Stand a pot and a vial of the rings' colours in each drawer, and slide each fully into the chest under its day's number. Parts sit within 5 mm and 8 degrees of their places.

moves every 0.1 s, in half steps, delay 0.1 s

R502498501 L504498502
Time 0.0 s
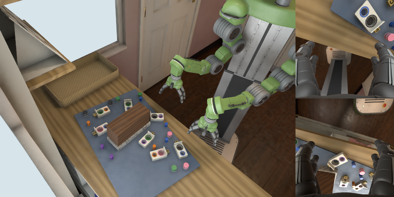C548 R552757489500600500587500452126t518426647i518574647m482574647r482426647e615722524 L588757416500600500413500548126t518574647i518426647m482426647r482574647e655710452

E510502
E535506
E568513
E597518
E613521
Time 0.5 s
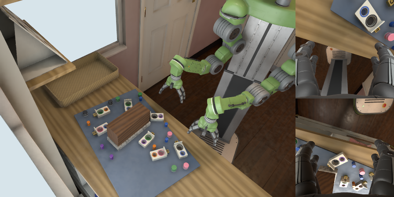C548 R552757489500600500588500452126t518426647i518574647m482574647r482426647e615722524 L588757416500600500413500548126t518574647i518426647m482426647r482574647e655710452

E610521
E589517
E555510
hold
hold
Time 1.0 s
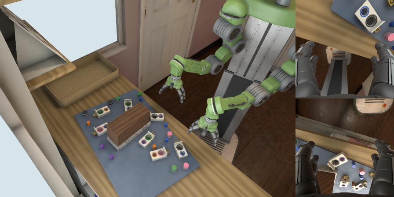C548 R552757489500600500588500452126t518426647i518574647m482574647r482426647e615722524 L588757416500600500413500548126t518574647i518426647m482426647r482574647e655710452

hold
hold
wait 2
R493496488500484500500 L518498492500492500500
R482490471500468500500 L535496481500482500500
R471482459501456502500 L547496474500474500500
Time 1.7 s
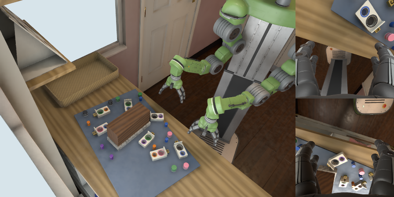C548 R551757488501600500590500456126t518426647i518574647m482574647r482426647e614721524 L589757416500600500412500547126t518574647i518426647m482426647r482574647e655710452

R464476451499446503500 L554494470500470500500
R460466444498438501500 L563492465500468500500
R458458441498434501500 L569490464500464500500
R455450440498432501500 L574488461500460500500
R455446440498432501500 L579486456500458500500
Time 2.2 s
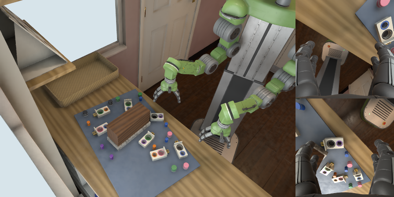C548 R541750475501600500600499505126t518426647i518574647m482574647r482426647e601713515 L604755407500600500402500520126t518574647i518426647m482426647r482574647e665713450

R459444443499436503500 L584482454499456498500
R462446448499440503500 L587480452501452497500
R470452457498450501500 L591478450502450499500
R475460468498462501500 L593478449500450500500
R488476482499480503500 L594476448499450498500
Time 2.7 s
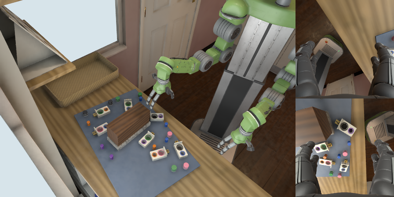C548 R530737460501600500581499558126t518426647i518574647m482574647r482426647e588698504 L626751394499600500403499477126t518574647i518426647m482426647r482574647e676713448

R498492497499494503500 L595474449501450497500
R504498503 L594472450501450497500
R504498503 L593472449500450500500
L591472450500450500500
L589472451499452498500
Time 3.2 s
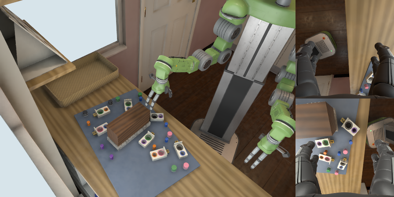C548 R528734458500600500575500566126t518426647i518574647m482574647r482426647e586696502 L650744380499600500424499435126t518574647i518426647m482426647r482574647e685709443

L584472454499454498500
L579472456499456498500
L573472459499460498500
L571472463500462500500
L564474467500466500500
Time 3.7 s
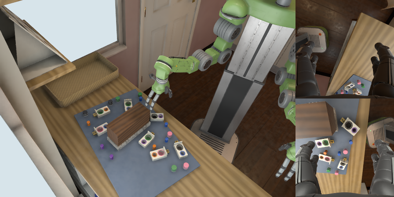C548 R528734457500600500576500566126t518426647i518574647m482574647r482426647e586696502 L672737367500600500457500410126t518574647i518426647m482426647r482574647e692702437

L556478469499470498500
L547480474499474498500
L539484480500480500500
L525490491500488500500
hold
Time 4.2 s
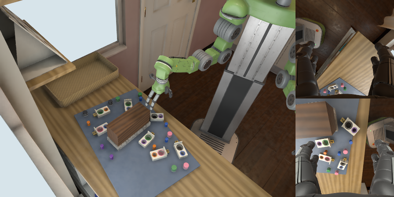C548 R528734457500600500576500566126t518426647i518574647m482574647r482426647e586696502 L686731359499600500482500402126t518574647i518426647m482426647r482574647e697696430

hold
hold
hold
hold
Le501468513
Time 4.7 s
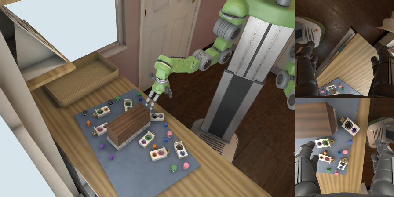C548 R528734458500600500576500566126t518426647i518574647m482574647r482426647e586696502 L687731359500600500484500401126t518574647i518426647m482426647r482574647e698696430

R502498503 L502498503
hold
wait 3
B503495497
B508487493
B514478487
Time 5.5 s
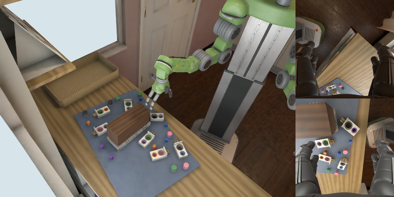C548 R528733458499600500576500565126t518426647i518574647m482574647r482426647e586696502 L687731359500600500484500401126t518574647i518426647m482426647r482574647e697696430

B519469482
B523461478
B527454474
B530449471
B532445469
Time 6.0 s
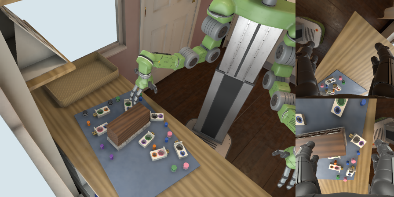C548 R503734468500600500580500560126t518426647i518574647m482574647r482426647e564696508 L655731358500600500477500403126t518574647i518426647m482426647r482574647e670696428

B533442467
B534441466
B534442467
B533444468
B531448470
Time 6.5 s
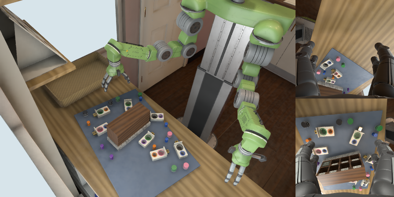C548 R462734489500600500587500550126t518426647i518574647m482574647r482426647e528696521 L600731361500600500466500406126t518574647i518426647m482426647r482574647e623696429

B528453473
B524460477
B519467481
B515475485
B510484490
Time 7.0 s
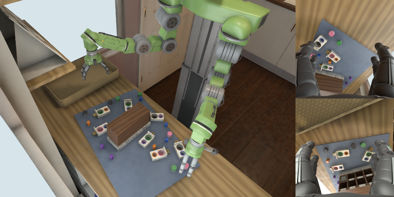C548 R431734509500600500591500541126t518426647i518574647m482574647r482426647e501696535 L556731369500600500457500410126t518574647i518426647m482426647r482574647e587696434

R507496498 B505493496
hold
hold
hold
hold
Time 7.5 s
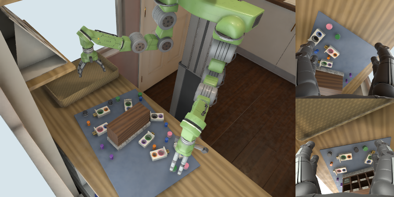C548 R427734513500600500592500540126t518426647i518574647m482574647r482426647e497696537 L550731370500600500455500411126t518574647i518426647m482426647r482574647e581696435

hold
hold
R500510503e499510499 L500508503e499510499
R504522501e499524499 L504524501e499526499
R504534501e499538499 L504536501e499538499
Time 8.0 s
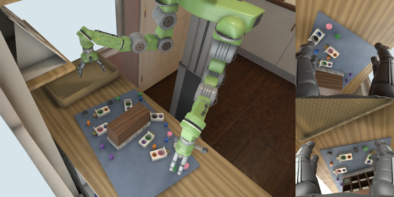C548 R427735513500600500592500540126t518426647i518574647m482574647r482426647e496697537 L549731371500600500455500411126t518574647i518426647m482426647r482574647e581697435

R503534500e497538497 L504536501e499538499
R501528501e497530497 L501528501e499530499
hold
hold
hold
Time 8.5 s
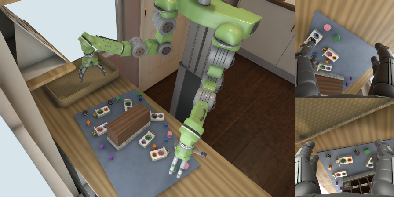C548 R427742513500600500592500540126t518426647i518574647m482574647r482426647e496704537 L549739370500600500455500411126t518574647i518426647m482426647r482574647e581705435

L503500503
hold
L501502501t500497500i500504500m500504500r500496500
L500512506500494503500t500491500i500509500m500509500r500491500
L499528513503488506500t500488500i500512500m500512500r500488500
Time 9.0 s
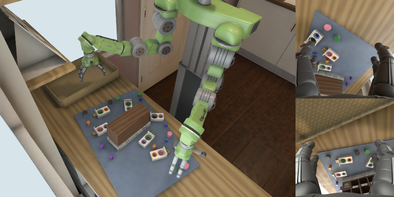C548 R427742513500600500592500540126t518426647i518574647m482574647r482426647e496704537 L549739371500600500455500411126t518573647i518427647m482427647r482573647e581705435

L496548521505480510500t500490500i500511500m500511500r500489500e512538517
L494566527505472515500t500492500i500511500m500511500r500489500
Re499498499 L491584533505466518500t500494500i500511500m500511500r500489500e521574533
L491594536505464521500t500495500i500511500m500511500r500489500
L491588533503466520500t500494500i500511500m500511500r500489500
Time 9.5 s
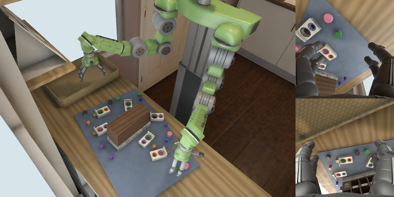C548 R427742513500600500592500540126t518426647i518574647m482574647r482426647e496704537 L547754376489599503475500403097t518558647i518445647m482445647r482555647e584718441

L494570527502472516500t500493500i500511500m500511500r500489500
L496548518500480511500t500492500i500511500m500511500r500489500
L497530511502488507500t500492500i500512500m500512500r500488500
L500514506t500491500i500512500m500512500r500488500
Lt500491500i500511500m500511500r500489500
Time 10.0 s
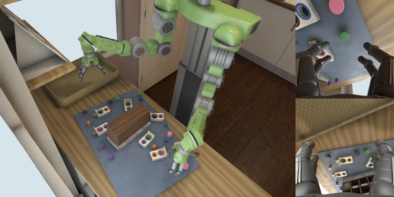C548 R427742513500600500592500540126t518426647i518574647m482574647r482426647e496704537 L545771382476597501497500400071t518547647i518461647m482461647r482539647e589733449

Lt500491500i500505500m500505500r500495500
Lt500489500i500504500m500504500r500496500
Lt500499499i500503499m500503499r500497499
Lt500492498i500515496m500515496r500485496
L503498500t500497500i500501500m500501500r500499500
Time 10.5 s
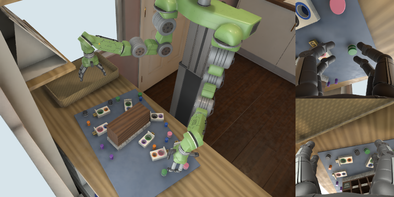C548 R427742513500600500592500540126t518426647i518574647m482574647r482426647e496704537 L545772382476597501497500400047t518534647i518471647m482471647r482529647e589733450

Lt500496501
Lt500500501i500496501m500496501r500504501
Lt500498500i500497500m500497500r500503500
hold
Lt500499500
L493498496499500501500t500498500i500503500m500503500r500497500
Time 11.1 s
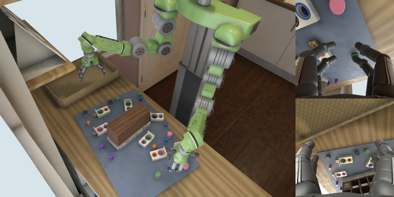C548 R427742513500600500592500540126t518426647i518574647m482574647r482426647e496704537 L545772382476597501497500400041t518529647i518473646m482473646r482527646e589733449

L479498491t500495499i500508499m500508499r500492499
L458496483t500498500i500502500m500502500r500498500
L438496472t500501500i500497500m500497500r500503500
L428498465t500502501i500495501m500495501r500505501
L428498465t500501500
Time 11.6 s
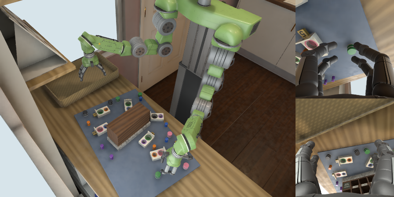C548 R427742513500600500592500540126t518426647i518574647m482574647r482426647e496704537 L534771377476597501497500400037t518527646i518475646m482475646r482525646e584732444

L443500473
L463500484
L481500493
hold
hold
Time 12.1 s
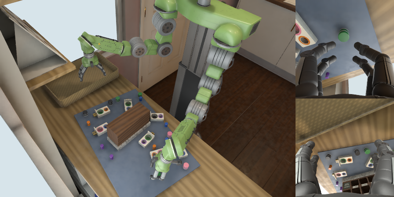C548 R427742513500600500592500540126t518426647i518574647m482574647r482426647e496704537 L523772372476597501497500400039t518528646i518473647m482473647r482528647e577728436

hold
L501502501
L503512503
L503522506
L503528506
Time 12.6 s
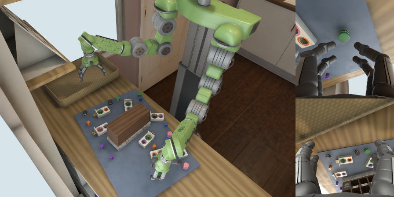C548 R427742513500600500592500540126t518426647i518574647m482574647r482426647e496704537 L523774372476597501497500400039t518528646i518473647m482473647r482528647e577728437

L502528504
L503522503
L501514501t500498500i500503500m500503500r500497500
L501510501t500495500i500505500m500505500r500495500
Li500505500m500505500r500495500
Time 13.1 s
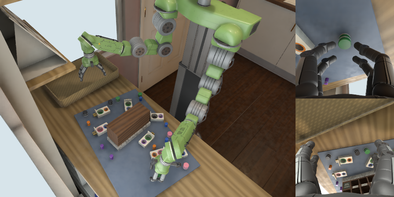C548 R427742513500600500592500540126t518426647i518574647m482574647r482426647e496704537 L523780372475597501497500400037t518527646i518474647m482474647r482526647e577731438

Lt500495500i500505500m500505500r500495500
L503498500t500495500i500505500m500505500r500495500
Lt500498499i500504499m500504499r500496499
Lt500488495i500519493m500518493r500482493
L501498501t500480491i500530486m500528487r500472487
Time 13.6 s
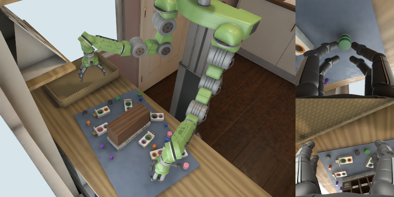C548 R427742513500600500592500540126t518426647i518574647m482574647r482426647e496704537 L523780372475597501497500400026t518521646i518479647m482481646r482519646e577731438

L501490501
L502482504t500480492i500528487m500514493r500486493
L500474514500494500500t500482493i500526489m500511495r500489495
L497468527500488500500t500483494i500524490m500509496r500491496
L491464547500478500500t500485495i500523491m500508497r500493497
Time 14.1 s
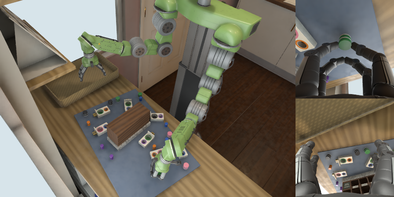C548 R427742513500600500592500540126t518426647i518574647m482574647r482426647e496704537 L523776374475597500500500400023t518519646i518481646m482494641r482506641e578731439

L488468568500468500500i500521492m500507498r500493498e504510548
L483476591500456500500t500486495i500520492m500505498r500495498e510518565
L478482608500448500500t500488496i500517494m500503499r500497499
L476490618503446500500t500490497i500515495m500501500r500499500
L478492619503446500500t500491497i500513496m500499500r500501500
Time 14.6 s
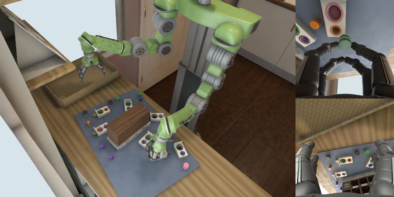C548 R427742513500600500592500540126t518426647i518574647m482574647r482426647e496704537 L518770396477597490537499407023t518520646i518481646m482494642r482506642e580735454

L479498612501448501500t500492498i500511497m500498501r500502501
L480504600501452501500t500493498i500509497m500497501r500503501
L487510578503462500500t500494498m500496501r500503501
L490512557503474500500i500508497m500496501r500504501
L494512536501484501500t500495498i500508498r500503501
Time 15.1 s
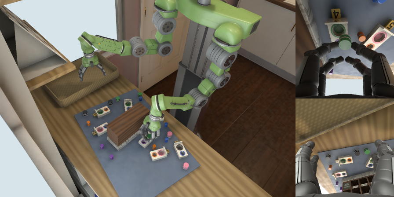C548 R427742513500600500592500540126t518426647i518574647m482574647r482426647e496704537 L513770421483597482572500430024t518520647i518480646m482490643r482510643e585740468

L498512517500492500500t500494498r500501501
L502506507t500491497i500512496m500503499r500497499
Lt500490497i500515495m500506498r500494498
hold
Lm500503499r500497499
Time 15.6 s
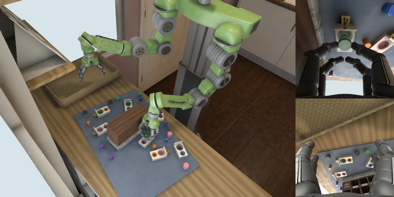C548 R427742513500600500592500540126t518426647i518574647m482574647r482426647e496704537 L513772425484597481575499434024t518520646i518480646m482492643r482508643e586741470

L501500499t500492498i500512497m500499501r500501501
L501506499t500493498i500510497m500497501r500503501
L500512497t500494498i500508498m500496502r500505502
L500518497t500495499i500507498m500495502r500505502
L501520499t500496499i500505499m500495502r500505502
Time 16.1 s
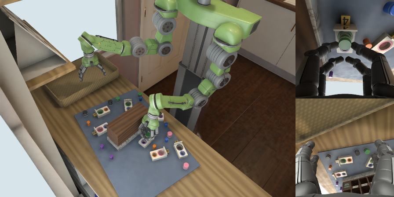C548 R427742513500600500592500540126t518426647i518574647m482574647r482426647e496704537 L512774424484597481575499434024t518520647i518480647m482490644r482510644e586742470

L503518500t500497499m500495501r500504501
L503516500t500497499i500503499m500497501
L503510500t500499500i500501500m500501500r500499500
Lt500501500i500500499
Li500499500m500501499r500499499
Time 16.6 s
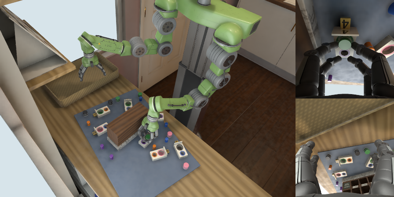C548 R427742513500600500592500540126t518426647i518574647m482574647r482426647e496704537 L512779424484597481575500434026t518521647i518479647m482486645r482514645e587743471

Lt500502500i500498500r500501500
Lt500502500i500498500m500498500r500503500
Lt500505500i500495500m500492501r500508501
Lt500506499i500494499m500488501r500512501
Lt500504499i500496499m500489501r500511501
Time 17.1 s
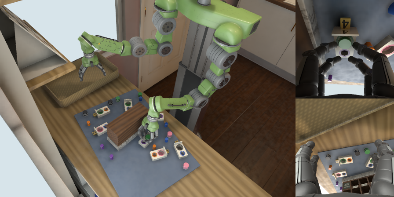C548 R427742513500600500592500540126t518426647i518574647m482574647r482426647e496704537 L512778424484597481575500434034t518525647i518475647m482483645r482518645e587743471

Li500498500m500492501
L501500501
hold
Lr500501500
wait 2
L503492500m500499500
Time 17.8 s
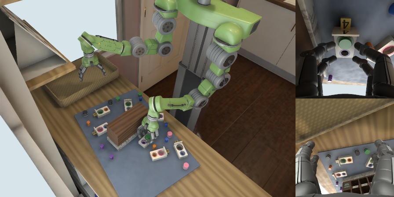C548 R427742513500600500592500540126t518426647i518574647m482574647r482426647e496704537 L512779424484597481575500434040t518528646i518472647m482473646r482527646e587743471

L504484498501496501500
L508478491500490503500
L514474485496480504500t500498500i500503499m500502500r500498500
L521472478490468505500t500496500i500505499m500504500r500496500
L527474471489456506500t500499500i500502500m500501500r500499500
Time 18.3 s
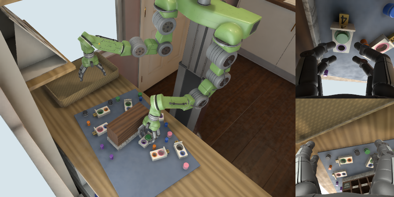C548 R427742513500600500592500540126t518426647i518574647m482574647r482426647e496704537 L514774422484596478582500443038t518527646i518473646m482473646r482527646e587742471

L533484462486446506500t500493498i500512497m500511497r500489497
L534492458483442506500t500499500i500501500m500502500r500499500
L527496462485448505500t500494499i500508498m500509498r500492498
L522498471487458502500t500488497i500516495m500517495r500484495
L516500483492472500500t500501501i500497501m500497501r500503501
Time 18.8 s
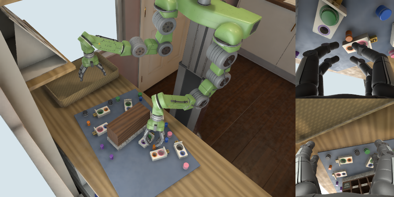C548 R427742513500600500592500540126t518426647i518574647m482574647r482426647e496704537 L522770412494591460599500486024t518521645i518481645m482481645r482519645e588743471

L510502490494484500500
L507502496497492500500
hold
Lr500502501
hold
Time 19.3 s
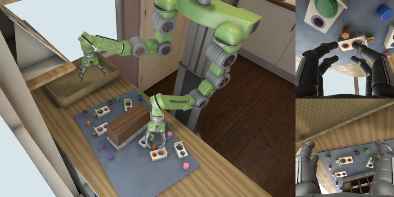C548 R427742513500600500592500540126t518426647i518574647m482574647r482426647e496704537 L523771410499590456600500497030t518523647i518477646m482477646r482523646e587744471

L503502500
L503512500
L503522500
L501528501
L501528501
L503522500
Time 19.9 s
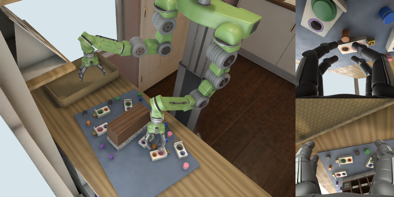C548 R427742513500600500592500540126t518426647i518574647m482574647r482426647e496704537 L524775409499590456600500497030t518523647i518477646m482477646r482524647e588745472

L503516500t500497500i500502500m500502500r500497500
L501508501t500495500i500507500m500508500r500495500
L501504501t500495500i500509500m500509500r500495500
Lt500495500i500504500m500504500r500495500
Lt500495500i500504500m500504500r500495500
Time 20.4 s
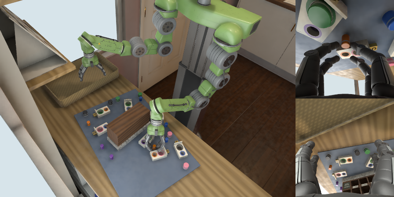C548 R427742513500600500592500540126t518426647i518574647m482574647r482426647e496704537 L523779410499590456600500497021t518519647i518482646m482482646r482520647e589746472

Lt500499500i500501500m500501500r500499500
Lt500491496i500516494m500515494r500485494
L503498500t500482491i500529485m500527486r500474486
L503490500t500479489i500531483m500528484r500472484
L501482499i500530485m500519490r500481490
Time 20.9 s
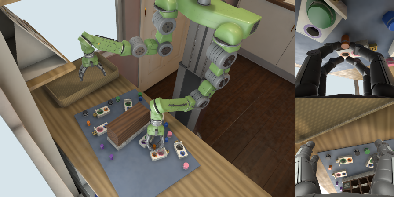C548 R427742513500600500592500540126t518426647i518574647m482574647r482426647e496704537 L523779409499590456600500497014t518515646i518486646m482495642r482507643e589746472

L503472491500498500500t500481491i500528486m500517491r500483491
L502464480500496500500
L502464469500494500500i500528486r500483491
L503472462500492500500t500482492i500527487m500516492r500483492
L503484459500490500500
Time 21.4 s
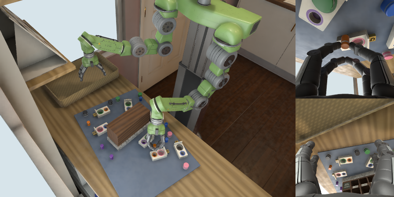C548 R427742513500600500592500540126t518426647i518574647m482574647r482426647e496704537 L523772406500590456600500500013t518515646i518486646m482496642r482506642e586744469

L503494462499492499500
L502502474499494499500t500483493i500526488m500515492r500485492
L502506486499496501500t500484493i500525488m500514493r500486493
Li500523489m500513493r500487493
L503500500t500485494i500522490m500512494r500488494
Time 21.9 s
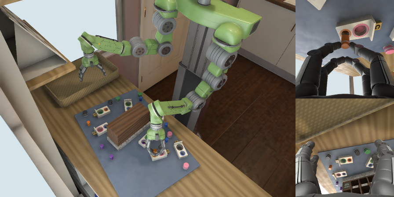C548 R427742513500600500592500540126t518426647i518574647m482574647r482426647e496704537 L524771397503590456600500506013t518515646i518486646m482496643r482506643e582742465

Li500521490m500511494r500489494
Lt500486495i500521491m500511495r500489495
L501502501i500520491m500510495r500490495
L503506500t500487495m500509496r500491496
L503512500i500518492m500508496r500492496
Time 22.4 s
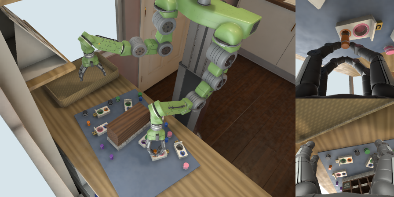C548 R427742513500600500592500540126t518426647i518574647m482574647r482426647e496704537 L524771397503590456600500507013t518515647i518486646m482495643r482507643e582743465

L503518500t500488495i500517493m500507497r500493497
L501520501t500489495i500516493m500506497r500494497
L501520501t500490496i500515494m500505498r500494498
L501518501t500492497i500511496m500504498r500496498
L503510500t500497499i500504499m500501499r500498499
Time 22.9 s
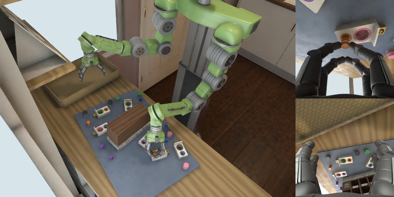C548 R427742513500600500592500540126t518426647i518574647m482574647r482426647e496704537 L524776397503590456600500507014t518516646i518486646m482495643r482507643e583744466

L503504500t500501500i500499500m500499500r500500499
Lt500501500m500499500r500501500
Lt500502500i500499500m500499500r500502500
Lt500502500i500498500m500498500r500503500
Lt500506500i500494500m500492501r500507501
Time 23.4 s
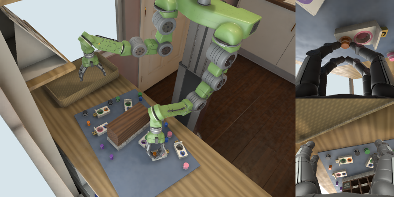C548 R427742513500600500592500540126t518426647i518574647m482574647r482426647e496704537 L524778397503590456600500507018t518518647i518484647m482493643r482509643e583744466

Lt500506500i500493500m500487502r500511502
Lt500504500m500487503r500511503
Lt500501500m500490502r500508502
Lr500505501
hold
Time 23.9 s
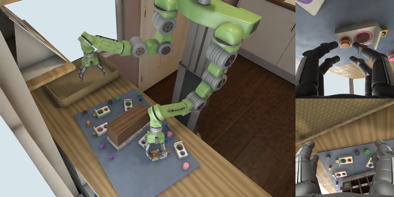C548 R427742513500600500592500540126t518426647i518574647m482574647r482426647e496704537 L524778397503590456600500507031t518524647i518477647m482480646r482521646e583744466

hold
L504490501
L508480500503504500500
L521474492507514498500
L538470486511526500500t500502500i500497500m500497501r500503501
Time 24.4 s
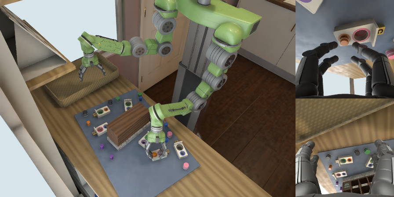C548 R427742513500600500592500540126t518426647i518574647m482574647r482426647e496704537 L525775397502590457600500504031t518524647i518477647m482477646r482523646e583744466

L560470477518540498500t500504500i500495500m500495501r500505501
L580476471524554495500i500496500m500495500r500505500
L595486469527566492500
L604496472528574488500
L607502477526576484500
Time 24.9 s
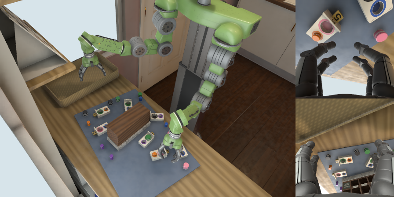C548 R427742513500600500592500540126t518426647i518574647m482574647r482426647e496704537 L544770391490597478591500458039t518528647i518472647m482473646r482528647e589741463

L601506483522574482500
L587510492516564483500
L572512497512552484500
L550510500507536487500
L530508501503522491500
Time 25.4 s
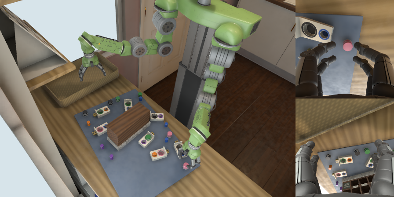C548 R427742513500600500592500540126t518426647i518574647m482574647r482426647e496704537 L567772388497600499553501415039t518528647i518472647m482472646r482528646e594733458

L513504501501510496500
hold
hold
hold
hold
L503510500
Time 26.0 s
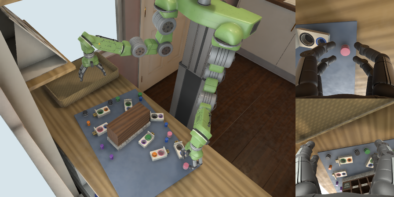C548 R427742513500600500592500540126t518426647i518574647m482574647r482426647e496704537 L569773388500600500548500412039t518528647i518472647m482472646r482528646e594732458

L503522500
L503530500
L503530500
L503524500
L501514501t500496500i500503500m500502500r500498500
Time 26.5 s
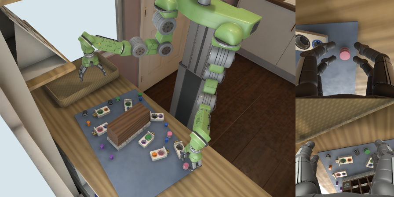C548 R427742513500600500592500540126t518426647i518574647m482574647r482426647e496704537 L570779388500600500548500412039t518528647i518472647m482472646r482528646e594734458

L501508501t500494500i500505500m500508500r500492500
Li500505500m500506500r500490500
Lt500494500i500505500r500495500
Li500505500m500505500r500496500
L501500501t500497499i500505499m500505499r500496499
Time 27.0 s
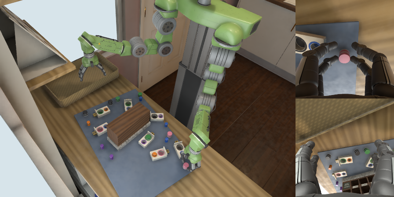C548 R427742513500600500592500540126t518426647i518574647m482574647r482426647e496704537 L570781388500600500548500412028t518521647i518477647m482478646r482521647e594736458

Lt500492496i500513495m500514495r500486495
L501498501t500487494i500519491m500521491r500478491
L501492501t500490496i500515494m500519493r500481492
L500482503t500496498i500507497m500517493r500482493
L492470506500502500500t500510505i500487507m500502501r500499501
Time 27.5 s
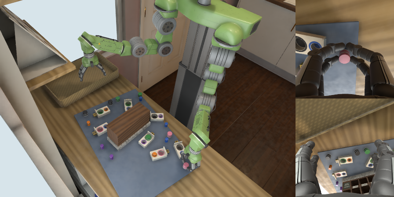C548 R427742513500600500592500540126t518426647i518574647m482574647r482426647e496704537 L570781388500600500548500412000t518508642i518495640m482480646r482519646e594735458

L483460512
L467456521500506500500i500488505r500498501
L450458530500508500500m500504500
L430466539500510500500r500496499
L416478548500512500500m500505499r500495499
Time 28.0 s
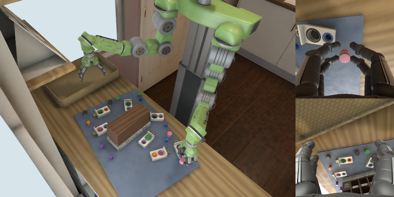C548 R427742513500600500592500540126t518426647i518574647m482574647r482426647e496704537 L562771391500600500544500410020t518518647i518482647m482479647r482521648e593731459

L414494548501514501500r500495498
L421508543501512501500r500494498
L436514536501510501500m500506498r500494498
L453516527499508501500r500494498
L474516516m500507498r500493498
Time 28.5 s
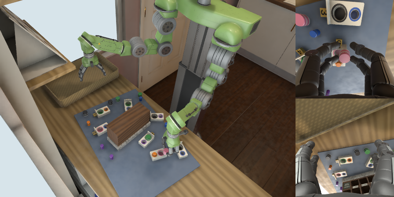C548 R427742513500600500592500540126t518426647i518574647m482574647r482426647e496704537 L541770403501600500534500406021t518518647i518482647m482479648r482520647e587731460

L489512509501502501500m500507498
L497506503
Lm500508497r500492497e506482503
Re499502499 Le504482504
Lr500491497
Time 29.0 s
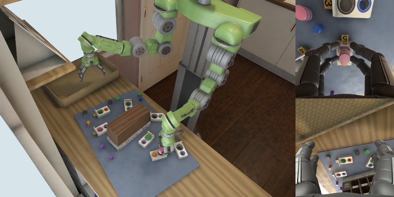C548 R427742513500600500592500540126t518426647i518574647m482574647r482426647e496704537 L537773405500600500532500405021t518518647i518482647m482480647r482520647e586732461

L503498500m500508497
Lm500509497
Lr500490497
L501502501
L501508501m500510497
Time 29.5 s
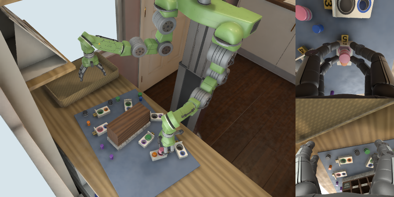C548 R427742513500600500592500540126t518426647i518574647m482574647r482426647e496704537 L537773405500600500532500405021t518518647i518482647m482480647r482520647e586730461

L501514501r500489497
L503518500
L503520500m500511497
L501520501r500489496
L501516501t500505500i500495500m500506497r500494497
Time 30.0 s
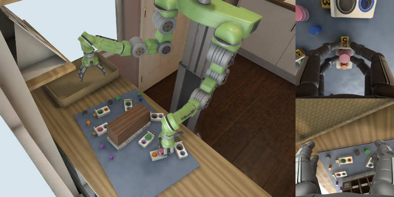C548 R427742513500600500592500540126t518426647i518574647m482574647r482426647e496704537 L537777405500600500532500405021t518518647i518482647m482480647r482520647e586733461

Lt500510500i500490500m500500497r500500497
Li500491500m500499497r500501497
Lm500498498r500502498
L503500500m500497500r500503500
Lm500496501r500504501
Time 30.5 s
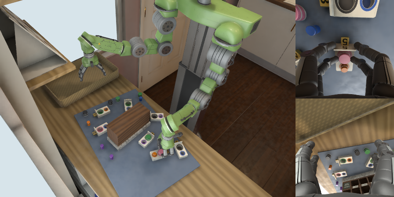C548 R427742513500600500592500540126t518426647i518574647m482574647r482426647e496704537 L537780405500600500532500405039t518528647i518473647m482478644r482522644e586734462

Lm500495502r500505502
L501496501r500504502
L501488501499500501500m500497501r500503501
L503484503499500504500
L507480504499500507500
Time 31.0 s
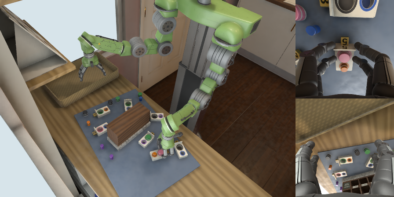C548 R427742513500600500592500540126t518426647i518574647m482574647r482426647e496704537 L537779405500600500532500405040t518528647i518472647m482473646r482527646e587733462

L510480504496500510500t500504500i500495500m500495500r500505500
L509480503495500511500t500510500i500490500m500490500r500510500
L509486503496500510500
L509492503497500509500
L506498503499500507500r500503500
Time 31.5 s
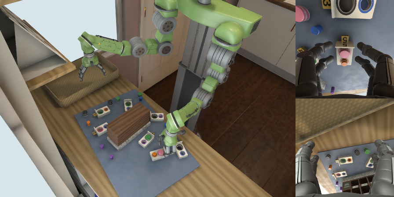C548 R427742513500600500592500540126t518426647i518574647m482574647r482426647e496704537 L538774406492600497532499405055t518536647i518465647m482465646r482535646e590734465

hold
hold
hold
L503512500
L503524500
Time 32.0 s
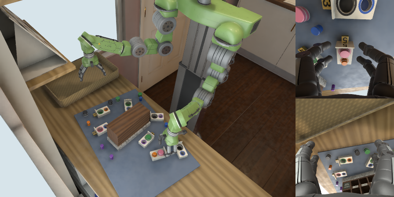C548 R427742513500600500592500540126t518426647i518574647m482574647r482426647e496704537 L539774406488599496532500405060t518538647i518462647m482463646r482538646e591735466

L501534501
L500536500
L501530501
L503520500
L501510501
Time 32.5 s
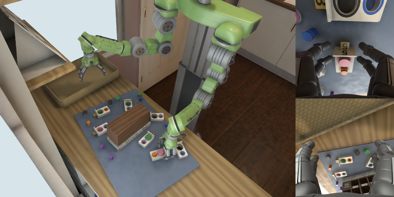C548 R427742513500600500592500540126t518426647i518574647m482574647r482426647e496704537 L539783406489599496532500405060t518538647i518462647m482463646r482538646e592738467

hold
hold
Lt500497500i500503500m500502500r500497500
L503500500t500494499i500507499m500507499r500493499
Lt500498500i500502500m500502500r500498500
Lt500494499i500508499m500508499r500492499
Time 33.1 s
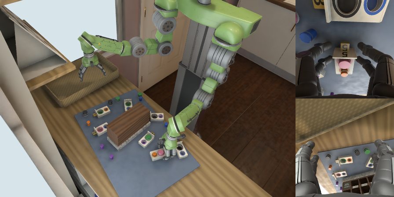C548 R427742513500600500592500540126t518426647i518574647m482574647r482426647e496704537 L539784406489599496532500405052t518534646i518466646m482466646r482534646e592739467

L501500501t500498501i500502501m500502501r500498501
Lt500492500i500507500m500507500r500493500
Lt500489500i500511500m500499500r500501500
Lt500487500i500512500m500499500r500501500
Lt500488500i500512500
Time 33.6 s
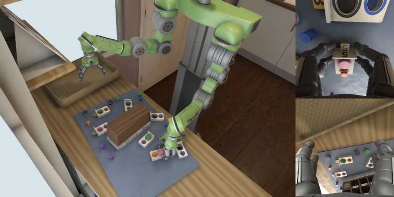C548 R427742513500600500592500540126t518426647i518574647m482574647r482426647e496704537 L539784406489599496532500405033t518524647i518475646m482468646r482532647e592739467

Lt500495500i500505500m500501500r500499500
Lt500496498i500507497m500512498r500488498
Lt500484492i500523489m500530491r500470491
Lt500475486i500535480m500542483r500458482
Lt500475486m500542481r500457481
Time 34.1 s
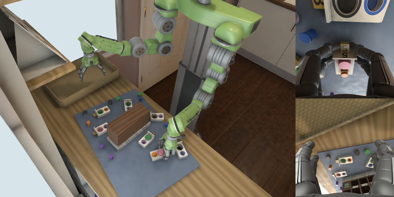C548 R427742513500600500592500540126t518426647i518574647m482574647r482426647e496704537 L539784406489599496532500405014t518515645i518485645m482470646r482530646e592739467

Lt500476487
Lt500477488
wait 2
L501492501
L501484501500498500500
L497472506500496500500
L492460512500494500500
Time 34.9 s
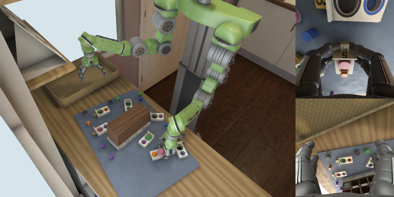C548 R427742513500600500592500540126t518426647i518574647m482574647r482426647e496704537 L539782406489599496533500406013t518514645i518485645m482470646r482530646e592738467

L485446522500490500500
L475438535500484500500
L464434546500476500500
L455430554501470501500
L447430562501464501500
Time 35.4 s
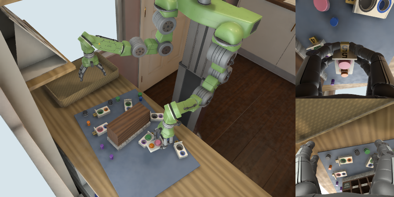C548 R427742513500600500592500540126t518426647i518574647m482574647r482426647e496704537 L532767414489599494547499412013t518514645i518485645m482470646r482530646e590734468

L440430567500462500500
L433432568500460500500
L430436568501460501500
L428440567501460501500
L427444566500458503500
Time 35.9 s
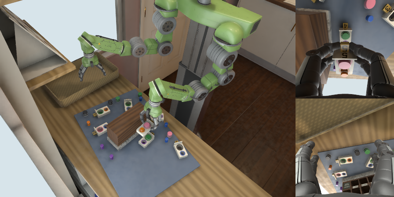C548 R427742513500600500592500540126t518426647i518574647m482574647r482426647e496704537 L514749432493599490576499435013t518514645i518485645m482470646r482530646e581724468

L424452569500454503500
L423464570501450501500
L421476574501448501500
L421486577500444503500
L420496579500440503500
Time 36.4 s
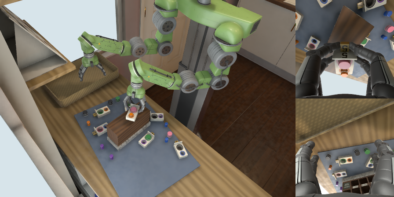C548 R427742513500600500592500540126t518426647i518574647m482574647r482426647e496704537 L493739451498599487597499475013t518514645i518485645m482470646r482530646e565710471

L423504579500438503500t500478489i500532483m500542481
L433516577500440503500e429492526
L444530571500442503500e443496528
L459546563500446503500
L473560555502450504500
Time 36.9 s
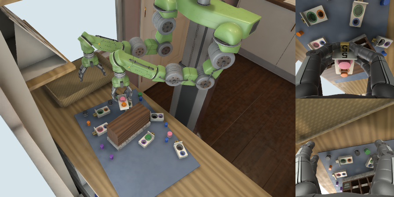C548 R427742513500600500592500540126t518426647i518574647m482574647r482426647e496704537 L474744471505599487595499530013t518514645i518485645m482470646r482530646e546704478

L491578544500454503500
L507590534500458503500
L518588525501466501500e514560505
L523578516501472501500
L523560508500478503500
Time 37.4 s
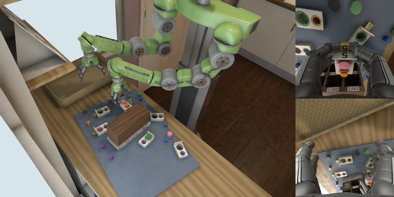C548 R427742513500600500592500540126t518426647i518574647m482574647r482426647e496704537 L473765482509599489577500563013t518514645i518485645m482470646r482530646e543718483

L520544502500486503500
L516524498501492501500
L513510495500496500500
L510504495
L506500497
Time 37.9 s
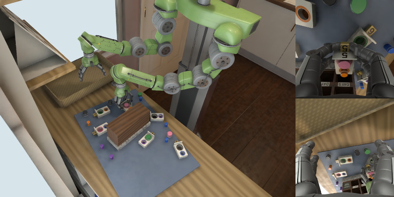C548 R427742513500600500592500540126t518426647i518574647m482574647r482426647e496704537 L477774482509599490571500571013t518514645i518485645m482470646r482530646e547725483

hold
Lt500479490m500542480r500457480
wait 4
L504496498
hold
L503498500
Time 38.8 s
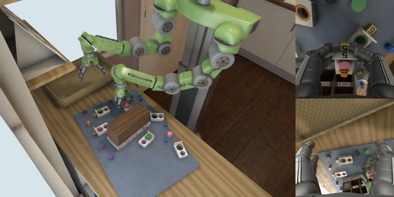C548 R427742513500600500592500540126t518426647i518574647m482574647r482426647e496704537 L477773482509599490571500571013t518514645i518485645m482470646r482530646e548726483

Li500531484
L504500498
L507500496
L511500491
L515500490
L518500487499500499500
L521498484
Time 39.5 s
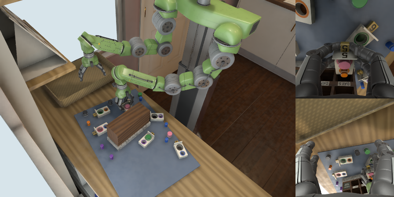C548 R427742513500600500592500540126t518426647i518574647m482574647r482426647e496704537 L479774480509599490571500571013t518514645i518485645m482470646r482530646e549727482

L521498484
L518498484
L514498488
hold
hold
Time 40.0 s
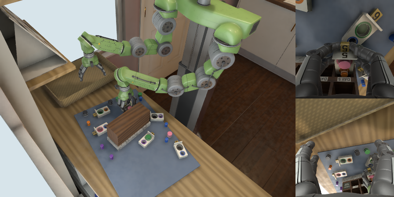C548 R427742513500600500592500540126t518426647i518574647m482574647r482426647e496704537 L483774476510599490571500571013t518514645i518485645m482470646r482530646e553728480

hold
L511498491
L521498481
L526500475
L526500475
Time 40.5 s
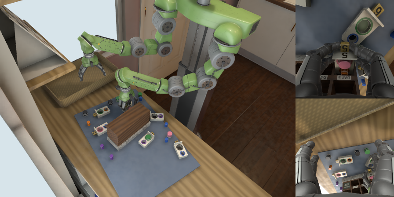C548 R427742513500600500592500540126t518426647i518574647m482574647r482426647e496704537 L485774474510599490571500571013t518514645i518485645m482470646r482530646e555728479

L522500482
L515500490t500484493i500524489m500534486r500466486
L507498496501500499500t500495498i500509497m500512497r500488497
Lt500501500i500499500m500499500r500500501
Lt500501500i500499500m500499500r500501500
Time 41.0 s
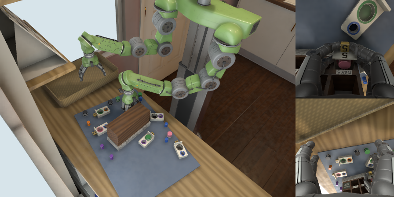C548 R427742513500600500592500540126t518426647i518574647m482574647r482426647e496704537 L489774470510599490571500571014t518515645i518485645m482470646r482530646e558730478

Lt500501500i500498500m500499500r500501500
Lt500502500i500498500m500499500r500501500
Lt500508500i500493500m500495500r500505500
Lt500517500i500484500m500488500r500512499
L503500500t500516501i500483501r500511500
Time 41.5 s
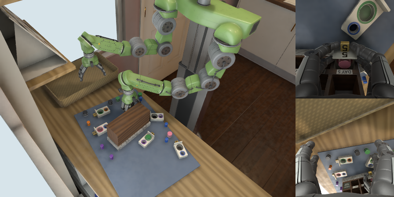C548 R427742513500600500592500540126t518426647i518574647m482574647r482426647e496704537 L489774470510599491571499571022t518519646i518481646m482467646r482534647e558729478

Lm500494500r500506500
Lm500500501r500499500
Lt500502500m500503500r500496500
Lm500504500r500495500
L499496504m500505500r500495500
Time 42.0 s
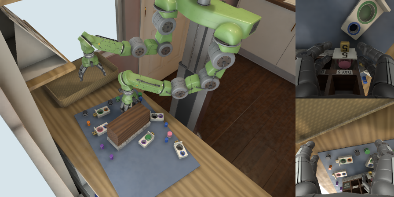C548 R427742513500600500592500540126t518426647i518574647m482574647r482426647e496704537 L489774470510599491571499571055t518535647i518465647m482458647r482541647e558730478

L490494513m500504500
L477494522m500503500
L465498528
L458502527
L457506520
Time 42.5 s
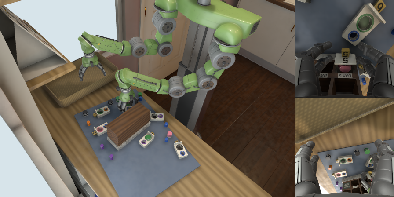C548 R427742513500600500592500540126t518426647i518574647m482574647r482426647e496704537 L484774474511599490571499571056t518536647i518464647m482463647r482537647e553728479

L460506501
R504498498 L469504487500500503500
L480500481
L491498480
L504498482
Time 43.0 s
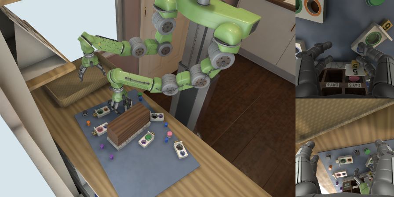C548 R427742513500600500592500540126t518426647i518574647m482574647r482426647e496704537 L474775474510599490571500571056t518536647i518464647m482463647r482537647e544725479

L514498483
L521498481
L525498477
L525498480
L522500482
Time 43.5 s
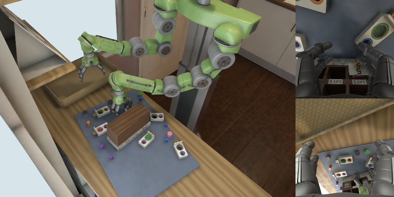C548 R427742513500600500592500540126t518426647i518574647m482574647r482426647e496704537 L476775469510599490571500571056t518536647i518464647m482463647r482537647e547726477

L515498487
L511498491
L507498496
hold
Lr500499500
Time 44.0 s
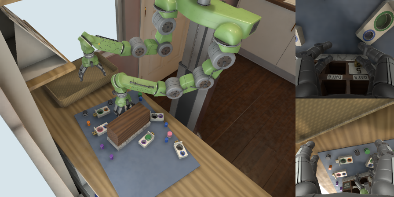C548 R427742513500600500592500540126t518426647i518574647m482574647r482426647e496704537 L480775466510599490571500571056t518536647i518464647m482463647r482537647e550728476

hold
R504498501t500503500i500498500m500498500r500503500
R506500511500502500500t500508500i500492500m500492500r500508500 L500496506
R509504525t500512500i500488500m500488500r500512500 L498494517501502501500
R513510548499506499500t500511500i500489500m500489500r500511500 L502492535504508504500
R516514567496508499500t500508500i500489500m500489500r500511500 L511490552507514507500t500497500i500503500m500503500r500497500
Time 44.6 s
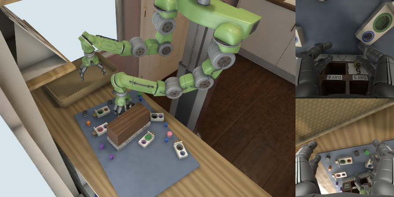C548 R427743515500600500592500539116t518434647i518566647m482566647r482434647e497705539 L479775467510599491571500570056t518536647i518464647m482463647r482536647e549727477

R522520587496510499500t500506500i500489500m500489500r500511500e525526535 L525488573510520510500t500495500i500505500m500505500r500495500
R527522603496514499500t500504500i500489500m500489500r500511500e528534537 L538488591514526511500m500505500r500495500e547518523
R531526612494518497500t500505500i500489500m500489500r500511500 L550490602519532512500t500495500i500505500m500505500r500495500
R533526614494520497500t500507500i500489500m500489500r500511500 L558490607523536514500t500499500i500501500m500501500r500499500
R534528612494522497500t500508500i500489500m500489500r500511500 L562494606524538512500t500492499i500511498m500511498r500489498
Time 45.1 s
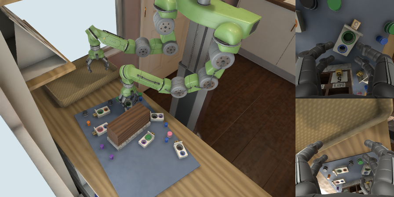C548 R433749539501600495596500528089t518445647i518550647m482550647r482451647e505712548 L486772488499600500584500554046t518531647i518469647m482468647r482531647e560732482

R534524612493524499500t500509500i500489500m500489500r500511500 L558496599524536509500t500498500i500502500m500502500r500498500
R536524614491526497500t500509500i500488500m500488500r500512500 L549500585520530505500t500494499i500509498m500509498r500491498
R536522616491526497500t500509500i500488500m500488500r500512500 L539500567516524504500t500502501i500497501m500498501r500503501
R536520614492526500500t500508500i500495500m500495500r500506500 L527502545511516503500
R533518608492526500500t500511500i500495500m500495500r500505500 L516504526507508501500r500504501
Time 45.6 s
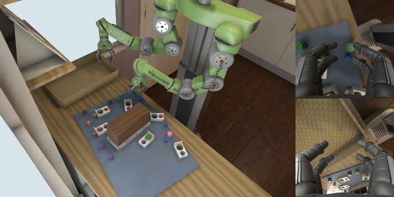C548 R442756570501599486600500505059t518458647i518533647m482533647r482467647e512716557 L499771513494598520596500527033t518525646i518476646m482476646r482524646e573739485

R529514594493522499500i500498499m500498499r500502499 L509502511506504500500t500501500
R525510576494518500500t500507499i500487497m500487497r500513497 L504500504503502500500
R517506552497514500500t500502500i500499500m500499500r500501500
R512502534500508500500t500505499i500496499m500496499r500504499
R507500515500504500500t500502500i500505501m500505501r500495501
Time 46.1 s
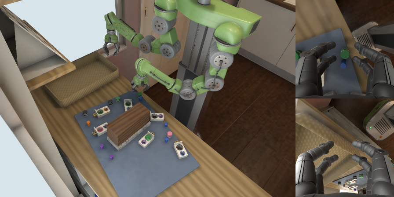C548 R448759593497598479599500486038t518470647i518523646m482523646r482477646e512717565 L501772517495597524597500523040t518528647i518472647m482472647r482528647e574740485

R504498504
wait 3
Rr500499500
hold
R503498497
hold
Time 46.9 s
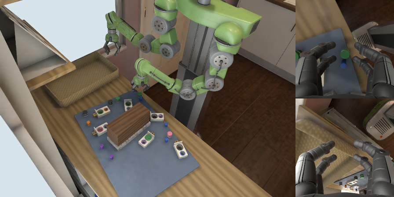C548 R449760595497598479599500485040t518472647i518528646m482528646r482472646e512717565 L501772517495597524597500523040t518528647i518472647m482472647r482528647e574740485

hold
hold
L504510498
L504522498
L504530498
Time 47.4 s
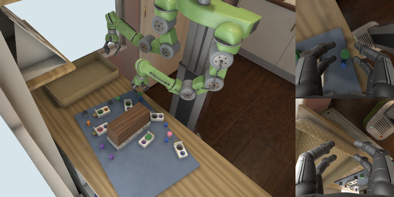C548 R449760595497598479599500485040t518472647i518528646m482528646r482472646e512717565 L501774517495597523597500523040t518528647i518472647m482472647r482528647e574741485

L503530500
L503522500
L503514500t500497500i500503500m500503500r500497500
L503508500t500494500i500505500m500505500r500495500
L503504500i500505500m500505500
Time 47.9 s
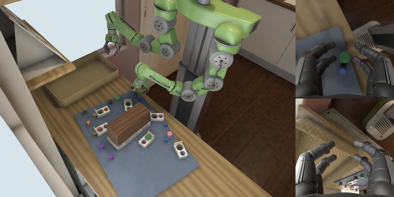C548 R449760595497598479599500485040t518472647i518528646m482528646r482472646e512717565 L501780517495597524597500523037t518527647i518473647m482474647r482527647e576743485

Lt500494500i500505500m500505500r500495500
Lt500495500i500505500m500505500r500495500
Lt500499500i500502500m500502500r500498500
Lt500494498i500509497m500510497r500491497
Lt500489495i500517493m500518493r500482493
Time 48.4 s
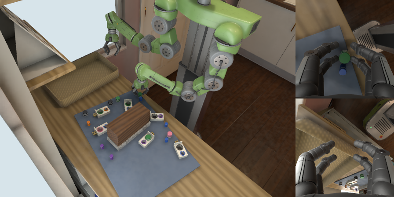C548 R449760595497598479599500485040t518472647i518528646m482528646r482472646e512717565 L501780517495597524597500523024t518520647i518480647m482479647r482521647e576743485

L501490499t500486494i500519492m500521491r500479492
L499480499t500492497i500512495m500519493r500481493
L494464492t500509504i500488505m500501501r500498501
L487452482500502500500
L472450465500504500500i500488505
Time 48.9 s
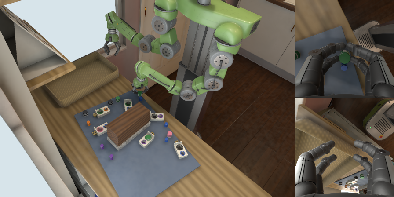C548 R449760595497598479599500485040t518472647i518528646m482528646r482472646e512717565 L500775515494597524597500523007t518513645i518490643m482480647r482521647e575742485

L458454449500506500500m500503500r500496500
L447472436500506500500m500504499
L443492429499506501500m500505499r500495499
L449510438499506501500
L460518452m500506498r500495498
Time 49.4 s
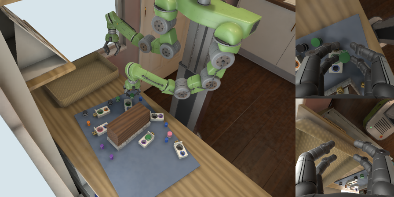C548 R449760595497598479599500485040t518472647i518528646m482528646r482472646e512717565 L487768500496597524598500518020t518518647i518482646m482479648r482520648e563735482

L478520471500502500500r500494498
L493516487m500506498
L501510496499502501500m500506498r500494498
Lm500507497
L503498500r500493497
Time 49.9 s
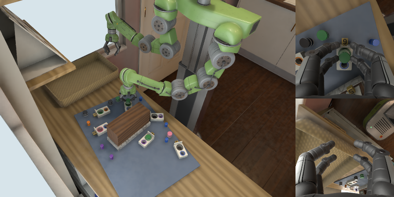C548 R449760595497598479599500485040t518472647i518528646m482528646r482472646e513717565 L483772495497597524599500515020t518518647i518482646m482480647r482520647e559734479

Lm500507497
Lm500508498r500492497
hold
L503502500
L503510497r500492497
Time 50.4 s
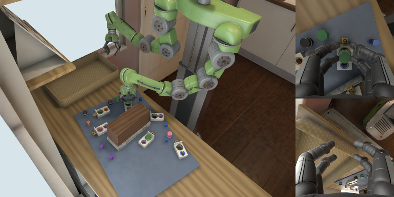C548 R449760595497598479599500485040t518472647i518528646m482528646r482472646e513717565 L482772495496597524599500515020t518518647i518482646m482480647r482520647e559734479

L503516497m500509497r500491497
L503520500
L503518500m500510497
L503518500t500501500i500498500m500509497
L503512500t500507500i500493500m500503498r500498498
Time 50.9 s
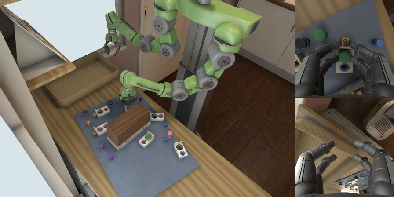C548 R449760595497598479599500485040t518472647i518528646m482528646r482472646e513717565 L482777495496597524599500515020t518518647i518482646m482480647r482520647e559736479

L503506500t500510500i500490500m500498498r500502498
Lt500508500m500497498r500504498
Lm500496499r500504499
Lm500495500r500505500
Lm500495501r500505501
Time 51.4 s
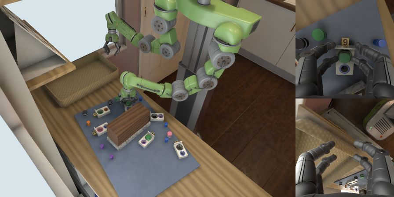C548 R449760595497598479599500485040t518472647i518528646m482528646r482472646e513717565 L482778495496597524599500515040t518528647i518472646m482477645r482524645e560736479

Lr500504502
L504494498m500498501
L506488500
L516480504493498499500m500499501
L530474509482496496500
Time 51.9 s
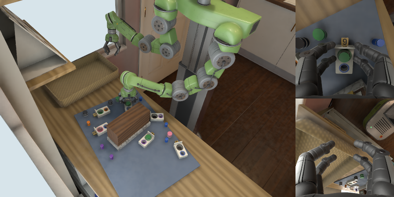C548 R449760595497598479599500485040t518472647i518528646m482528646r482472646e513717565 L483777495496597523599500516040t518528647i518472646m482472646r482529647e560736479

L547472514469496495500t500498500i500501500m500501500r500498500
L564476519460494493500t500492498i500511497m500511497r500488497
L571482523456492491500t500497500i500502500m500503500r500497500
L570490522456494491500t500495499i500507499m500507499r500493499
L556498517464496491500t500487496i500518494m500519494r500482494
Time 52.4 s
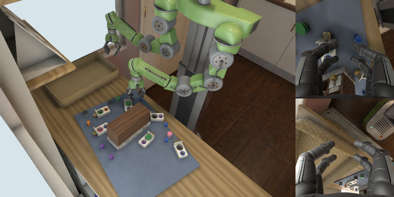C548 R449760595497598479599500485040t518472647i518528646m482528646r482472646e512717565 L497771498501600492598501521030t518523646i518477645m482477646r482522646e567733486

L537502510476496494500t500497499i500504499m500504499r500495499
L520502505487498496500t500504502i500495502m500494502r500505502
Lm500488504r500512504
hold
L503500500
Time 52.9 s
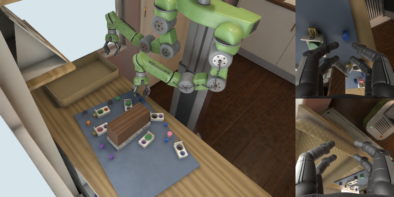C548 R449760595497598479599500485040t518472647i518528646m482528646r482472646e512717565 L504771500505597476597500523028t518523647i518478646m482478646r482521646e571730490

hold
L503506500
L503518500
L503526500e501512499
L503530500e503510500
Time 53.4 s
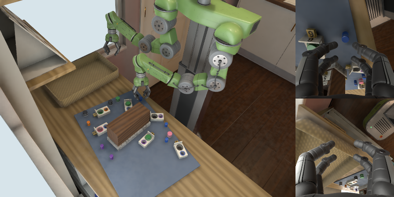C548 R449760595497598479599500485040t518472647i518528646m482528646r482472646e512717565 L504774500505597476597500523030t518523647i518477646m482477647r482523647e571731489

L503528500e501512499
L503520500t500499500r500499500
L503510500t500494500i500505500m500505500r500495500
L503504500
L503502500t500494500m500505500r500495500
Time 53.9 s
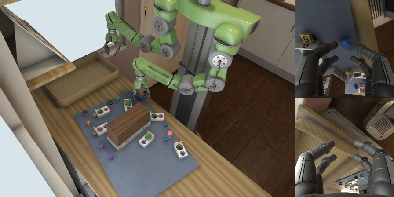C548 R449760595497598479599500485040t518472647i518528646m482528646r482472646e512717565 L504780500505597476597500523025t518520647i518479646m482479647r482521647e572734489

Lt500495500i500505500m500505500r500495500
Li500505500m500505500r500495500
Lt500499500i500502500m500502500r500498500
Lt500489495i500514494m500514494r500486494
L501494499500498500500t500481491i500525488m500523488r500477488
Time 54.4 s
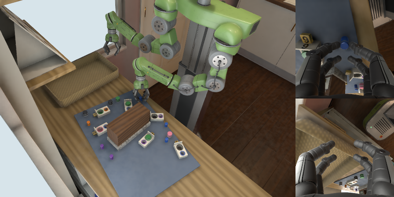C548 R449760595497598479599500485040t518472647i518528646m482528646r482472646e512717565 L504780500505597476597500523017t518516647i518483647m482485646r482515647e572734489

L501486499
L498476493t500484493i500523490m500512494r500488494
L491470483500496500500t500485494i500521491m500510496r500490496
Re499502501 L478466468500492500500t500486495i500520492m500509497r500491497e479464494
L465464453500490500500i500519493m500508497r500492497
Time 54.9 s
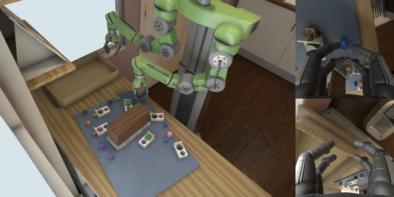C548 R449760595497598479599500485040t518472647i518528646m482528646r482472646e512717565 L503775498506597477597500526013t518513646i518484646m482494642r482506642e571731489

L453470439500486500500t500488495i500518493m500507497r500493497
L444486431500482500500t500490495i500515494m500504498r500496498
L449496435500484500500t500493497i500512496m500501500r500499500
L460502446499488501500t500494498i500509497m500499501r500501501
L475506465500492503500t500494498m500499501r500501501
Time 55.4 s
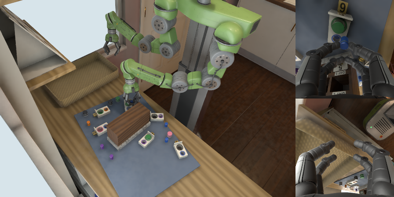C548 R449760595497598479599500485040t518472647i518528646m482528646r482472646e512717565 L489770481510597478592499538014t518514647i518484646m482493643r482507643e559725485

L488508481500496503500t500494498m500499500r500501500
L498506493t500495498i500507498m500498500r500502500
Li500506498m500497500
Lm500497501r500502501
R503498500 Li500508497m500500501r500500501
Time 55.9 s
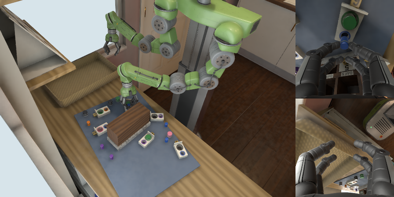C548 R449760595497598479599500485040t518472647i518528646m482528646r482472646e512717565 L487772478510597478591500541015t518514647i518483647m482491644r482509644e556725483

Lt500493497i500511496m500504499r500497499
L501504501t500492497i500512496m500505498r500496498
L503510503t500493497i500510496m500503498
L503516503i500509497m500501500r500499500
L501518501t500494498m500499500r500501500
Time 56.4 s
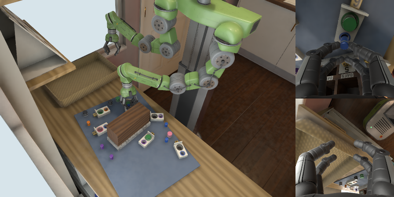C548 R449760595497598479599500485040t518472647i518528646m482528646r482472646e512717565 L486774478510597478591500541015t518514647i518483646m482493643r482507643e556726484

L503520500m500501500r500499500
L503518500m500501500r500499500
L503514500t500497499i500504499
L503506500t500500499i500499500m500499500r500501500
Lt500501500
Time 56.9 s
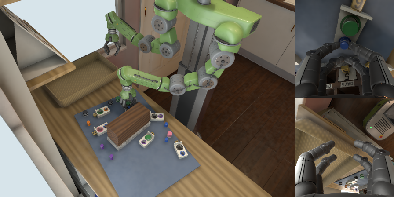C548 R449760595497598479599500485040t518472647i518528646m482528646r482472646e512717565 L486779478510597478591500541015t518514647i518483647m482492644r482507644e556729484

Lt500502500i500498500m500498500r500502500
Lt500502500i500498500m500497500r500503500
Lt500503500i500497500m500496500r500504500
Lt500507500i500494500m500489502r500511502
Li500496500m500489502r500511502
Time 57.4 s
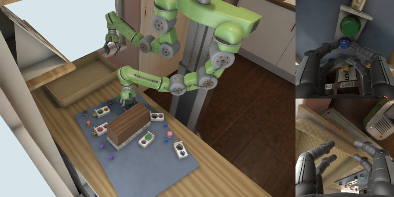C548 R449760595497598479599500485040t518472647i518528646m482528646r482472646e512717565 L486779478510597478591500541022t518518647i518480647m482489644r482511644e556729484

Li500498500m500490502r500510502
Lr500506501
L501492501m500497501
L499484504499502499500
L488476516496510499500
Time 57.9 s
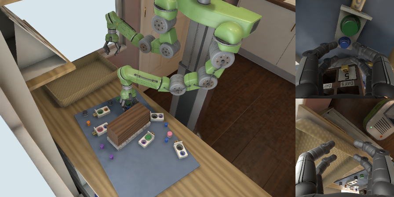C548 R449760595497598479599500485040t518472647i518528646m482528646r482472646e512717565 L486778478510597478591500541031t518523647i518477647m482478646r482522646e556729484

L473470529491518497500t500501500i500499500m500498500r500502501
L453472549487530496500t500505500i500495500m500495500r500506501
L437476567482540496500r500505500
L433484571480542498500
L441492565483538498500
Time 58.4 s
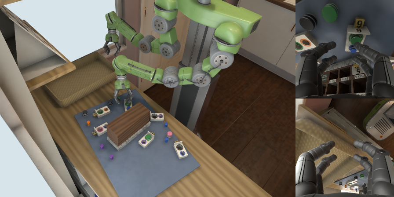C548 R449760595497598479599500485040t518472647i518528646m482528646r482472646e512717565 L474771490506593465599500517039t518528647i518473647m482473647r482527647e547721491

L457500548489530500500
L474502528493520502500
L490502513497510503500
hold
hold
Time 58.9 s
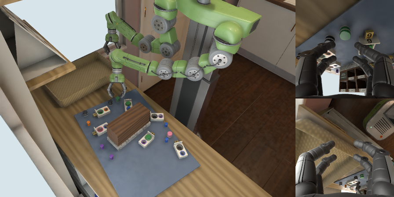C548 R449760595497598479599500485040t518472647i518528646m482528646r482472646e513717565 L465771499499590456600500498041t518528647i518472647m482472647r482528646e539714501

hold
L501510499
L503522497
L504528498
L504528498
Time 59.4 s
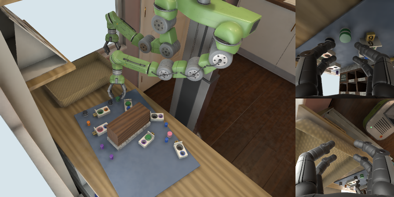C548 R449760595497598479599500485040t518472647i518528646m482528646r482472646e513717565 L465775498499590457600500497041t518528647i518472647m482472647r482528646e539715500

L504524498
L503514500t500496500i500503500m500503500r500498500
L501506501t500494500i500506500m500505500r500495500
L503504500m500505500
Lt500494500i500506500m500505500r500495500
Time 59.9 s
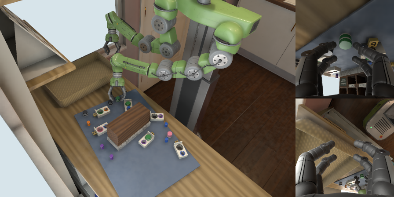C548 R449760595497598479599500485040t518472647i518528646m482528646r482472646e513717565 L465779498499590457600500498033t518524647i518475647m482475647r482525646e539716500

Lt500495500i500506500m500505500r500496500
Lm500504500r500496500
Lt500495498i500508497m500506498r500494498
L503496500t500486494i500520492m500517493r500483493
L503488500t500483492i500525489m500521490r500479491
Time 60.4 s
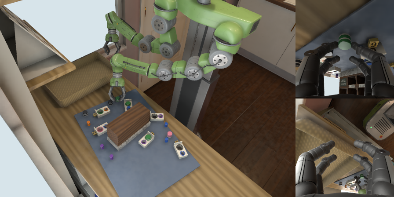C548 R449760595497598479599500485040t518472647i518528646m482528646r482472646e513717565 L465780498499590457600500497025t518520647i518479647m482483646r482518645e539717500

L503480500497502500500t500485494i500521492m500514494r500486495
L497472492499510499500t500486495i500520492m500505499r500495499
L487464482500518500500t500488496i500518493m500501500r500499500
L474464467500532500500t500490497i500516495m500500501r500501501
L459466453500546500500t500491497i500513496m500497501r500503501
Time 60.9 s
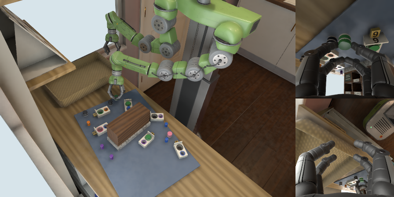C548 R449760595497598479599500485040t518472647i518528646m482528646r482472646e513717565 L462773496495590456599500487023t518519646i518480646m482494642r482507642e539716499

L445474439500562500500t500492498i500511497m500496502r500505502
L434482430500572500500t500493498i500509497m500494502r500506502
L434494427500574500500t500494498i500508498m500495502
L437496432500570503500t500495498i500507498m500496501r500504501
L450504445500556503500m500497501r500503501
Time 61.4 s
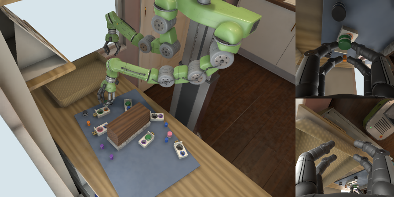C548 R449760595497598479599500485040t518472647i518528646m482528646r482472646e513717565 L445769479472590467575499434024t518520647i518479647m482488644r482513644e539718489

L465506459500542503500t500494498i500509497m500499500r500501500
L480510475500526503500t500491497i500512496m500504499r500496499
L491510489501514501500t500490497i500514495m500506498r500494498
Lt500489496i500514495m500506498r500494498
L503502500t500490497m500503499r500497499
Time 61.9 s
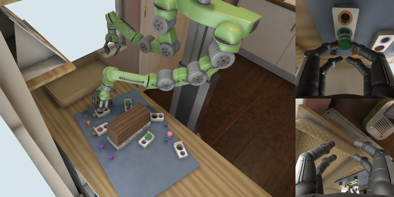C548 R449760595497598479599500485040t518472647i518528646m482528646r482472646e513717565 L437771471463590477553500415024t518519647i518480647m482490643r482511643e538718482

Lt500492497i500512496m500499500r500501500
Lt500493498i500510497m500497501r500503501
Lt500495498i500508498m500494502r500506502
L501504499i500507498
L501512499m500497501
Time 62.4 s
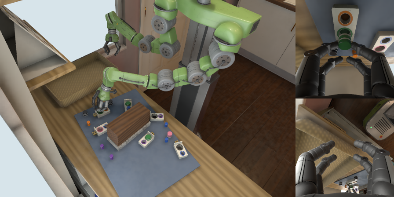C548 R449760595497598479599500485040t518472647i518528646m482528646r482472646e513717565 L437771471463590477553500415024t518520647i518480647m482488644r482513644e538719482

L501516499t500492498i500510497m500502500r500498500
L500518500t500490497i500514495m500506498r500494498
L503518500t500489496i500516494m500507497r500493497
L503514500t500492497i500512496m500504498r500496498
L503510500t500497499i500504499m500498501r500502501
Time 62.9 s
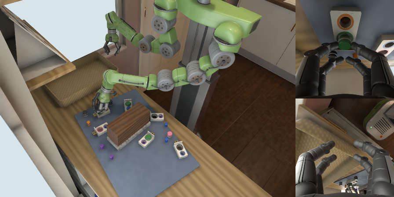C548 R449760595497598479599500485040t518472647i518528646m482528646r482472646e513717565 L437776471463590477553500415024t518519647i518480646m482492642r482509642e538719482

L503504500t500501500i500499500m500495502r500505502
Lt500502500i500498500m500494502r500506502
Lt500502500i500498500m500495501r500505501
Lt500502500i500498500m500495501r500505501
Lt500505500i500495500m500491501r500508501
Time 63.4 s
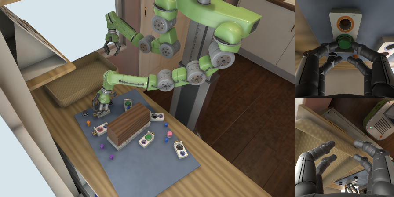C548 R449760595497598479599500485040t518472647i518528646m482528646r482472646e513717565 L437778471463590477553500415029t518522647i518477647m482486644r482515644e538719482

Lt500506500i500494500m500488502r500511502
Li500496500r500510502
Lm500493501r500507501
hold
Lm500497500r500502500
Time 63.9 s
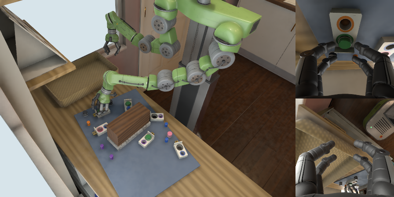C548 R449760595497598479599500485040t518472647i518528646m482528646r482472646e513717565 L437778471463590477553500415040t518528647i518472647m482474646r482526646e538719482

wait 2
L504490501
L506480505
L515474519500502500500
L525474535499504499500
L538476553497504500500
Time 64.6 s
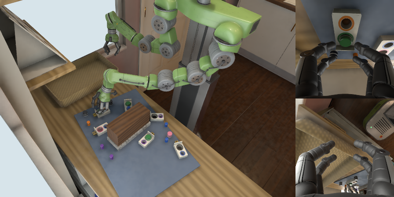C548 R449760595497598479599500485040t518472647i518528646m482528646r482472646e513717565 L438775473463590477553500415040t518528647i518472647m482472646r482528646e539720483

L546478568500506500500
L547488569500506500500
L543496562500504500500
L531504546500504500500
L518502528
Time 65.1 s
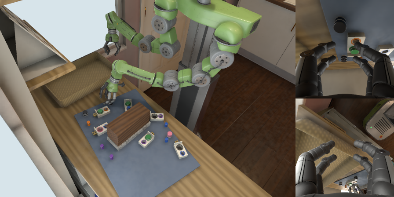C548 R449760595497598479599500485040t518472647i518528646m482528646r482472646e513717565 L449771489461590478549500413040t518528647i518472647m482472646r482528646e548726489

L510502512
hold
hold
hold
L501510499
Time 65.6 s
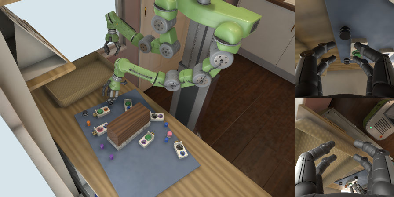C548 R449760595497598479599500485040t518472647i518528646m482528646r482472646e513717565 L451771493461590479548500412040t518528647i518472647m482472646r482528646e550727490

L501522499
L503530500
L503528500
L503524500
L503514500t500497500i500503500m500502501r500498501
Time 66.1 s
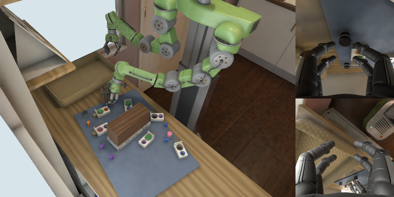C548 R449760595497598479599500485040t518472647i518528646m482528646r482472646e513717565 L450778493461590479548500412040t518528647i518472647m482472646r482528646e550728490

L503506500t500494500i500506500m500508501r500496501
L503504500m500510500r500495500
Lt500494500i500506500m500506500r500494500
Lt500495500i500505500m500504500r500494500
Lt500496499i500506498m500506498r500494498
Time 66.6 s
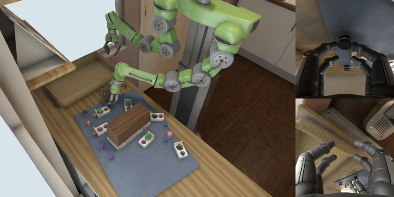C548 R449760595497598479599500485040t518472647i518528646m482528646r482472646e513717565 L450780493461590479548500412027t518521647i518478647m482480647r482522647e550729490

Lt500489496i500517494m500517494r500484494
Lt500484493i500524490m500523490r500478491
L503490500t500486494i500520492m500515493r500485494
L506480500t500487495i500519493m500506498r500494498
L516472498t500490497i500515495m500501500r500499500
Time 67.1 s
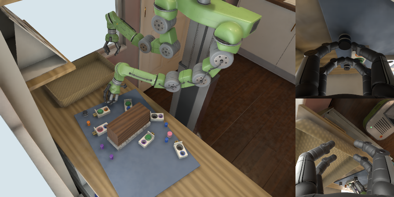C548 R449760595497598479599500485040t518472647i518528646m482528646r482472646e513717565 L450778493461590479548500412023t518519646i518480646m482495641r482507642e550729490

L530466498500502500500t500491497i500513496m500499501r500501501
L549462494500504500500t500493498i500511497m500498501r500503501
L569462491500506500500t500494498i500509498m500496502r500504502
L593468489500508500500t500495499i500507498m500495502r500505502
L611476487499508499500i500507498m500495502r500505502
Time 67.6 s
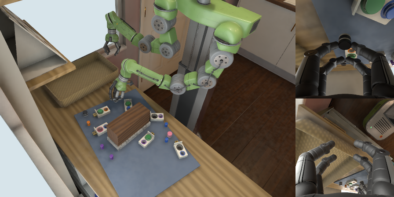C548 R449760595497598479599500485040t518472647i518528646m482528646r482472646e513717565 L462769492460590481544500410024t518520647i518480647m482492643r482510644e559732488

L621482485500508497500t500496499i500506498m500496501r500504501
L624486482500510497500i500505499m500497501r500504501
L624492480499514499500t500497499i500504499m500497501
L621496474499516499500t500496499i500505499m500499501
L614498461499520499500i500506498r500499500
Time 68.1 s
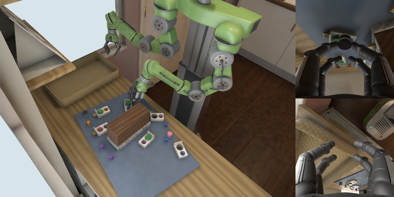C548 R449760595497598479599500485040t518472647i518528646m482528646r482472646e512717565 L494766487458590485534500406025t518520647i518479647m482487645r482516645e586739482

L605504448500524497500t500495499i500507498m500502500
L592510435500528497500
L577516433500530500500i500506498m500500499
L558520442500524500500t500496498i500505498m500498500r500501500
L538520454499518499500t500497499i500504499r500502501
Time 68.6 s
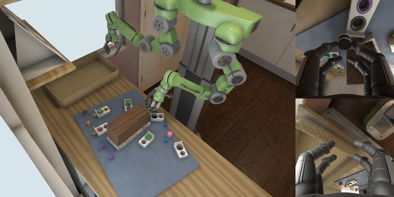C548 R449759595497598479599500485040t518472647i518528646m482528646r482472646e512717565 L518768473456590496511501401025t518520647i518479647m482488645r482515645e615740479

L523516470499512499500m500498501r500503501
L511512486t500496499i500506499m500501500r500501500
L505508494t500495498i500508498r500498499
Li500507498r500498499
Lt500496499
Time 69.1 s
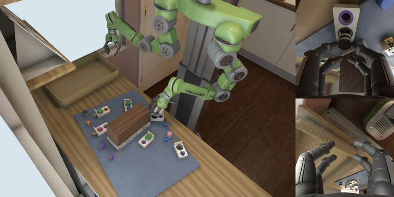C548 R449760595497598479599500485040t518472647i518528646m482528646r482472646e512717565 L522771468456590499503500400025t518520647i518479647m482487645r482516645e621739483

Lt500496499
Lt500495499i500508498m500501500r500499500
Li500507498m500501499
L500500500
Lt500496498i500506498m500499500r500501500
L501500499t500497499i500505499m500498501r500502501
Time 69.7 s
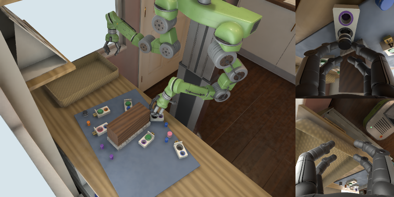C548 R449760595497598479599500485040t518472647i518528646m482528646r482472646e512717565 L522771468457590499504500400025t518520647i518479647m482488645r482515645e621739483

Li500504499m500497501r500503501
L501500499t500495499i500506498m500500501r500499500
Li500507498m500502499
L501504499t500495498m500502499
L499510499i500506499m500500499r500500499
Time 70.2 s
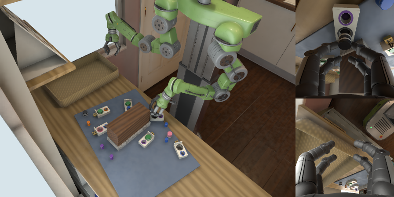C548 R449760595497598479599500485040t518472647i518528646m482528646r482472646e512717565 L522771467457590499504500400025t518520647i518479647m482487646r482515646e621740483

L499516499t500497499i500505499m500498501r500502500
L500518500
L503520500t500495499i500509497m500502500r500498500
L501518499t500494498r500497499
L501514499t500497499i500504499m500502499r500498500
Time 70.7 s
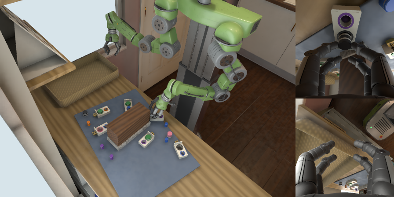C548 R449760595497598479599500485040t518472647i518528646m482528646r482472646e512717565 L522776467457590499504500400025t518520647i518479647m482486646r482516645e622740483

L503508500t500500499i500499500m500498500r500502500
Lt500501500m500497501r500503501
L501500499t500502500i500498500m500496501r500504500
Lt500503500i500498500m500496500r500504500
Lt500503500i500497500m500496500r500504500
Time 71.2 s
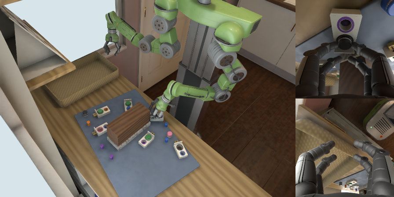C548 R449760595497598479599500485040t518472647i518528646m482528646r482472646e512717565 L522778467457590499504500400028t518521647i518478647m482486646r482516645e622741483

Lt500507500i500493500m500489501r500509501
Lt500505500i500495500m500489501r500508501
Lr500507501
hold
Li500500499m500498500
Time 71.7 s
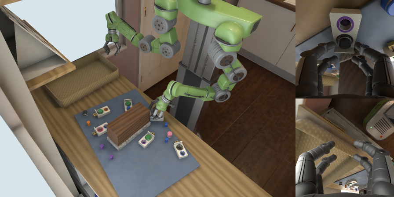C548 R449760595497598479599500485040t518472647i518528646m482528646r482472646e512717565 L522778467457590499504500400041t518528647i518472647m482474646r482526646e622741483

hold
Lm500499500r500501500
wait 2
L503492500
L506484497500502500500
L517478488500502494500
L529476475500502492500t500497500i500502500m500503500r500498500
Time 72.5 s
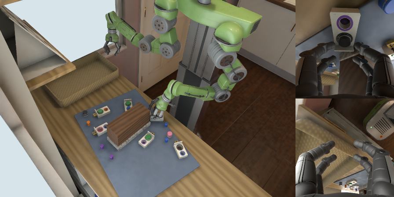C548 R449760595497598479599500485040t518472647i518528646m482528646r482472646e512717565 L522776467457590499503500400041t518528647i518472646m482472646r482528646e622740483

L541476462500504486500t500495500i500504500m500504500r500496500
L552480453501506482500t500498500i500501500m500501500r500499500
L555490450499506480500t500493498i500510498m500510498r500490498
L551498455499506480500t500499500i500502500m500502500r500498500
L537504466500504486500t500494498i500507498m500507498r500493498e490484507
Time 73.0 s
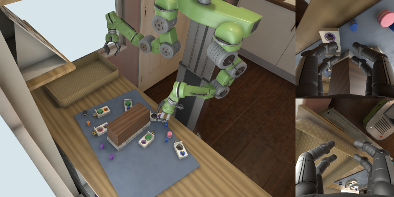C548 R449760595497598479599500485040t518472647i518528646m482528646r482472646e512717565 L535771456470595501498500400029t518522646i518477646m482478646r482522646e619737487

L522504480498502490500t500502501i500498501m500497501r500502501
L511502491
L506502497
hold
hold
L503512497r500501500e500514500
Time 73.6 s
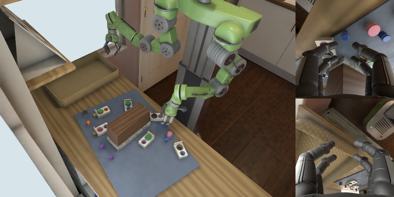C548 R449760595497598479599500485040t518472647i518528646m482528646r482472646e512717565 L539772453476597500497500400030t518523647i518477646m482477647r482523646e618735488

L503524497e501516501
L503528497
L501528499
L501524499
L503516500t500497500i500502500m500503500r500498500
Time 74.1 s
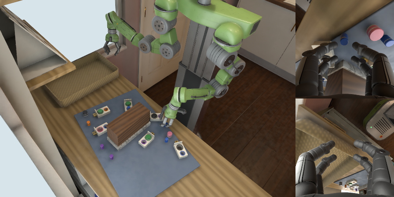C548 R449760595497598479599500485040t518472647i518528646m482528646r482472646e512717565 L539777452476597500497500400031t518523647i518477646m482477647r482523646e619737489

L503510500t500495500i500508500m500508500r500492500
Lt500495500i500504500m500505500r500490500
Lt500495500i500505500m500505500r500495500
Lt500495500i500505500m500505500r500496500
Lt500497499i500505499m500505499r500496499
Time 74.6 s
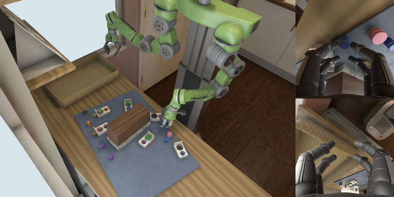C548 R449760595497598479599500485040t518472647i518528646m482528646r482472646e512717565 L539780452476597500497500400020t518518647i518482646m482482647r482516647e619738489

Lt500489495i500517493m500517493r500483493
Lt500481490i500527486m500526486r500473486
L501492499t500481491i500527486
L501482501i500526487m500517491r500482491
L495468509500498500500i500526488r500483492
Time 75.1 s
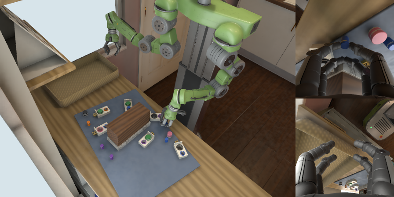C548 R449760595497598479599500485040t518472647i518528646m482528646r482472646e512717565 L539779452476597500497500400013t518514645i518485646m482494642r482505642e619738489

L484456520501496501500m500516492
L468446533501492501500t500483493i500525488r500484491
L456440546501488499500
L441440562501486499500t500484493i500524489m500515492r500486492
L427442574500484500500t500485493i500522490m500514493r500487493
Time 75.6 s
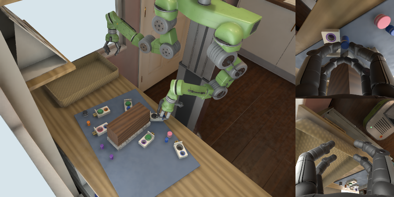C548 R449760595497598479599500485040t518472647i518528646m482528646r482472646e512717565 L533767459476597499503500400013t518514646i518485646m482494643r482504643e615736484

L419446577500480500500t500486494i500521491m500513494r500488494
L414450573501480501500i500520491m500512494r500489494
L408458562501480501500m500512495
L402466548501478501500t500487495i500519492m500511495r500490495
L397480521501478501500
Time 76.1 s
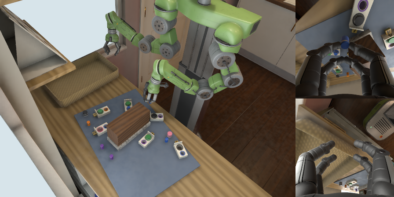C548 R449760595497598479599500485040t518472647i518528646m482528646r482472646e512718565 L511754478477597494520499402013t518515646i518485646m482493643r482504643e592732479

L397494496501480501500m500510495
L397508466501480501500t500488495i500518493r500491496
L399518443500480503500i500517493m500509496r500492496
L402526426500482503500t500489495i500516493m500508496e423490479
L407532418502482504500t500489496i500516494m500508497r500493497
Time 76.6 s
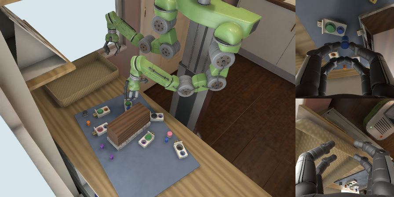C548 R449760595497598479599500485040t518472647i518528646m482528646r482472646e512718565 L483753476479597490539499408014t518515646i518485646m482493643r482505643e564728480

L413538412502482504500t500490496m500507497
L417540410500484503500
L424542414499486504500i500515494r500494497
L431544421499486504500m500506497
L446542435500488503500t500491496i500514494
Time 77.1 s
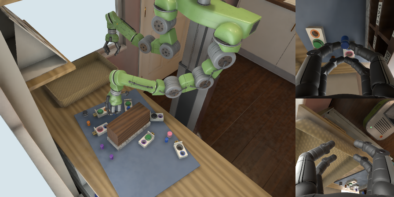C548 R449760595497598479599500485040t518472647i518528646m482528646r482472646e512718565 L459763455481597488553500415014t518515646i518485646m482493644r482505643e545722472

L462534450500492503500r500495497
L479528467
L491520480499498504500t500490496i500515494m500507497r500494497
L501512490t500488495i500517493m500509496r500491496
Lt500487495i500518493m500510496
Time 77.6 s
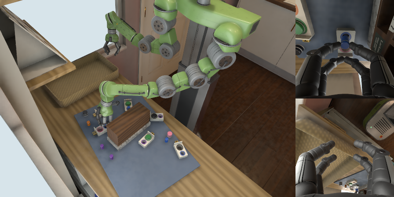C548 R449760595497598479599500485040t518472647i518528646m482528646r482472646e513717565 L449772444481597486559500419014t518515646i518485646m482493643r482505643e537717467

hold
hold
Lt500488496i500517493m500508496
hold
Lt500490496i500515494m500506497r500493497
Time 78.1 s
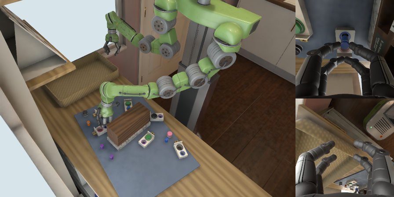C548 R449760595497598479599500485040t518472647i518528646m482528646r482472646e512717565 L449772444480597486559500419014t518515646i518485646m482494643r482505643e537717467

Lt500491496i500514494m500505497r500494497
Lt500492496i500512495m500503498r500496498
Lt500493497i500511496m500503499r500497499
Lt500492497i500512496
Lt500489496i500515494m500507497r500493497
L503500500i500516493m500509496r500492496
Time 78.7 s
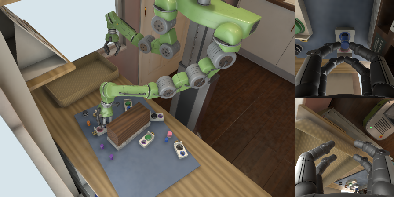C548 R449760595497598479599500485040t518472647i518528646m482528646r482472646e512717565 L449772443480597486559500419014t518515646i518485646m482493644r482506644e537717467

L503508500t500488495i500517493r500491496
L503514500t500489496i500516494m500508497r500492497
L503518500
L503518500t500490496i500515494m500507497r500493497
L503518500i500514494m500506497r500494497
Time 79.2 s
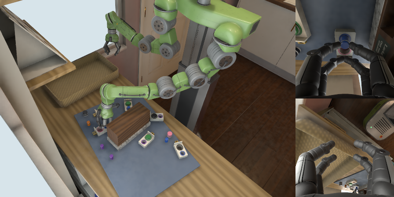C548 R449760595497598479599500485040t518472647i518528646m482528646r482472646e512717565 L449776443480597486559500419014t518515646i518485646m482493644r482505644e537718467

L503512500t500495499i500507498m500503499r500497499
L503506500500500500500t500499500i500501500m500501500r500499500
Lt500501500i500499500m500499500r500501500
Lt500501500i500498500m500498500r500502500
Lt500502499i500498499r500502499
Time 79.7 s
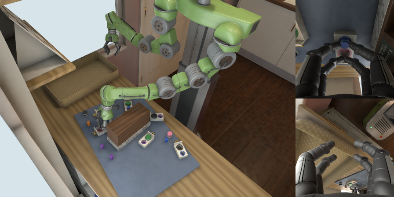C548 R449760595497598479599500485040t518472647i518528646m482528646r482472646e512717565 L449778443480597486559500419017t518517647i518483647m482492644r482506644e537718467

Lt500503500i500498500m500497500r500503500
Lt500507500i500493500m500489501r500513501
Lt500505500i500495500m500488502r500514502
Li500496500m500489502r500512502
hold
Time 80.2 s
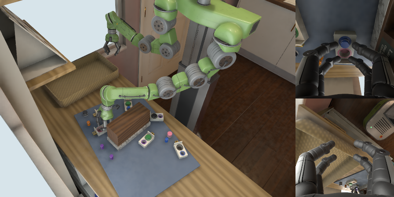C548 R449760595497598479599500485040t518472647i518528646m482528646r482472646e512717565 L449778443480597486559500419029t518523647i518478647m482482646r482518645e537718467

Lr500503501
Lm500498500
Lr500501500
Lr500501500
hold
L503494500
L501486499
L494474497
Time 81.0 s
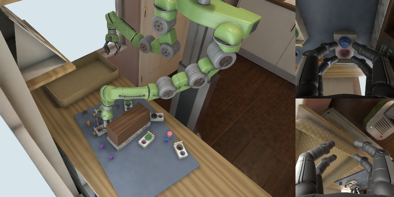C548 R449760595497598479599500485040t518472647i518528646m482528646r482472646e512717565 L448778443480597486559500419030t518523646i518477647m482477646r482523646e537718467

L481462493
L469452487500502500500
L463448476500504500500
L469452460500506500500
L483460445500508500500
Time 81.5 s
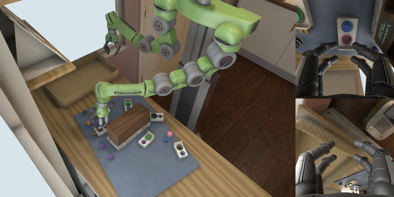C548 R449760595497598479599500485040t518472647i518528646m482528646r482472646e512717565 L442768440480597486558500418030t518523646i518477647m482477646r482523646e530708464

L505472428500508500500
L530484413501508501500
L551496402500510503500
L564504398499516501500
L567512403500522500500
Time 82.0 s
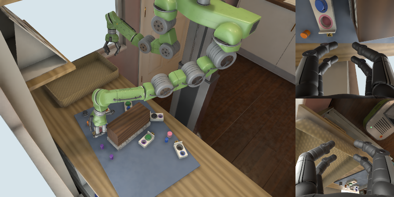C548 R449760595497598479599500485040t518472647i518528646m482528646r482472646e513717565 L444763420479597488551500414030t518523646i518477647m482477646r482523646e531704454

L561520412500526500500
L552528428499528499500
L541528442499526499500
L530524462500520500500
L519520480500514500500
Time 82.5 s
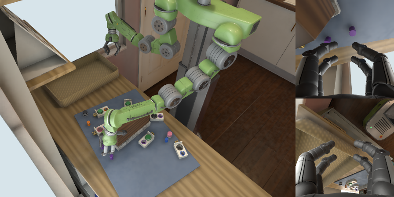C548 R449760595497598479599500485040t518472647i518528646m482528646r482472646e512717565 L459769398477597493530500405030t518523646i518477647m482477646r482523646e540709442

L511514491500508500500
hold
hold
hold
hold
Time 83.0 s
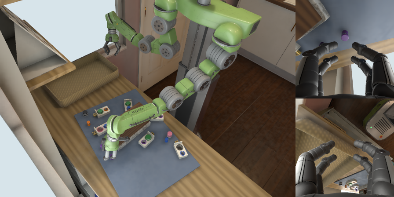C548 R449760595497598479599500485040t518472647i518528646m482528646r482472646e512717565 L461772396477597495523500403030t518523646i518477647m482477646r482523646e541709440

hold
L504498501
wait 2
L503500500
L503508500
L503520500
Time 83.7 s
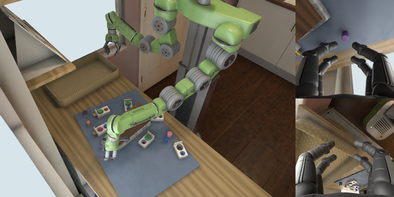C548 R449760595497598479599500485040t518472647i518528646m482528646r482472646e512717565 L461772396477597495523500403030t518523646i518477647m482477646r482523646e541710440

L503528500
L503530500
L503522500499500501500
L503514500t500497500i500503500m500502500r500498500
L504508501t500495500i500505500m500508500r500492500
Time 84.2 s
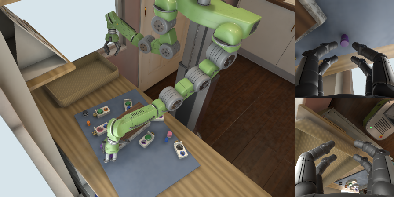C548 R449760595497598479599500485040t518472647i518528646m482528646r482472646e512717565 L461779395476597494523500403030t518523646i518477647m482477646r482523646e541710440

L503502500m500510500r500494500
Lt500495500i500505500m500504500
Lt500495500i500505500m500504500r500496500
Lt500498500i500502500m500500501r500499500
Lt500493497i500511496m500512496r500489496
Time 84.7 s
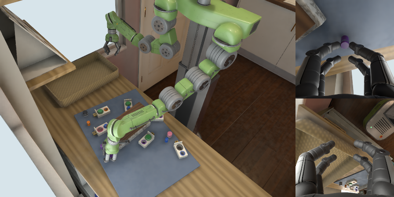C548 R449760595497598479599500485040t518472647i518528646m482528646r482472646e512717565 L461780395476597494523500403017t518516647i518483647m482485646r482516646e541710440

L504498501t500484492i500524488m500524488r500477489
L504490501t500479489i500531483m500530483r500471484
L506480500t500482491i500527486m500519489r500481490
L515468495500498500500t500482492i500527487m500518491
L531464491m500517491r500483491
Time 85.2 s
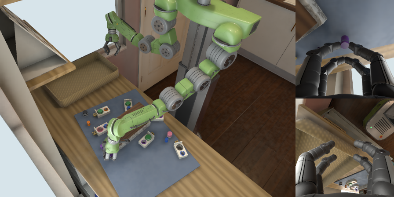C548 R449760595497598479599500485040t518472647i518528646m482528646r482472646e512717565 L461777395476597494523500403013t518514645i518485645m482495642r482506642e541711440

L551462487500494500500t500485493i500524489m500514493r500486493
L568462490500490500500t500483492i500525488m500516491r500484492
L584470505501486499500t500484493i500524489m500515492
L594480523501480499500r500485492
L598490551501476499500m500515493r500485493
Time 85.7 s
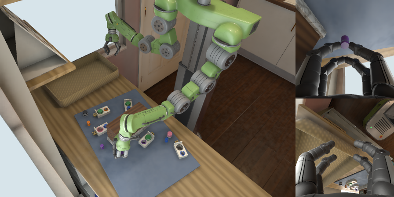C548 R449760594497598479599500485040t518472647i518528646m482528646r482472646e512717565 L477768394477597492532500405013t518514646i518485645m482495643r482506643e552720443

L594496572501474499500
L586504581501476499500t500485493i500523490m500514493r500486493
L579510577501478499500t500485494i500522490r500486493
L564514566501482499500t500486494i500521491m500513493r500487494
L548516548501488499500m500512494r500488494e546516538
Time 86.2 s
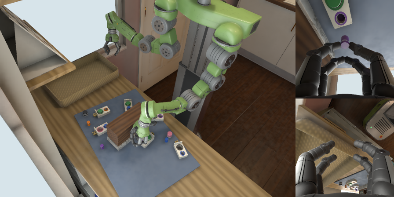C548 R449760595497598479599500485040t518472647i518528646m482528646r482472646e512717565 L500768413478597487552500414013t518514646i518485646m482495643r482506643e572734459

L529518527501494499500i500520491m500511494e529508522
L516516512501496499500t500489496i500516494m500508496r500492496e513506510
L509510505t500494498i500510497m500502499r500498499e504504504
Lt500495498i500508498m500499500r500500501e500500500
Lt500495498
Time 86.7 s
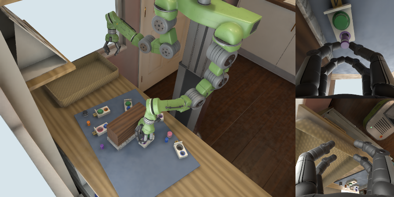C548 R449760594497598479599500485040t518472647i518528646m482528646r482472646e512717565 L505772418480597487556500417014t518515646i518485646m482495643r482507643e580737465

Li500508497
L503500500m500501500r500499499
L503506500r500500499
L501514499i500507498m500501500
L501518499
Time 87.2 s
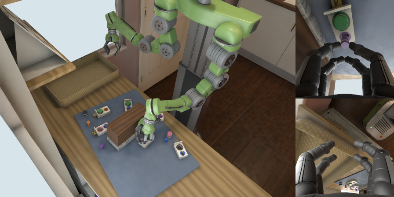C548 R449760595497598479599500485040t518472647i518528646m482528646r482472646e512717565 L505773418480597487556500417015t518515646i518485646m482493644r482508644e580737465

L503520500i500508497
L503520500
L503516500t500496499i500506498r500499500
L503510500t500499500i500502500
L503504500t500501500i500499500m500499500r500501500
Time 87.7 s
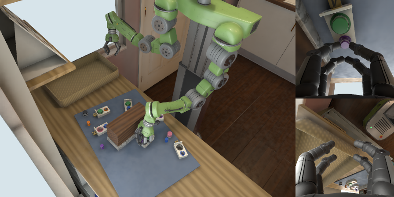C548 R449760595497598479599500485040t518472647i518528646m482528646r482472646e512717565 L505778418480597487556500417015t518515646i518484646m482493644r482508644e580739466

Li500498500m500498500r500502500
Lt500502500i500498500m500497500r500503500
Lt500502500i500497500m500497500r500503500
Lt500506500i500495500m500492501r500508501
Li500495500m500488502r500510502
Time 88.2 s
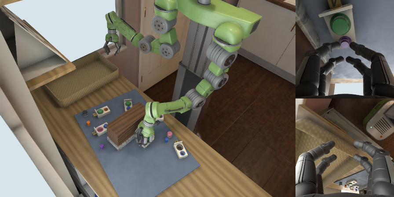C548 R449760595497598479599500485040t518472647i518528646m482528646r482472646e512717565 L505778418480597487556500417021t518518647i518481647m482490644r482511644e581739466

Lm500489502r500510502
Lm500492502
Lt500501500m500495501r500504501
hold
hold
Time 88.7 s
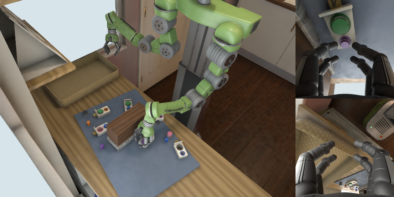C548 R449760595497598479599500485040t518472647i518528646m482528646r482472646e512717565 L505778418480597487556500417030t518523646i518477647m482478647r482522646e581739466

R500498486t500501500i500499500m500499500r500501500 L504490498r500501500
R496500469 L508482497
R494500445t500508498i500489497m500489497r500511497 L521472487
R489502424t500502500i500498500m500498500r500502500 L537468472t500503500i500497500m500497500r500503500
R484502400t500505499i500493499m500493499r500507499 L558464456t500505500i500495500m500495500r500505500
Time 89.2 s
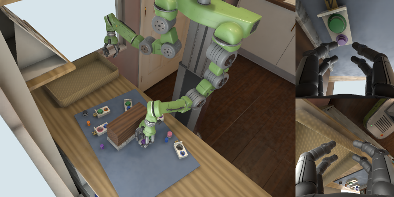C548 R447760586497598479599500485031t518476646i518523645m482523645r482477645e513719563 L508774416480597487556500417031t518523646i518477647m482477647r482523646e581738465

R484502383499502501500t500513496i500482494m500482494r500518494e515518467 L578466444t500504500e511496494
R484502375499506501500t500502500i500497500m500497500r500503500e513512469 L593470431500500497500
R481502372496508502500t500497502i500506502m500506502r500495502e506516473 L604478425
R478500372493512502500t500492503e498524476 L608484423
R480500373493514502500i500507502m500507502r500493502 L613490428e525484485
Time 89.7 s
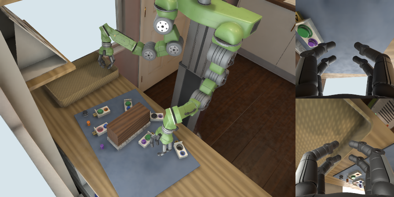C548 R442761554496598479598500480024t518479646i518519646m482519646r482481645e517723554 L531767399480597487556500417040t518528647i518472647m482472647r482528646e587736462

R478498375492516503500 L616488436500500497500e528478488
R478500375492518503500 L620490446
R478504372492520503500 L626490460500500497500
R477504373492520503500 L629486471
R475508375490520505500 L630486482501500496500
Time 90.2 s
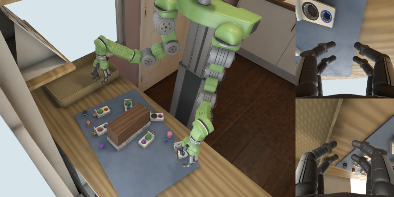C548 R436762519490596475594500465031t518476647i518523647m482523647r482477647e513731548 L562764385481597487555500417040t518528647i518472647m482472647r482528646e595733460

R475508375490522505500 L629486492
R475510375490522505500 L615486501
R475512375490524507500 L595488507
R477514373490524507500 L567492508
R478514375490524507500 L543496507
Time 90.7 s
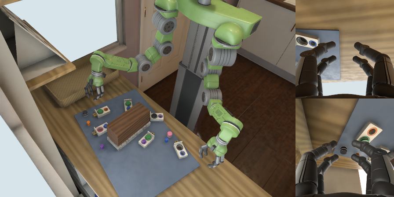C548 R429765485481594471585501447031t518476647i518523647m482523647r482477647e505735537 L591760384482598488555500417040t518528647i518472647m482472647r482528646e601729462

R481516377490524507500 L521496504
R483516382490524507500
R484514400492522506500
R488514423495518506500
R492510451496512504500
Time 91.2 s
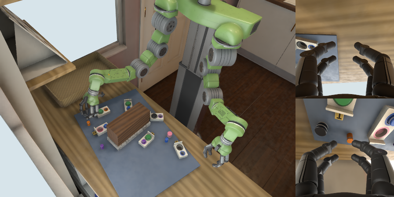C548 R424770455471591471572500430031t518476647i518523647m482523647r482477647e500733523 L595760384482598488555500417040t518528647i518472647m482472647r482528646e602728463

R495508473497506503500
R497504492
R499500499
hold
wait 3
R499498504
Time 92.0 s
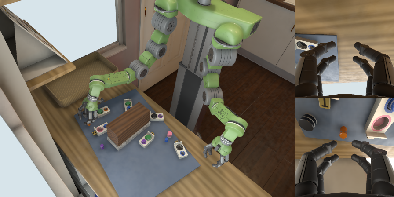C548 R424771449468590471569501428031t518476647i518523647m482523647r482477647e499732518 L595760384482598488555500417040t518528647i518472647m482472647r482528646e602728463

R497498506 L499500504
hold
L500498503
hold
hold
R500510503
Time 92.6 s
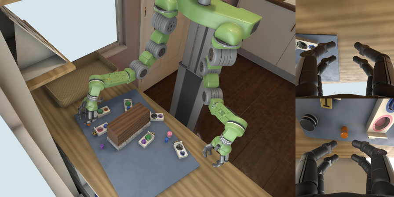C548 R423771449468590471569501428031t518476647i518523647m482523647r482477647e499732519 L595760384482598488555500417040t518528647i518472647m482472647r482528646e602728463

R500522503
R500528503
R499528501497500500500
R500522503
R502514504t500503500i500497500m500497500r500503500
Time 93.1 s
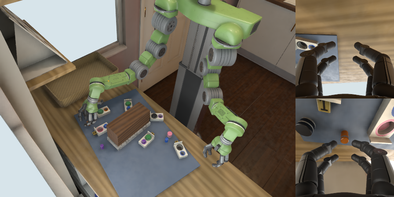C548 R423777449468590470569500428031t518476647i518523647m482523647r482477647e499734519 L595760384482598488555500417040t518528647i518472647m482472647r482528646e602728463

R501508501t500505500i500495500m500495500r500505500
Rt500505500i500495500m500495500r500505500
R501500501t500505500i500495500m500495500r500505500
Rt500505500i500495500m500495500r500505500
Rt500501500i500499500m500499500r500501500
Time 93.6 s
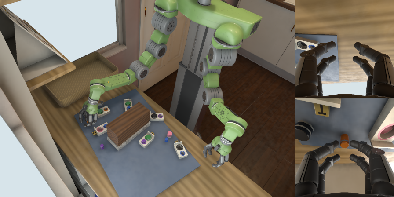C548 R423779449468590470569500427020t518482647i518518647m482518647r482482647e499734520 L595760384482598488555500417040t518528647i518472647m482472647r482528646e602728463

Rt500508497i500488496m500488496r500512496
Rt500517492i500475488m500476488r500524488
R500490503t500523488i500468482m500470483r500530483
R503478506t500520490i500471485m500480489r500520489
R512466514t500520491i500472486m500483491r500517491
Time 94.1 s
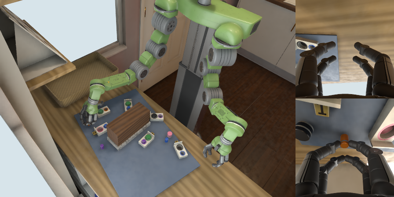C548 R423779449468590470569500427013t518486646i518514646m482505642r482495642e499734520 L595760384482598488555500417040t518528647i518472647m482472647r482528646e602728463

R525458526t500519492i500473487m500483492r500517492
R541460547500498500500t500518492m500484492r500516492
R556466566500494500500i500474487
R567478580500494500500t500516493i500476489m500486493r500514493
R573492586501494499500t500515494i500477490m500488494r500512494
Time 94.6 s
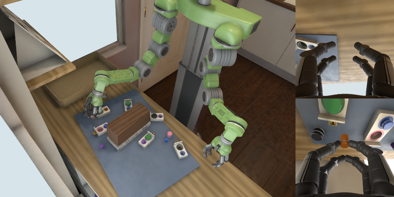C548 R431770459468590469570500429013t518486646i518515646m482505643r482495643e506737527 L595760384482598488555500417040t518528647i518472647m482472647r482528646e602728463

R564506575501494499500t500514494i500479491m500489495r500511495
R548512557m500490495r500510495
R531514535501498499500t500513495i500481492m500491496r500509496
R516514518
R506508508t500512495i500482492m500492496r500508496
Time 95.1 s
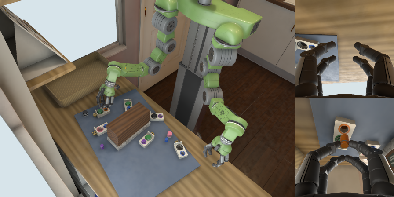C548 R446770475470590468573500432013t518485646i518515646m482506643r482494643e520743540 L595760384482598488555500417040t518528647i518472647m482472647r482528646e602728463

Ri500483493
Rt500511496i500484494m500494497r500506497
hold
R501500501i500485494
R501506501t500510496m500495498r500505498
R500514503i500486494
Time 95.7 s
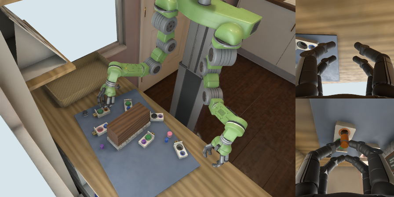C548 R446771476470590468573500432014t518485646i518515646m482506643r482494643e521743541 L595760384482598488555500417040t518528647i518472647m482472647r482528646e602728463

R500518503t500509496i500486495m500496498r500504498
R500520503i500487495
R501520501
R501516501t500507498i500490497m500497499r500503499
R501508501t500502499i500497499m500499500r500501500
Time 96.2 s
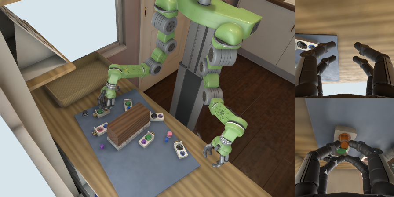C548 R446776476470590468573500432014t518485646i518515646m482506643r482494643e522744542 L595760384482598488555500417040t518528647i518472647m482472647r482528646e602728463

R500504503t500499500i500501500m500501500r500499500
Rt500499500i500501500m500501500r500499500
Rt500498500i500502500m500502500r500498500
Rt500498500i500502500m500503500r500497500
Rt500494500i500505500m500508501r500492501
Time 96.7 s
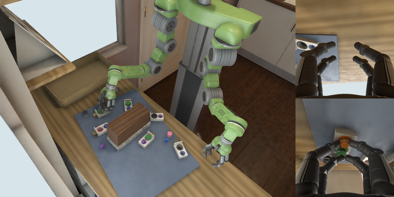C548 R446778476470590468573500432018t518483647i518517647m482508644r482492644e523744542 L595760384482598488555500417040t518528647i518472647m482472647r482528646e602728463

Ri500505500m500512502r500488502
Rm500511502r500489502
Rt500498500m500508502r500492502
R501498501i500501500m500505501r500495501
R500492500500498500500i500501500m500503501r500497501
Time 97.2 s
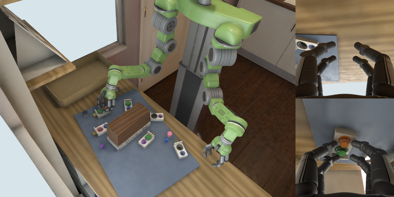C548 R446778476470590468573500432029t518477647i518522647m482520646r482480646e523744542 L595760384482598488555500417040t518528647i518472647m482472647r482528646e602728463

R497484500500496500500
R484478496501490499500
R469474492504480496500t500498500i500503500m500503500r500497500
R450476486508466494500t500495500i500505500m500505500r500495500
R433480481511454494500m500505500r500495500
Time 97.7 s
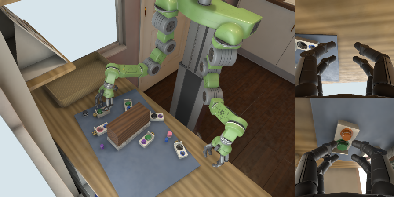C548 R443774475474591467578500438032t518476647i518524647m482523647r482477647e517742539 L595760384482598488555500417040t518528647i518472647m482472647r482528646e602728463

R419486475515444493500
R414492474517440494500
R424496478514446497500
R439500483511456500500
R461502488508470500500
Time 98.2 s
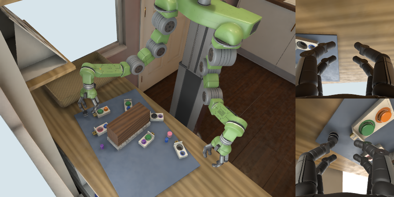C548 R423771468495596472598500482041t518472647i518528647m482528647r482472647e491728525 L595760384483598488555500417040t518528647i518472647m482472647r482528646e602728463

R480502495504482501500
R493502499
hold
hold
hold
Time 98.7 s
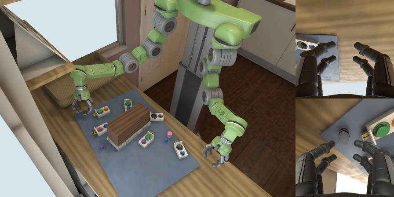C548 R417772467499597475600500497041t518472647i518528647m482528647r482472647e483722521 L595760384482598488556500417040t518528647i518472647m482472647r482528646e602728463

hold
hold
R503498500
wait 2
R501500501
hold
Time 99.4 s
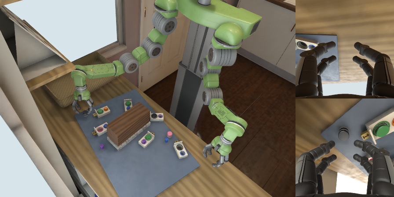C548 R417772466499597475600500497041t518472647i518528647m482528647r482472647e484722521 L595760384482598488555500417040t518528647i518472647m482472647r482528646e602728463

R500500503
R500510503
R499520504
R499528504
R499528504
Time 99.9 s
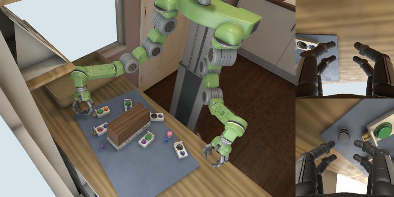C548 R417775466499597475600500497041t518472647i518528647m482528647r482472647e484722521 L595760384482598488555500417040t518528647i518472647m482472647r482528646e602728463

R500524503
R501514501501500501500t500503500i500496500m500497500r500503500
R501506501t500505500i500494500m500495500r500505500
R503504503500500500500t500505500m500495500r500505500
Rt500505500i500494500m500495500r500505500
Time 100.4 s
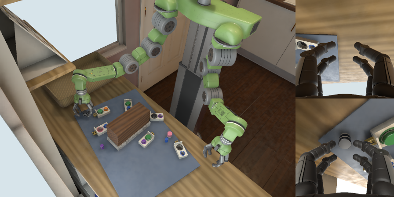C548 R417780467499597476600501497035t518474647i518525647m482526647r482474647e484724521 L595760384482598488555500417040t518528647i518472647m482472647r482528646e602728463

Rt500505500i500495500m500495500r500505500
Rt500505500m500495500r500505500
Rt500510496i500485494m500486495r500514495
Rt500518492i500473487m500476489r500524489
hold
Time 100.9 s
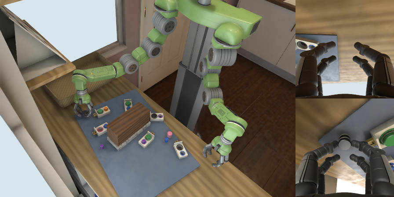C548 R417781467499597476600500497025t518480647i518521647m482517646r482483646e484724521 L595760384482598488555500417040t518528647i518472647m482472647r482528646e602728463

Rt500517494i500476490m500488495r500511495
Rt500515495i500478492m500495499r500505499
Rt500514495i500480493m500496499r500504499
Rt500513496i500482494m500498500r500503500
Rt500510497i500484495m500500501r500500501
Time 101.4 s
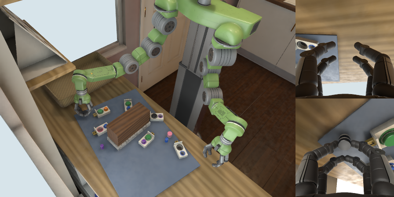C548 R417781467499597476600500497023t518480646i518519646m482506642r482494642e484724521 L595760384482598488555500417040t518528647i518472647m482472647r482528646e602728463

Rt500509497i500487496m500502501r500498501
R501492501t500506498i500490497m500505502r500495502
R503484500t500505498i500492498m500507502r500493502
R510472498t500504498i500494498m500507502r500493502
R518460495500498500500t500504499i500495499m500506502r500495502
R536450488t500506498i500491497m500501500r500499500
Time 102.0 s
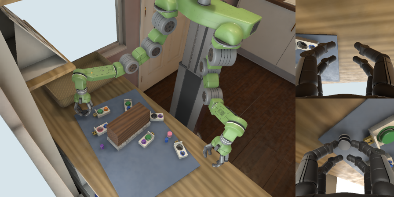C548 R417778467499597476600500497024t518479647i518520647m482513644r482487644e484723521 L595760384482598488555500417040t518528647i518472647m482472647r482528646e602728463

R555442480500496500500t500510497i500486496m500494498r500506498
R576440472t500511496i500484494m500491496r500509496
R594440465501494499500t500511496m500492497r500508497
R606442460501494499500i500485495m500497499r500503499
R609442460500494497500t500509497i500487496m500501501r500499501
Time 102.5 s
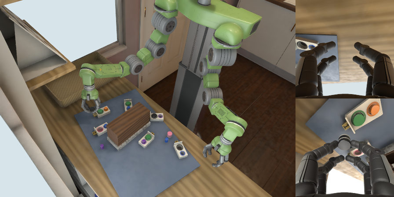C548 R433763460499597476600501500023t518480646i518519647m482508642r482492642e493724520 L595760384483598488556500417040t518528647i518472647m482472647r482528646e602728463

R611444462500492497500i500488496m500503501r500497501
R611444464501492499500t500507498i500489497m500503502r500496502
R612444466501494499500i500490497m500504501
R612444466500494497500t500506498i500491497m500503501r500497501
R614450464499492499500
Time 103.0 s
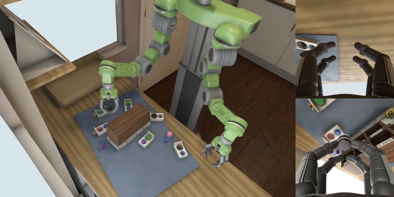C548 R463748450501597476600501506024t518480647i518520647m482510644r482489644e506722518 L595760384483598488555500417040t518528647i518472647m482472647r482528646e602728463

R616460464499490499500i500492498m500502501r500498501
R618476463501490499500t500507498i500490497m500499500r500501500
R616494461501490499500t500508497i500489496m500498499r500502499
R615510457500490497500t500508498m500498499
R612522457499490499500t500507498i500489497r500501500
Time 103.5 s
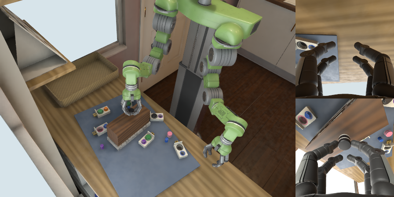C548 R494740439502597476599501514024t518480647i518520647m482512644r482488644e518720514 L595760384482598488556500417040t518528647i518472647m482472647r482528646e602728463

R611532456499490499500
R609544455499490499500
R608548453499490499500i500490497m500501501r500499500
R606550455499492499500t500506498i500492497m500502501r500498500
R606552455499492499500m500503501r500497500
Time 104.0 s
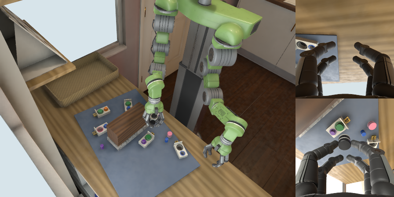C548 R524749427505597477597501523024t518480647i518520647m482511644r482489644e528727508 L595760384483598488556500417040t518528647i518472647m482472647r482528646e602728463

R606552455499492499500t500505499i500493498m500503501r500497501
R602550456499492499500i500492498m500502501
R595552458499494499500t500507498i500489497m500498500r500502500
R581550464499494499500m500497499
R564542473i500491497m500498499r500501499
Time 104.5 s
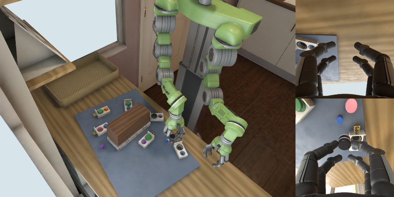C548 R551764414506597478596500529024t518480647i518520647m482514645r482486645e539729500 L595760384482598488556500417040t518528647i518472647m482472647r482528646e602728463

R542532482497498497500t500506498i500493498m500501500r500498500
R521524492t500505498i500494498m500504501r500497501
R507514498497498500500t500504498i500495498r500496501
R501504501i500494498r500498501
R499500501499500499500t500507498i500490497m500498499r500503499
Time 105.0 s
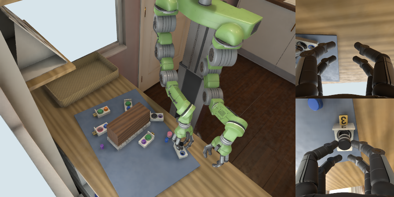C548 R562772409507597478595500532025t518480647i518520647m482514645r482485645e543729497 L595760384482598488555500417040t518528647i518472647m482472647r482528646e602728463

Rt500510497i500485495m500492497r500508497
Rt500513496i500481493m500488495r500512495
R500502503t500512496m500491497r500508497
R499508504t500510497i500484495m500498500r500502500
R499514504t500508498i500487496m500503502r500497502
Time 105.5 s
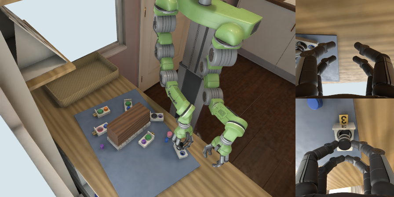C548 R562773409508597477595500532023t518481646i518520647m482507642r482493642e543729498 L595760384482598488555500417040t518528647i518472647m482472647r482528646e602728463

R499520504t500506498i500490497m500505502r500495502
R500520503t500505498i500492498m500506502r500494502
R500518503i500494499m500506502r500494502
R500512503t500503499i500497499m500501500r500499500
R500506503t500500501i500499500m500497499r500504499
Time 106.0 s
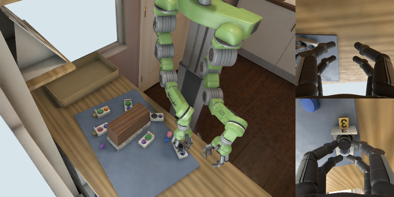C548 R562778409508597477595500532024t518480647i518520647m482512645r482487645e543731498 L595760384482598488555500417040t518528647i518472647m482472647r482528646e602728463

Rt500499501i500500499m500497499r500503499
R500500503t500498500i500501500m500499499r500501499
Rt500498500i500502500m500501500r500498500
Rt500497500i500503500m500503500r500497500
Rt500491500i500509500m500513502r500487502
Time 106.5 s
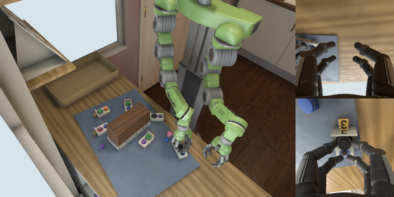C548 R562779409508597477595500532028t518477647i518521647m482511644r482489644e543731499 L595760384482598488555500417040t518528647i518472647m482472647r482528646e602728463

Rt500491499i500510499m500514502r500486502
Rt500496499i500510499m500513502r500487502
Rt500501499i500504499
Ri500499500m500504501
hold
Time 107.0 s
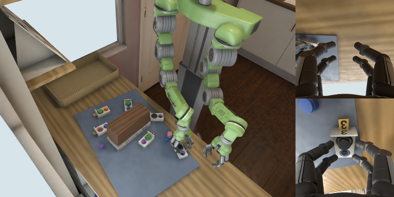C548 R562779409508597477595500532045t518470647i518531646m482526646r482474646e543731499 L595760384482598488555500417040t518528647i518472647m482472647r482528646e602728463

Rr500499500
Ri500498500m500501500
hold
hold
hold
R499498504
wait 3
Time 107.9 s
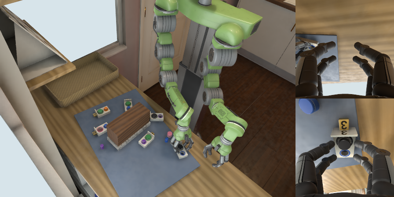C548 R562779410508597477595500532041t518471646i518528646m482528647r482472646e543731499 L595760384482598488555500417040t518528647i518472647m482472647r482528646e602728463

R497490503
R495480506500504500500
R482474513500516500500
R468472522500528500500t500502500i500498500m500497500r500502500
R450474533500544500500t500504500i500496500m500495500r500504500
R436478541501556501500t500504500i500496500m500496500
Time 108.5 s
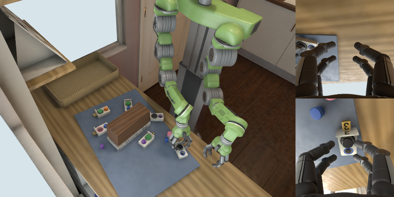C548 R558774412505597476598500521040t518472646i518528646m482528647r482473646e542732501 L595760384482598488555500417040t518528647i518472647m482472647r482528646e602728463

R435488543501556501500i500496499m500496499r500503499
R440496537500552500500t500510497i500485496m500485495r500515496
R458502527500538500500t500502500i500498500m500497500r500503500
R475504518501522501500t500508498i500489497m500489497r500511497
R489502509501510501500t500496502i500507503m500508503r500493503
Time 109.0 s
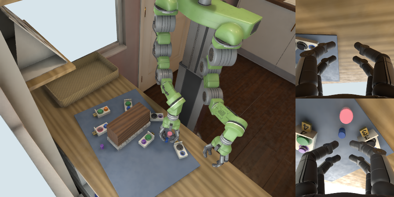C548 R542771421495597476597499476020t518481645i518517644m482516644r482484644e538736508 L595760384482598488555500417040t518528647i518472647m482472647r482528646e602728463

Ri500506502m500507502
Rr500492502
hold
R500500503
R500510503
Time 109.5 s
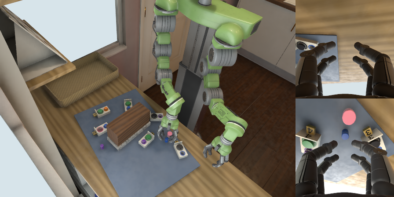C548 R541772421493597477596500471030t518477647i518523647m482523647r482477646e538736509 L595760384482598488556500417040t518528647i518472647m482472647r482528646e602728463

R501520501
R501528501
R500528503
R500524503
R500516503t500503500i500497500m500497500r500502500
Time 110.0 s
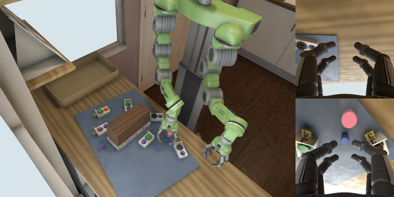C548 R541777421493597477596500471031t518477647i518523647m482523647r482477646e538738510 L595760384482598488555500417040t518528647i518472647m482472647r482528646e602728463

R500508503t500505500i500495500m500495500r500508500
Rt500505500i500495500m500495500r500510500
Rt500505500i500495500m500495500r500504500
R500500503t500505500i500495500m500495500r500504500
Rt500502500i500498500m500498500r500501500
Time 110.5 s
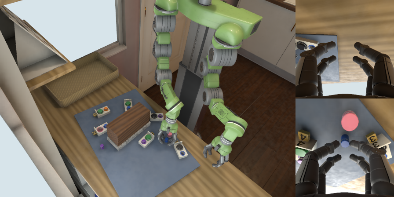C548 R541780421493597477596500471020t518482647i518518647m482518647r482484646e538738510 L595760384482598488555500417040t518528647i518472647m482472647r482528646e602728463

Rt500507497i500489496m500489496r500512496
R500496503t500515493i500478490m500479490r500522490
R500490503t500519491i500473486m500475487r500526487
R501480501t500516492i500476488m500484491r500516491
R508468494t500516493i500476489m500486493r500514493
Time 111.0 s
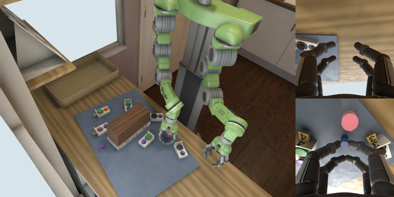C548 R541779421493597477596500471013t518486646i518515646m482506643r482496642e538738510 L595760384482598488555500417040t518528647i518472647m482472647r482528646e602728463

R521458484500498500500t500515494i500478491m500487494r500513494
R537458466500496500500m500488495r500512495
R552462450500494500500t500514494i500479491
R563476439500492500500t500513494i500480491m500489495r500510495
R568490434499490501500t500512495i500482493m500491496r500508496
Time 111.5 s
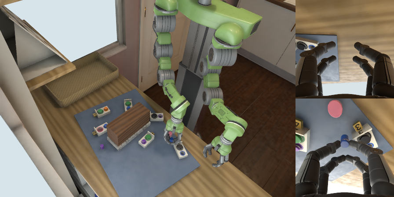C548 R548770414494597477597500474013t518486646i518515646m482507643r482496643e541732501 L595760384482598488556500417040t518528647i518472647m482472647r482528646e602728463

R559502443497492500500t500511496i500484494m500493497r500507497
R546508458499494499500t500510496i500485494r500506497
R528512477i500486494m500494497r500505497
R514512491t500509497i500487495m500495498r500504498
R504508498i500488495m500496498
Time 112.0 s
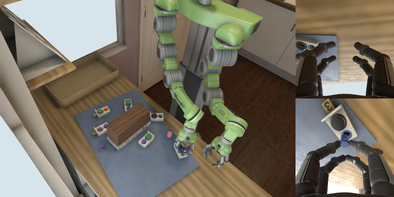C548 R562771400494597477598501480014t518486646i518515646m482507643r482495643e548722489 L595760384482598488556500417040t518528647i518472647m482472647r482528646e602728463

Rt500508497
Ri500488496m500497499r500503499
Ri500489496m500497499
Rt500507497i500490496m500498499r500502499
R500504503
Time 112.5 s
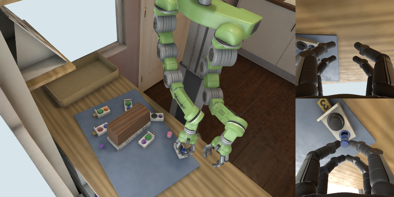C548 R563772400495597477598500480014t518485647i518516646m482508644r482495644e548722489 L595760384482598488555500417040t518528647i518472647m482472647r482528646e602728463

R500512503m500498499r500502499
R500518503
R500520503t500509497i500488496m500496499r500504499
R500520503m500495498r500505498
R500516503t500507498i500490497m500496499r500504499
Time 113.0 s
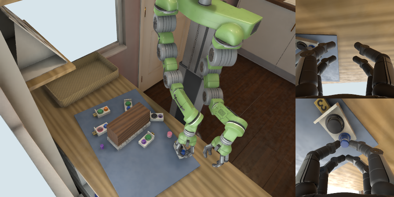C548 R563776400495597477598500480014t518485647i518516646m482508644r482495644e548722489 L595760384482598488555500417040t518528647i518472647m482472647r482528646e602728463

R499510504t500502499i500497499m500499499r500501499
R499504504t500499500i500500499m500501500r500499500
Rt500498500i500501500m500502500r500498500
Rt500498500i500502500m500502500r500498500
Rt500498500i500502500m500503500r500497500
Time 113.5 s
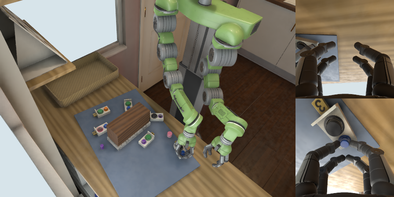C548 R563779400495597477598500480018t518483647i518517646m482509644r482493644e548723489 L595760384482598488555500417040t518528647i518472647m482472647r482528646e602728463

Rt500495500i500506500m500507501r500492501
Rt500494500i500506500m500511502r500487502
Ri500504500m500510502r500487502
Rm500508502
Rr500495501
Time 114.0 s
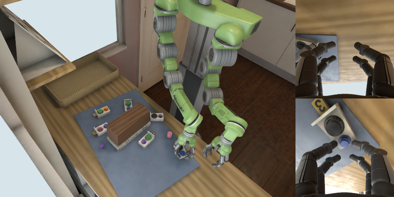C548 R563779400495597477598500480030t518477647i518523646m482520646r482481646e548723489 L595760384482598488555500417040t518528647i518472647m482472647r482528646e602728463

R500496503r500497501
R499488504
R496480513497500500500m500501500
R489476526494500500500
R480474544492502500500t500496500i500505500m500505500r500495500
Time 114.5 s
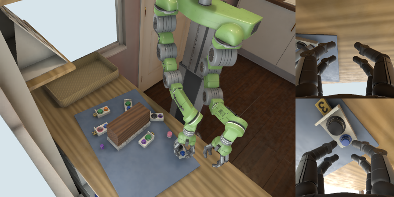C548 R562776401495597475598500480031t518477647i518523646m482523647r482477647e548724491 L595760384482598488555500417040t518528647i518472647m482472647r482528646e602728463

R469474565489506503500t500495500m500505500
R460478583486508503500
R455486595485508505500
R455496595485508505500
R460500580487506505500
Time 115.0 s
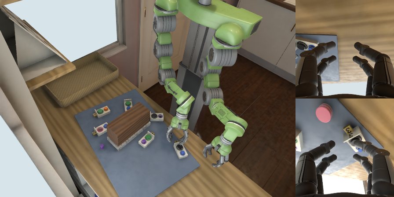C548 R552771420491593464597499475040t518472647i518528647m482528647r482472647e543738511 L595760384482598488555500417040t518528647i518472647m482472647r482528646e602728463

R471502560490504505500
R481504537494504503500
R492504520497502503500
R497502509
hold
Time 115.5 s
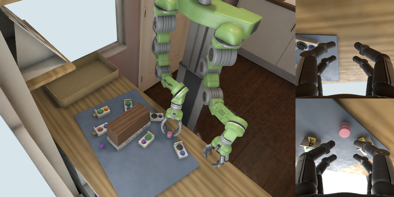C548 R546771431488590458596500472040t518472647i518528647m482528647r482472647e539745527 L595760384482598488555500417040t518528647i518472647m482472647r482528646e602728463

hold
hold
R500510506
R500522506
R502530504
R502530504
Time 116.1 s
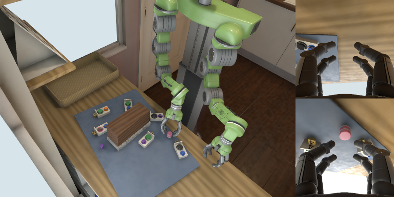C548 R546774432487590458596500472040t518472647i518528647m482528647r482472647e538745528 L595760384482598488555500417040t518528647i518472647m482472647r482528646e602728463

R500524503
R500514503t500504500i500497500m500497500r500503500
R500506503t500506500i500495500m500495500r500505500
R500504503m500495500r500505500
Rt500506500i500495500m500495500r500505500
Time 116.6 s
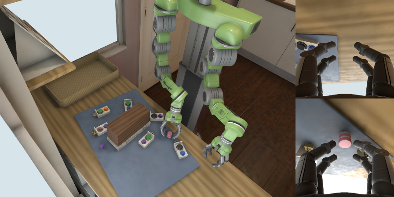C548 R546779432487590458596500472035t518475647i518526647m482526647r482474647e538746530 L595760384482598488555500417040t518528647i518472647m482472647r482528646e602728463

Rt500505500i500495500m500495500r500505500
Ri500495500m500495500r500505500
Rt500509497i500487496m500487496r500513496
R500498503t500517492i500475489m500477489r500523489
R500490503m500480490r500520490
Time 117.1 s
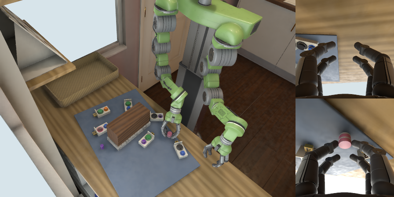C548 R546780432487590458596500472025t518480647i518521647m482517646r482483646e538746530 L595760384482598488555500417040t518528647i518472647m482472647r482528646e602728463

R499478504t500515494i500480492m500491496r500509496
R496464513500502500500t500513496i500483495m500498501r500502501
R488452524500504500500t500512496i500484495m500499501r500501501
R479440543500506500500t500511497i500486496m500500501r500500501
R468430560500506500500t500508497i500488496m500502501r500498501
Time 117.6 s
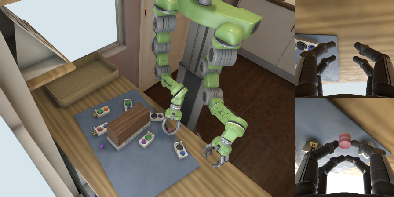C548 R545773434487590458596500470024t518481647i518521646m482507642r482493642e538746530 L595760384482598488555500417040t518528647i518472647m482472647r482528646e602728463

R457426578500508500500t500507498i500491498m500505502r500495502
R449428589500510500500t500505498i500493498m500506502r500494502
R443432589501512501500t500505499i500494499m500506502r500494502
R436436582503514500500t500504499i500495499m500505502r500495502
R424440566503516500500t500503499m500504501r500496501
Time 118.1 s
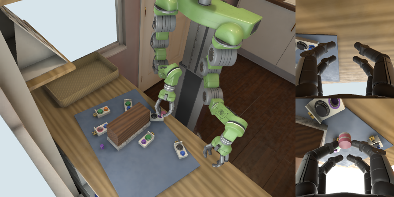C548 R533754454484589458593499463025t518481647i518521647m482512645r482488644e535743542 L595760384482598488555500417040t518528647i518472647m482472647r482528646e602728463

R409448549501520501500i500495499r500497501
R395458530501522501500t500503499i500496498m500502500
R383466513501524501500t500504499i500495498
R375476498501526501500t500506498i500492497m500498499r500502499e484472468 Le500502500
R374484488501528501500t500507498i500490498m500495499r500505499
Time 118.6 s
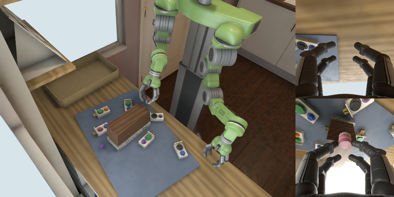C548 R509741465478590462585499448025t518480647i518522647m482516646r482484646e532737544 L595760384482598488555500417040t518528647i518472647m482472647r482528646e602728463

R374498479500528503500t500508497i500489497m500494498r500506498
R376512471500528503500
R382524462500524503500t500507498i500491497m500499499r500501499
R386532455499520501500t500505499i500493498m500502501r500497501
R392542448499516501500t500504499i500494498m500504501r500496501
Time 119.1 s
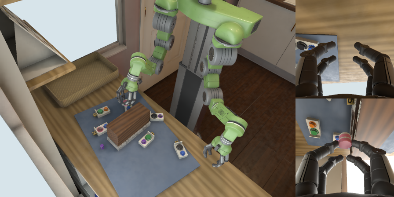C548 R476742458470590469571500429024t518481647i518521647m482511644r482489644e523734530 L595760384482598488556500417040t518528647i518472647m482472647r482528646e602728463

R397550443499514501500t500504499m500504502r500496502
R404554445499512501500t500504499i500495499m500504501r500496501
R412556450497510503500
R430560461497508503500
R450562472497506503500t500503499
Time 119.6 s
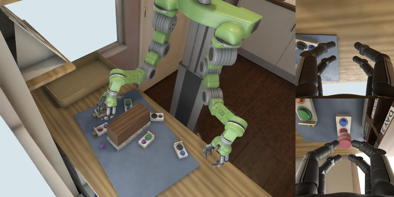C548 R449756443466590474562500421025t518481647i518522647m482516645r482484646e510734516 L595760384482598488555500417040t518528647i518472647m482472647r482528646e602728463

R470558482t500504499m500499500r500501500 L502498504
R484548493499502501500i500493498m500498500r500502500
R494536500i500492498
R499524501i500493498
R501514501i500494499m500501500r500499500
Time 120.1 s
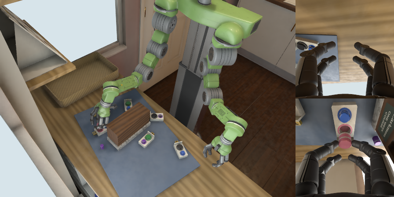C548 R441770438465590474559500419025t518481647i518522647m482515645r482485646e507735514 L595760384482598488555500417040t518528647i518472647m482472647r482528646e602728463

Rt500504499i500495499
Rt500503499i500496499m500502501
Rm500502501r500498501
Ri500497499
R500504503r500498500
R500512503m500501500
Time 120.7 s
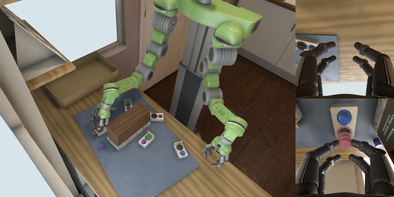C548 R441772438465590474559500419026t518480647i518522647m482517646r482483646e507735515 L595760384482598488555500417040t518528647i518472647m482472647r482528646e602728463

R500518503t500502499
R500520503
R500518503t500503499i500494498m500499499r500502500
R500514503m500498499
R500510503t500501500i500498500m500499500r500501500
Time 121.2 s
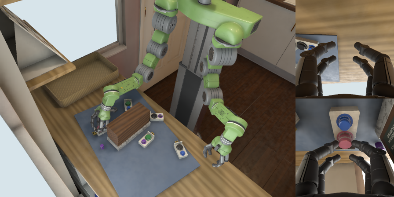C548 R441776438465590474559500419026t518480647i518522647m482517646r482482646e508736516 L595760384482598488555500417040t518528647i518472647m482472647r482528646e602728463

Rt500499500i500501501m500501501r500498500
Rt500499500i500502500m500503501r500497500
Rt500498500i500503500m500504500r500496500
Rt500497500i500503500m500504500r500496500
Rt500494500i500506500m500507500r500493500
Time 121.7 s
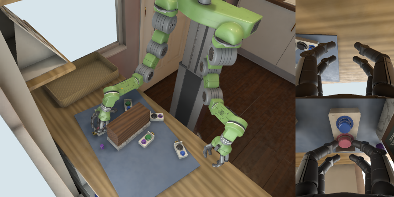C548 R441778438465590474559500419029t518479647i518523647m482519646r482481646e508737516 L595760384482598488555500417040t518528647i518472647m482472647r482528646e602728463

Rt500493499m500508500r500493500
Rt500495499i500503499
Rt500498499m500504500
Rr500498500
hold
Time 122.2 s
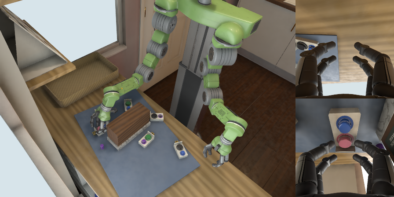C548 R441778438465590474559500419041t518471646i518529646m482528646r482472646e508737516 L595760384482598488555500417040t518528647i518472647m482472647r482528646e602728463

hold
R501492501500498500500
R501482501500496500500
R499476501501486499500
R497474500504474496500t500502500i500498500m500498500r500502500
R496476496505460494500t500504500i500495500m500496500r500504500
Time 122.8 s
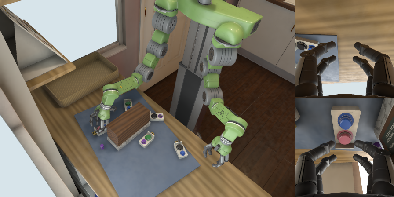C548 R441774438467590473565500424041t518472646i518529646m482528646r482472646e507736516 L595760384482598488555500417040t518528647i518472647m482472647r482528646e602728463

R497480494508446491500t500504500
R497486492511432491500i500496499m500496499r500504499
R495492490514424491500t500511497i500484495m500484495r500516496
R495496490515422495500t500502500i500497500m500497500r500502500
R498496487516420498500t500508498i500488497m500489497r500511497
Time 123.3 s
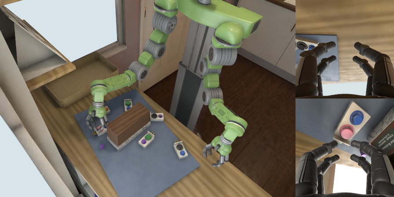C548 R441771435491595470596500472021t518480645i518518644m482517644r482482644e498729511 L595760384482598488555500417040t518528647i518472647m482472647r482528646e602728463

R501498487517420500500t500495502i500507503m500508503r500493503
R501496487516420501500r500494502
R504496487514420505500
R505496486514420508500
R507496484513420510500i500502500m500501500
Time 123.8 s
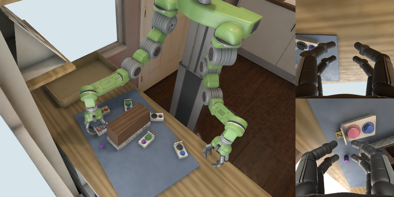C548 R441771432507599485590500544029t518477647i518522647m482523647r482478646e488714500 L595760384482598488555500417040t518528647i518472647m482472647r482528646e602728463

R509496484512420511500
R509498484512420514500
R512498481509420514500
R512496481506420517500
R514496480503420517500
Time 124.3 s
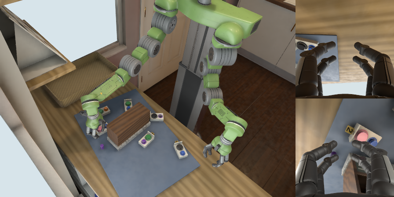C548 R444771427502600500536500593031t518477647i518524647m482523647r482477646e488701490 L595760384482598488555500417040t518528647i518472647m482472647r482528646e602728463

R515496476500420517500
R512498473499420516500
R512500467498420514500
R510498466495422514500
R510500466492422512500
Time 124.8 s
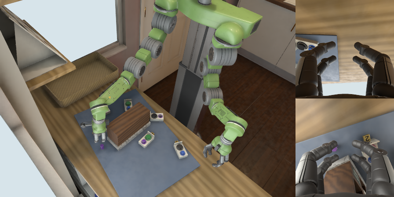C548 R446771418488599495463500593031t518477647i518524647m482523647r482477646e494701487 L595760384482598488556500417040t518528647i518472647m482472647r482528646e602728463

R508500466492426512500
R506500470492436509500
R506502479492450506500
R505504489493466504500
R503504494496480502500
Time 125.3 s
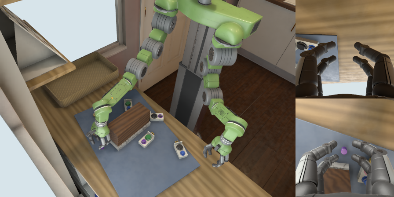C548 R448771409487597481418500558031t518477647i518524647m482523647r482477646e496704487 L595760384482598488555500417040t518528647i518472647m482472647r482528646e602728463

R501500499497490500500
hold
R502500504
hold
R500500503
R500510506
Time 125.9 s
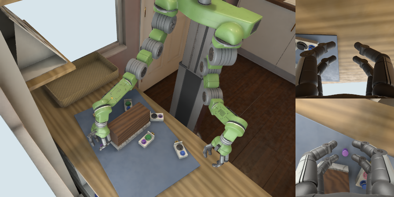C548 R448772408488597479415500552031t518477647i518524647m482523647r482477646e496704488 L595760384482598488555500417040t518528647i518472647m482472647r482528646e602728463

R500520506
R502528504
R500528503
R502524504
R500514503t500503500i500497500m500497500r500503500
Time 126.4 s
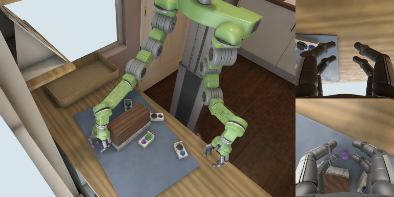C548 R448778409488597479415500552031t518477647i518524647m482523647r482477646e496705487 L595760384482598488555500417040t518528647i518472647m482472647r482528646e602728463

R502508504t500505500i500495500m500495500r500505500
R502502504t500505500i500495500m500495500
Rt500505500i500495500m500495500r500505500
Rt500505500i500495500m500495500r500505500
Rt500505500i500495500m500495500r500505500
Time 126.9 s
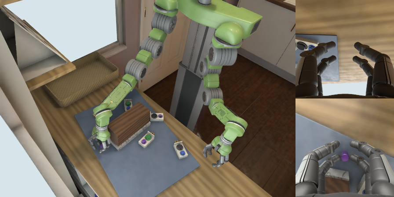C548 R448780409488597479415500552019t518483647i518518647m482518647r482482647e495705487 L595760384482598488555500417040t518528647i518472647m482472647r482528646e602728463

Rt500507498i500490497m500490497r500509497
Rt500512494i500481491m500480491r500519491
R502490504t500499500i500500501m500497499r500503499
R502478504i500506503m500498500r500502500
R502462504i500508504
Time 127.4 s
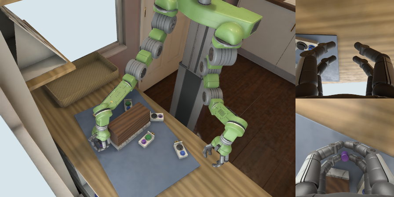C548 R448779408488597479415500552001t518490645i518507644m482516647r482484646e495705487 L595760384482598488555500417040t518528647i518472647m482472647r482528646e602728463

R502448504t500498501m500496500r500504500
R502432504
R502422504m500495499r500505499
R503418503501502501500
R507420501503506500500m500494498r500506498
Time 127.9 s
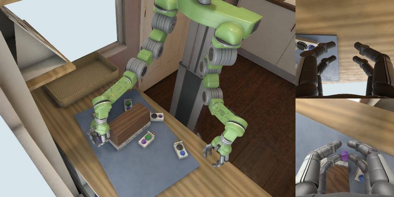C548 R449763409487597479415500552011t518486646i518513647m482516648r482484648e496704489 L595760384482598488555500417040t518528647i518472647m482472647r482528646e602728463

R524430495501514499500
R544442489500524500500m500493497r500507498
R570462484500538500500
R593474475500550500500m500493497
R609488469501560499500m500493497r500508497
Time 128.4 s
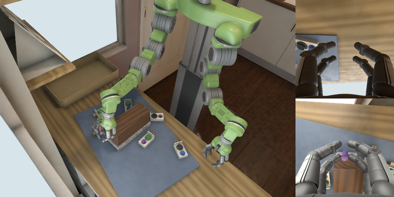C548 R460748405483597482429500570011t518486646i518513647m482515647r482484648e502699486 L595760384482598488555500417040t518528647i518472647m482472647r482528646e602728463

R621494466500568500500
R625500467500570500500m500492497r500509497
R624500471500572500500r500509497
R616502485500572500500m500491497
R608506506499574499500
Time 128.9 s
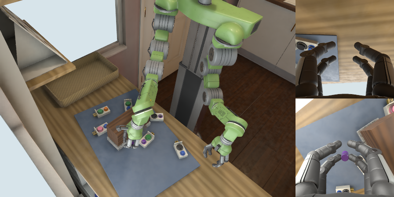C548 R492747396476597496484500599011t518486646i518513647m482515647r482485647e519695476 L595760384482598488556500417040t518528647i518472647m482472647r482528646e602728463

R594512529499576499500r500510496
R581514549499578499500m500490496
R565514565500580500500
R554516573501580499500m500489496r500510496
R545514575501580499500r500511496
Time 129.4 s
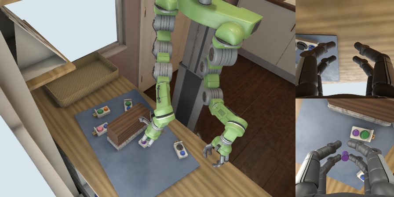C548 R515751407479597512553501585011t518486646i518513647m482515647r482485647e530697476 L595760384482598488555500417040t518528647i518472647m482472647r482528646e602728463

R540510571501580499500m500489496
R537508568501582499500
R534508568501582499500m500488496r500512496
R533508570501580499500
R532508571501580499500r500512495
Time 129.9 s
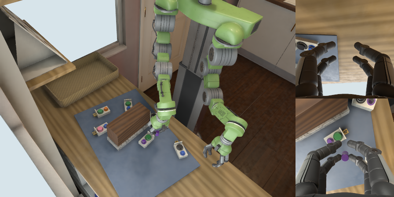C548 R526754425493597523597501526011t518486646i518513647m482515647r482485647e532704486 L595760384482598488555500417040t518528647i518472647m482472647r482528646e602728463

R529512574501582499500m500487496
R525516579501582499500r500513495
R524522583501580499500m500486495
R521524586500580497500
R517526587500582497500r500513495
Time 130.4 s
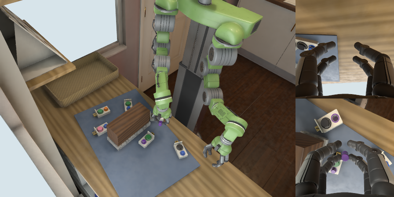C548 R534758445510597521588500453011t518486646i518513647m482515647r482485647e531708505 L595760384482598488555500417040t518528647i518472647m482472647r482528646e602728463

R514528587501580499500
R514532582501572499500m500485494e501542598 Le500502500
R513536573501564499500r500514495e504538592
R510536556501552499500e503538572 Le500502497
R507532539501538499500m500484494
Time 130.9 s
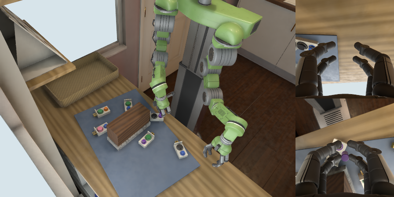C548 R538767465522597509541500409011t518486646i518513647m482515647r482485647e532722532 L595760384482598488555500417040t518528647i518472647m482472647r482528646e602729463

R505524524501520499500
R502518513501508499500m500484493r500515494
R500510503
Rm500484493
R500498503m500484493r500516494
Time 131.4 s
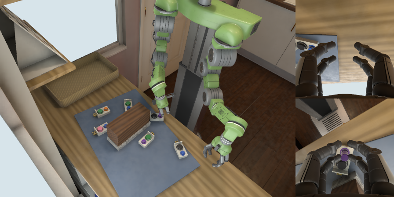C548 R539772469524597507528500404011t518486646i518513647m482515647r482485647e532728539 L595760384482598488555500417040t518528647i518472647m482472647r482528646e602729462

hold
Rr500516493
R500500503m500483493r500517493
R500506503
R500512503
R502516504
R502520504m500483492r500518493
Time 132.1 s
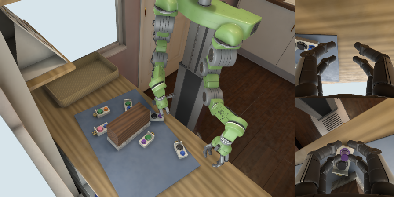C548 R539773469524597507528500404011t518486646i518513647m482515647r482485647e532729540 L595760384482598488555500417040t518528647i518472647m482472647r482528646e602729462

R500520503
R500518503t500498500i500502500m500484493r500516493
R500512503t500493500i500508500m500490494r500510494
R500506503t500490500i500510500m500495494r500506494
Rm500496494r500504494
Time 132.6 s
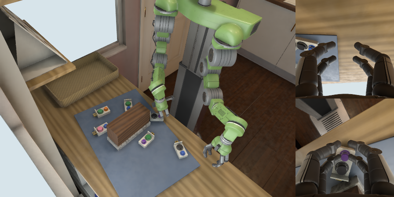C548 R539778469524597507528500404015t518484646i518515647m482515646r482485647e532732540 L595760384482598488555500417040t518528647i518472647m482472647r482528646e602729462

Rt500496500m500497496r500503496
Rm500498498r500502498
Rm500499500r500501500
Rm500501501r500499501
Rm500502501r500498501
Rm500503502r500497502
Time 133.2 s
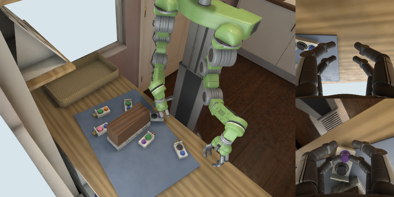C548 R539779469524597507528500404031t518476646i518523647m482517643r482483643e532732540 L595760384482598488555500417040t518528647i518472647m482472647r482528646e602729462

Rm500505502r500495502
Rm500505502r500495502
Rm500504502
hold
Rr500499501
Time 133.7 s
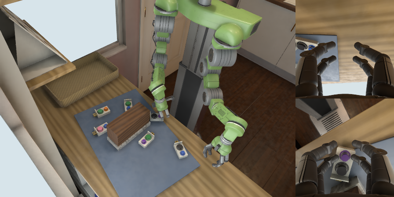C548 R539779469524597507528500404031t518476646i518524647m482523647r482478646e532732540 L595760384482598488555500417040t518528647i518472647m482472647r482528646e602729462

R500494503
R499486501499502501500
R496482502497506506500
R493480502497510511500t500499500i500502500m500502500r500498500
R490480502496516516500t500493500i500507500m500507500r500493500
R486482500495522520500t500487500i500512500m500513500r500487500
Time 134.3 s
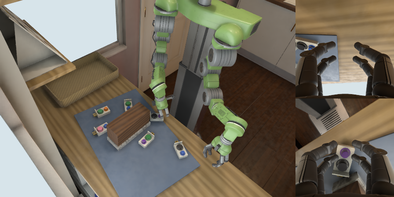C548 R538775469520598505524500403032t518476647i518524647m482524647r482477647e533731541 L595760384482598488555500417040t518528647i518472647m482472647r482528646e602729462

R484492499496524521500t500488500i500512500m500512500r500487500
R486498500499522521500
R489502500499516518500t500497500
R493504499499510513500
R497504500500506506500
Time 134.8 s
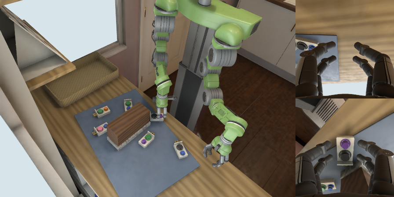C548 R534774468502600500505500400058t518463647i518537647m482537647r482463647e533731542 L595760384482598488555500417040t518528647i518472647m482472647r482528646e602729462

hold
hold
R499510504
R499522504
R500532503
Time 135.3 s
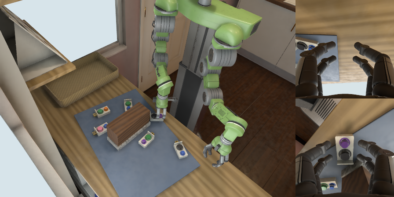C548 R533775468500600500503500400059t518463647i518537647m482537647r482462647e534732542 L595760384482598488555500417040t518528647i518472647m482472647r482528646e602729462

R500536503e500510508
R500532503
R500524503
R500512503
R500504503
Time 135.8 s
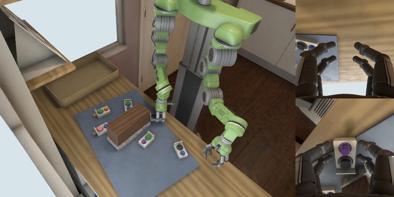C548 R533783468500600501503501400059t518463647i518537647m482537647r482462647e534735543 L595760384482598488556500417040t518528647i518472647m482472647r482528646e602728463

hold
hold
Rt500503500i500497500m500497500r500503500
Rt500508500i500491500m500491500r500509500
Rt500512500i500488500m500488500r500512500
Rt500504500i500494499m500494499r500506499
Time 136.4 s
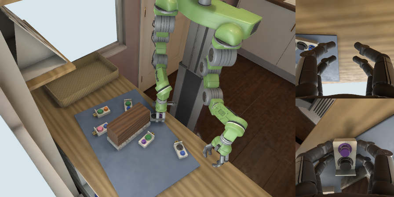C548 R533784468500600500503500400049t518467647i518533647m482533647r482467647e534735544 L595760384482598488555500417040t518528647i518472647m482472647r482528646e602728463

Rt500512497i500482495m500482495r500518495
Rt500523492i500467487m500467487r500532488
Rt500529489i500460483m500460483r500540483
Ri500461483m500461483r500539483
Rt500527489
hold
Rr500538484
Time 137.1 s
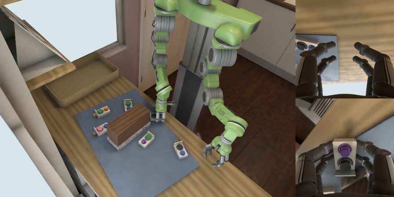C548 R533784468500600500503500400044t518470646i518530646m482530646r482470646e534735544 L595760384482598488555500417040t518528647i518472647m482472647r482528646e602728463

hold
R500498503499504499500
R500498503499508499500
R499498501500516500500
R499498501499522501500
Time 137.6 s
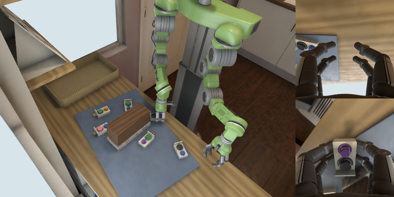C548 R533784468500600500499500400044t518471646i518530646m482530646r482470646e533736544 L595760384482598488555500417040t518528647i518472647m482472647r482528646e602728463

R499498501499528501500
R499498501500532500500
R497498500500534500500
R496500502500536500500
R496500502500538500500
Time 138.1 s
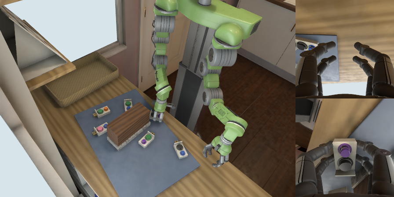C548 R533784468500600500471500404044t518471646i518530646m482530646r482470646e533737543 L595760384482598488555500417040t518528647i518472647m482472647r482528646e602728463

R494498500500538500500
R493498502500536500500
R494498503500534500500
R494498503500530500500
R496498502500526500500
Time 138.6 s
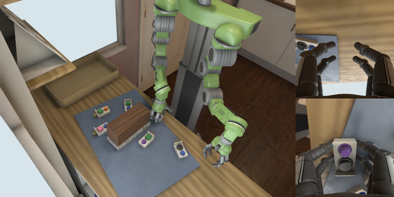C548 R531784468500600500441500420044t518471646i518530646m482530646r482470646e533738543 L595760384482598488555500417040t518528647i518472647m482472647r482528646e602728463

R497500503500518500500
R499502504499510501500t500520493i500469489m500469489r500529489
R500500503t500507499i500489498m500489498r500511498
R500498503500502500500t500499500i500501500m500501500r500499500
Rt500499500m500501500r500499500
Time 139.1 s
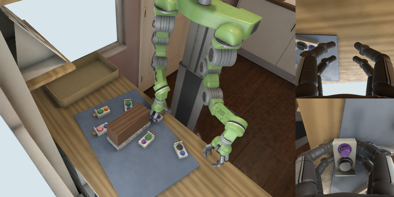C548 R531784468499600500431500427045t518469646i518531646m482531646r482469646e533739543 L595760384482598488555500417040t518528647i518472647m482472647r482528646e602728463

Rt500499500i500501500m500501500r500499500
Rt500498500i500502500m500501500r500499500
Rt500495500i500505500m500505500r500495500
Rt500494500i500505500m500506500r500494500
Rt500496500m500504500r500495500
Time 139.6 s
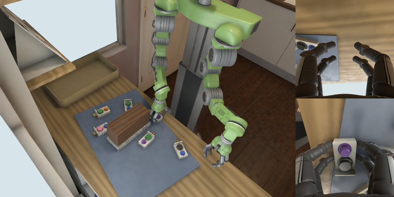C548 R530784468500600500431500428054t518465646i518535646m482535647r482466646e533739543 L595760384482598488555500417040t518528647i518472647m482472647r482528646e602728463

Rr500498500
hold
hold
R501490501
R500480503499498499500
R499472504500490500500
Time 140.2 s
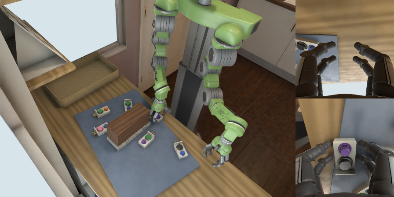C548 R531783467500600500431500427059t518462646i518537646m482537647r482462646e533739542 L595760384482598488555500417040t518528647i518472647m482472647r482528646e602728463

R497468506500482500500m500501500r500499500
R497468509501468501500
R496470513501454501500
R493478516500438503500
R492486517500428503500e501474520 Le500502500
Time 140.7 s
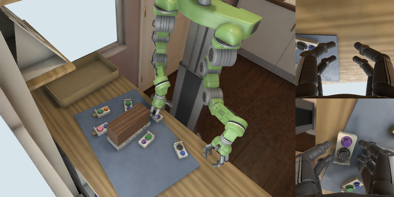C548 R530775469499600500455500411059t518462646i518538646m482538647r482462646e533734543 L595760384482598488555500417040t518528647i518472647m482472647r482528646e602728463

R489492517502422504500
R489494517502420504500
R489496514500420503500
R488496513499422504500
R489496512499420504500
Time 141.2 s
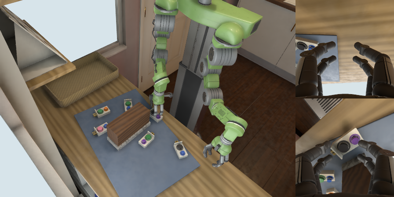C548 R527773473497600498526499403059t518462646i518538646m482538647r482462646e533729548 L595760384482598488555500417040t518528647i518472647m482472647r482528646e602729462

R489496512499420504500
R488498510497420503500
R489498509497420503500
R489500509497420503500
R489502509497420503500
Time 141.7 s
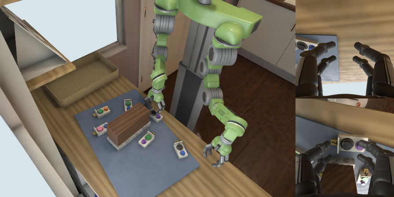C548 R524773475496600494585500447059t518462646i518538646m482538647r482462646e534727553 L595760384482598488555500417040t518528647i518472647m482472647r482528646e602729462

R490502507499422501500
R492500506497422500500e503504508
R493500507497420500500e503510506 Le500496500
R493500507496420502500e502510504
R493498507497422500500e501500501
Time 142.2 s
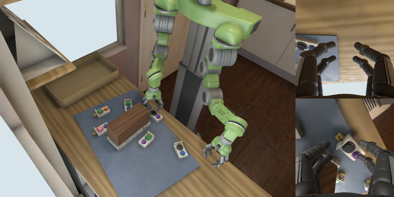C548 R521773476502599490598500517059t518462646i518538646m482538647r482462646e535726556 L595760384482598488556500417040t518528647i518472647m482472647r482528646e602729463

R493502507497426500500e501502496
R496502504497438500500e501502496
R499502504499450499500
R499502504499466499500
R499506504500480500500
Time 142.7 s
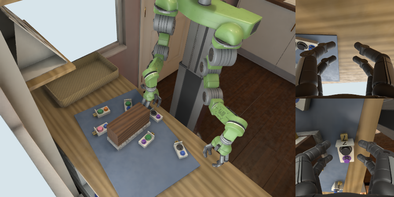C548 R520773477509599491573500568059t518462646i518538646m482538647r482462646e535727556 L595760384482598488555500417040t518528647i518472647m482472647r482528646e602728463

hold
R500500503500498500500
hold
hold
R500510500
R501524499
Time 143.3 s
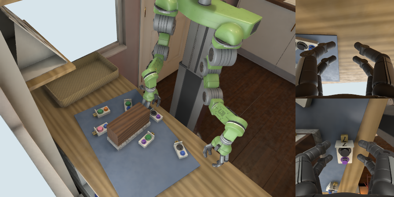C548 R520774478509599492569500573059t518462646i518538646m482538647r482462646e535726556 L595760384482598488555500417040t518528647i518472647m482472647r482528646e602728463

R503534500
R500536500
R499530501
R500522503
hold
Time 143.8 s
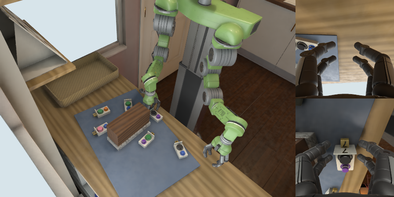C548 R520782477509599492569500573059t518462646i518538646m482538647r482462646e535730556 L595760384482598488555500417040t518528647i518472647m482472647r482528646e602728463

hold
hold
R500500503t500501500i500498500m500498500r500502500
Rt500507500i500490499m500489499r500511499
R499502501t500502500i500498500m500498500r500502500
Rt500506500i500491499m500491499r500508499
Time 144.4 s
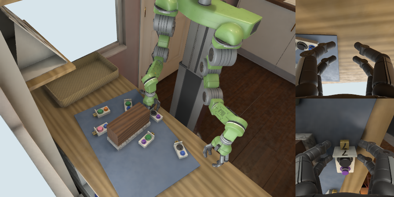C548 R520784477509599492569500572055t518464646i518535646m482535646r482464646e535730556 L595760384482598488555500417040t518528647i518472647m482472647r482528646e602728463

Rt500513497i500482496m500482496r500517496
Rt500523494i500468490m500468490r500532490
Rt500526491i500465485m500461484r500539484
Rt500517493i500477489
Rt500511495m500462483r500540483
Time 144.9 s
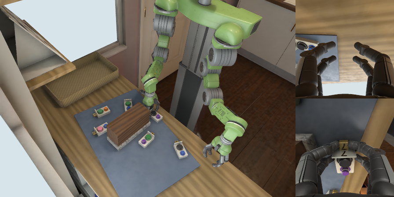C548 R520784477509599492569500572014t518483642i518513642m482529646r482469646e535730556 L595760384482598488555500417040t518528647i518472647m482472647r482528646e602728463

hold
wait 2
R501492501m500463484
R500484503
R496474510
R491466516
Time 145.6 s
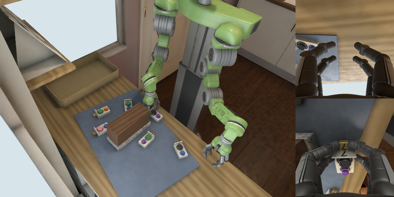C548 R520782477509599492569500572014t518483642i518513642m482529646r482469646e535730556 L595760384482598488555500417040t518528647i518472647m482472647r482528646e602728463

R481458529e507488513
R469454539e510494515
R453456549i500481491e515494514
R439460553e516492507
R425466547e511490491
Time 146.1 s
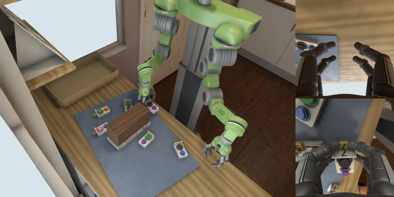C548 R512771487509599491569500572014t518483642i518513642m482529646r482469646e537727560 L595760384482598488555500417040t518528647i518472647m482472647r482528646e602728463

R413474536e499484475 Le500500500
R403482515501502501500
R395490494
R393498473500502500500
R394504460
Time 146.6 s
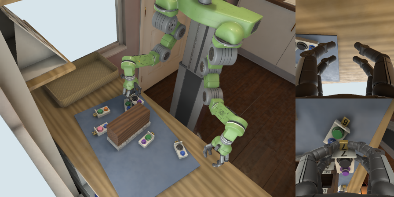C548 R487766491509599491570500572014t518483642i518513642m482529646r482469646e534724552 L595760384482598488556500417040t518528647i518472647m482472647r482528646e602728463

R397510449
R402514440
R413516434497502503500
R427516431
R446514435
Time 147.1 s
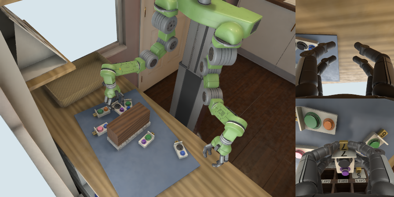C548 R462770475510599491570499571014t518483642i518513642m482529646r482469646e514723533 L595760384482598488555500417040t518528647i518472647m482472647r482528646e602728463

R463512440
R482512452499502501500
R495508462
R504504476
R510502487
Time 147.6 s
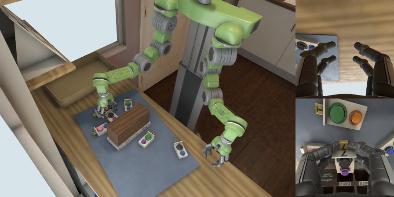C548 R455773462510599491571499571014t518483642i518513642m482529646r482469646e504722522 L595760384482598488555500417040t518528647i518472647m482472647r482528646e602728463

hold
hold
hold
R504500498
R507500496499502501500
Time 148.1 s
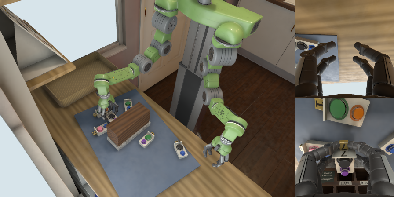C548 R456774461510599490571500570014t518483642i518513642m482529646r482469646e504722521 L595760384482598488556500417040t518528647i518472647m482472647r482528646e602728463

R513500493
R515498490499502499500
R518498487
R518498484
R517498485
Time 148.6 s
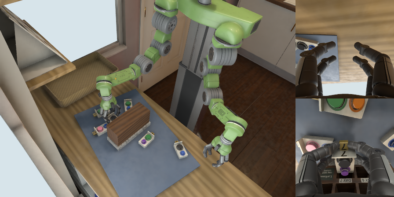C548 R460774457510599490572500569014t518483642i518513642m482529646r482469646e505723520 L595760384482598488555500417040t518528647i518472647m482472647r482528646e602728463

R514498488
R508498494
hold
hold
R510498493
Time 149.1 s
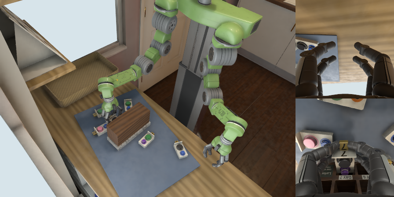C548 R462774455510599490572500569014t518483642i518513642m482529646r482469646e506723519 L595760384482598488555500417040t518528647i518472647m482472647r482528646e602728463

R519500485
R525500480
R526500478
R519498482t500510496
R511498491500500500500t500508497i500485493m500471489r500531489
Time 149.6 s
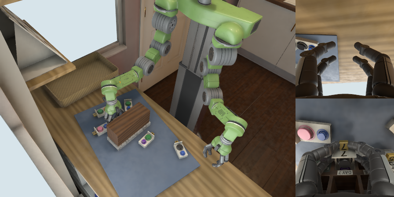C548 R467774450510599490572500569014t518483642i518513642m482529646r482469646e508723517 L595760384482598488555500417040t518528647i518472647m482472647r482528646e602728463

R506498497t500503499i500495498m500489498r500511498
R501498501t500499500i500501500m500501500r500500501
Rt500499500i500501500m500501500r500499500
Rt500498500i500501500m500502500r500499500
Rt500498500i500502500m500501500r500498499
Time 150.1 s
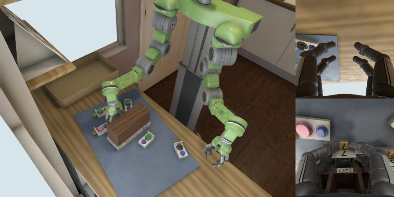C548 R468774449510599490572500569018t518481643i518515642m482531646r482467646e508723516 L595760384482598488555500417040t518528647i518472647m482472647r482528646e602728463

Rt500492501i500508501m500505500r500495500
Rt500487502i500517503m500507500r500492500
Rt500487503i500517504r500494501
Rt500491502i500513503m500502500r500498500
Rm500499500r500502500
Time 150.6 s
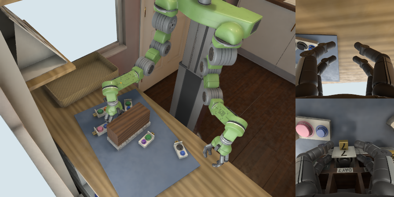C548 R468774449510599490572500569047t518468645i518531646m482538646r482460647e508723517 L595760384482598488555500417040t518528647i518472647m482472647r482528646e602728463

Rt500498501i500503501r500504500
R500498503i500502500
R496494507t500499500
R489492514t500499500i500501500
R478496529
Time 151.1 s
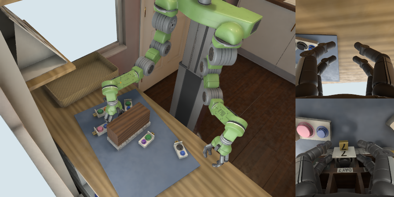C548 R467773450510599490572500569055t518464646i518536646m482536646r482463647e508723517 L595760384482598488555500417040t518528647i518472647m482472647r482528646e602728463

R471500539
R474506547
R484508549
R500508544
R514506535
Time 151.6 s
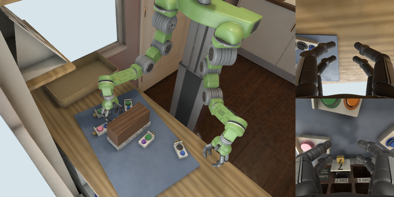C548 R462775460510599490572500569056t518464646i518536647m482536646r482463647e507724522 L595760384482598488555500417040t518528647i518472647m482472647r482528646e602728463

R519502524
R519500515
R517500502
R518500492
R521500484
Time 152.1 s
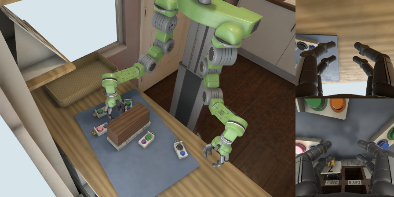C548 R466775464509599490572500569056t518464646i518536647m482536646r482463647e511726527 L595760384482598488556500417040t518528647i518472647m482472647r482528646e602728463

R522500480
R522498480
R521498484
R514498488
R508498494
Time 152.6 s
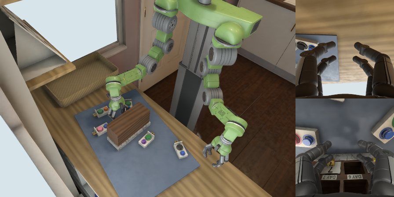C548 R472775459509599490572500569056t518464646i518536647m482536646r482463647e513727525 L595760384482598488555500417040t518528647i518472647m482472647r482528646e602728463

R504500498
hold
Rr500501500
hold
R501498501
R496494507
R488488513t500503500i500497500m500497500r500503500
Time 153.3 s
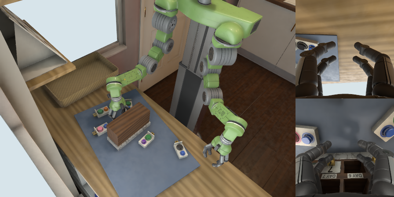C548 R472775458509599490572500569056t518464646i518536647m482536646r482463647e513727524 L595760384482598488555500417040t518528647i518472647m482472647r482528646e602728463

R475472520499500499500t500505500i500495500m500495500r500505500
R464456524496500496500i500495500r500505500
R458448527494500495500t500505500i500495500m500495500r500505500
R460446525494500495500t500504500i500496500m500495500r500505500
R469454518496500496500t500507499i500490498m500490498r500510498
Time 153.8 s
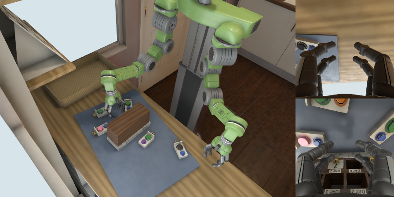C548 R465767463512598487572500569047t518469647i518531647m482532646r482468647e509723525 L595760384482598488556500417040t518528647i518472647m482472647r482528646e602728463

R479466510t500501500i500498500m500499500r500502500
R489480506499500499500t500506499i500492498m500493499r500508498
Rt500498501i500503501m500503501r500497501
Rm500502501
hold
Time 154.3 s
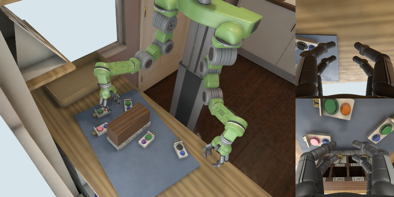C548 R460760465514598485572500569033t518475646i518524645m482525646r482476646e506718525 L595760384482598488555500417040t518528647i518472647m482472647r482528646e602728463

Rt500499500
hold
B499497504
B497487516
B495472532
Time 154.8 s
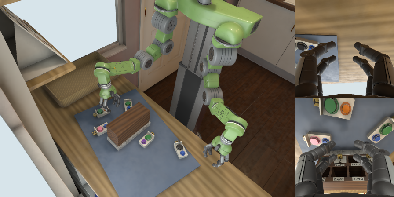C548 R460760464514598485571500570040t518472647i518528647m482528647r482472647e506718525 L596760385482598488556500417040t518528647i518472647m482472647r482528646e602728463

B494459546
R494500514 B493449557
B492443563
B492442565
B493447561
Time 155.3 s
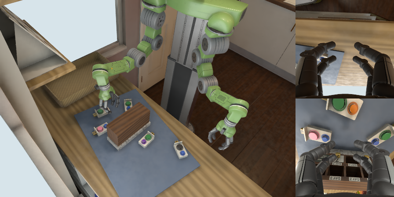C548 R459760463517598488557500582040t518472647i518528647m482528647r482472647e494719530 L608759411485598484571500430040t518528647i518472647m482472647r482528646e600728486

B494455552
B495466539
B497480523
hold
hold
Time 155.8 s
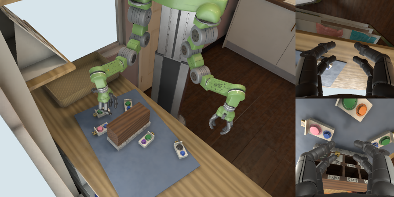C548 R458760460519598490544500590040t518472647i518528647m482528647r482472647e482718532 L613759431488598482581499441040t518528647i518472647m482472647r482528646e594728506

hold
hold
hold
hold
hold
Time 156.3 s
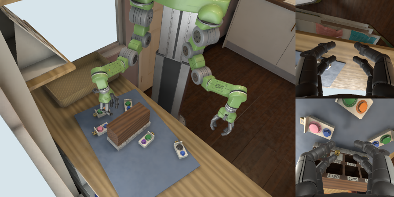C548 R460760460519598491544500590040t518472647i518528647m482528647r482472647e482719532 L614760430487598483581500441040t518528647i518472647m482472647r482528646e594728506

hold
hold
hold
R496502496500492500500t500496500i500504500m500504500r500496500
R487506488501480502500t500490500i500510500m500510500r500490500
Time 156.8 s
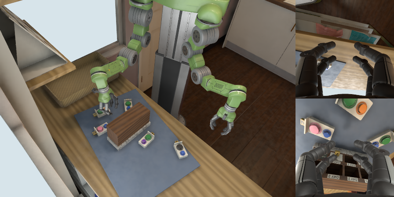C548 R459760460519598491543500590040t518472647i518528647m482528647r482472647e482719532 L614760430488598483581500441040t518528647i518472647m482472647r482528646e594728506

R477514476502466504500m500510500
R469520464502452504500
R461524453500438504500
R454528445499426507500t500499500
R453530441497422508500
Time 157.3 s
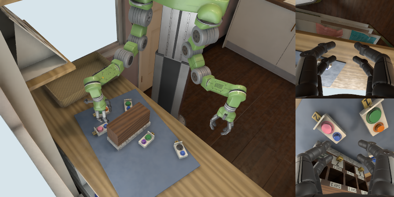C548 R451765450518598500502499600059t518462647i518537647m482538647r482463647e476713521 L614760430488598483581500441040t518528647i518472647m482472647r482528646e594728506

R454530443496424506500
R461526453496434506500
R469522464494448505500
R479518477496466504500e487492470 Le501498497
R487512487497480504500
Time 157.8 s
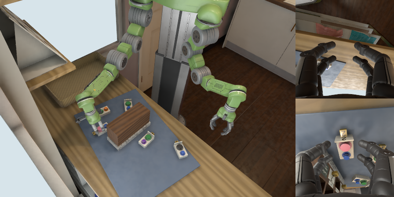C548 R441773437512599508446500584060t518462647i518538647m482538647r482462647e468702503 L614760430488598483581500441040t518528647i518472647m482472647r482528646e594728507

R493506495496490502500
hold
hold
hold
R500510504
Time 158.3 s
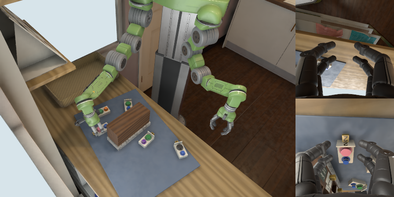C548 R440774436510599507441500581060t518462647i518538647m482538647r482462647e467702501 L614760430488598483581500441040t518528647i518472647m482472647r482528646e594728507

R500524504501500502500
R500534504
R499536503
R499530503
R500520504
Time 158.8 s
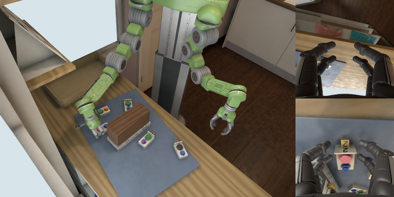C548 R439782436509599508441499581060t518462647i518538647m482538647r482462647e467704500 L614760430488598483581500441040t518528647i518472647m482472647r482528646e594728507

R500508504
hold
hold
Rt500503500i500497500m500497500r500503500
Rt500506499i500492499m500492499r500508499
R501500502t500502500i500498500m500498500r500502500
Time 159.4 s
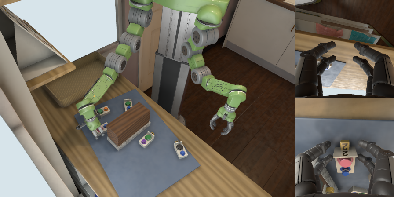C548 R439784436509599508441499581057t518463647i518536647m482537647r482464647e467704500 L614760430488598483581500441040t518528647i518472647m482472647r482528646e594728507

Rt500506499i500491499m500491499r500509499
Rt500499500i500502500m500502500r500498500
hold
R500498504t500504500i500497500m500501500r500499500
Rt500511500i500489500
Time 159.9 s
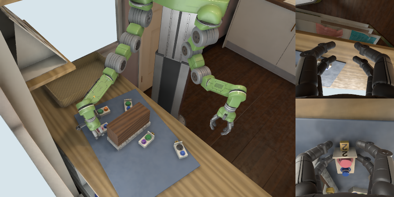C548 R439784436509599508441499581051t518466646i518533646m482534646r482466646e467704499 L614760430488598483581500441040t518528647i518472647m482472647r482528646e594728507

Rm500500501r500500501
Rt500511500i500489500
Rt500511500i500489500m500501500r500499500
Rt500506500i500495500m500498499r500502499
Rt500505498i500491497m500485497r500515497
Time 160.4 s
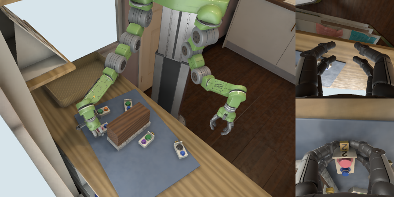C548 R439784436509599508441499581018t518483646i518518646m482534647r482466647e467704499 L614760430488598483581500441040t518528647i518472647m482472647r482528646e594728507

Rt500513494i500478490m500470492r500530492
Rt500523488i500466481m500459484r500541484
Rt500524487i500466480m500459482r500542482
hold
hold
R502492504t500522488
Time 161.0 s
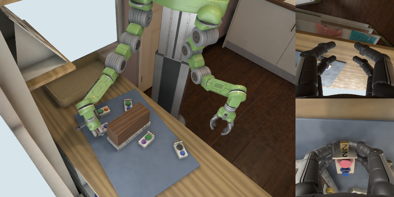C548 R439784436509599508441499581013t518486645i518514645m482530646r482470646e467704499 L614760430488598483581500441040t518528647i518472647m482472647r482528646e594728507

R502484504498502501500
R504474507498504501500
R504464512500508500500
R509454518500516500500
R515448526500524500500
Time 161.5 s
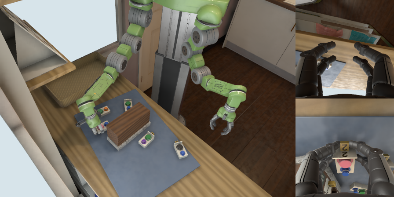C548 R440778437509599506445500583013t518486645i518514645m482530646r482470646e468705502 L614760430488598483581500441040t518528647i518472647m482472647r482528646e594728507

R522450536501534497500
R527452545501544497500
R530462552502552499500
R535472556502558499500
R537482560501560497500
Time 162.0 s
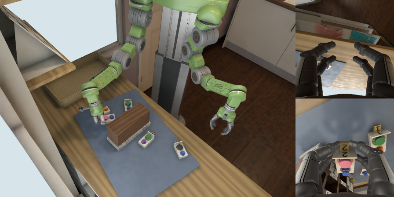C548 R447766448511599502480501598013t518486645i518514645m482530646r482470646e473711514 L614760430488598483581500441040t518528647i518472647m482472647r482528646e594728507

R538488562501560497500
R538490559501562497500
R538492557501562497500
R538492557501560497500
R538492553503556496500
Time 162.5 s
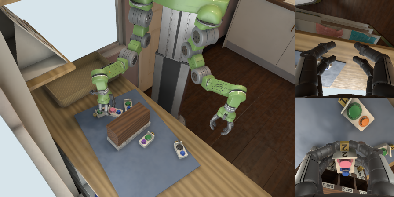C548 R457763463511599494535502593013t518486645i518514645m482530646r482470646e482720532 L614760430488598483581500441040t518528647i518472647m482472647r482528646e594728507

R537492542504548498500
R534494532502540499500t500522489i500468481m500459482r500542481
R529494521500532500500
R522496513501524497500
R516498505501512497500
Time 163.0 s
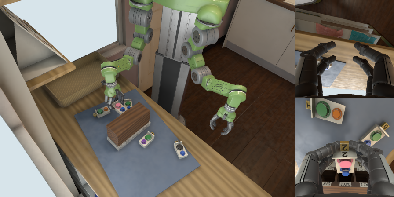C548 R465761471509599490568501573013t518486645i518514645m482530646r482470646e489726543 L614760430488598483581500441040t518528647i518472647m482472647r482528646e594728506

R511500499500504500500
R506500499500502500500
hold
hold
hold
R502500499
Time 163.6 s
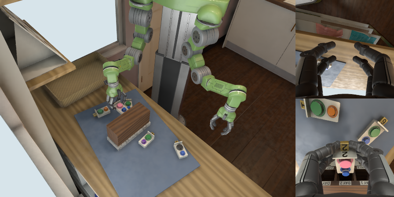C548 R467761471509599490571501570013t518486645i518514645m482530646r482470646e490726544 L614760430488598483581500441040t518528647i518472647m482472647r482528646e594728506

R504502494501500497500
R506502490
R511500490
R514498488
R516498487
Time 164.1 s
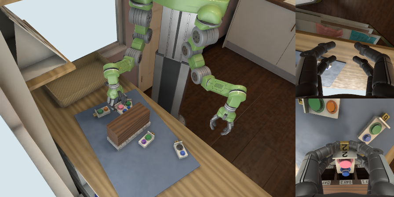C548 R469762469510599491571499570013t518486645i518514645m482530646r482470646e490726542 L614760430488598483581500441040t518528647i518472647m482472647r482528646e594728506

R516498487
R513498489
R506498495t500521490i500468483
hold
hold
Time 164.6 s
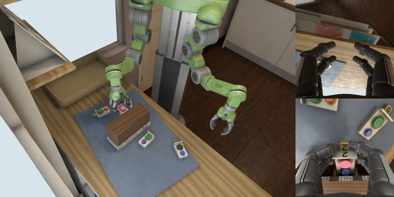C548 R472761466510599491571499570013t518485645i518514645m482530646r482470646e490726540 L614760430488598483581500441040t518528647i518472647m482472647r482528646e594728506

hold
hold
R510498493
R519498484e504492491
R524498477498500501500e504492487
R524498477e504498485
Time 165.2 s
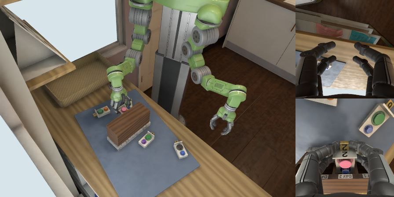C548 R475761463510599491571499570013t518485645i518514645m482530646r482470646e490726539 L614760430488598483581500441040t518528647i518472647m482472647r482528646e594728507

R519500484e503502487
R510500493t500516493i500475488m500468488r500533487e500502491
R504500498t500506498i500491497m500488498r500512498e500504496 Le500498500
R501498502t500499500i500501500m500501500r500500501
Rt500499500i500501500m500501500r500499500
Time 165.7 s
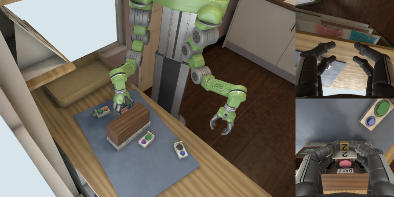C548 R478762459510599490571500570015t518485645i518515645m482530646r482469646e491726536 L614760430488598483581500441040t518528647i518472647m482472647r482528646e594728507

Rt500499500i500501500m500501500r500499500
Rt500498500i500501500m500501500r500498500
Rt500492500i500507500m500505500r500495500
Rt500482500i500519500m500512500r500488499
Rt500484501m500511500r500490500
Ri500513501m500506500r500495500
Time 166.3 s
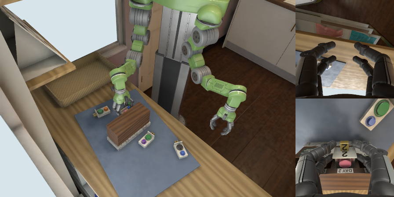C548 R478762460510599490571500570040t518471646i518527646m482539647r482461647e491726536 L614760430488598483581500441040t518528647i518472647m482472647r482528646e594728507

Rm500499500r500501500
Rm500497500r500503500
R499498503t500499500m500496500r500504500
R495496507m500495500r500505500
R487494515
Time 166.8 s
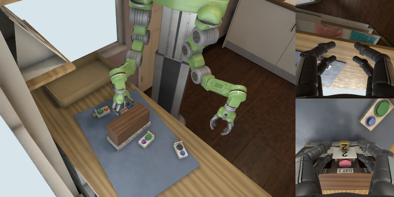C548 R478761460510599490571500570056t518464647i518536647m482540646r482461647e491726536 L614760430488598483581500441040t518528647i518472647m482472647r482528646e594728507

R474494524
R462500532
R456504529
R455508518
R459508503
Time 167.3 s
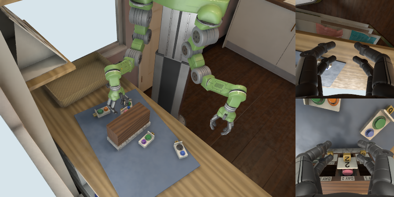C548 R470761466510599490571500570056t518464647i518536647m482537647r482464647e490726540 L614760430488598483581500441040t518528647i518472647m482472647r482528646e594728507

R465506488
R475502481
R487500482
R500500487
R512498487
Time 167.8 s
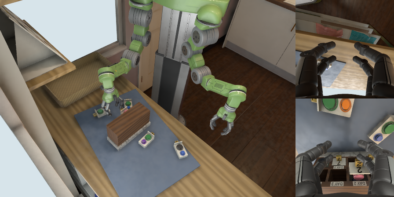C548 R463763462510599490571500570056t518464647i518536647m482537647r482464647e486725536 L614760430488598483581500441040t518528647i518472647m482472647r482528646e594728507

R519498484
R523498479
R521498479
R519500484
R513498489
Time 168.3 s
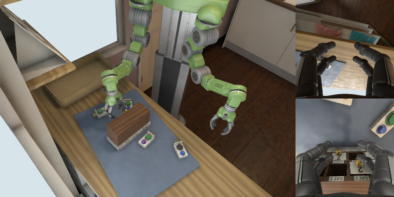C548 R468763457509599490571500570056t518464647i518536647m482537647r482464647e487725532 L614760430488598483581500441040t518528647i518472647m482472647r482528646e594728507

R508498494
hold
R503498501m500499500
hold
hold
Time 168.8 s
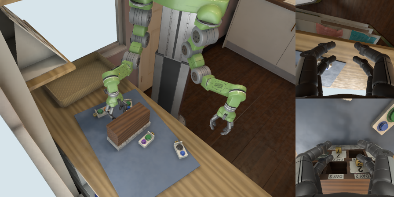C548 R469763455509599490571500570056t518464647i518536647m482536647r482464647e487725531 L614760430488598483581500441040t518528647i518472647m482472647r482528646e594728507

R497498508
R496496520500504500500
R500500540500512500500
R505504560500522500500t500498500i500502500m500502500r500498500
R515514584500532500500
R529522602500542500500
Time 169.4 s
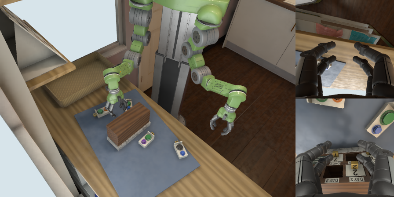C548 R469763462509599489577500564056t518464647i518536647m482536647r482464647e489727538 L614760430488598483581500441040t518528647i518472647m482472647r482528646e594728507

R540532612503548501500
R546534611504550500500
R541534596504544498500
R532530578502536499500
R521524552502526499500
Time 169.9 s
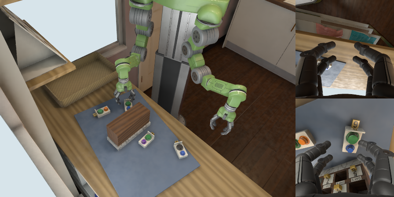C548 R479770490503599487596501528059t518462647i518538647m482538647r482462647e499736566 L614760430488598483581500441040t518528647i518472647m482472647r482528646e594728506

R513516531502514499500
R505508515502506499500
hold
hold
hold
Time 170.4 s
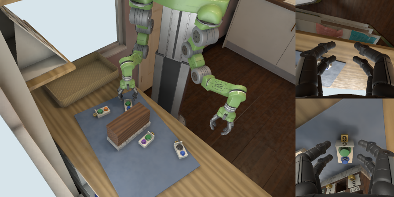C548 R482774497502599488599500515059t518462647i518538647m482538647r482462647e502738574 L614760430488598483581500441040t518528647i518472647m482472647r482528646e594728506

hold
R501500502
R501502502
hold
R498500501
hold
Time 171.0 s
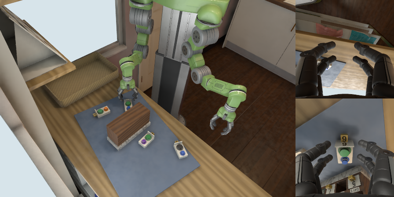C548 R482774497502599488599500515059t518462647i518538647m482538647r482462647e502739574 L614760430488598483581500441040t518528647i518472647m482472647r482528646e594728506

hold
R499510503
R499524503
R499534503
R499536503
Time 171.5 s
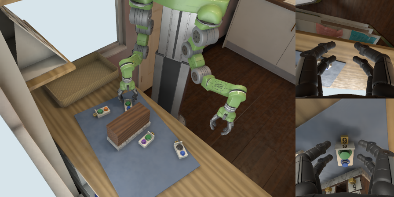C548 R482778497502599488599500515059t518462647i518538647m482538647r482462647e502740575 L614760430488598483581500441040t518528647i518472647m482472647r482528646e594728507

R501530502
R501520502
R499510503
hold
hold
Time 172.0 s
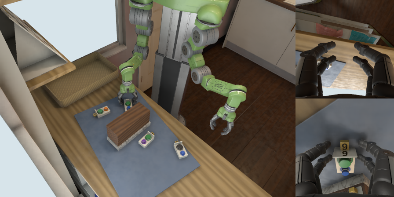C548 R482784497502599488599500515059t518462647i518538647m482538647r482462647e502742576 L614760430488598483581500441040t518528647i518472647m482472647r482528646e594728507

Rt500503500i500497500m500497500r500503500
Ri500495499m500495499r500505499
R501500502t500511498i500484497m500485497r500515497
Rt500502500i500497500m500497500r500503500
Rt500498500i500503501m500503501r500497501
Rt500501501i500500501m500502501r500498501
Rt500509500i500492500
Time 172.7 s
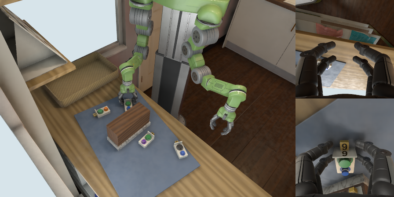C548 R482784497502599488599500515049t518467646i518532647m482533646r482466646e502742576 L614760430488598483581500441040t518528647i518472647m482472647r482528646e594728506

Rt500512500i500488500
Rt500512500i500488500
Rt500511500i500488500
Rt500502500i500497499m500496500r500505500
Rt500509496i500485494m500480496r500520496
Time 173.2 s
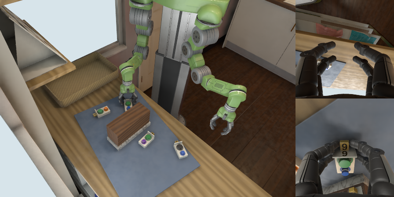C548 R482784497502599488599500515018t518483647i518517647m482534646r482466646e502742576 L614760430488598483581500441040t518528647i518472647m482472647r482528646e594728507

Rt500518491i500473486m500466489r500534489
Rt500526486i500464479m500457481r500543481
Rt500524487i500466480
Rt500523488
hold
Ri500467481
hold
R499492503
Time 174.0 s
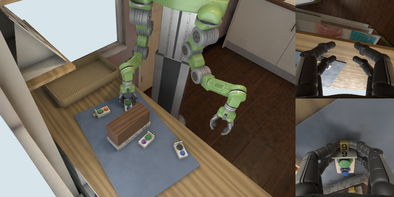C548 R482784497502599488599500515013t518485645i518514645m482530646r482470646e502742576 L614760430488598483581500441040t518528647i518472647m482472647r482528646e594728506

R498484501
R495476494500494500500
R489472487500488500500
R479468477500480500500
R469468464500470500500
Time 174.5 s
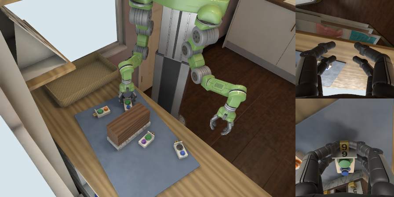C548 R481780496502599488598500519013t518485645i518514645m482530646r482470646e502740573 L614760430488598483581500441040t518528647i518472647m482472647r482528646e594728507

R458472447500460500500
R451480437498452501500
R454488434497450499500
R460494437497454499500
R471496447498464501500
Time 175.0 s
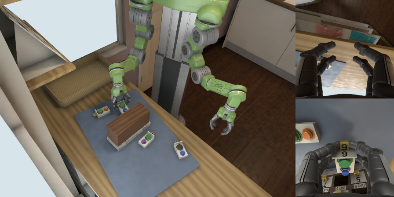C548 R471774481507599490584499554013t518485645i518514645m482530646r482470646e495736555 L614760430488598483581500441040t518528647i518472647m482472647r482528646e594728507

R482496460498474501500
R494498474498484501500
R502500486
R504500496498498501500
hold
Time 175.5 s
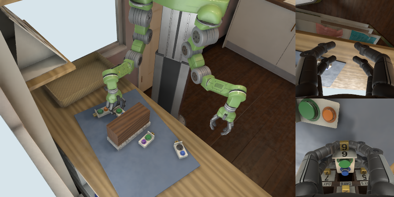C548 R466774471509599491571499571013t518485645i518514645m482530646r482470646e490733545 L614760430488598483581500441040t518528647i518472647m482472647r482528646e594728507

hold
R504500498497500499500
R507502496496502497500
R510502493
R513500491
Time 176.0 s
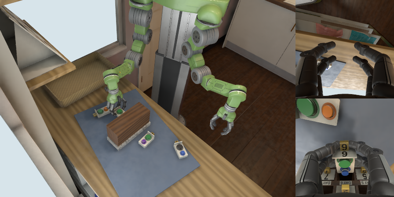C548 R467774470510599490571500571013t518485645i518514645m482530646r482470646e490734545 L614760430488598483581500441040t518528647i518472647m482472647r482528646e594728507

R516498487
R517498485t500522489r500542481
R517498485
R513498489
R507498496
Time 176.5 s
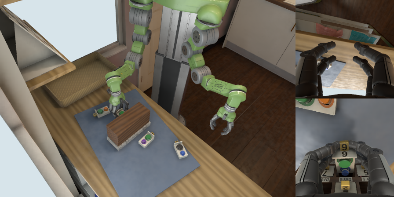C548 R472774466510599490571500570013t518485645i518514645m482530646r482470646e491734542 L614760430488598483581500441040t518528647i518472647m482472647r482528646e594728507

hold
hold
hold
hold
R509500491
R518500482
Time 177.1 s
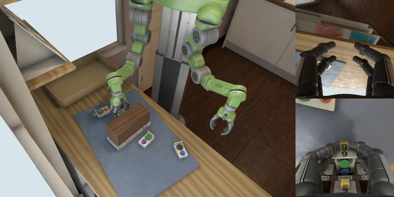C548 R473774466510599489571500570013t518485645i518514645m482530646r482470646e491734542 L614760430488598483581500441040t518528647i518472647m482472647r482528646e594728507

R525498479
R525498479
R519498484
R512500492500500500500t500517493i500475488m500467488r500533488
Rt500506498i500491497m500488498r500512498
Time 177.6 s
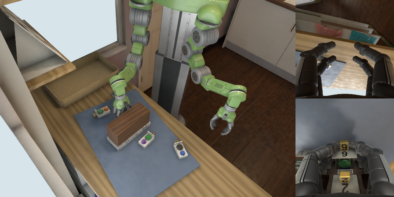C548 R478774460510599490571500570013t518485645i518514645m482530646r482470646e491734538 L614760430488598483581500441040t518528647i518472647m482472647r482528646e594728507

Rt500499500i500501500m500501500r500499500
Rt500499500m500501500r500499500
Rt500499500i500501500m500501500r500499500
Rt500498500i500502500m500502500r500499500
Rt500492500i500507500m500505500r500495500
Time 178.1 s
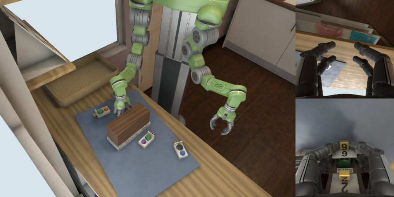C548 R479774459510599490571500570018t518482646i518516645m482532647r482467647e492734538 L614760430488598483581500441040t518528647i518472647m482472647r482528646e594728507

Rt500483501i500519501m500512500r500488500
Rm500510500r500490500
Rt500490501m500505500r500495500
Rt500496500m500500499r500501500
Rm500499500
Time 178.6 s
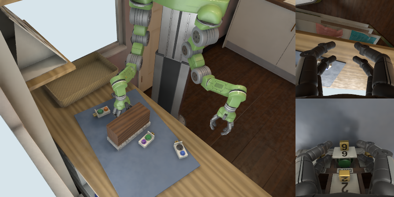C548 R479774459510599490571500570053t518465647i518534646m482541647r482458647e492734538 L614760430488598483581500441040t518528647i518472647m482472647r482528646e594728507

R499498503
R495496507i500501500m500498500r500502500
R487494513m500497500r500503500
R474496524m500496500r500504500
R463498530
R456504529
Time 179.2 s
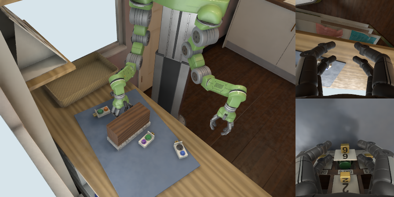C548 R476774462510599490571500570055t518464646i518536646m482538647r482461647e491734539 L614760430488598483581500441040t518528647i518472647m482472647r482528646e594728507

R453508519
R457510504
R465506488
R476502483
R487498482
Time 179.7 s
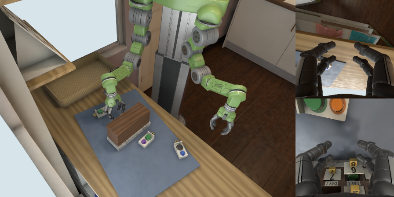C548 R465776464510599490571500570056t518464646i518536646m482537647r482463647e488733539 L614760430488598483581500441040t518528647i518472647m482472647r482528646e594728507

R499498485
R511498486
R519498484
R523498479
R521500480
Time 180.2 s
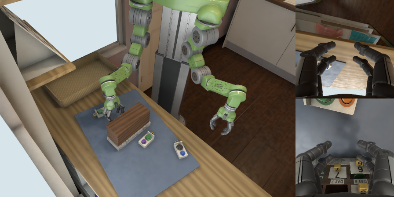C548 R465776459510599490571500570056t518464646i518536646m482537647r482463647e487732535 L614760430488598483581500441040t518528647i518472647m482472647r482528646e594728507

R518498482
R513498489
R509498496
R504498498
hold
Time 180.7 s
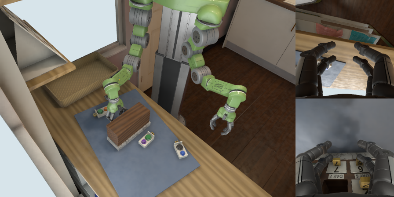C548 R469776455510599490571500570056t518464646i518536646m482537647r482463647e488732532 L614760430488598483581500441040t518528647i518472647m482472647r482528646e594728507

hold
Rm500499500
R501498502
R496496506500500500500
R490494512500496500500
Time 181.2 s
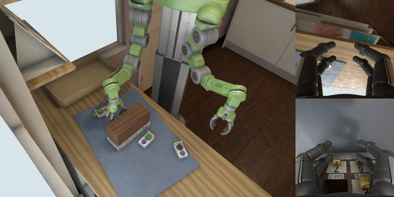C548 R469776455510599490571500571056t518464646i518536646m482537647r482463647e487732532 L614760430488598483581500441040t518528647i518472647m482472647r482528646e594728507

R479492517500488500500
R466492521500476500500t500498500i500503500m500502500r500499500
R454492525500462500500
R447494529500448500500t500498500i500502500
R442494527501436502500
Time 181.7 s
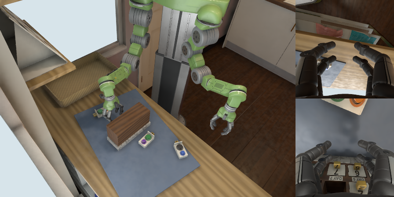C548 R462774459512599492557500582058t518463646i518537646m482537647r482463647e485730533 L614760430488598483581500441040t518528647i518472647m482472647r482528646e594728507

R440496523501430502500
R442496522501426502500
R442496522499424503500
R442498522499426503500
R445500521499430503500
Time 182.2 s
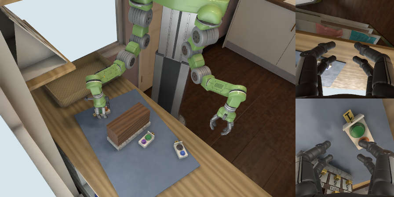C548 R447773465513599500497500600060t518462646i518538646m482538647r482462647e478722531 L614760430488598483581500441040t518528647i518472647m482472647r482528646e594728507

R457500517501442502500
R467502514501454502500
R476502510498470501500
R486504507498482501500
hold
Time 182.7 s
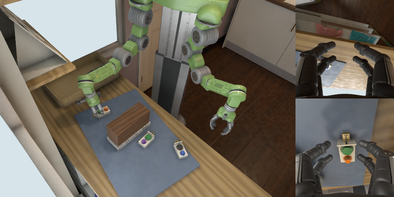C548 R436774469511599506450500587060t518462646i518538646m482538647r482462647e473717529 L614760430488598483581500441040t518528647i518472647m482472647r482528646e594728507

hold
R501498502
R501498502500500500500
R501500502
R501510502
R502524504
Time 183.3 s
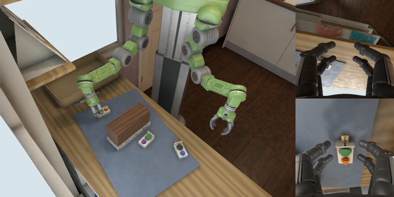C548 R435775470510599506447500585060t518462646i518538646m482538647r482462647e473717529 L614760430488598483581500441040t518528647i518472647m482472647r482528646e594728507

R502532504
R499536503
R501530502
R501520502
R501508502
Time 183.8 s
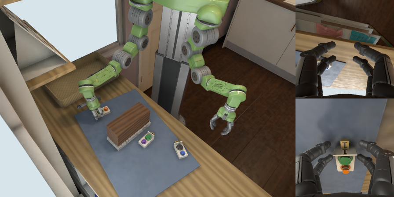C548 R435783470511599507447500585060t518462646i518538646m482538647r482462647e473721529 L614760430488598483581500441040t518528647i518472647m482472647r482528646e594728507

hold
R499500503
Rt500503500i500497500m500497500r500503500
Ri500495500m500495500r500506499
R501500502t500511499i500484498m500484498r500516497
Rt500502500i500497500m500497500r500504500
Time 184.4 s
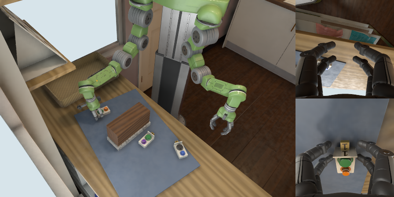C548 R435784470510599506447500585054t518465646i518535646m482535647r482466646e473722529 L614760430488598483581500441040t518528647i518472647m482472647r482528646e594728507

Rt500499500i500503500m500503500r500497500
Rt500501501i500499501m500501500r500499501
Rt500509500i500491500
Rt500512500i500488500m500499500r500500501
Rt500512500i500488500m500501500r500499500
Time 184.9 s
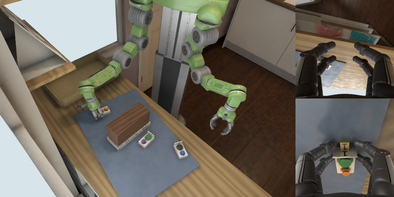C548 R435784470510599506447500585038t518473647i518526646m482533646r482467647e473722529 L614760430488598483581500441040t518528647i518472647m482472647r482528646e594728507

Rt500512500i500489500m500501500
Rt500502499i500496499m500494499r500507498
Rt500510496i500485494m500478496r500523495
Rt500519490i500472485m500464488r500537487
Rt500525487i500465479m500457481r500544480
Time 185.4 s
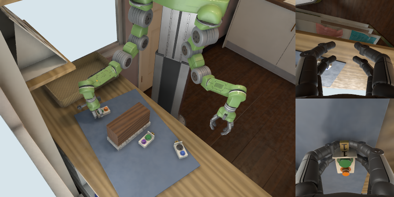C548 R435784470510599506447500585015t518484645i518515645m482531646r482470646e473722529 L614760430488598483581500441040t518528647i518472647m482472647r482528646e594728507

Ri500466480
hold
Ri500467481
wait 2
R501492502
R501484502
R504474504500504500500
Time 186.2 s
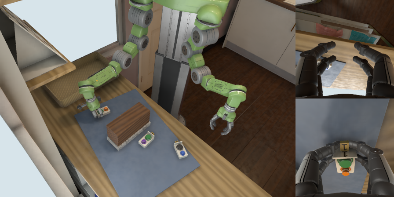C548 R435783470511599507447500585013t518486645i518514645m482530646r482471646e473722529 L614760430488598483581500441040t518528647i518472647m482472647r482528646e594728507

R512468505500510500500
R521462510500520500500
R530460514500530500500
R540460518500540500500
R551464521501550497500t500522489
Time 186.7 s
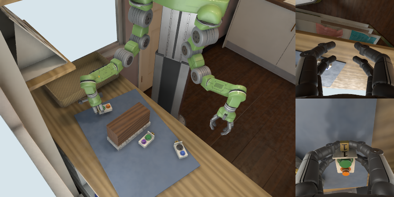C548 R439775471511599505460500592013t518486645i518514645m482530646r482471646e476720532 L614760430488598483581500441040t518528647i518472647m482472647r482528646e594728507

R560470526501558497500
R565474528502562499500
R567476527501564497500
R567476527501564497500e538504546
R567476527501564497500e538498548 Le501502497
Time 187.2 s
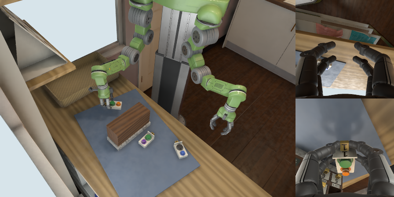C548 R455767477512599498512501599013t518486645i518514645m482530646r482471646e486724543 L614760430488598483581500441040t518528647i518472647m482472647r482528646e594728507

R566478525501562497500e535496547
R561482519501556497500e529504539
R555484511499546498500e521502530
R546490506501534497500e515500521
R535492503501526497500e511500513
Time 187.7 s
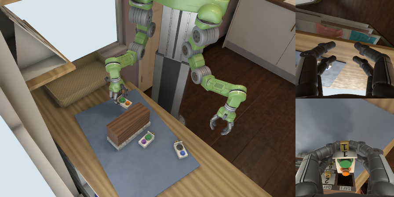C548 R472762482510599491561501580013t518486645i518514645m482530646r482471646e494724555 L614760430488598483581500441040t518528647i518472647m482472647r482528646e594728506

R524496499500516500500
R516500496500506500500
hold
hold
hold
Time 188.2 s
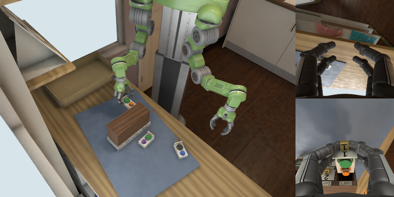C548 R478761482509599491570500571013t518486645i518514645m482530646r482471646e496725556 L614760430488598483581500441040t518528647i518472647m482472647r482528646e594728506

hold
hold
R504500500499502498500
R507500496
R509500491499502498500
R511500490t500521490i500468482m500457480
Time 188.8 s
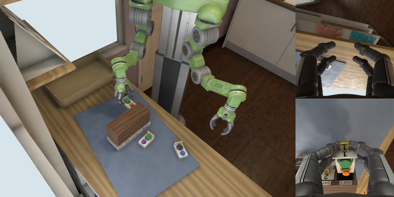C548 R479761481510599490571500570013t518486645i518514645m482530646r482471646e496725556 L614760430488598483581500441040t518528647i518472647m482472647r482528646e594728506

R514500488
R518498487
R517496485
R513498489
hold
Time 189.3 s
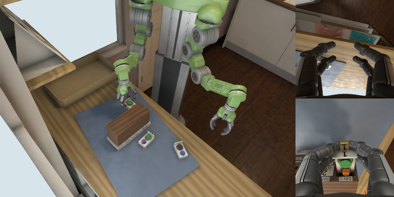C548 R483761477510599490571500570013t518485645i518514645m482530646r482471646e495726553 L614760430488598483581500441040t518528647i518472647m482472647r482528646e594728506

R503498501
hold
R499498503
hold
hold
R510500493
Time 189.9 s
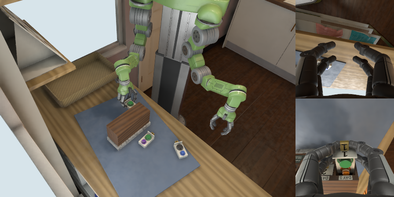C548 R483761476510599490571500570013t518485645i518514645m482530646r482471646e495726552 L614760430488598483581500441040t518528647i518472647m482472647r482528646e594728506

R518500482
R522500478
R523498479
R519498484497500499500
R512500492t500516493i500475488m500466487r500534487
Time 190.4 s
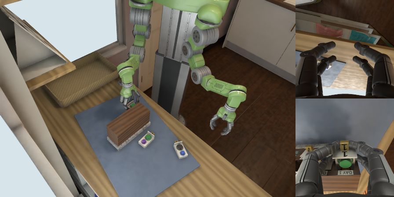C548 R488761471510599490571500570013t518485645i518514645m482530646r482471646e496726549 L614760430488598483581500441040t518528647i518472647m482472647r482528646e594728506

R505498497t500506498i500491497m500488497r500512497
Rt500499500i500501500m500501500r500499500
R499498503500500500500t500499500i500501500m500501500r500499500
Rt500498500i500501500m500501500r500499500
Rt500498500i500502500m500501500r500499500
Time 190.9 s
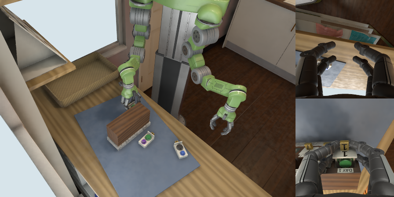C548 R489761470510599490571500570018t518483645i518517645m482533646r482468646e496726547 L614760430488598483581500441040t518528647i518472647m482472647r482528646e594728506

Rt500492500i500507500m500505500r500495500
Rt500484501i500517501m500512500r500488500
Rt500484501i500517501m500510500r500489500
Rm500505500r500495500
Rm500499500r500501500
Ri500503500m500497500
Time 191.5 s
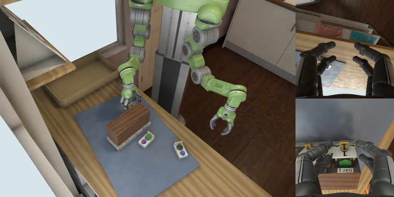C548 R489761470510599490571500570052t518466646i518533646m482542646r482458647e496726548 L614760430488598483581500441040t518528647i518472647m482472647r482528646e594728506

Rt500499500m500496500r500502500
R495496507m500496500r500503500
R487492515m500496500r500504500
R474496524
R462500530
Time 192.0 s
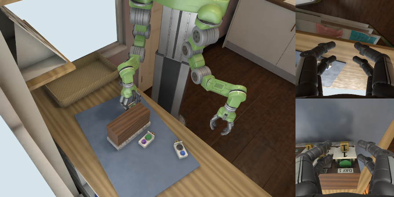C548 R488761471510599490571500570056t518464646i518536646m482538647r482461647e496726548 L614760430488598483581500441040t518528647i518472647m482472647r482528646e594728506

R456504529
R454508521r500501500
R457508504
R463508489
R476504483
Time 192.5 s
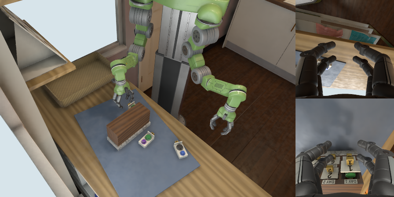C548 R477762476511599490571500570056t518464646i518536646m482536647r482463647e494726551 L614760430488598483581500441040t518528647i518472647m482472647r482528646e594728506

R487500484
R499496485
R511498486
R519498484
R523500479
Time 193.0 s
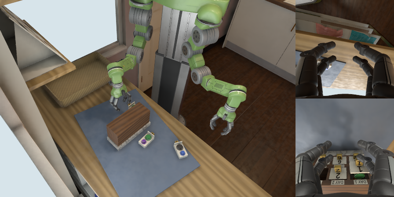C548 R474763471510599490571500570056t518464646i518536646m482536647r482464647e492726546 L614760430488598483581500441040t518528647i518472647m482472647r482528646e594728506

R521498480
R519500484
R513498489
R508498494
hold
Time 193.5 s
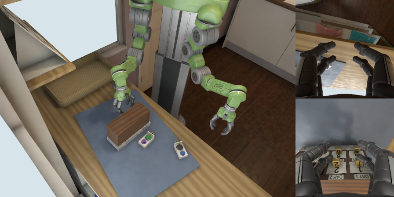C548 R480763466510599490571500570056t518464646i518536646m482536647r482464647e493726543 L614760430488598483581500441040t518528647i518472647m482472647r482528646e594728506

hold
hold
hold
R498494505
R496488509500504500500m500499500
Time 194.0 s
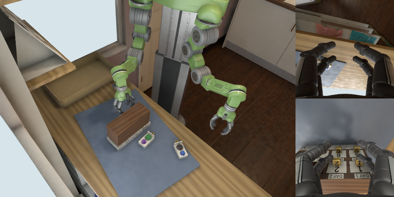C548 R480763466510599490571500570056t518464646i518536646m482537647r482464647e493726542 L614760430488598483581500441040t518528647i518472647m482472647r482528646e594728506

R496472509500508500500
R500458504500512500500t500498500i500502500m500501500r500499500
R509444496500520500500
R519434484501528502500
R535434462504540503500m500501500r500499500e507450461 Le500502500
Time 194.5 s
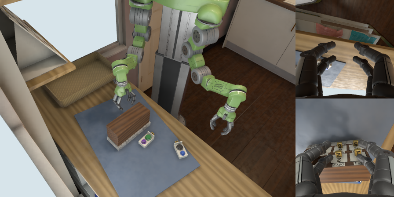C548 R480752466509599489579500561059t518463646i518537646m482537647r482463647e493722542 L614760430488598483581500441040t518528647i518472647m482472647r482528646e594728506

R549446442505550502500e512452443 Le500504500
R557466422505558502500e515464423
R563488411505562502500e521468416 Le500504500
R567502406507566501500e526470409
R569510405506570499500e531476406
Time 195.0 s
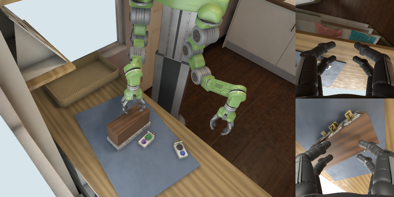C548 R494743447501600492599500515059t518462646i518538646m482537647r482463647e496711525 L614760430488598483581500441040t518528647i518472647m482472647r482528646e594729506

R570518407504570498500e517488445 Le500496500
R566524413502568499500
R554538428504562498500
R538554445501554497500
R515574468500542496500
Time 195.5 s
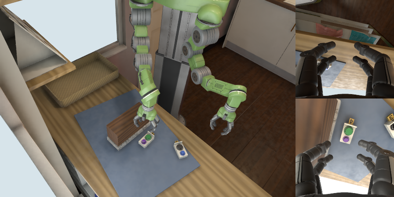C548 R511751424498600499589501455059t518462646i518538646m482537647r482463647e505704501 L614760430488598483581500441040t518528647i518472647m482472647r482528646e594728507

R499584485498532496500
R488584499499522498500
R486574507499514498500
R487554509497508499500
R492536506497506499500
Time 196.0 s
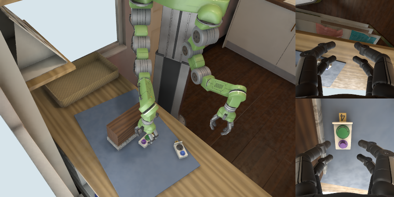C548 R511771421500600501576501436059t518462646i518538646m482537647r482463647e505710497 L614760430488598483581500441040t518528647i518472647m482472647r482528646e594728507

R496516504
hold
hold
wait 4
R498496505
hold
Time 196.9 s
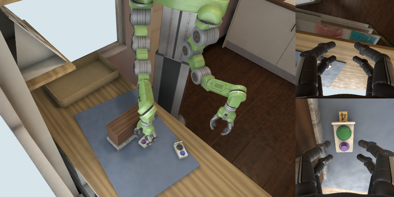C548 R510774421500600500575500434059t518462646i518538646m482537647r482463647e504713499 L614760430488598483581500441040t518528647i518472647m482472647r482528646e594728507

R499498503
hold
R499500503
R500510504
R500522504
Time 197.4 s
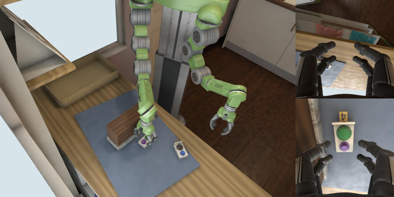C548 R510774421500600500575500434059t518462646i518538646m482537647r482463647e504713499 L614760430488598483581500441040t518528647i518472647m482472647r482528646e594728506

R500532504
R500534504
R499530503
R499522503
R497512504
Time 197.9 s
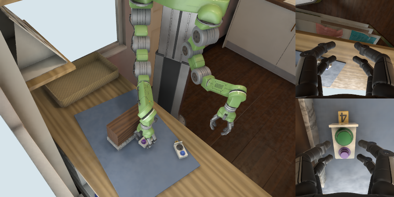C548 R510782422500600500575500434059t518462646i518538646m482537647r482463647e504715499 L614760430488598483581500441040t518528647i518472647m482472647r482528646e594728507

R499504503
hold
hold
Rt500503500i500497500m500497500r500503500
Rt500508500i500492500m500492500r500508500
Rt500512500i500488500m500488500r500512500
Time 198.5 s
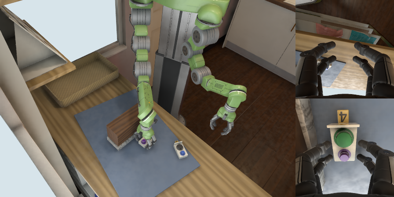C548 R510784422500600500575500434059t518463646i518537646m482537647r482463647e504716499 L614760430488598483581500441040t518528647i518472647m482472647r482528646e594728507

Rt500503499i500495499m500495499r500505499
Rt500510497i500484496m500483496r500517496
Rt500521492i500469488m500468488r500531488
Rt500528490i500461484m500461483r500539483
hold
Rm500462484
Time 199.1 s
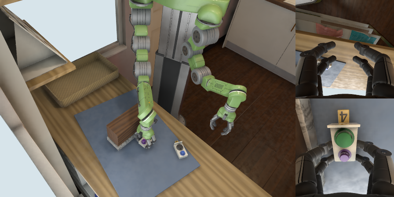C548 R510784422500600500575500434044t518470646i518530646m482530646r482470646e504716499 L614760430488598483581500441040t518528647i518472647m482472647r482528646e594728507

Ri500463485r500538484
hold
R499498503e499506498 Le501498497
R500498496
R503496487
R504496480
R503500483t500520494i500471490m500470490r500530490
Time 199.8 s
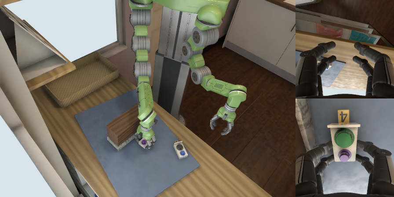C548 R510784420500600500575500434044t518470646i518530646m482530646r482470646e504715497 L614760430488598483581500441040t518528647i518472647m482472647r482528646e594728507

R503498492t500507499i500490498m500489498r500511498
Rt500499500i500501500m500501500r500499500
Rt500499500i500501500m500501500r500499500
Rt500499500i500501500m500501500r500499500
Rt500498500i500501500m500501500r500499500
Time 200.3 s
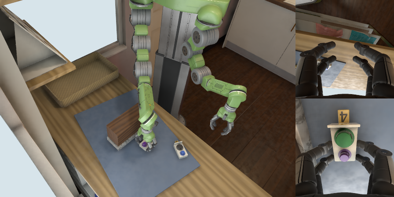C548 R511784417500600500575500434048t518468646i518532646m482532646r482468646e505711494 L614760430488598483581500441040t518528647i518472647m482472647r482528646e594728507

Rt500495500i500505500m500505500r500495500
Rt500495500i500506500m500506500r500494500
R499498503i500504500m500504500r500496500
hold
hold
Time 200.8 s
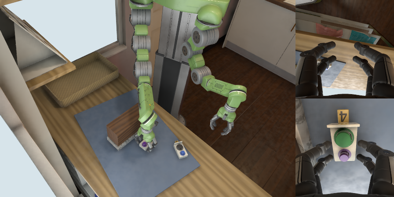C548 R511784417500600500575500434059t518463646i518537646m482537646r482463646e505711494 L614760430488598483581500441040t518528647i518472647m482472647r482528646e594728507

hold
R499492503
R500482504
R505472511498500501500
R512468519496500502500i500501500m500501500r500499500
R521466530494500505500
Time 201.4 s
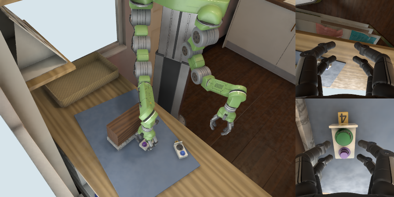C548 R512780418499600499575500434059t518462646i518537646m482537646r482463646e505712495 L614760430488598483581500441040t518528647i518472647m482472647r482528646e594728507

R529468535493500508500
R530476538493500508500
R530484538492500506500
R522492531494500505500
R514498520497500504500
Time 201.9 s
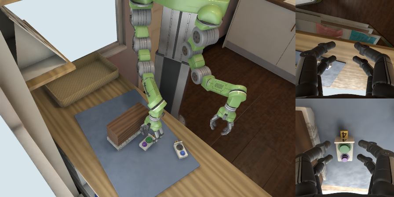C548 R519774427493599491575499434059t518462646i518538646m482538646r482462646e509721507 L614760430487598483581500441040t518528647i518472647m482472647r482528646e594728507

R505502511
hold
R499498503500500500500
hold
R499500503
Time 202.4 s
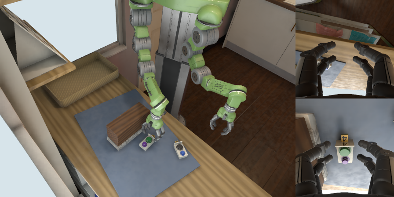C548 R520774428492599491575500434059t518462646i518538646m482538646r482462646e510723509 L614760430488598483581500441040t518528647i518472647m482472647r482528646e594728507

R499512503
R499522503
R499532503
R501536502
R499530503
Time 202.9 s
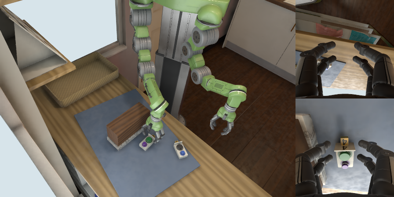C548 R520780428492599491575500434059t518462646i518538646m482538646r482462646e510724509 L614760430488598483581500441040t518528647i518472647m482472647r482528646e594728507

R499518503
R499510503
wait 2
Rt500502500i500497500m500497500r500503500
Rt500503500i500495500m500495500r500505500
Rt500511499i500484498m500484498r500516498
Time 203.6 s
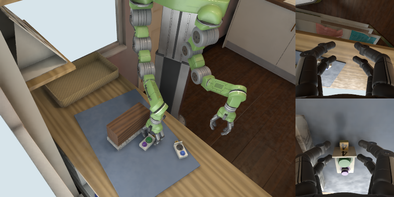C548 R521784428492599491575500434059t518463646i518538646m482538646r482462646e510726510 L614760430488598483581500441040t518528647i518472647m482472647r482528646e594728507

Rt500502500i500497500m500497500r500504500
Rt500509499i500488498m500488498r500512498
Rt500514496i500481494m500476493r500524493
Rt500525492i500467487m500463486r500537486
Rt500520492i500472488m500462484r500538484
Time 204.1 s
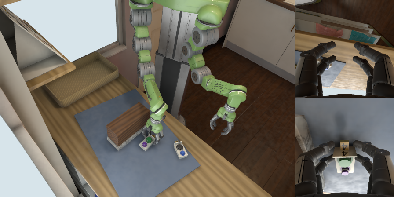C548 R521784428492599491575500434031t518475645i518522644m482531646r482469646e510726510 L614760430488598483581500441040t518528647i518472647m482472647r482528646e594728507

Rt500511496i500481492r500539484
R499500503500498500500m500463484
hold
R499498503i500481491
hold
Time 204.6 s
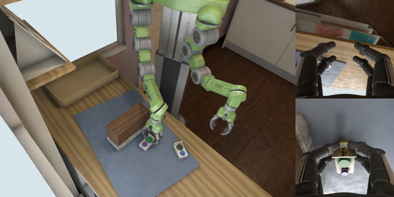C548 R521784428492599491576500435014t518484642i518513642m482529646r482469646e510726510 L614760430488598483581500441040t518528647i518472647m482472647r482528646e594728507

hold
R499492503
R499482503
R499470503
R499458503
R499444503
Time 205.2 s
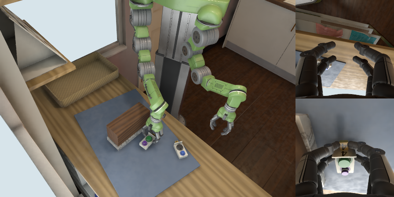C548 R521780428492599491576500435014t518483642i518513642m482529646r482469646e510725510 L614760430488598483581500441040t518528647i518472647m482472647r482528646e594728507

R497432504500498500500
R496422506500494500500
R494414510500490500500
R486410516501484502500
R476414523501480502500
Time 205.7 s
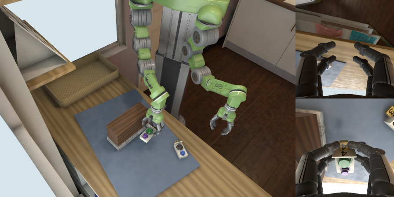C548 R520760429493599490579499439014t518483642i518513642m482529646r482469646e510720509 L614760430488598483581500441040t518528647i518472647m482472647r482528646e594728507

R462424532500476500500
R449436541500472500500
R435454553501470502500e469474545 Le501502497
R420470560501470502500
R409484563503468501500
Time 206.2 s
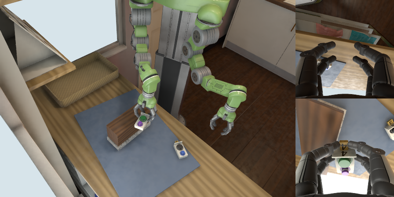C548 R507743439495599488592499460014t518483642i518513642m482529646r482469646e504713516 L614760430487598483581500441040t518528647i518472647m482472647r482528646e594728506

R402496564503466501500
R399502562501464502500
R394506557501462502500
R392508552501460502500
R392512547501458502500
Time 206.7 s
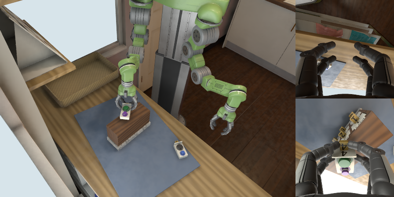C548 R481743455500599487600499492014t518483642i518513642m482529646r482469646e494713531 L614760430487598483581500441040t518528647i518472647m482472647r482528646e594728506

R392520538501454502500
R392524529501448502500
R394530520500446500500
R399534512498444501500m500463485
R413536501498446501500
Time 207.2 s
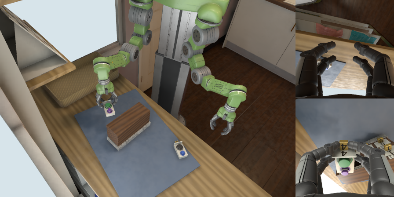C548 R452750462506599488593499537014t518483642i518513642m482529646r482469646e484712535 L614760430488598483581500441040t518528647i518472647m482472647r482528646e594728506

R430536490499452503500
R454532480499462503500
R479526475499470503500
R503520470499480503500e492494475 Le500502500
R521514465498490501500
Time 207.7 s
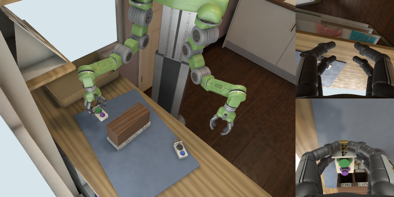C548 R439758458510599491573499569014t518483642i518513642m482529646r482469646e474710528 L614760430488598483581500441040t518528647i518472647m482472647r482528646e594728506

R529508468498496501500
R527504473
R522504482
R514500488
hold
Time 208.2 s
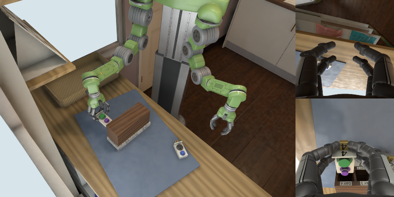C548 R445761450509599491571500571014t518483642i518513642m482529646r482469646e476710523 L614760430488598483581500441040t518528647i518472647m482472647r482528646e594729506

hold
hold
R504500500
R510500497500502500500
R513500494501502502500
R515498490
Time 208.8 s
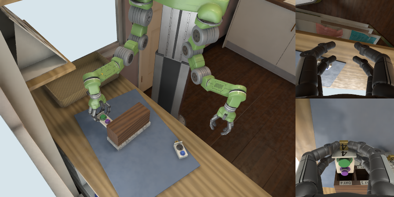C548 R446761449509599491571500570014t518483642i518513642m482529646r482469646e476711523 L614760430488598483581500441040t518528647i518472647m482472647r482528646e594729506

R516498487
R518498487
R516498487
R514498488
hold
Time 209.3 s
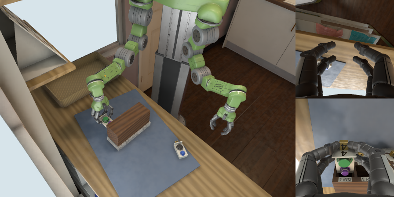C548 R451761446508599491571500570014t518483642i518513642m482529646r482469646e478710520 L614760430488598483581500441040t518528647i518472647m482472647r482528646e594729506

hold
hold
R510498493
R519498484
R525498479i500481490
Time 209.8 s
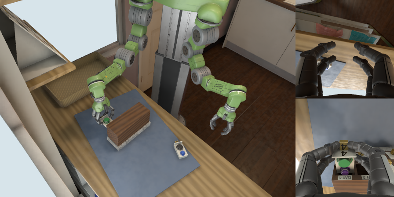C548 R452761444508599491571500570014t518483642i518513642m482529646r482469646e478710519 L614760430488598483581500441040t518528647i518472647m482472647r482528646e594729506

R524498477
R519500484
R512498492t500508497i500485493m500472490r500531489
Rt500503499i500495498m500490498r500511498
R501498502t500499500i500501500m500501500r500499500
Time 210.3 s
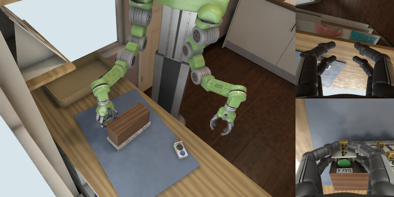C548 R458761438508599491571500570014t518483642i518513641m482529646r482469646e480710516 L614760430488598483581500441040t518528647i518472647m482472647r482528646e594729506

Rt500499500i500501500r500499500
Rt500498500i500501500m500501500r500499500
Rt500498500i500502500m500502500r500499500
Rt500492501i500508501m500505500r500495500
R499498503t500487502i500516503m500509500r500492500
Rt500487503i500516504m500506501r500494500
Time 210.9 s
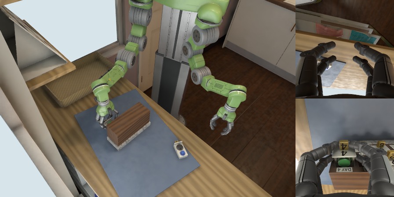C548 R458761438508599491571500570023t518479643i518517642m482533646r482465646e480710516 L614760430488598483581500441040t518528647i518472647m482472647r482528646e594729506

Rt500491502i500513503m500502500r500498500
Rm500498500r500502500
Rt500497501i500504501r500504500
R499498503
R495496507
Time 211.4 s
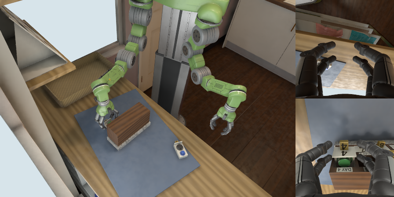C548 R458761438509599491571500570053t518465646i518535646m482537646r482462646e480710515 L614760430488598483581500441040t518528647i518472647m482472647r482528646e594729506

R487492515
R479494529
R470500539
R474506547
R484510548
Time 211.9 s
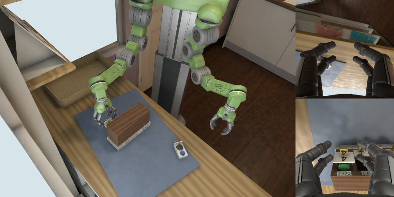C548 R454760443508599491571500570056t518464647i518536647m482536646r482464646e479710519 L614760430488598483581500441040t518528647i518472647m482472647r482528646e594729506

R497508544
R512506537
R517504525
R519502515
R519498502
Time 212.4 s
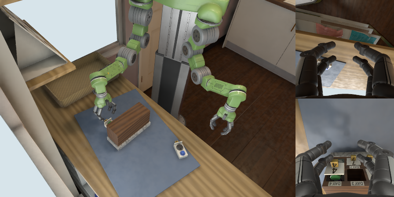C548 R454763453508599491571501570056t518464647i518536647m482536646r482464646e481714528 L614760430488598483581500441040t518528647i518472647m482472647r482528646e594729506

R518500491
R519500484
R521500480
R521496480
R519498484
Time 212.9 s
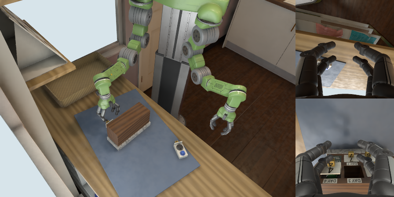C548 R459763450508599491571500570056t518464647i518536647m482536646r482464646e483714526 L614760430488598483581500441040t518528647i518472647m482472647r482528646e594729506

R513498489
R509498496
R504500500
hold
hold
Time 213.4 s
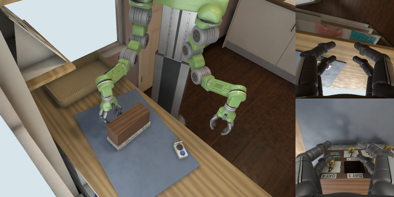C548 R462763448508599491572500570056t518464647i518536647m482536646r482464646e483714524 L614760430488598483581500441040t518528647i518472647m482472647r482528646e594729506

hold
R496496506 L490502494500494500500t500506500i500494500m500495500r500506500
R488494513 L479506484502486499500t500510500i500490500m500490500r500510500
R470494521 L460510473502476499500
R453494532499500498500t500503500i500497500m500497500r500503500 L440514465502466499500
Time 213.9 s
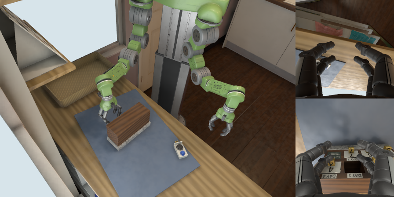C548 R461762448508599491571500570056t518464647i518536647m482536646r482464646e483714525 L612761428489598483583500445049t518533647i518468647m482468647r482532647e593730505

R430492544t500505500i500495500m500495500r500505500 L418518461504456498500t500502500
R414494552498500496500t500505500i500495500 L400522461504448498500
R402496554496500497500t500505500i500495500m500495500r500505500 L388524469504442500500
R395496555496500497500t500504500i500496500m500495500r500505500 L383524480504442500500
R392496556496500497500t500507498i500490497m500491498r500510498 L383524494504444500500
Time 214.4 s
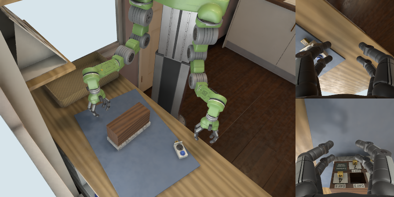C548 R442761459511599489571500570046t518469647i518531647m482532646r482468646e476713530 L589766418498599484599500484060t518538647i518462647m482462647r482538646e588735499

R393498558496500497500t500501500i500498500m500499500r500502500 L387524503503448501500
R395496555m500500501 L406522509502458504500
R401496552497500499500t500498501 L427518510502468504500
R416496546497500499500 L453514508502478504500
R434496538499500498500i500501500 L474510506501486502500
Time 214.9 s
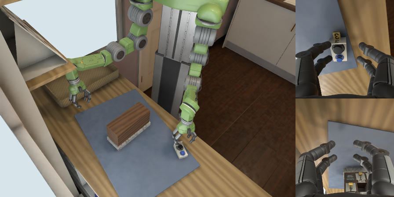C548 R413760473514598486571500570039t518472647i518527647m482528647r482473646e462709533 L562773418504599488597499526060t518538647i518462647m482462647r482538646e580738496

R454496525 L490504503
R472498516498500501500
R487498509
hold
hold
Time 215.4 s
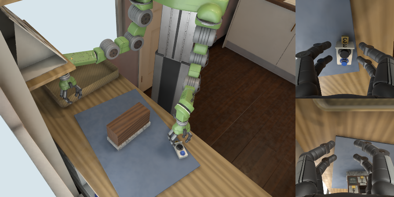C548 R401760479515598485571500570040t518472647i518528647m482528647r482472646e454707534 L558774419504599488595500532060t518538647i518462647m482462647r482538646e579738495

hold
hold
hold
R506498499
hold
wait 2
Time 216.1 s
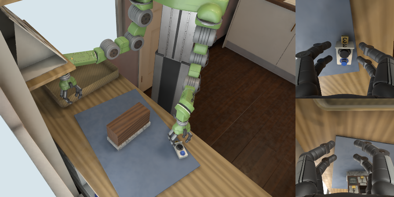C548 R402760479515598485571500570040t518472647i518528647m482528647r482472646e455707534 L558774419504599488595500532060t518538647i518462647m482462647r482538646e579738495

L502510504e499514498
L502524504
L501534502
L500534500
L503530501
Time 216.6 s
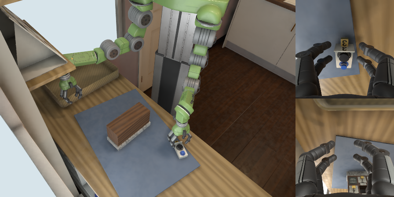C548 R402760479515598485571500570040t518472647i518528647m482528647r482472646e455708534 L558779419504599488595500532060t518538647i518462647m482462647r482538646e579741496

L503520501
L501510502
hold
hold
Lt500497500i500503500m500503500r500497500
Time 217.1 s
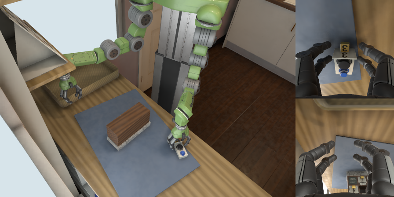C548 R402760479515598485571500570040t518472647i518528647m482528647r482472646e455708534 L558784419504599488595500532060t518538647i518462647m482462647r482538646e579743497

Lt500494499i500508499m500508499r500492499
L503500501t500498500i500502500m500502500r500498500
Lt500494499i500509498m500509499r500491499
Lt500501500i500498500m500498500r500502500
Lt500498500i500502500m500502500r500498500
Lt500494501i500505501m500499501r500501501
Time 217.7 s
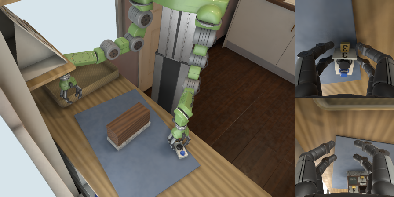C548 R402760479515598485571500570040t518472647i518528647m482528647r482472646e455708534 L558784419504599488595500532048t518533646i518469646m482467646r482533646e579743497

Lt500489501i500511501
Lt500489500i500512500r500501500
Lt500488500i500512500
Lt500496499i500503499m500503499r500497499
Lt500493497i500510496m500515496r500485497
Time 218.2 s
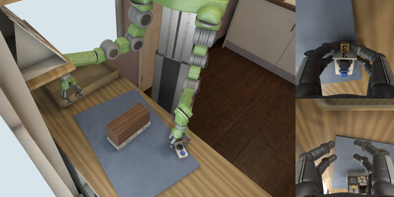C548 R402760479515598485571500570040t518472647i518528647m482528647r482472646e455708534 L558784419504599488595500532021t518518647i518481647m482467647r482533646e579743497

Lt500498500i500502500m500503499r500498500
Lt500497501i500503501m500499500r500501500
Lt500493498i500510497m500515497r500486497
Lt500483492i500526487m500531490r500469490
Lt500475486i500536478m500542482r500458482
Lt500477487
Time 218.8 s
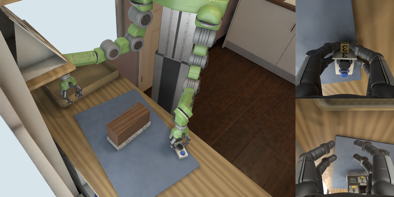C548 R402760479515598485571500570040t518472647i518528647m482528647r482472646e455708534 L558784419504599488595500532014t518515646i518485646m482470646r482530646e579743497

hold
hold
L502492504
L501484502
L496474504
L490464507500498500500
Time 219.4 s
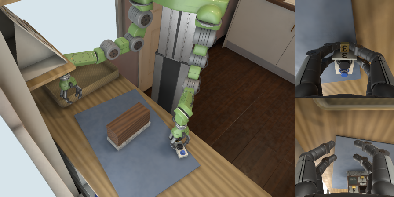C548 R402760479515598485571500570040t518472647i518528647m482528647r482472646e455708534 L558782419504599488595500532013t518514645i518485645m482470646r482530646e579742497

L478450513500496500500
L465440520500494500500
L450436529500490500500
L437434536500488500500
L426434539501488502500
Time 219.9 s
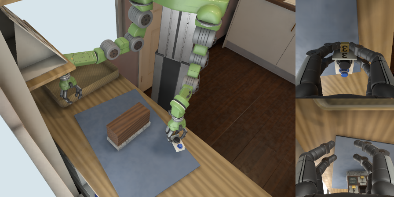C548 R402760479515598485571500570040t518472647i518528647m482528647r482472646e455708534 L551769423505599488593500537013t518514645i518485645m482470646r482530646e576738496

L419436545501486502500
L416440546500486500500
L414442547500486500500
L411446549501486502500
L409450550501486502500
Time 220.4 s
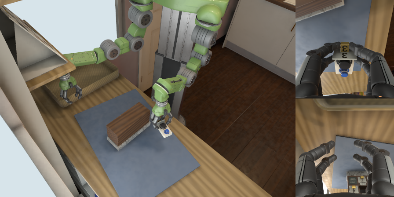C548 R402760479515598485571500570040t518472647i518528647m482528647r482472646e455708534 L528753435506599489588500548013t518514645i518485645m482470646r482530646e568723497

L408456548500488500500
L406460549500488500500
L403464548501488502500
L402468546501488502500
L402472545499488503500e433460496
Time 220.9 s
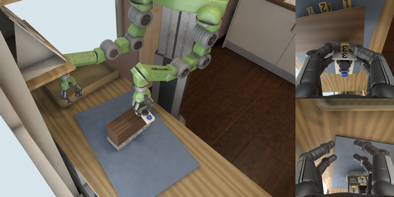C548 R401760479515598485571500570040t518472647i518528647m482528647r482472646e455708534 L503742448508599490581499558013t518514645i518485645m482470646r482530646e555708497

L401478543499488503500
L402492538499490503500
L405508534499492503500
L411524531501492502500
L419538525499494503500
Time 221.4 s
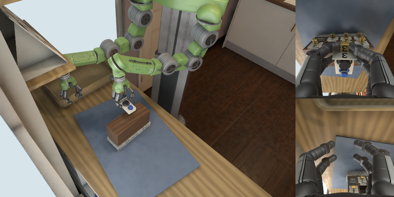C548 R401760479515598485571500570040t518472647i518528647m482528647r482472646e455707534 L476739459510599490575499567013t518514645i518485645m482470646r482530646e536701497

L431554519499494503500
L444566513
L460564504500498504500
L476556496500498504500
L491544491
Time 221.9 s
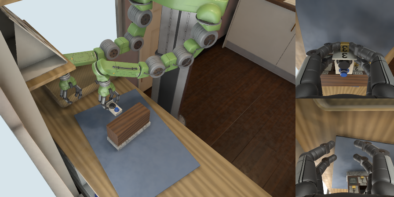C548 R401760479515598485571500570040t518472647i518528647m482528647r482472646e455707534 L457753463510599491571499570013t518514645i518485645m482470646r482530646e522707496

L501532488
L507516487
L511506490
hold
L508500498
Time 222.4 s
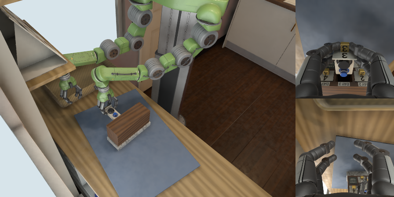C548 R402760479515598485571500570040t518472647i518528647m482528647r482472646e455707534 L456760461509599491571500571013t518514645i518485645m482470646r482530646e522709495

hold
L504498500
hold
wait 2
L505496502
hold
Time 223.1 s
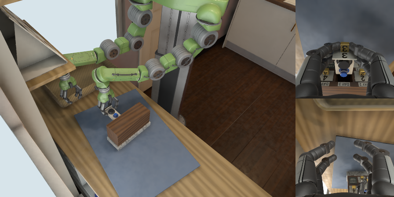C548 R401760479515598485571500570040t518472647i518528647m482528647r482472646e455707534 L456761460509599491571500571013t518514645i518485645m482470646r482530646e522710495

hold
hold
L507500496499500498500
L511500495
L513500491497500499500
L515500490
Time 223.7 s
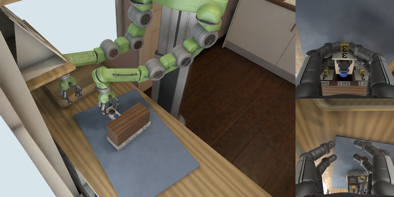C548 R401760479515598485571500570040t518472647i518528647m482528647r482472646e455707534 L457761459510599491571500571013t518514645i518485645m482470646r482530646e522710495

L518498487
L520498486
L520498486
L517498489
L511496495
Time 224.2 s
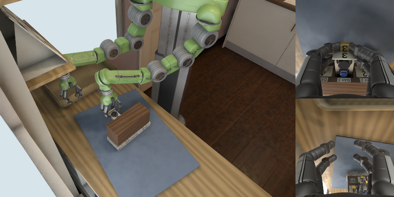C548 R402760479515598485571500570040t518472647i518528647m482528647r482472646e455707534 L461761455510599490571500571013t518514645i518485645m482470646r482530646e525712493

hold
hold
Lt500479489m500541482
L504498500
L513498491
L522498482
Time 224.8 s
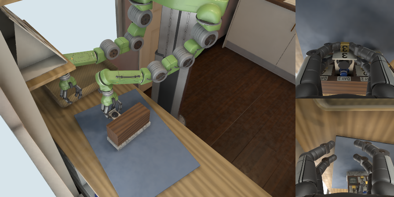C548 R401760479515598485571500570040t518472647i518528647m482528647r482472646e455707534 L462761455510599490571500571013t518514645i518486645m482470646r482530646e525712493

L527500478
L529500477
L523498484
L515498490t500484492i500527486m500532488r500469488
Lt500494498i500510497m500512498r500489498
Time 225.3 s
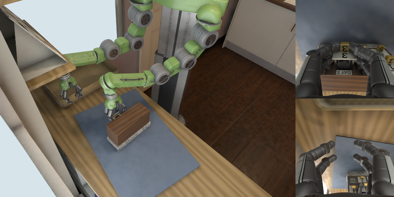C548 R402760479515598485571500570040t518472647i518528647m482528647r482472646e455707534 L468761449510599490571500571013t518514645i518485645m482470646r482530646e529715491

Lt500501500i500499500m500499500r500500501
L504498503t500501500m500499500r500501500
Lt500501500i500498500m500498500r500501500
Lt500502500i500498500m500499500r500502500
Lt500507500i500493500m500495500r500505500
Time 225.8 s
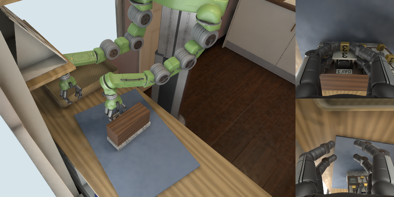C548 R401760479515598485571500570040t518472647i518528647m482528647r482472646e455707534 L468761449510599490571500571018t518517646i518483646m482467647r482532647e529715491

Lt500517501i500483501m500489500r500511500
Lt500516501i500483501
Lm500495500r500505500
Lt500505500m500501500r500500499
Lm500503500r500498500
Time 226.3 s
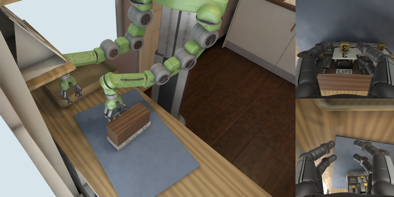C548 R401760479515598485571500570040t518472647i518528647m482528647r482472646e455707534 L468761449510599490571500571053t518534647i518466647m482458647r482542647e529715491

Lm500504500r500497500
L498494505m500504500r500497500
L491492513m500504500r500496500
L480494528
L475498539
L479504547
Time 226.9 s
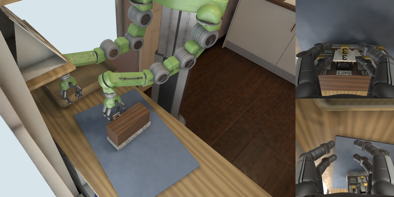C548 R402760479515598485571500570040t518472647i518528647m482528647r482472646e455707534 L465760452510599490571500571055t518536646i518465647m482463647r482537646e527714492

L487508547
L502508544
L515504535
L523502524
L523500515
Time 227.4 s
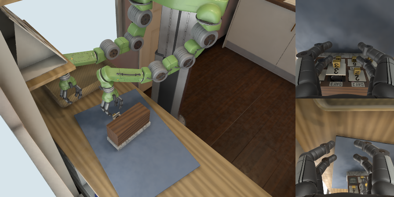C548 R401760479515598485571500570040t518472647i518528647m482528647r482472646e455707534 L463762463510599489571500571055t518536646i518465647m482464647r482537646e527716497

L521500503
L520498490
L522498482
L527498478
L526498480
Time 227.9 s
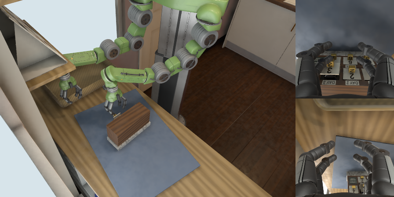C548 R401760479515598485571500570040t518472647i518528647m482528647r482472646e455707534 L468763462510599490571500571055t518536646i518465647m482464647r482537646e531719498

L523498484
L516498487
L510500493
L507498496
hold
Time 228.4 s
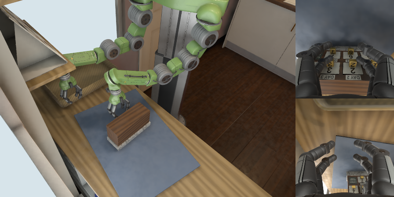C548 R402760479515598485571500570040t518472647i518528647m482528647r482472646e455707534 L472763458510599490571500571055t518536646i518465647m482464647r482537646e534720496

hold
hold
L498496505
L487492515t500503500i500497500m500497500r500502500
L471484532504498503500t500508500i500491500m500491500r500508500
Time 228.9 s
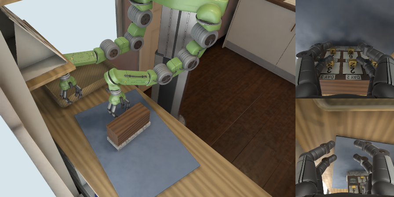C548 R401760479515598485571500570040t518472647i518528647m482528647r482472646e455707534 L472762459510599490571500570055t518536646i518465647m482464647r482537646e534720496

L457476548504500504500t500514500i500486500m500486500r500513500
L440468563506500508500t500517500i500483500m500483500r500517500
L430466575509500509500t500515500i500485500m500485500r500515500
L433466572510500511500t500509500
L445470561509500509500
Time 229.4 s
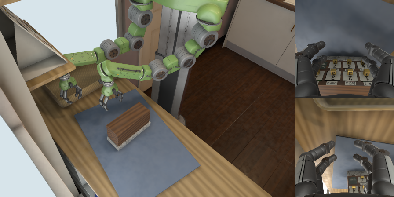C548 R401760479515598485571500570040t518472647i518528647m482528647r482472646e455707534 L458756472506600495571500571091t518554647i518447647m482446647r482553647e525714500

L462476544508500507500
L477484530505500506500
L491492513
L500496504
hold
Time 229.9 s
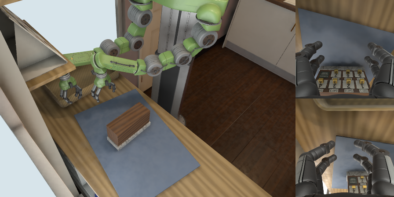C548 R401760479515598485571500570040t518472647i518528647m482528647r482472646e455707534 L448751483501600500571500571100t518558647i518443647m482442647r482557647e520710503

hold
hold
hold
hold
hold
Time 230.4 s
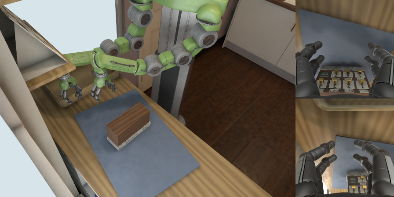C548 R401760479515598485571500570040t518472647i518528647m482528647r482472646e455707534 L448751483500600500571500571100t518558647i518443647m482442647r482557647e519710503

hold
hold
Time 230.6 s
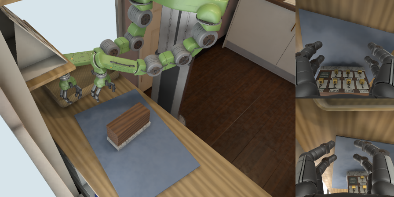C548 R401760479515598485571500570040t518472647i518528647m482528647r482472646e455707534 L448751483500600500571500571100t518558647i518443647m482442647r482557647e519710503

L504498503
done
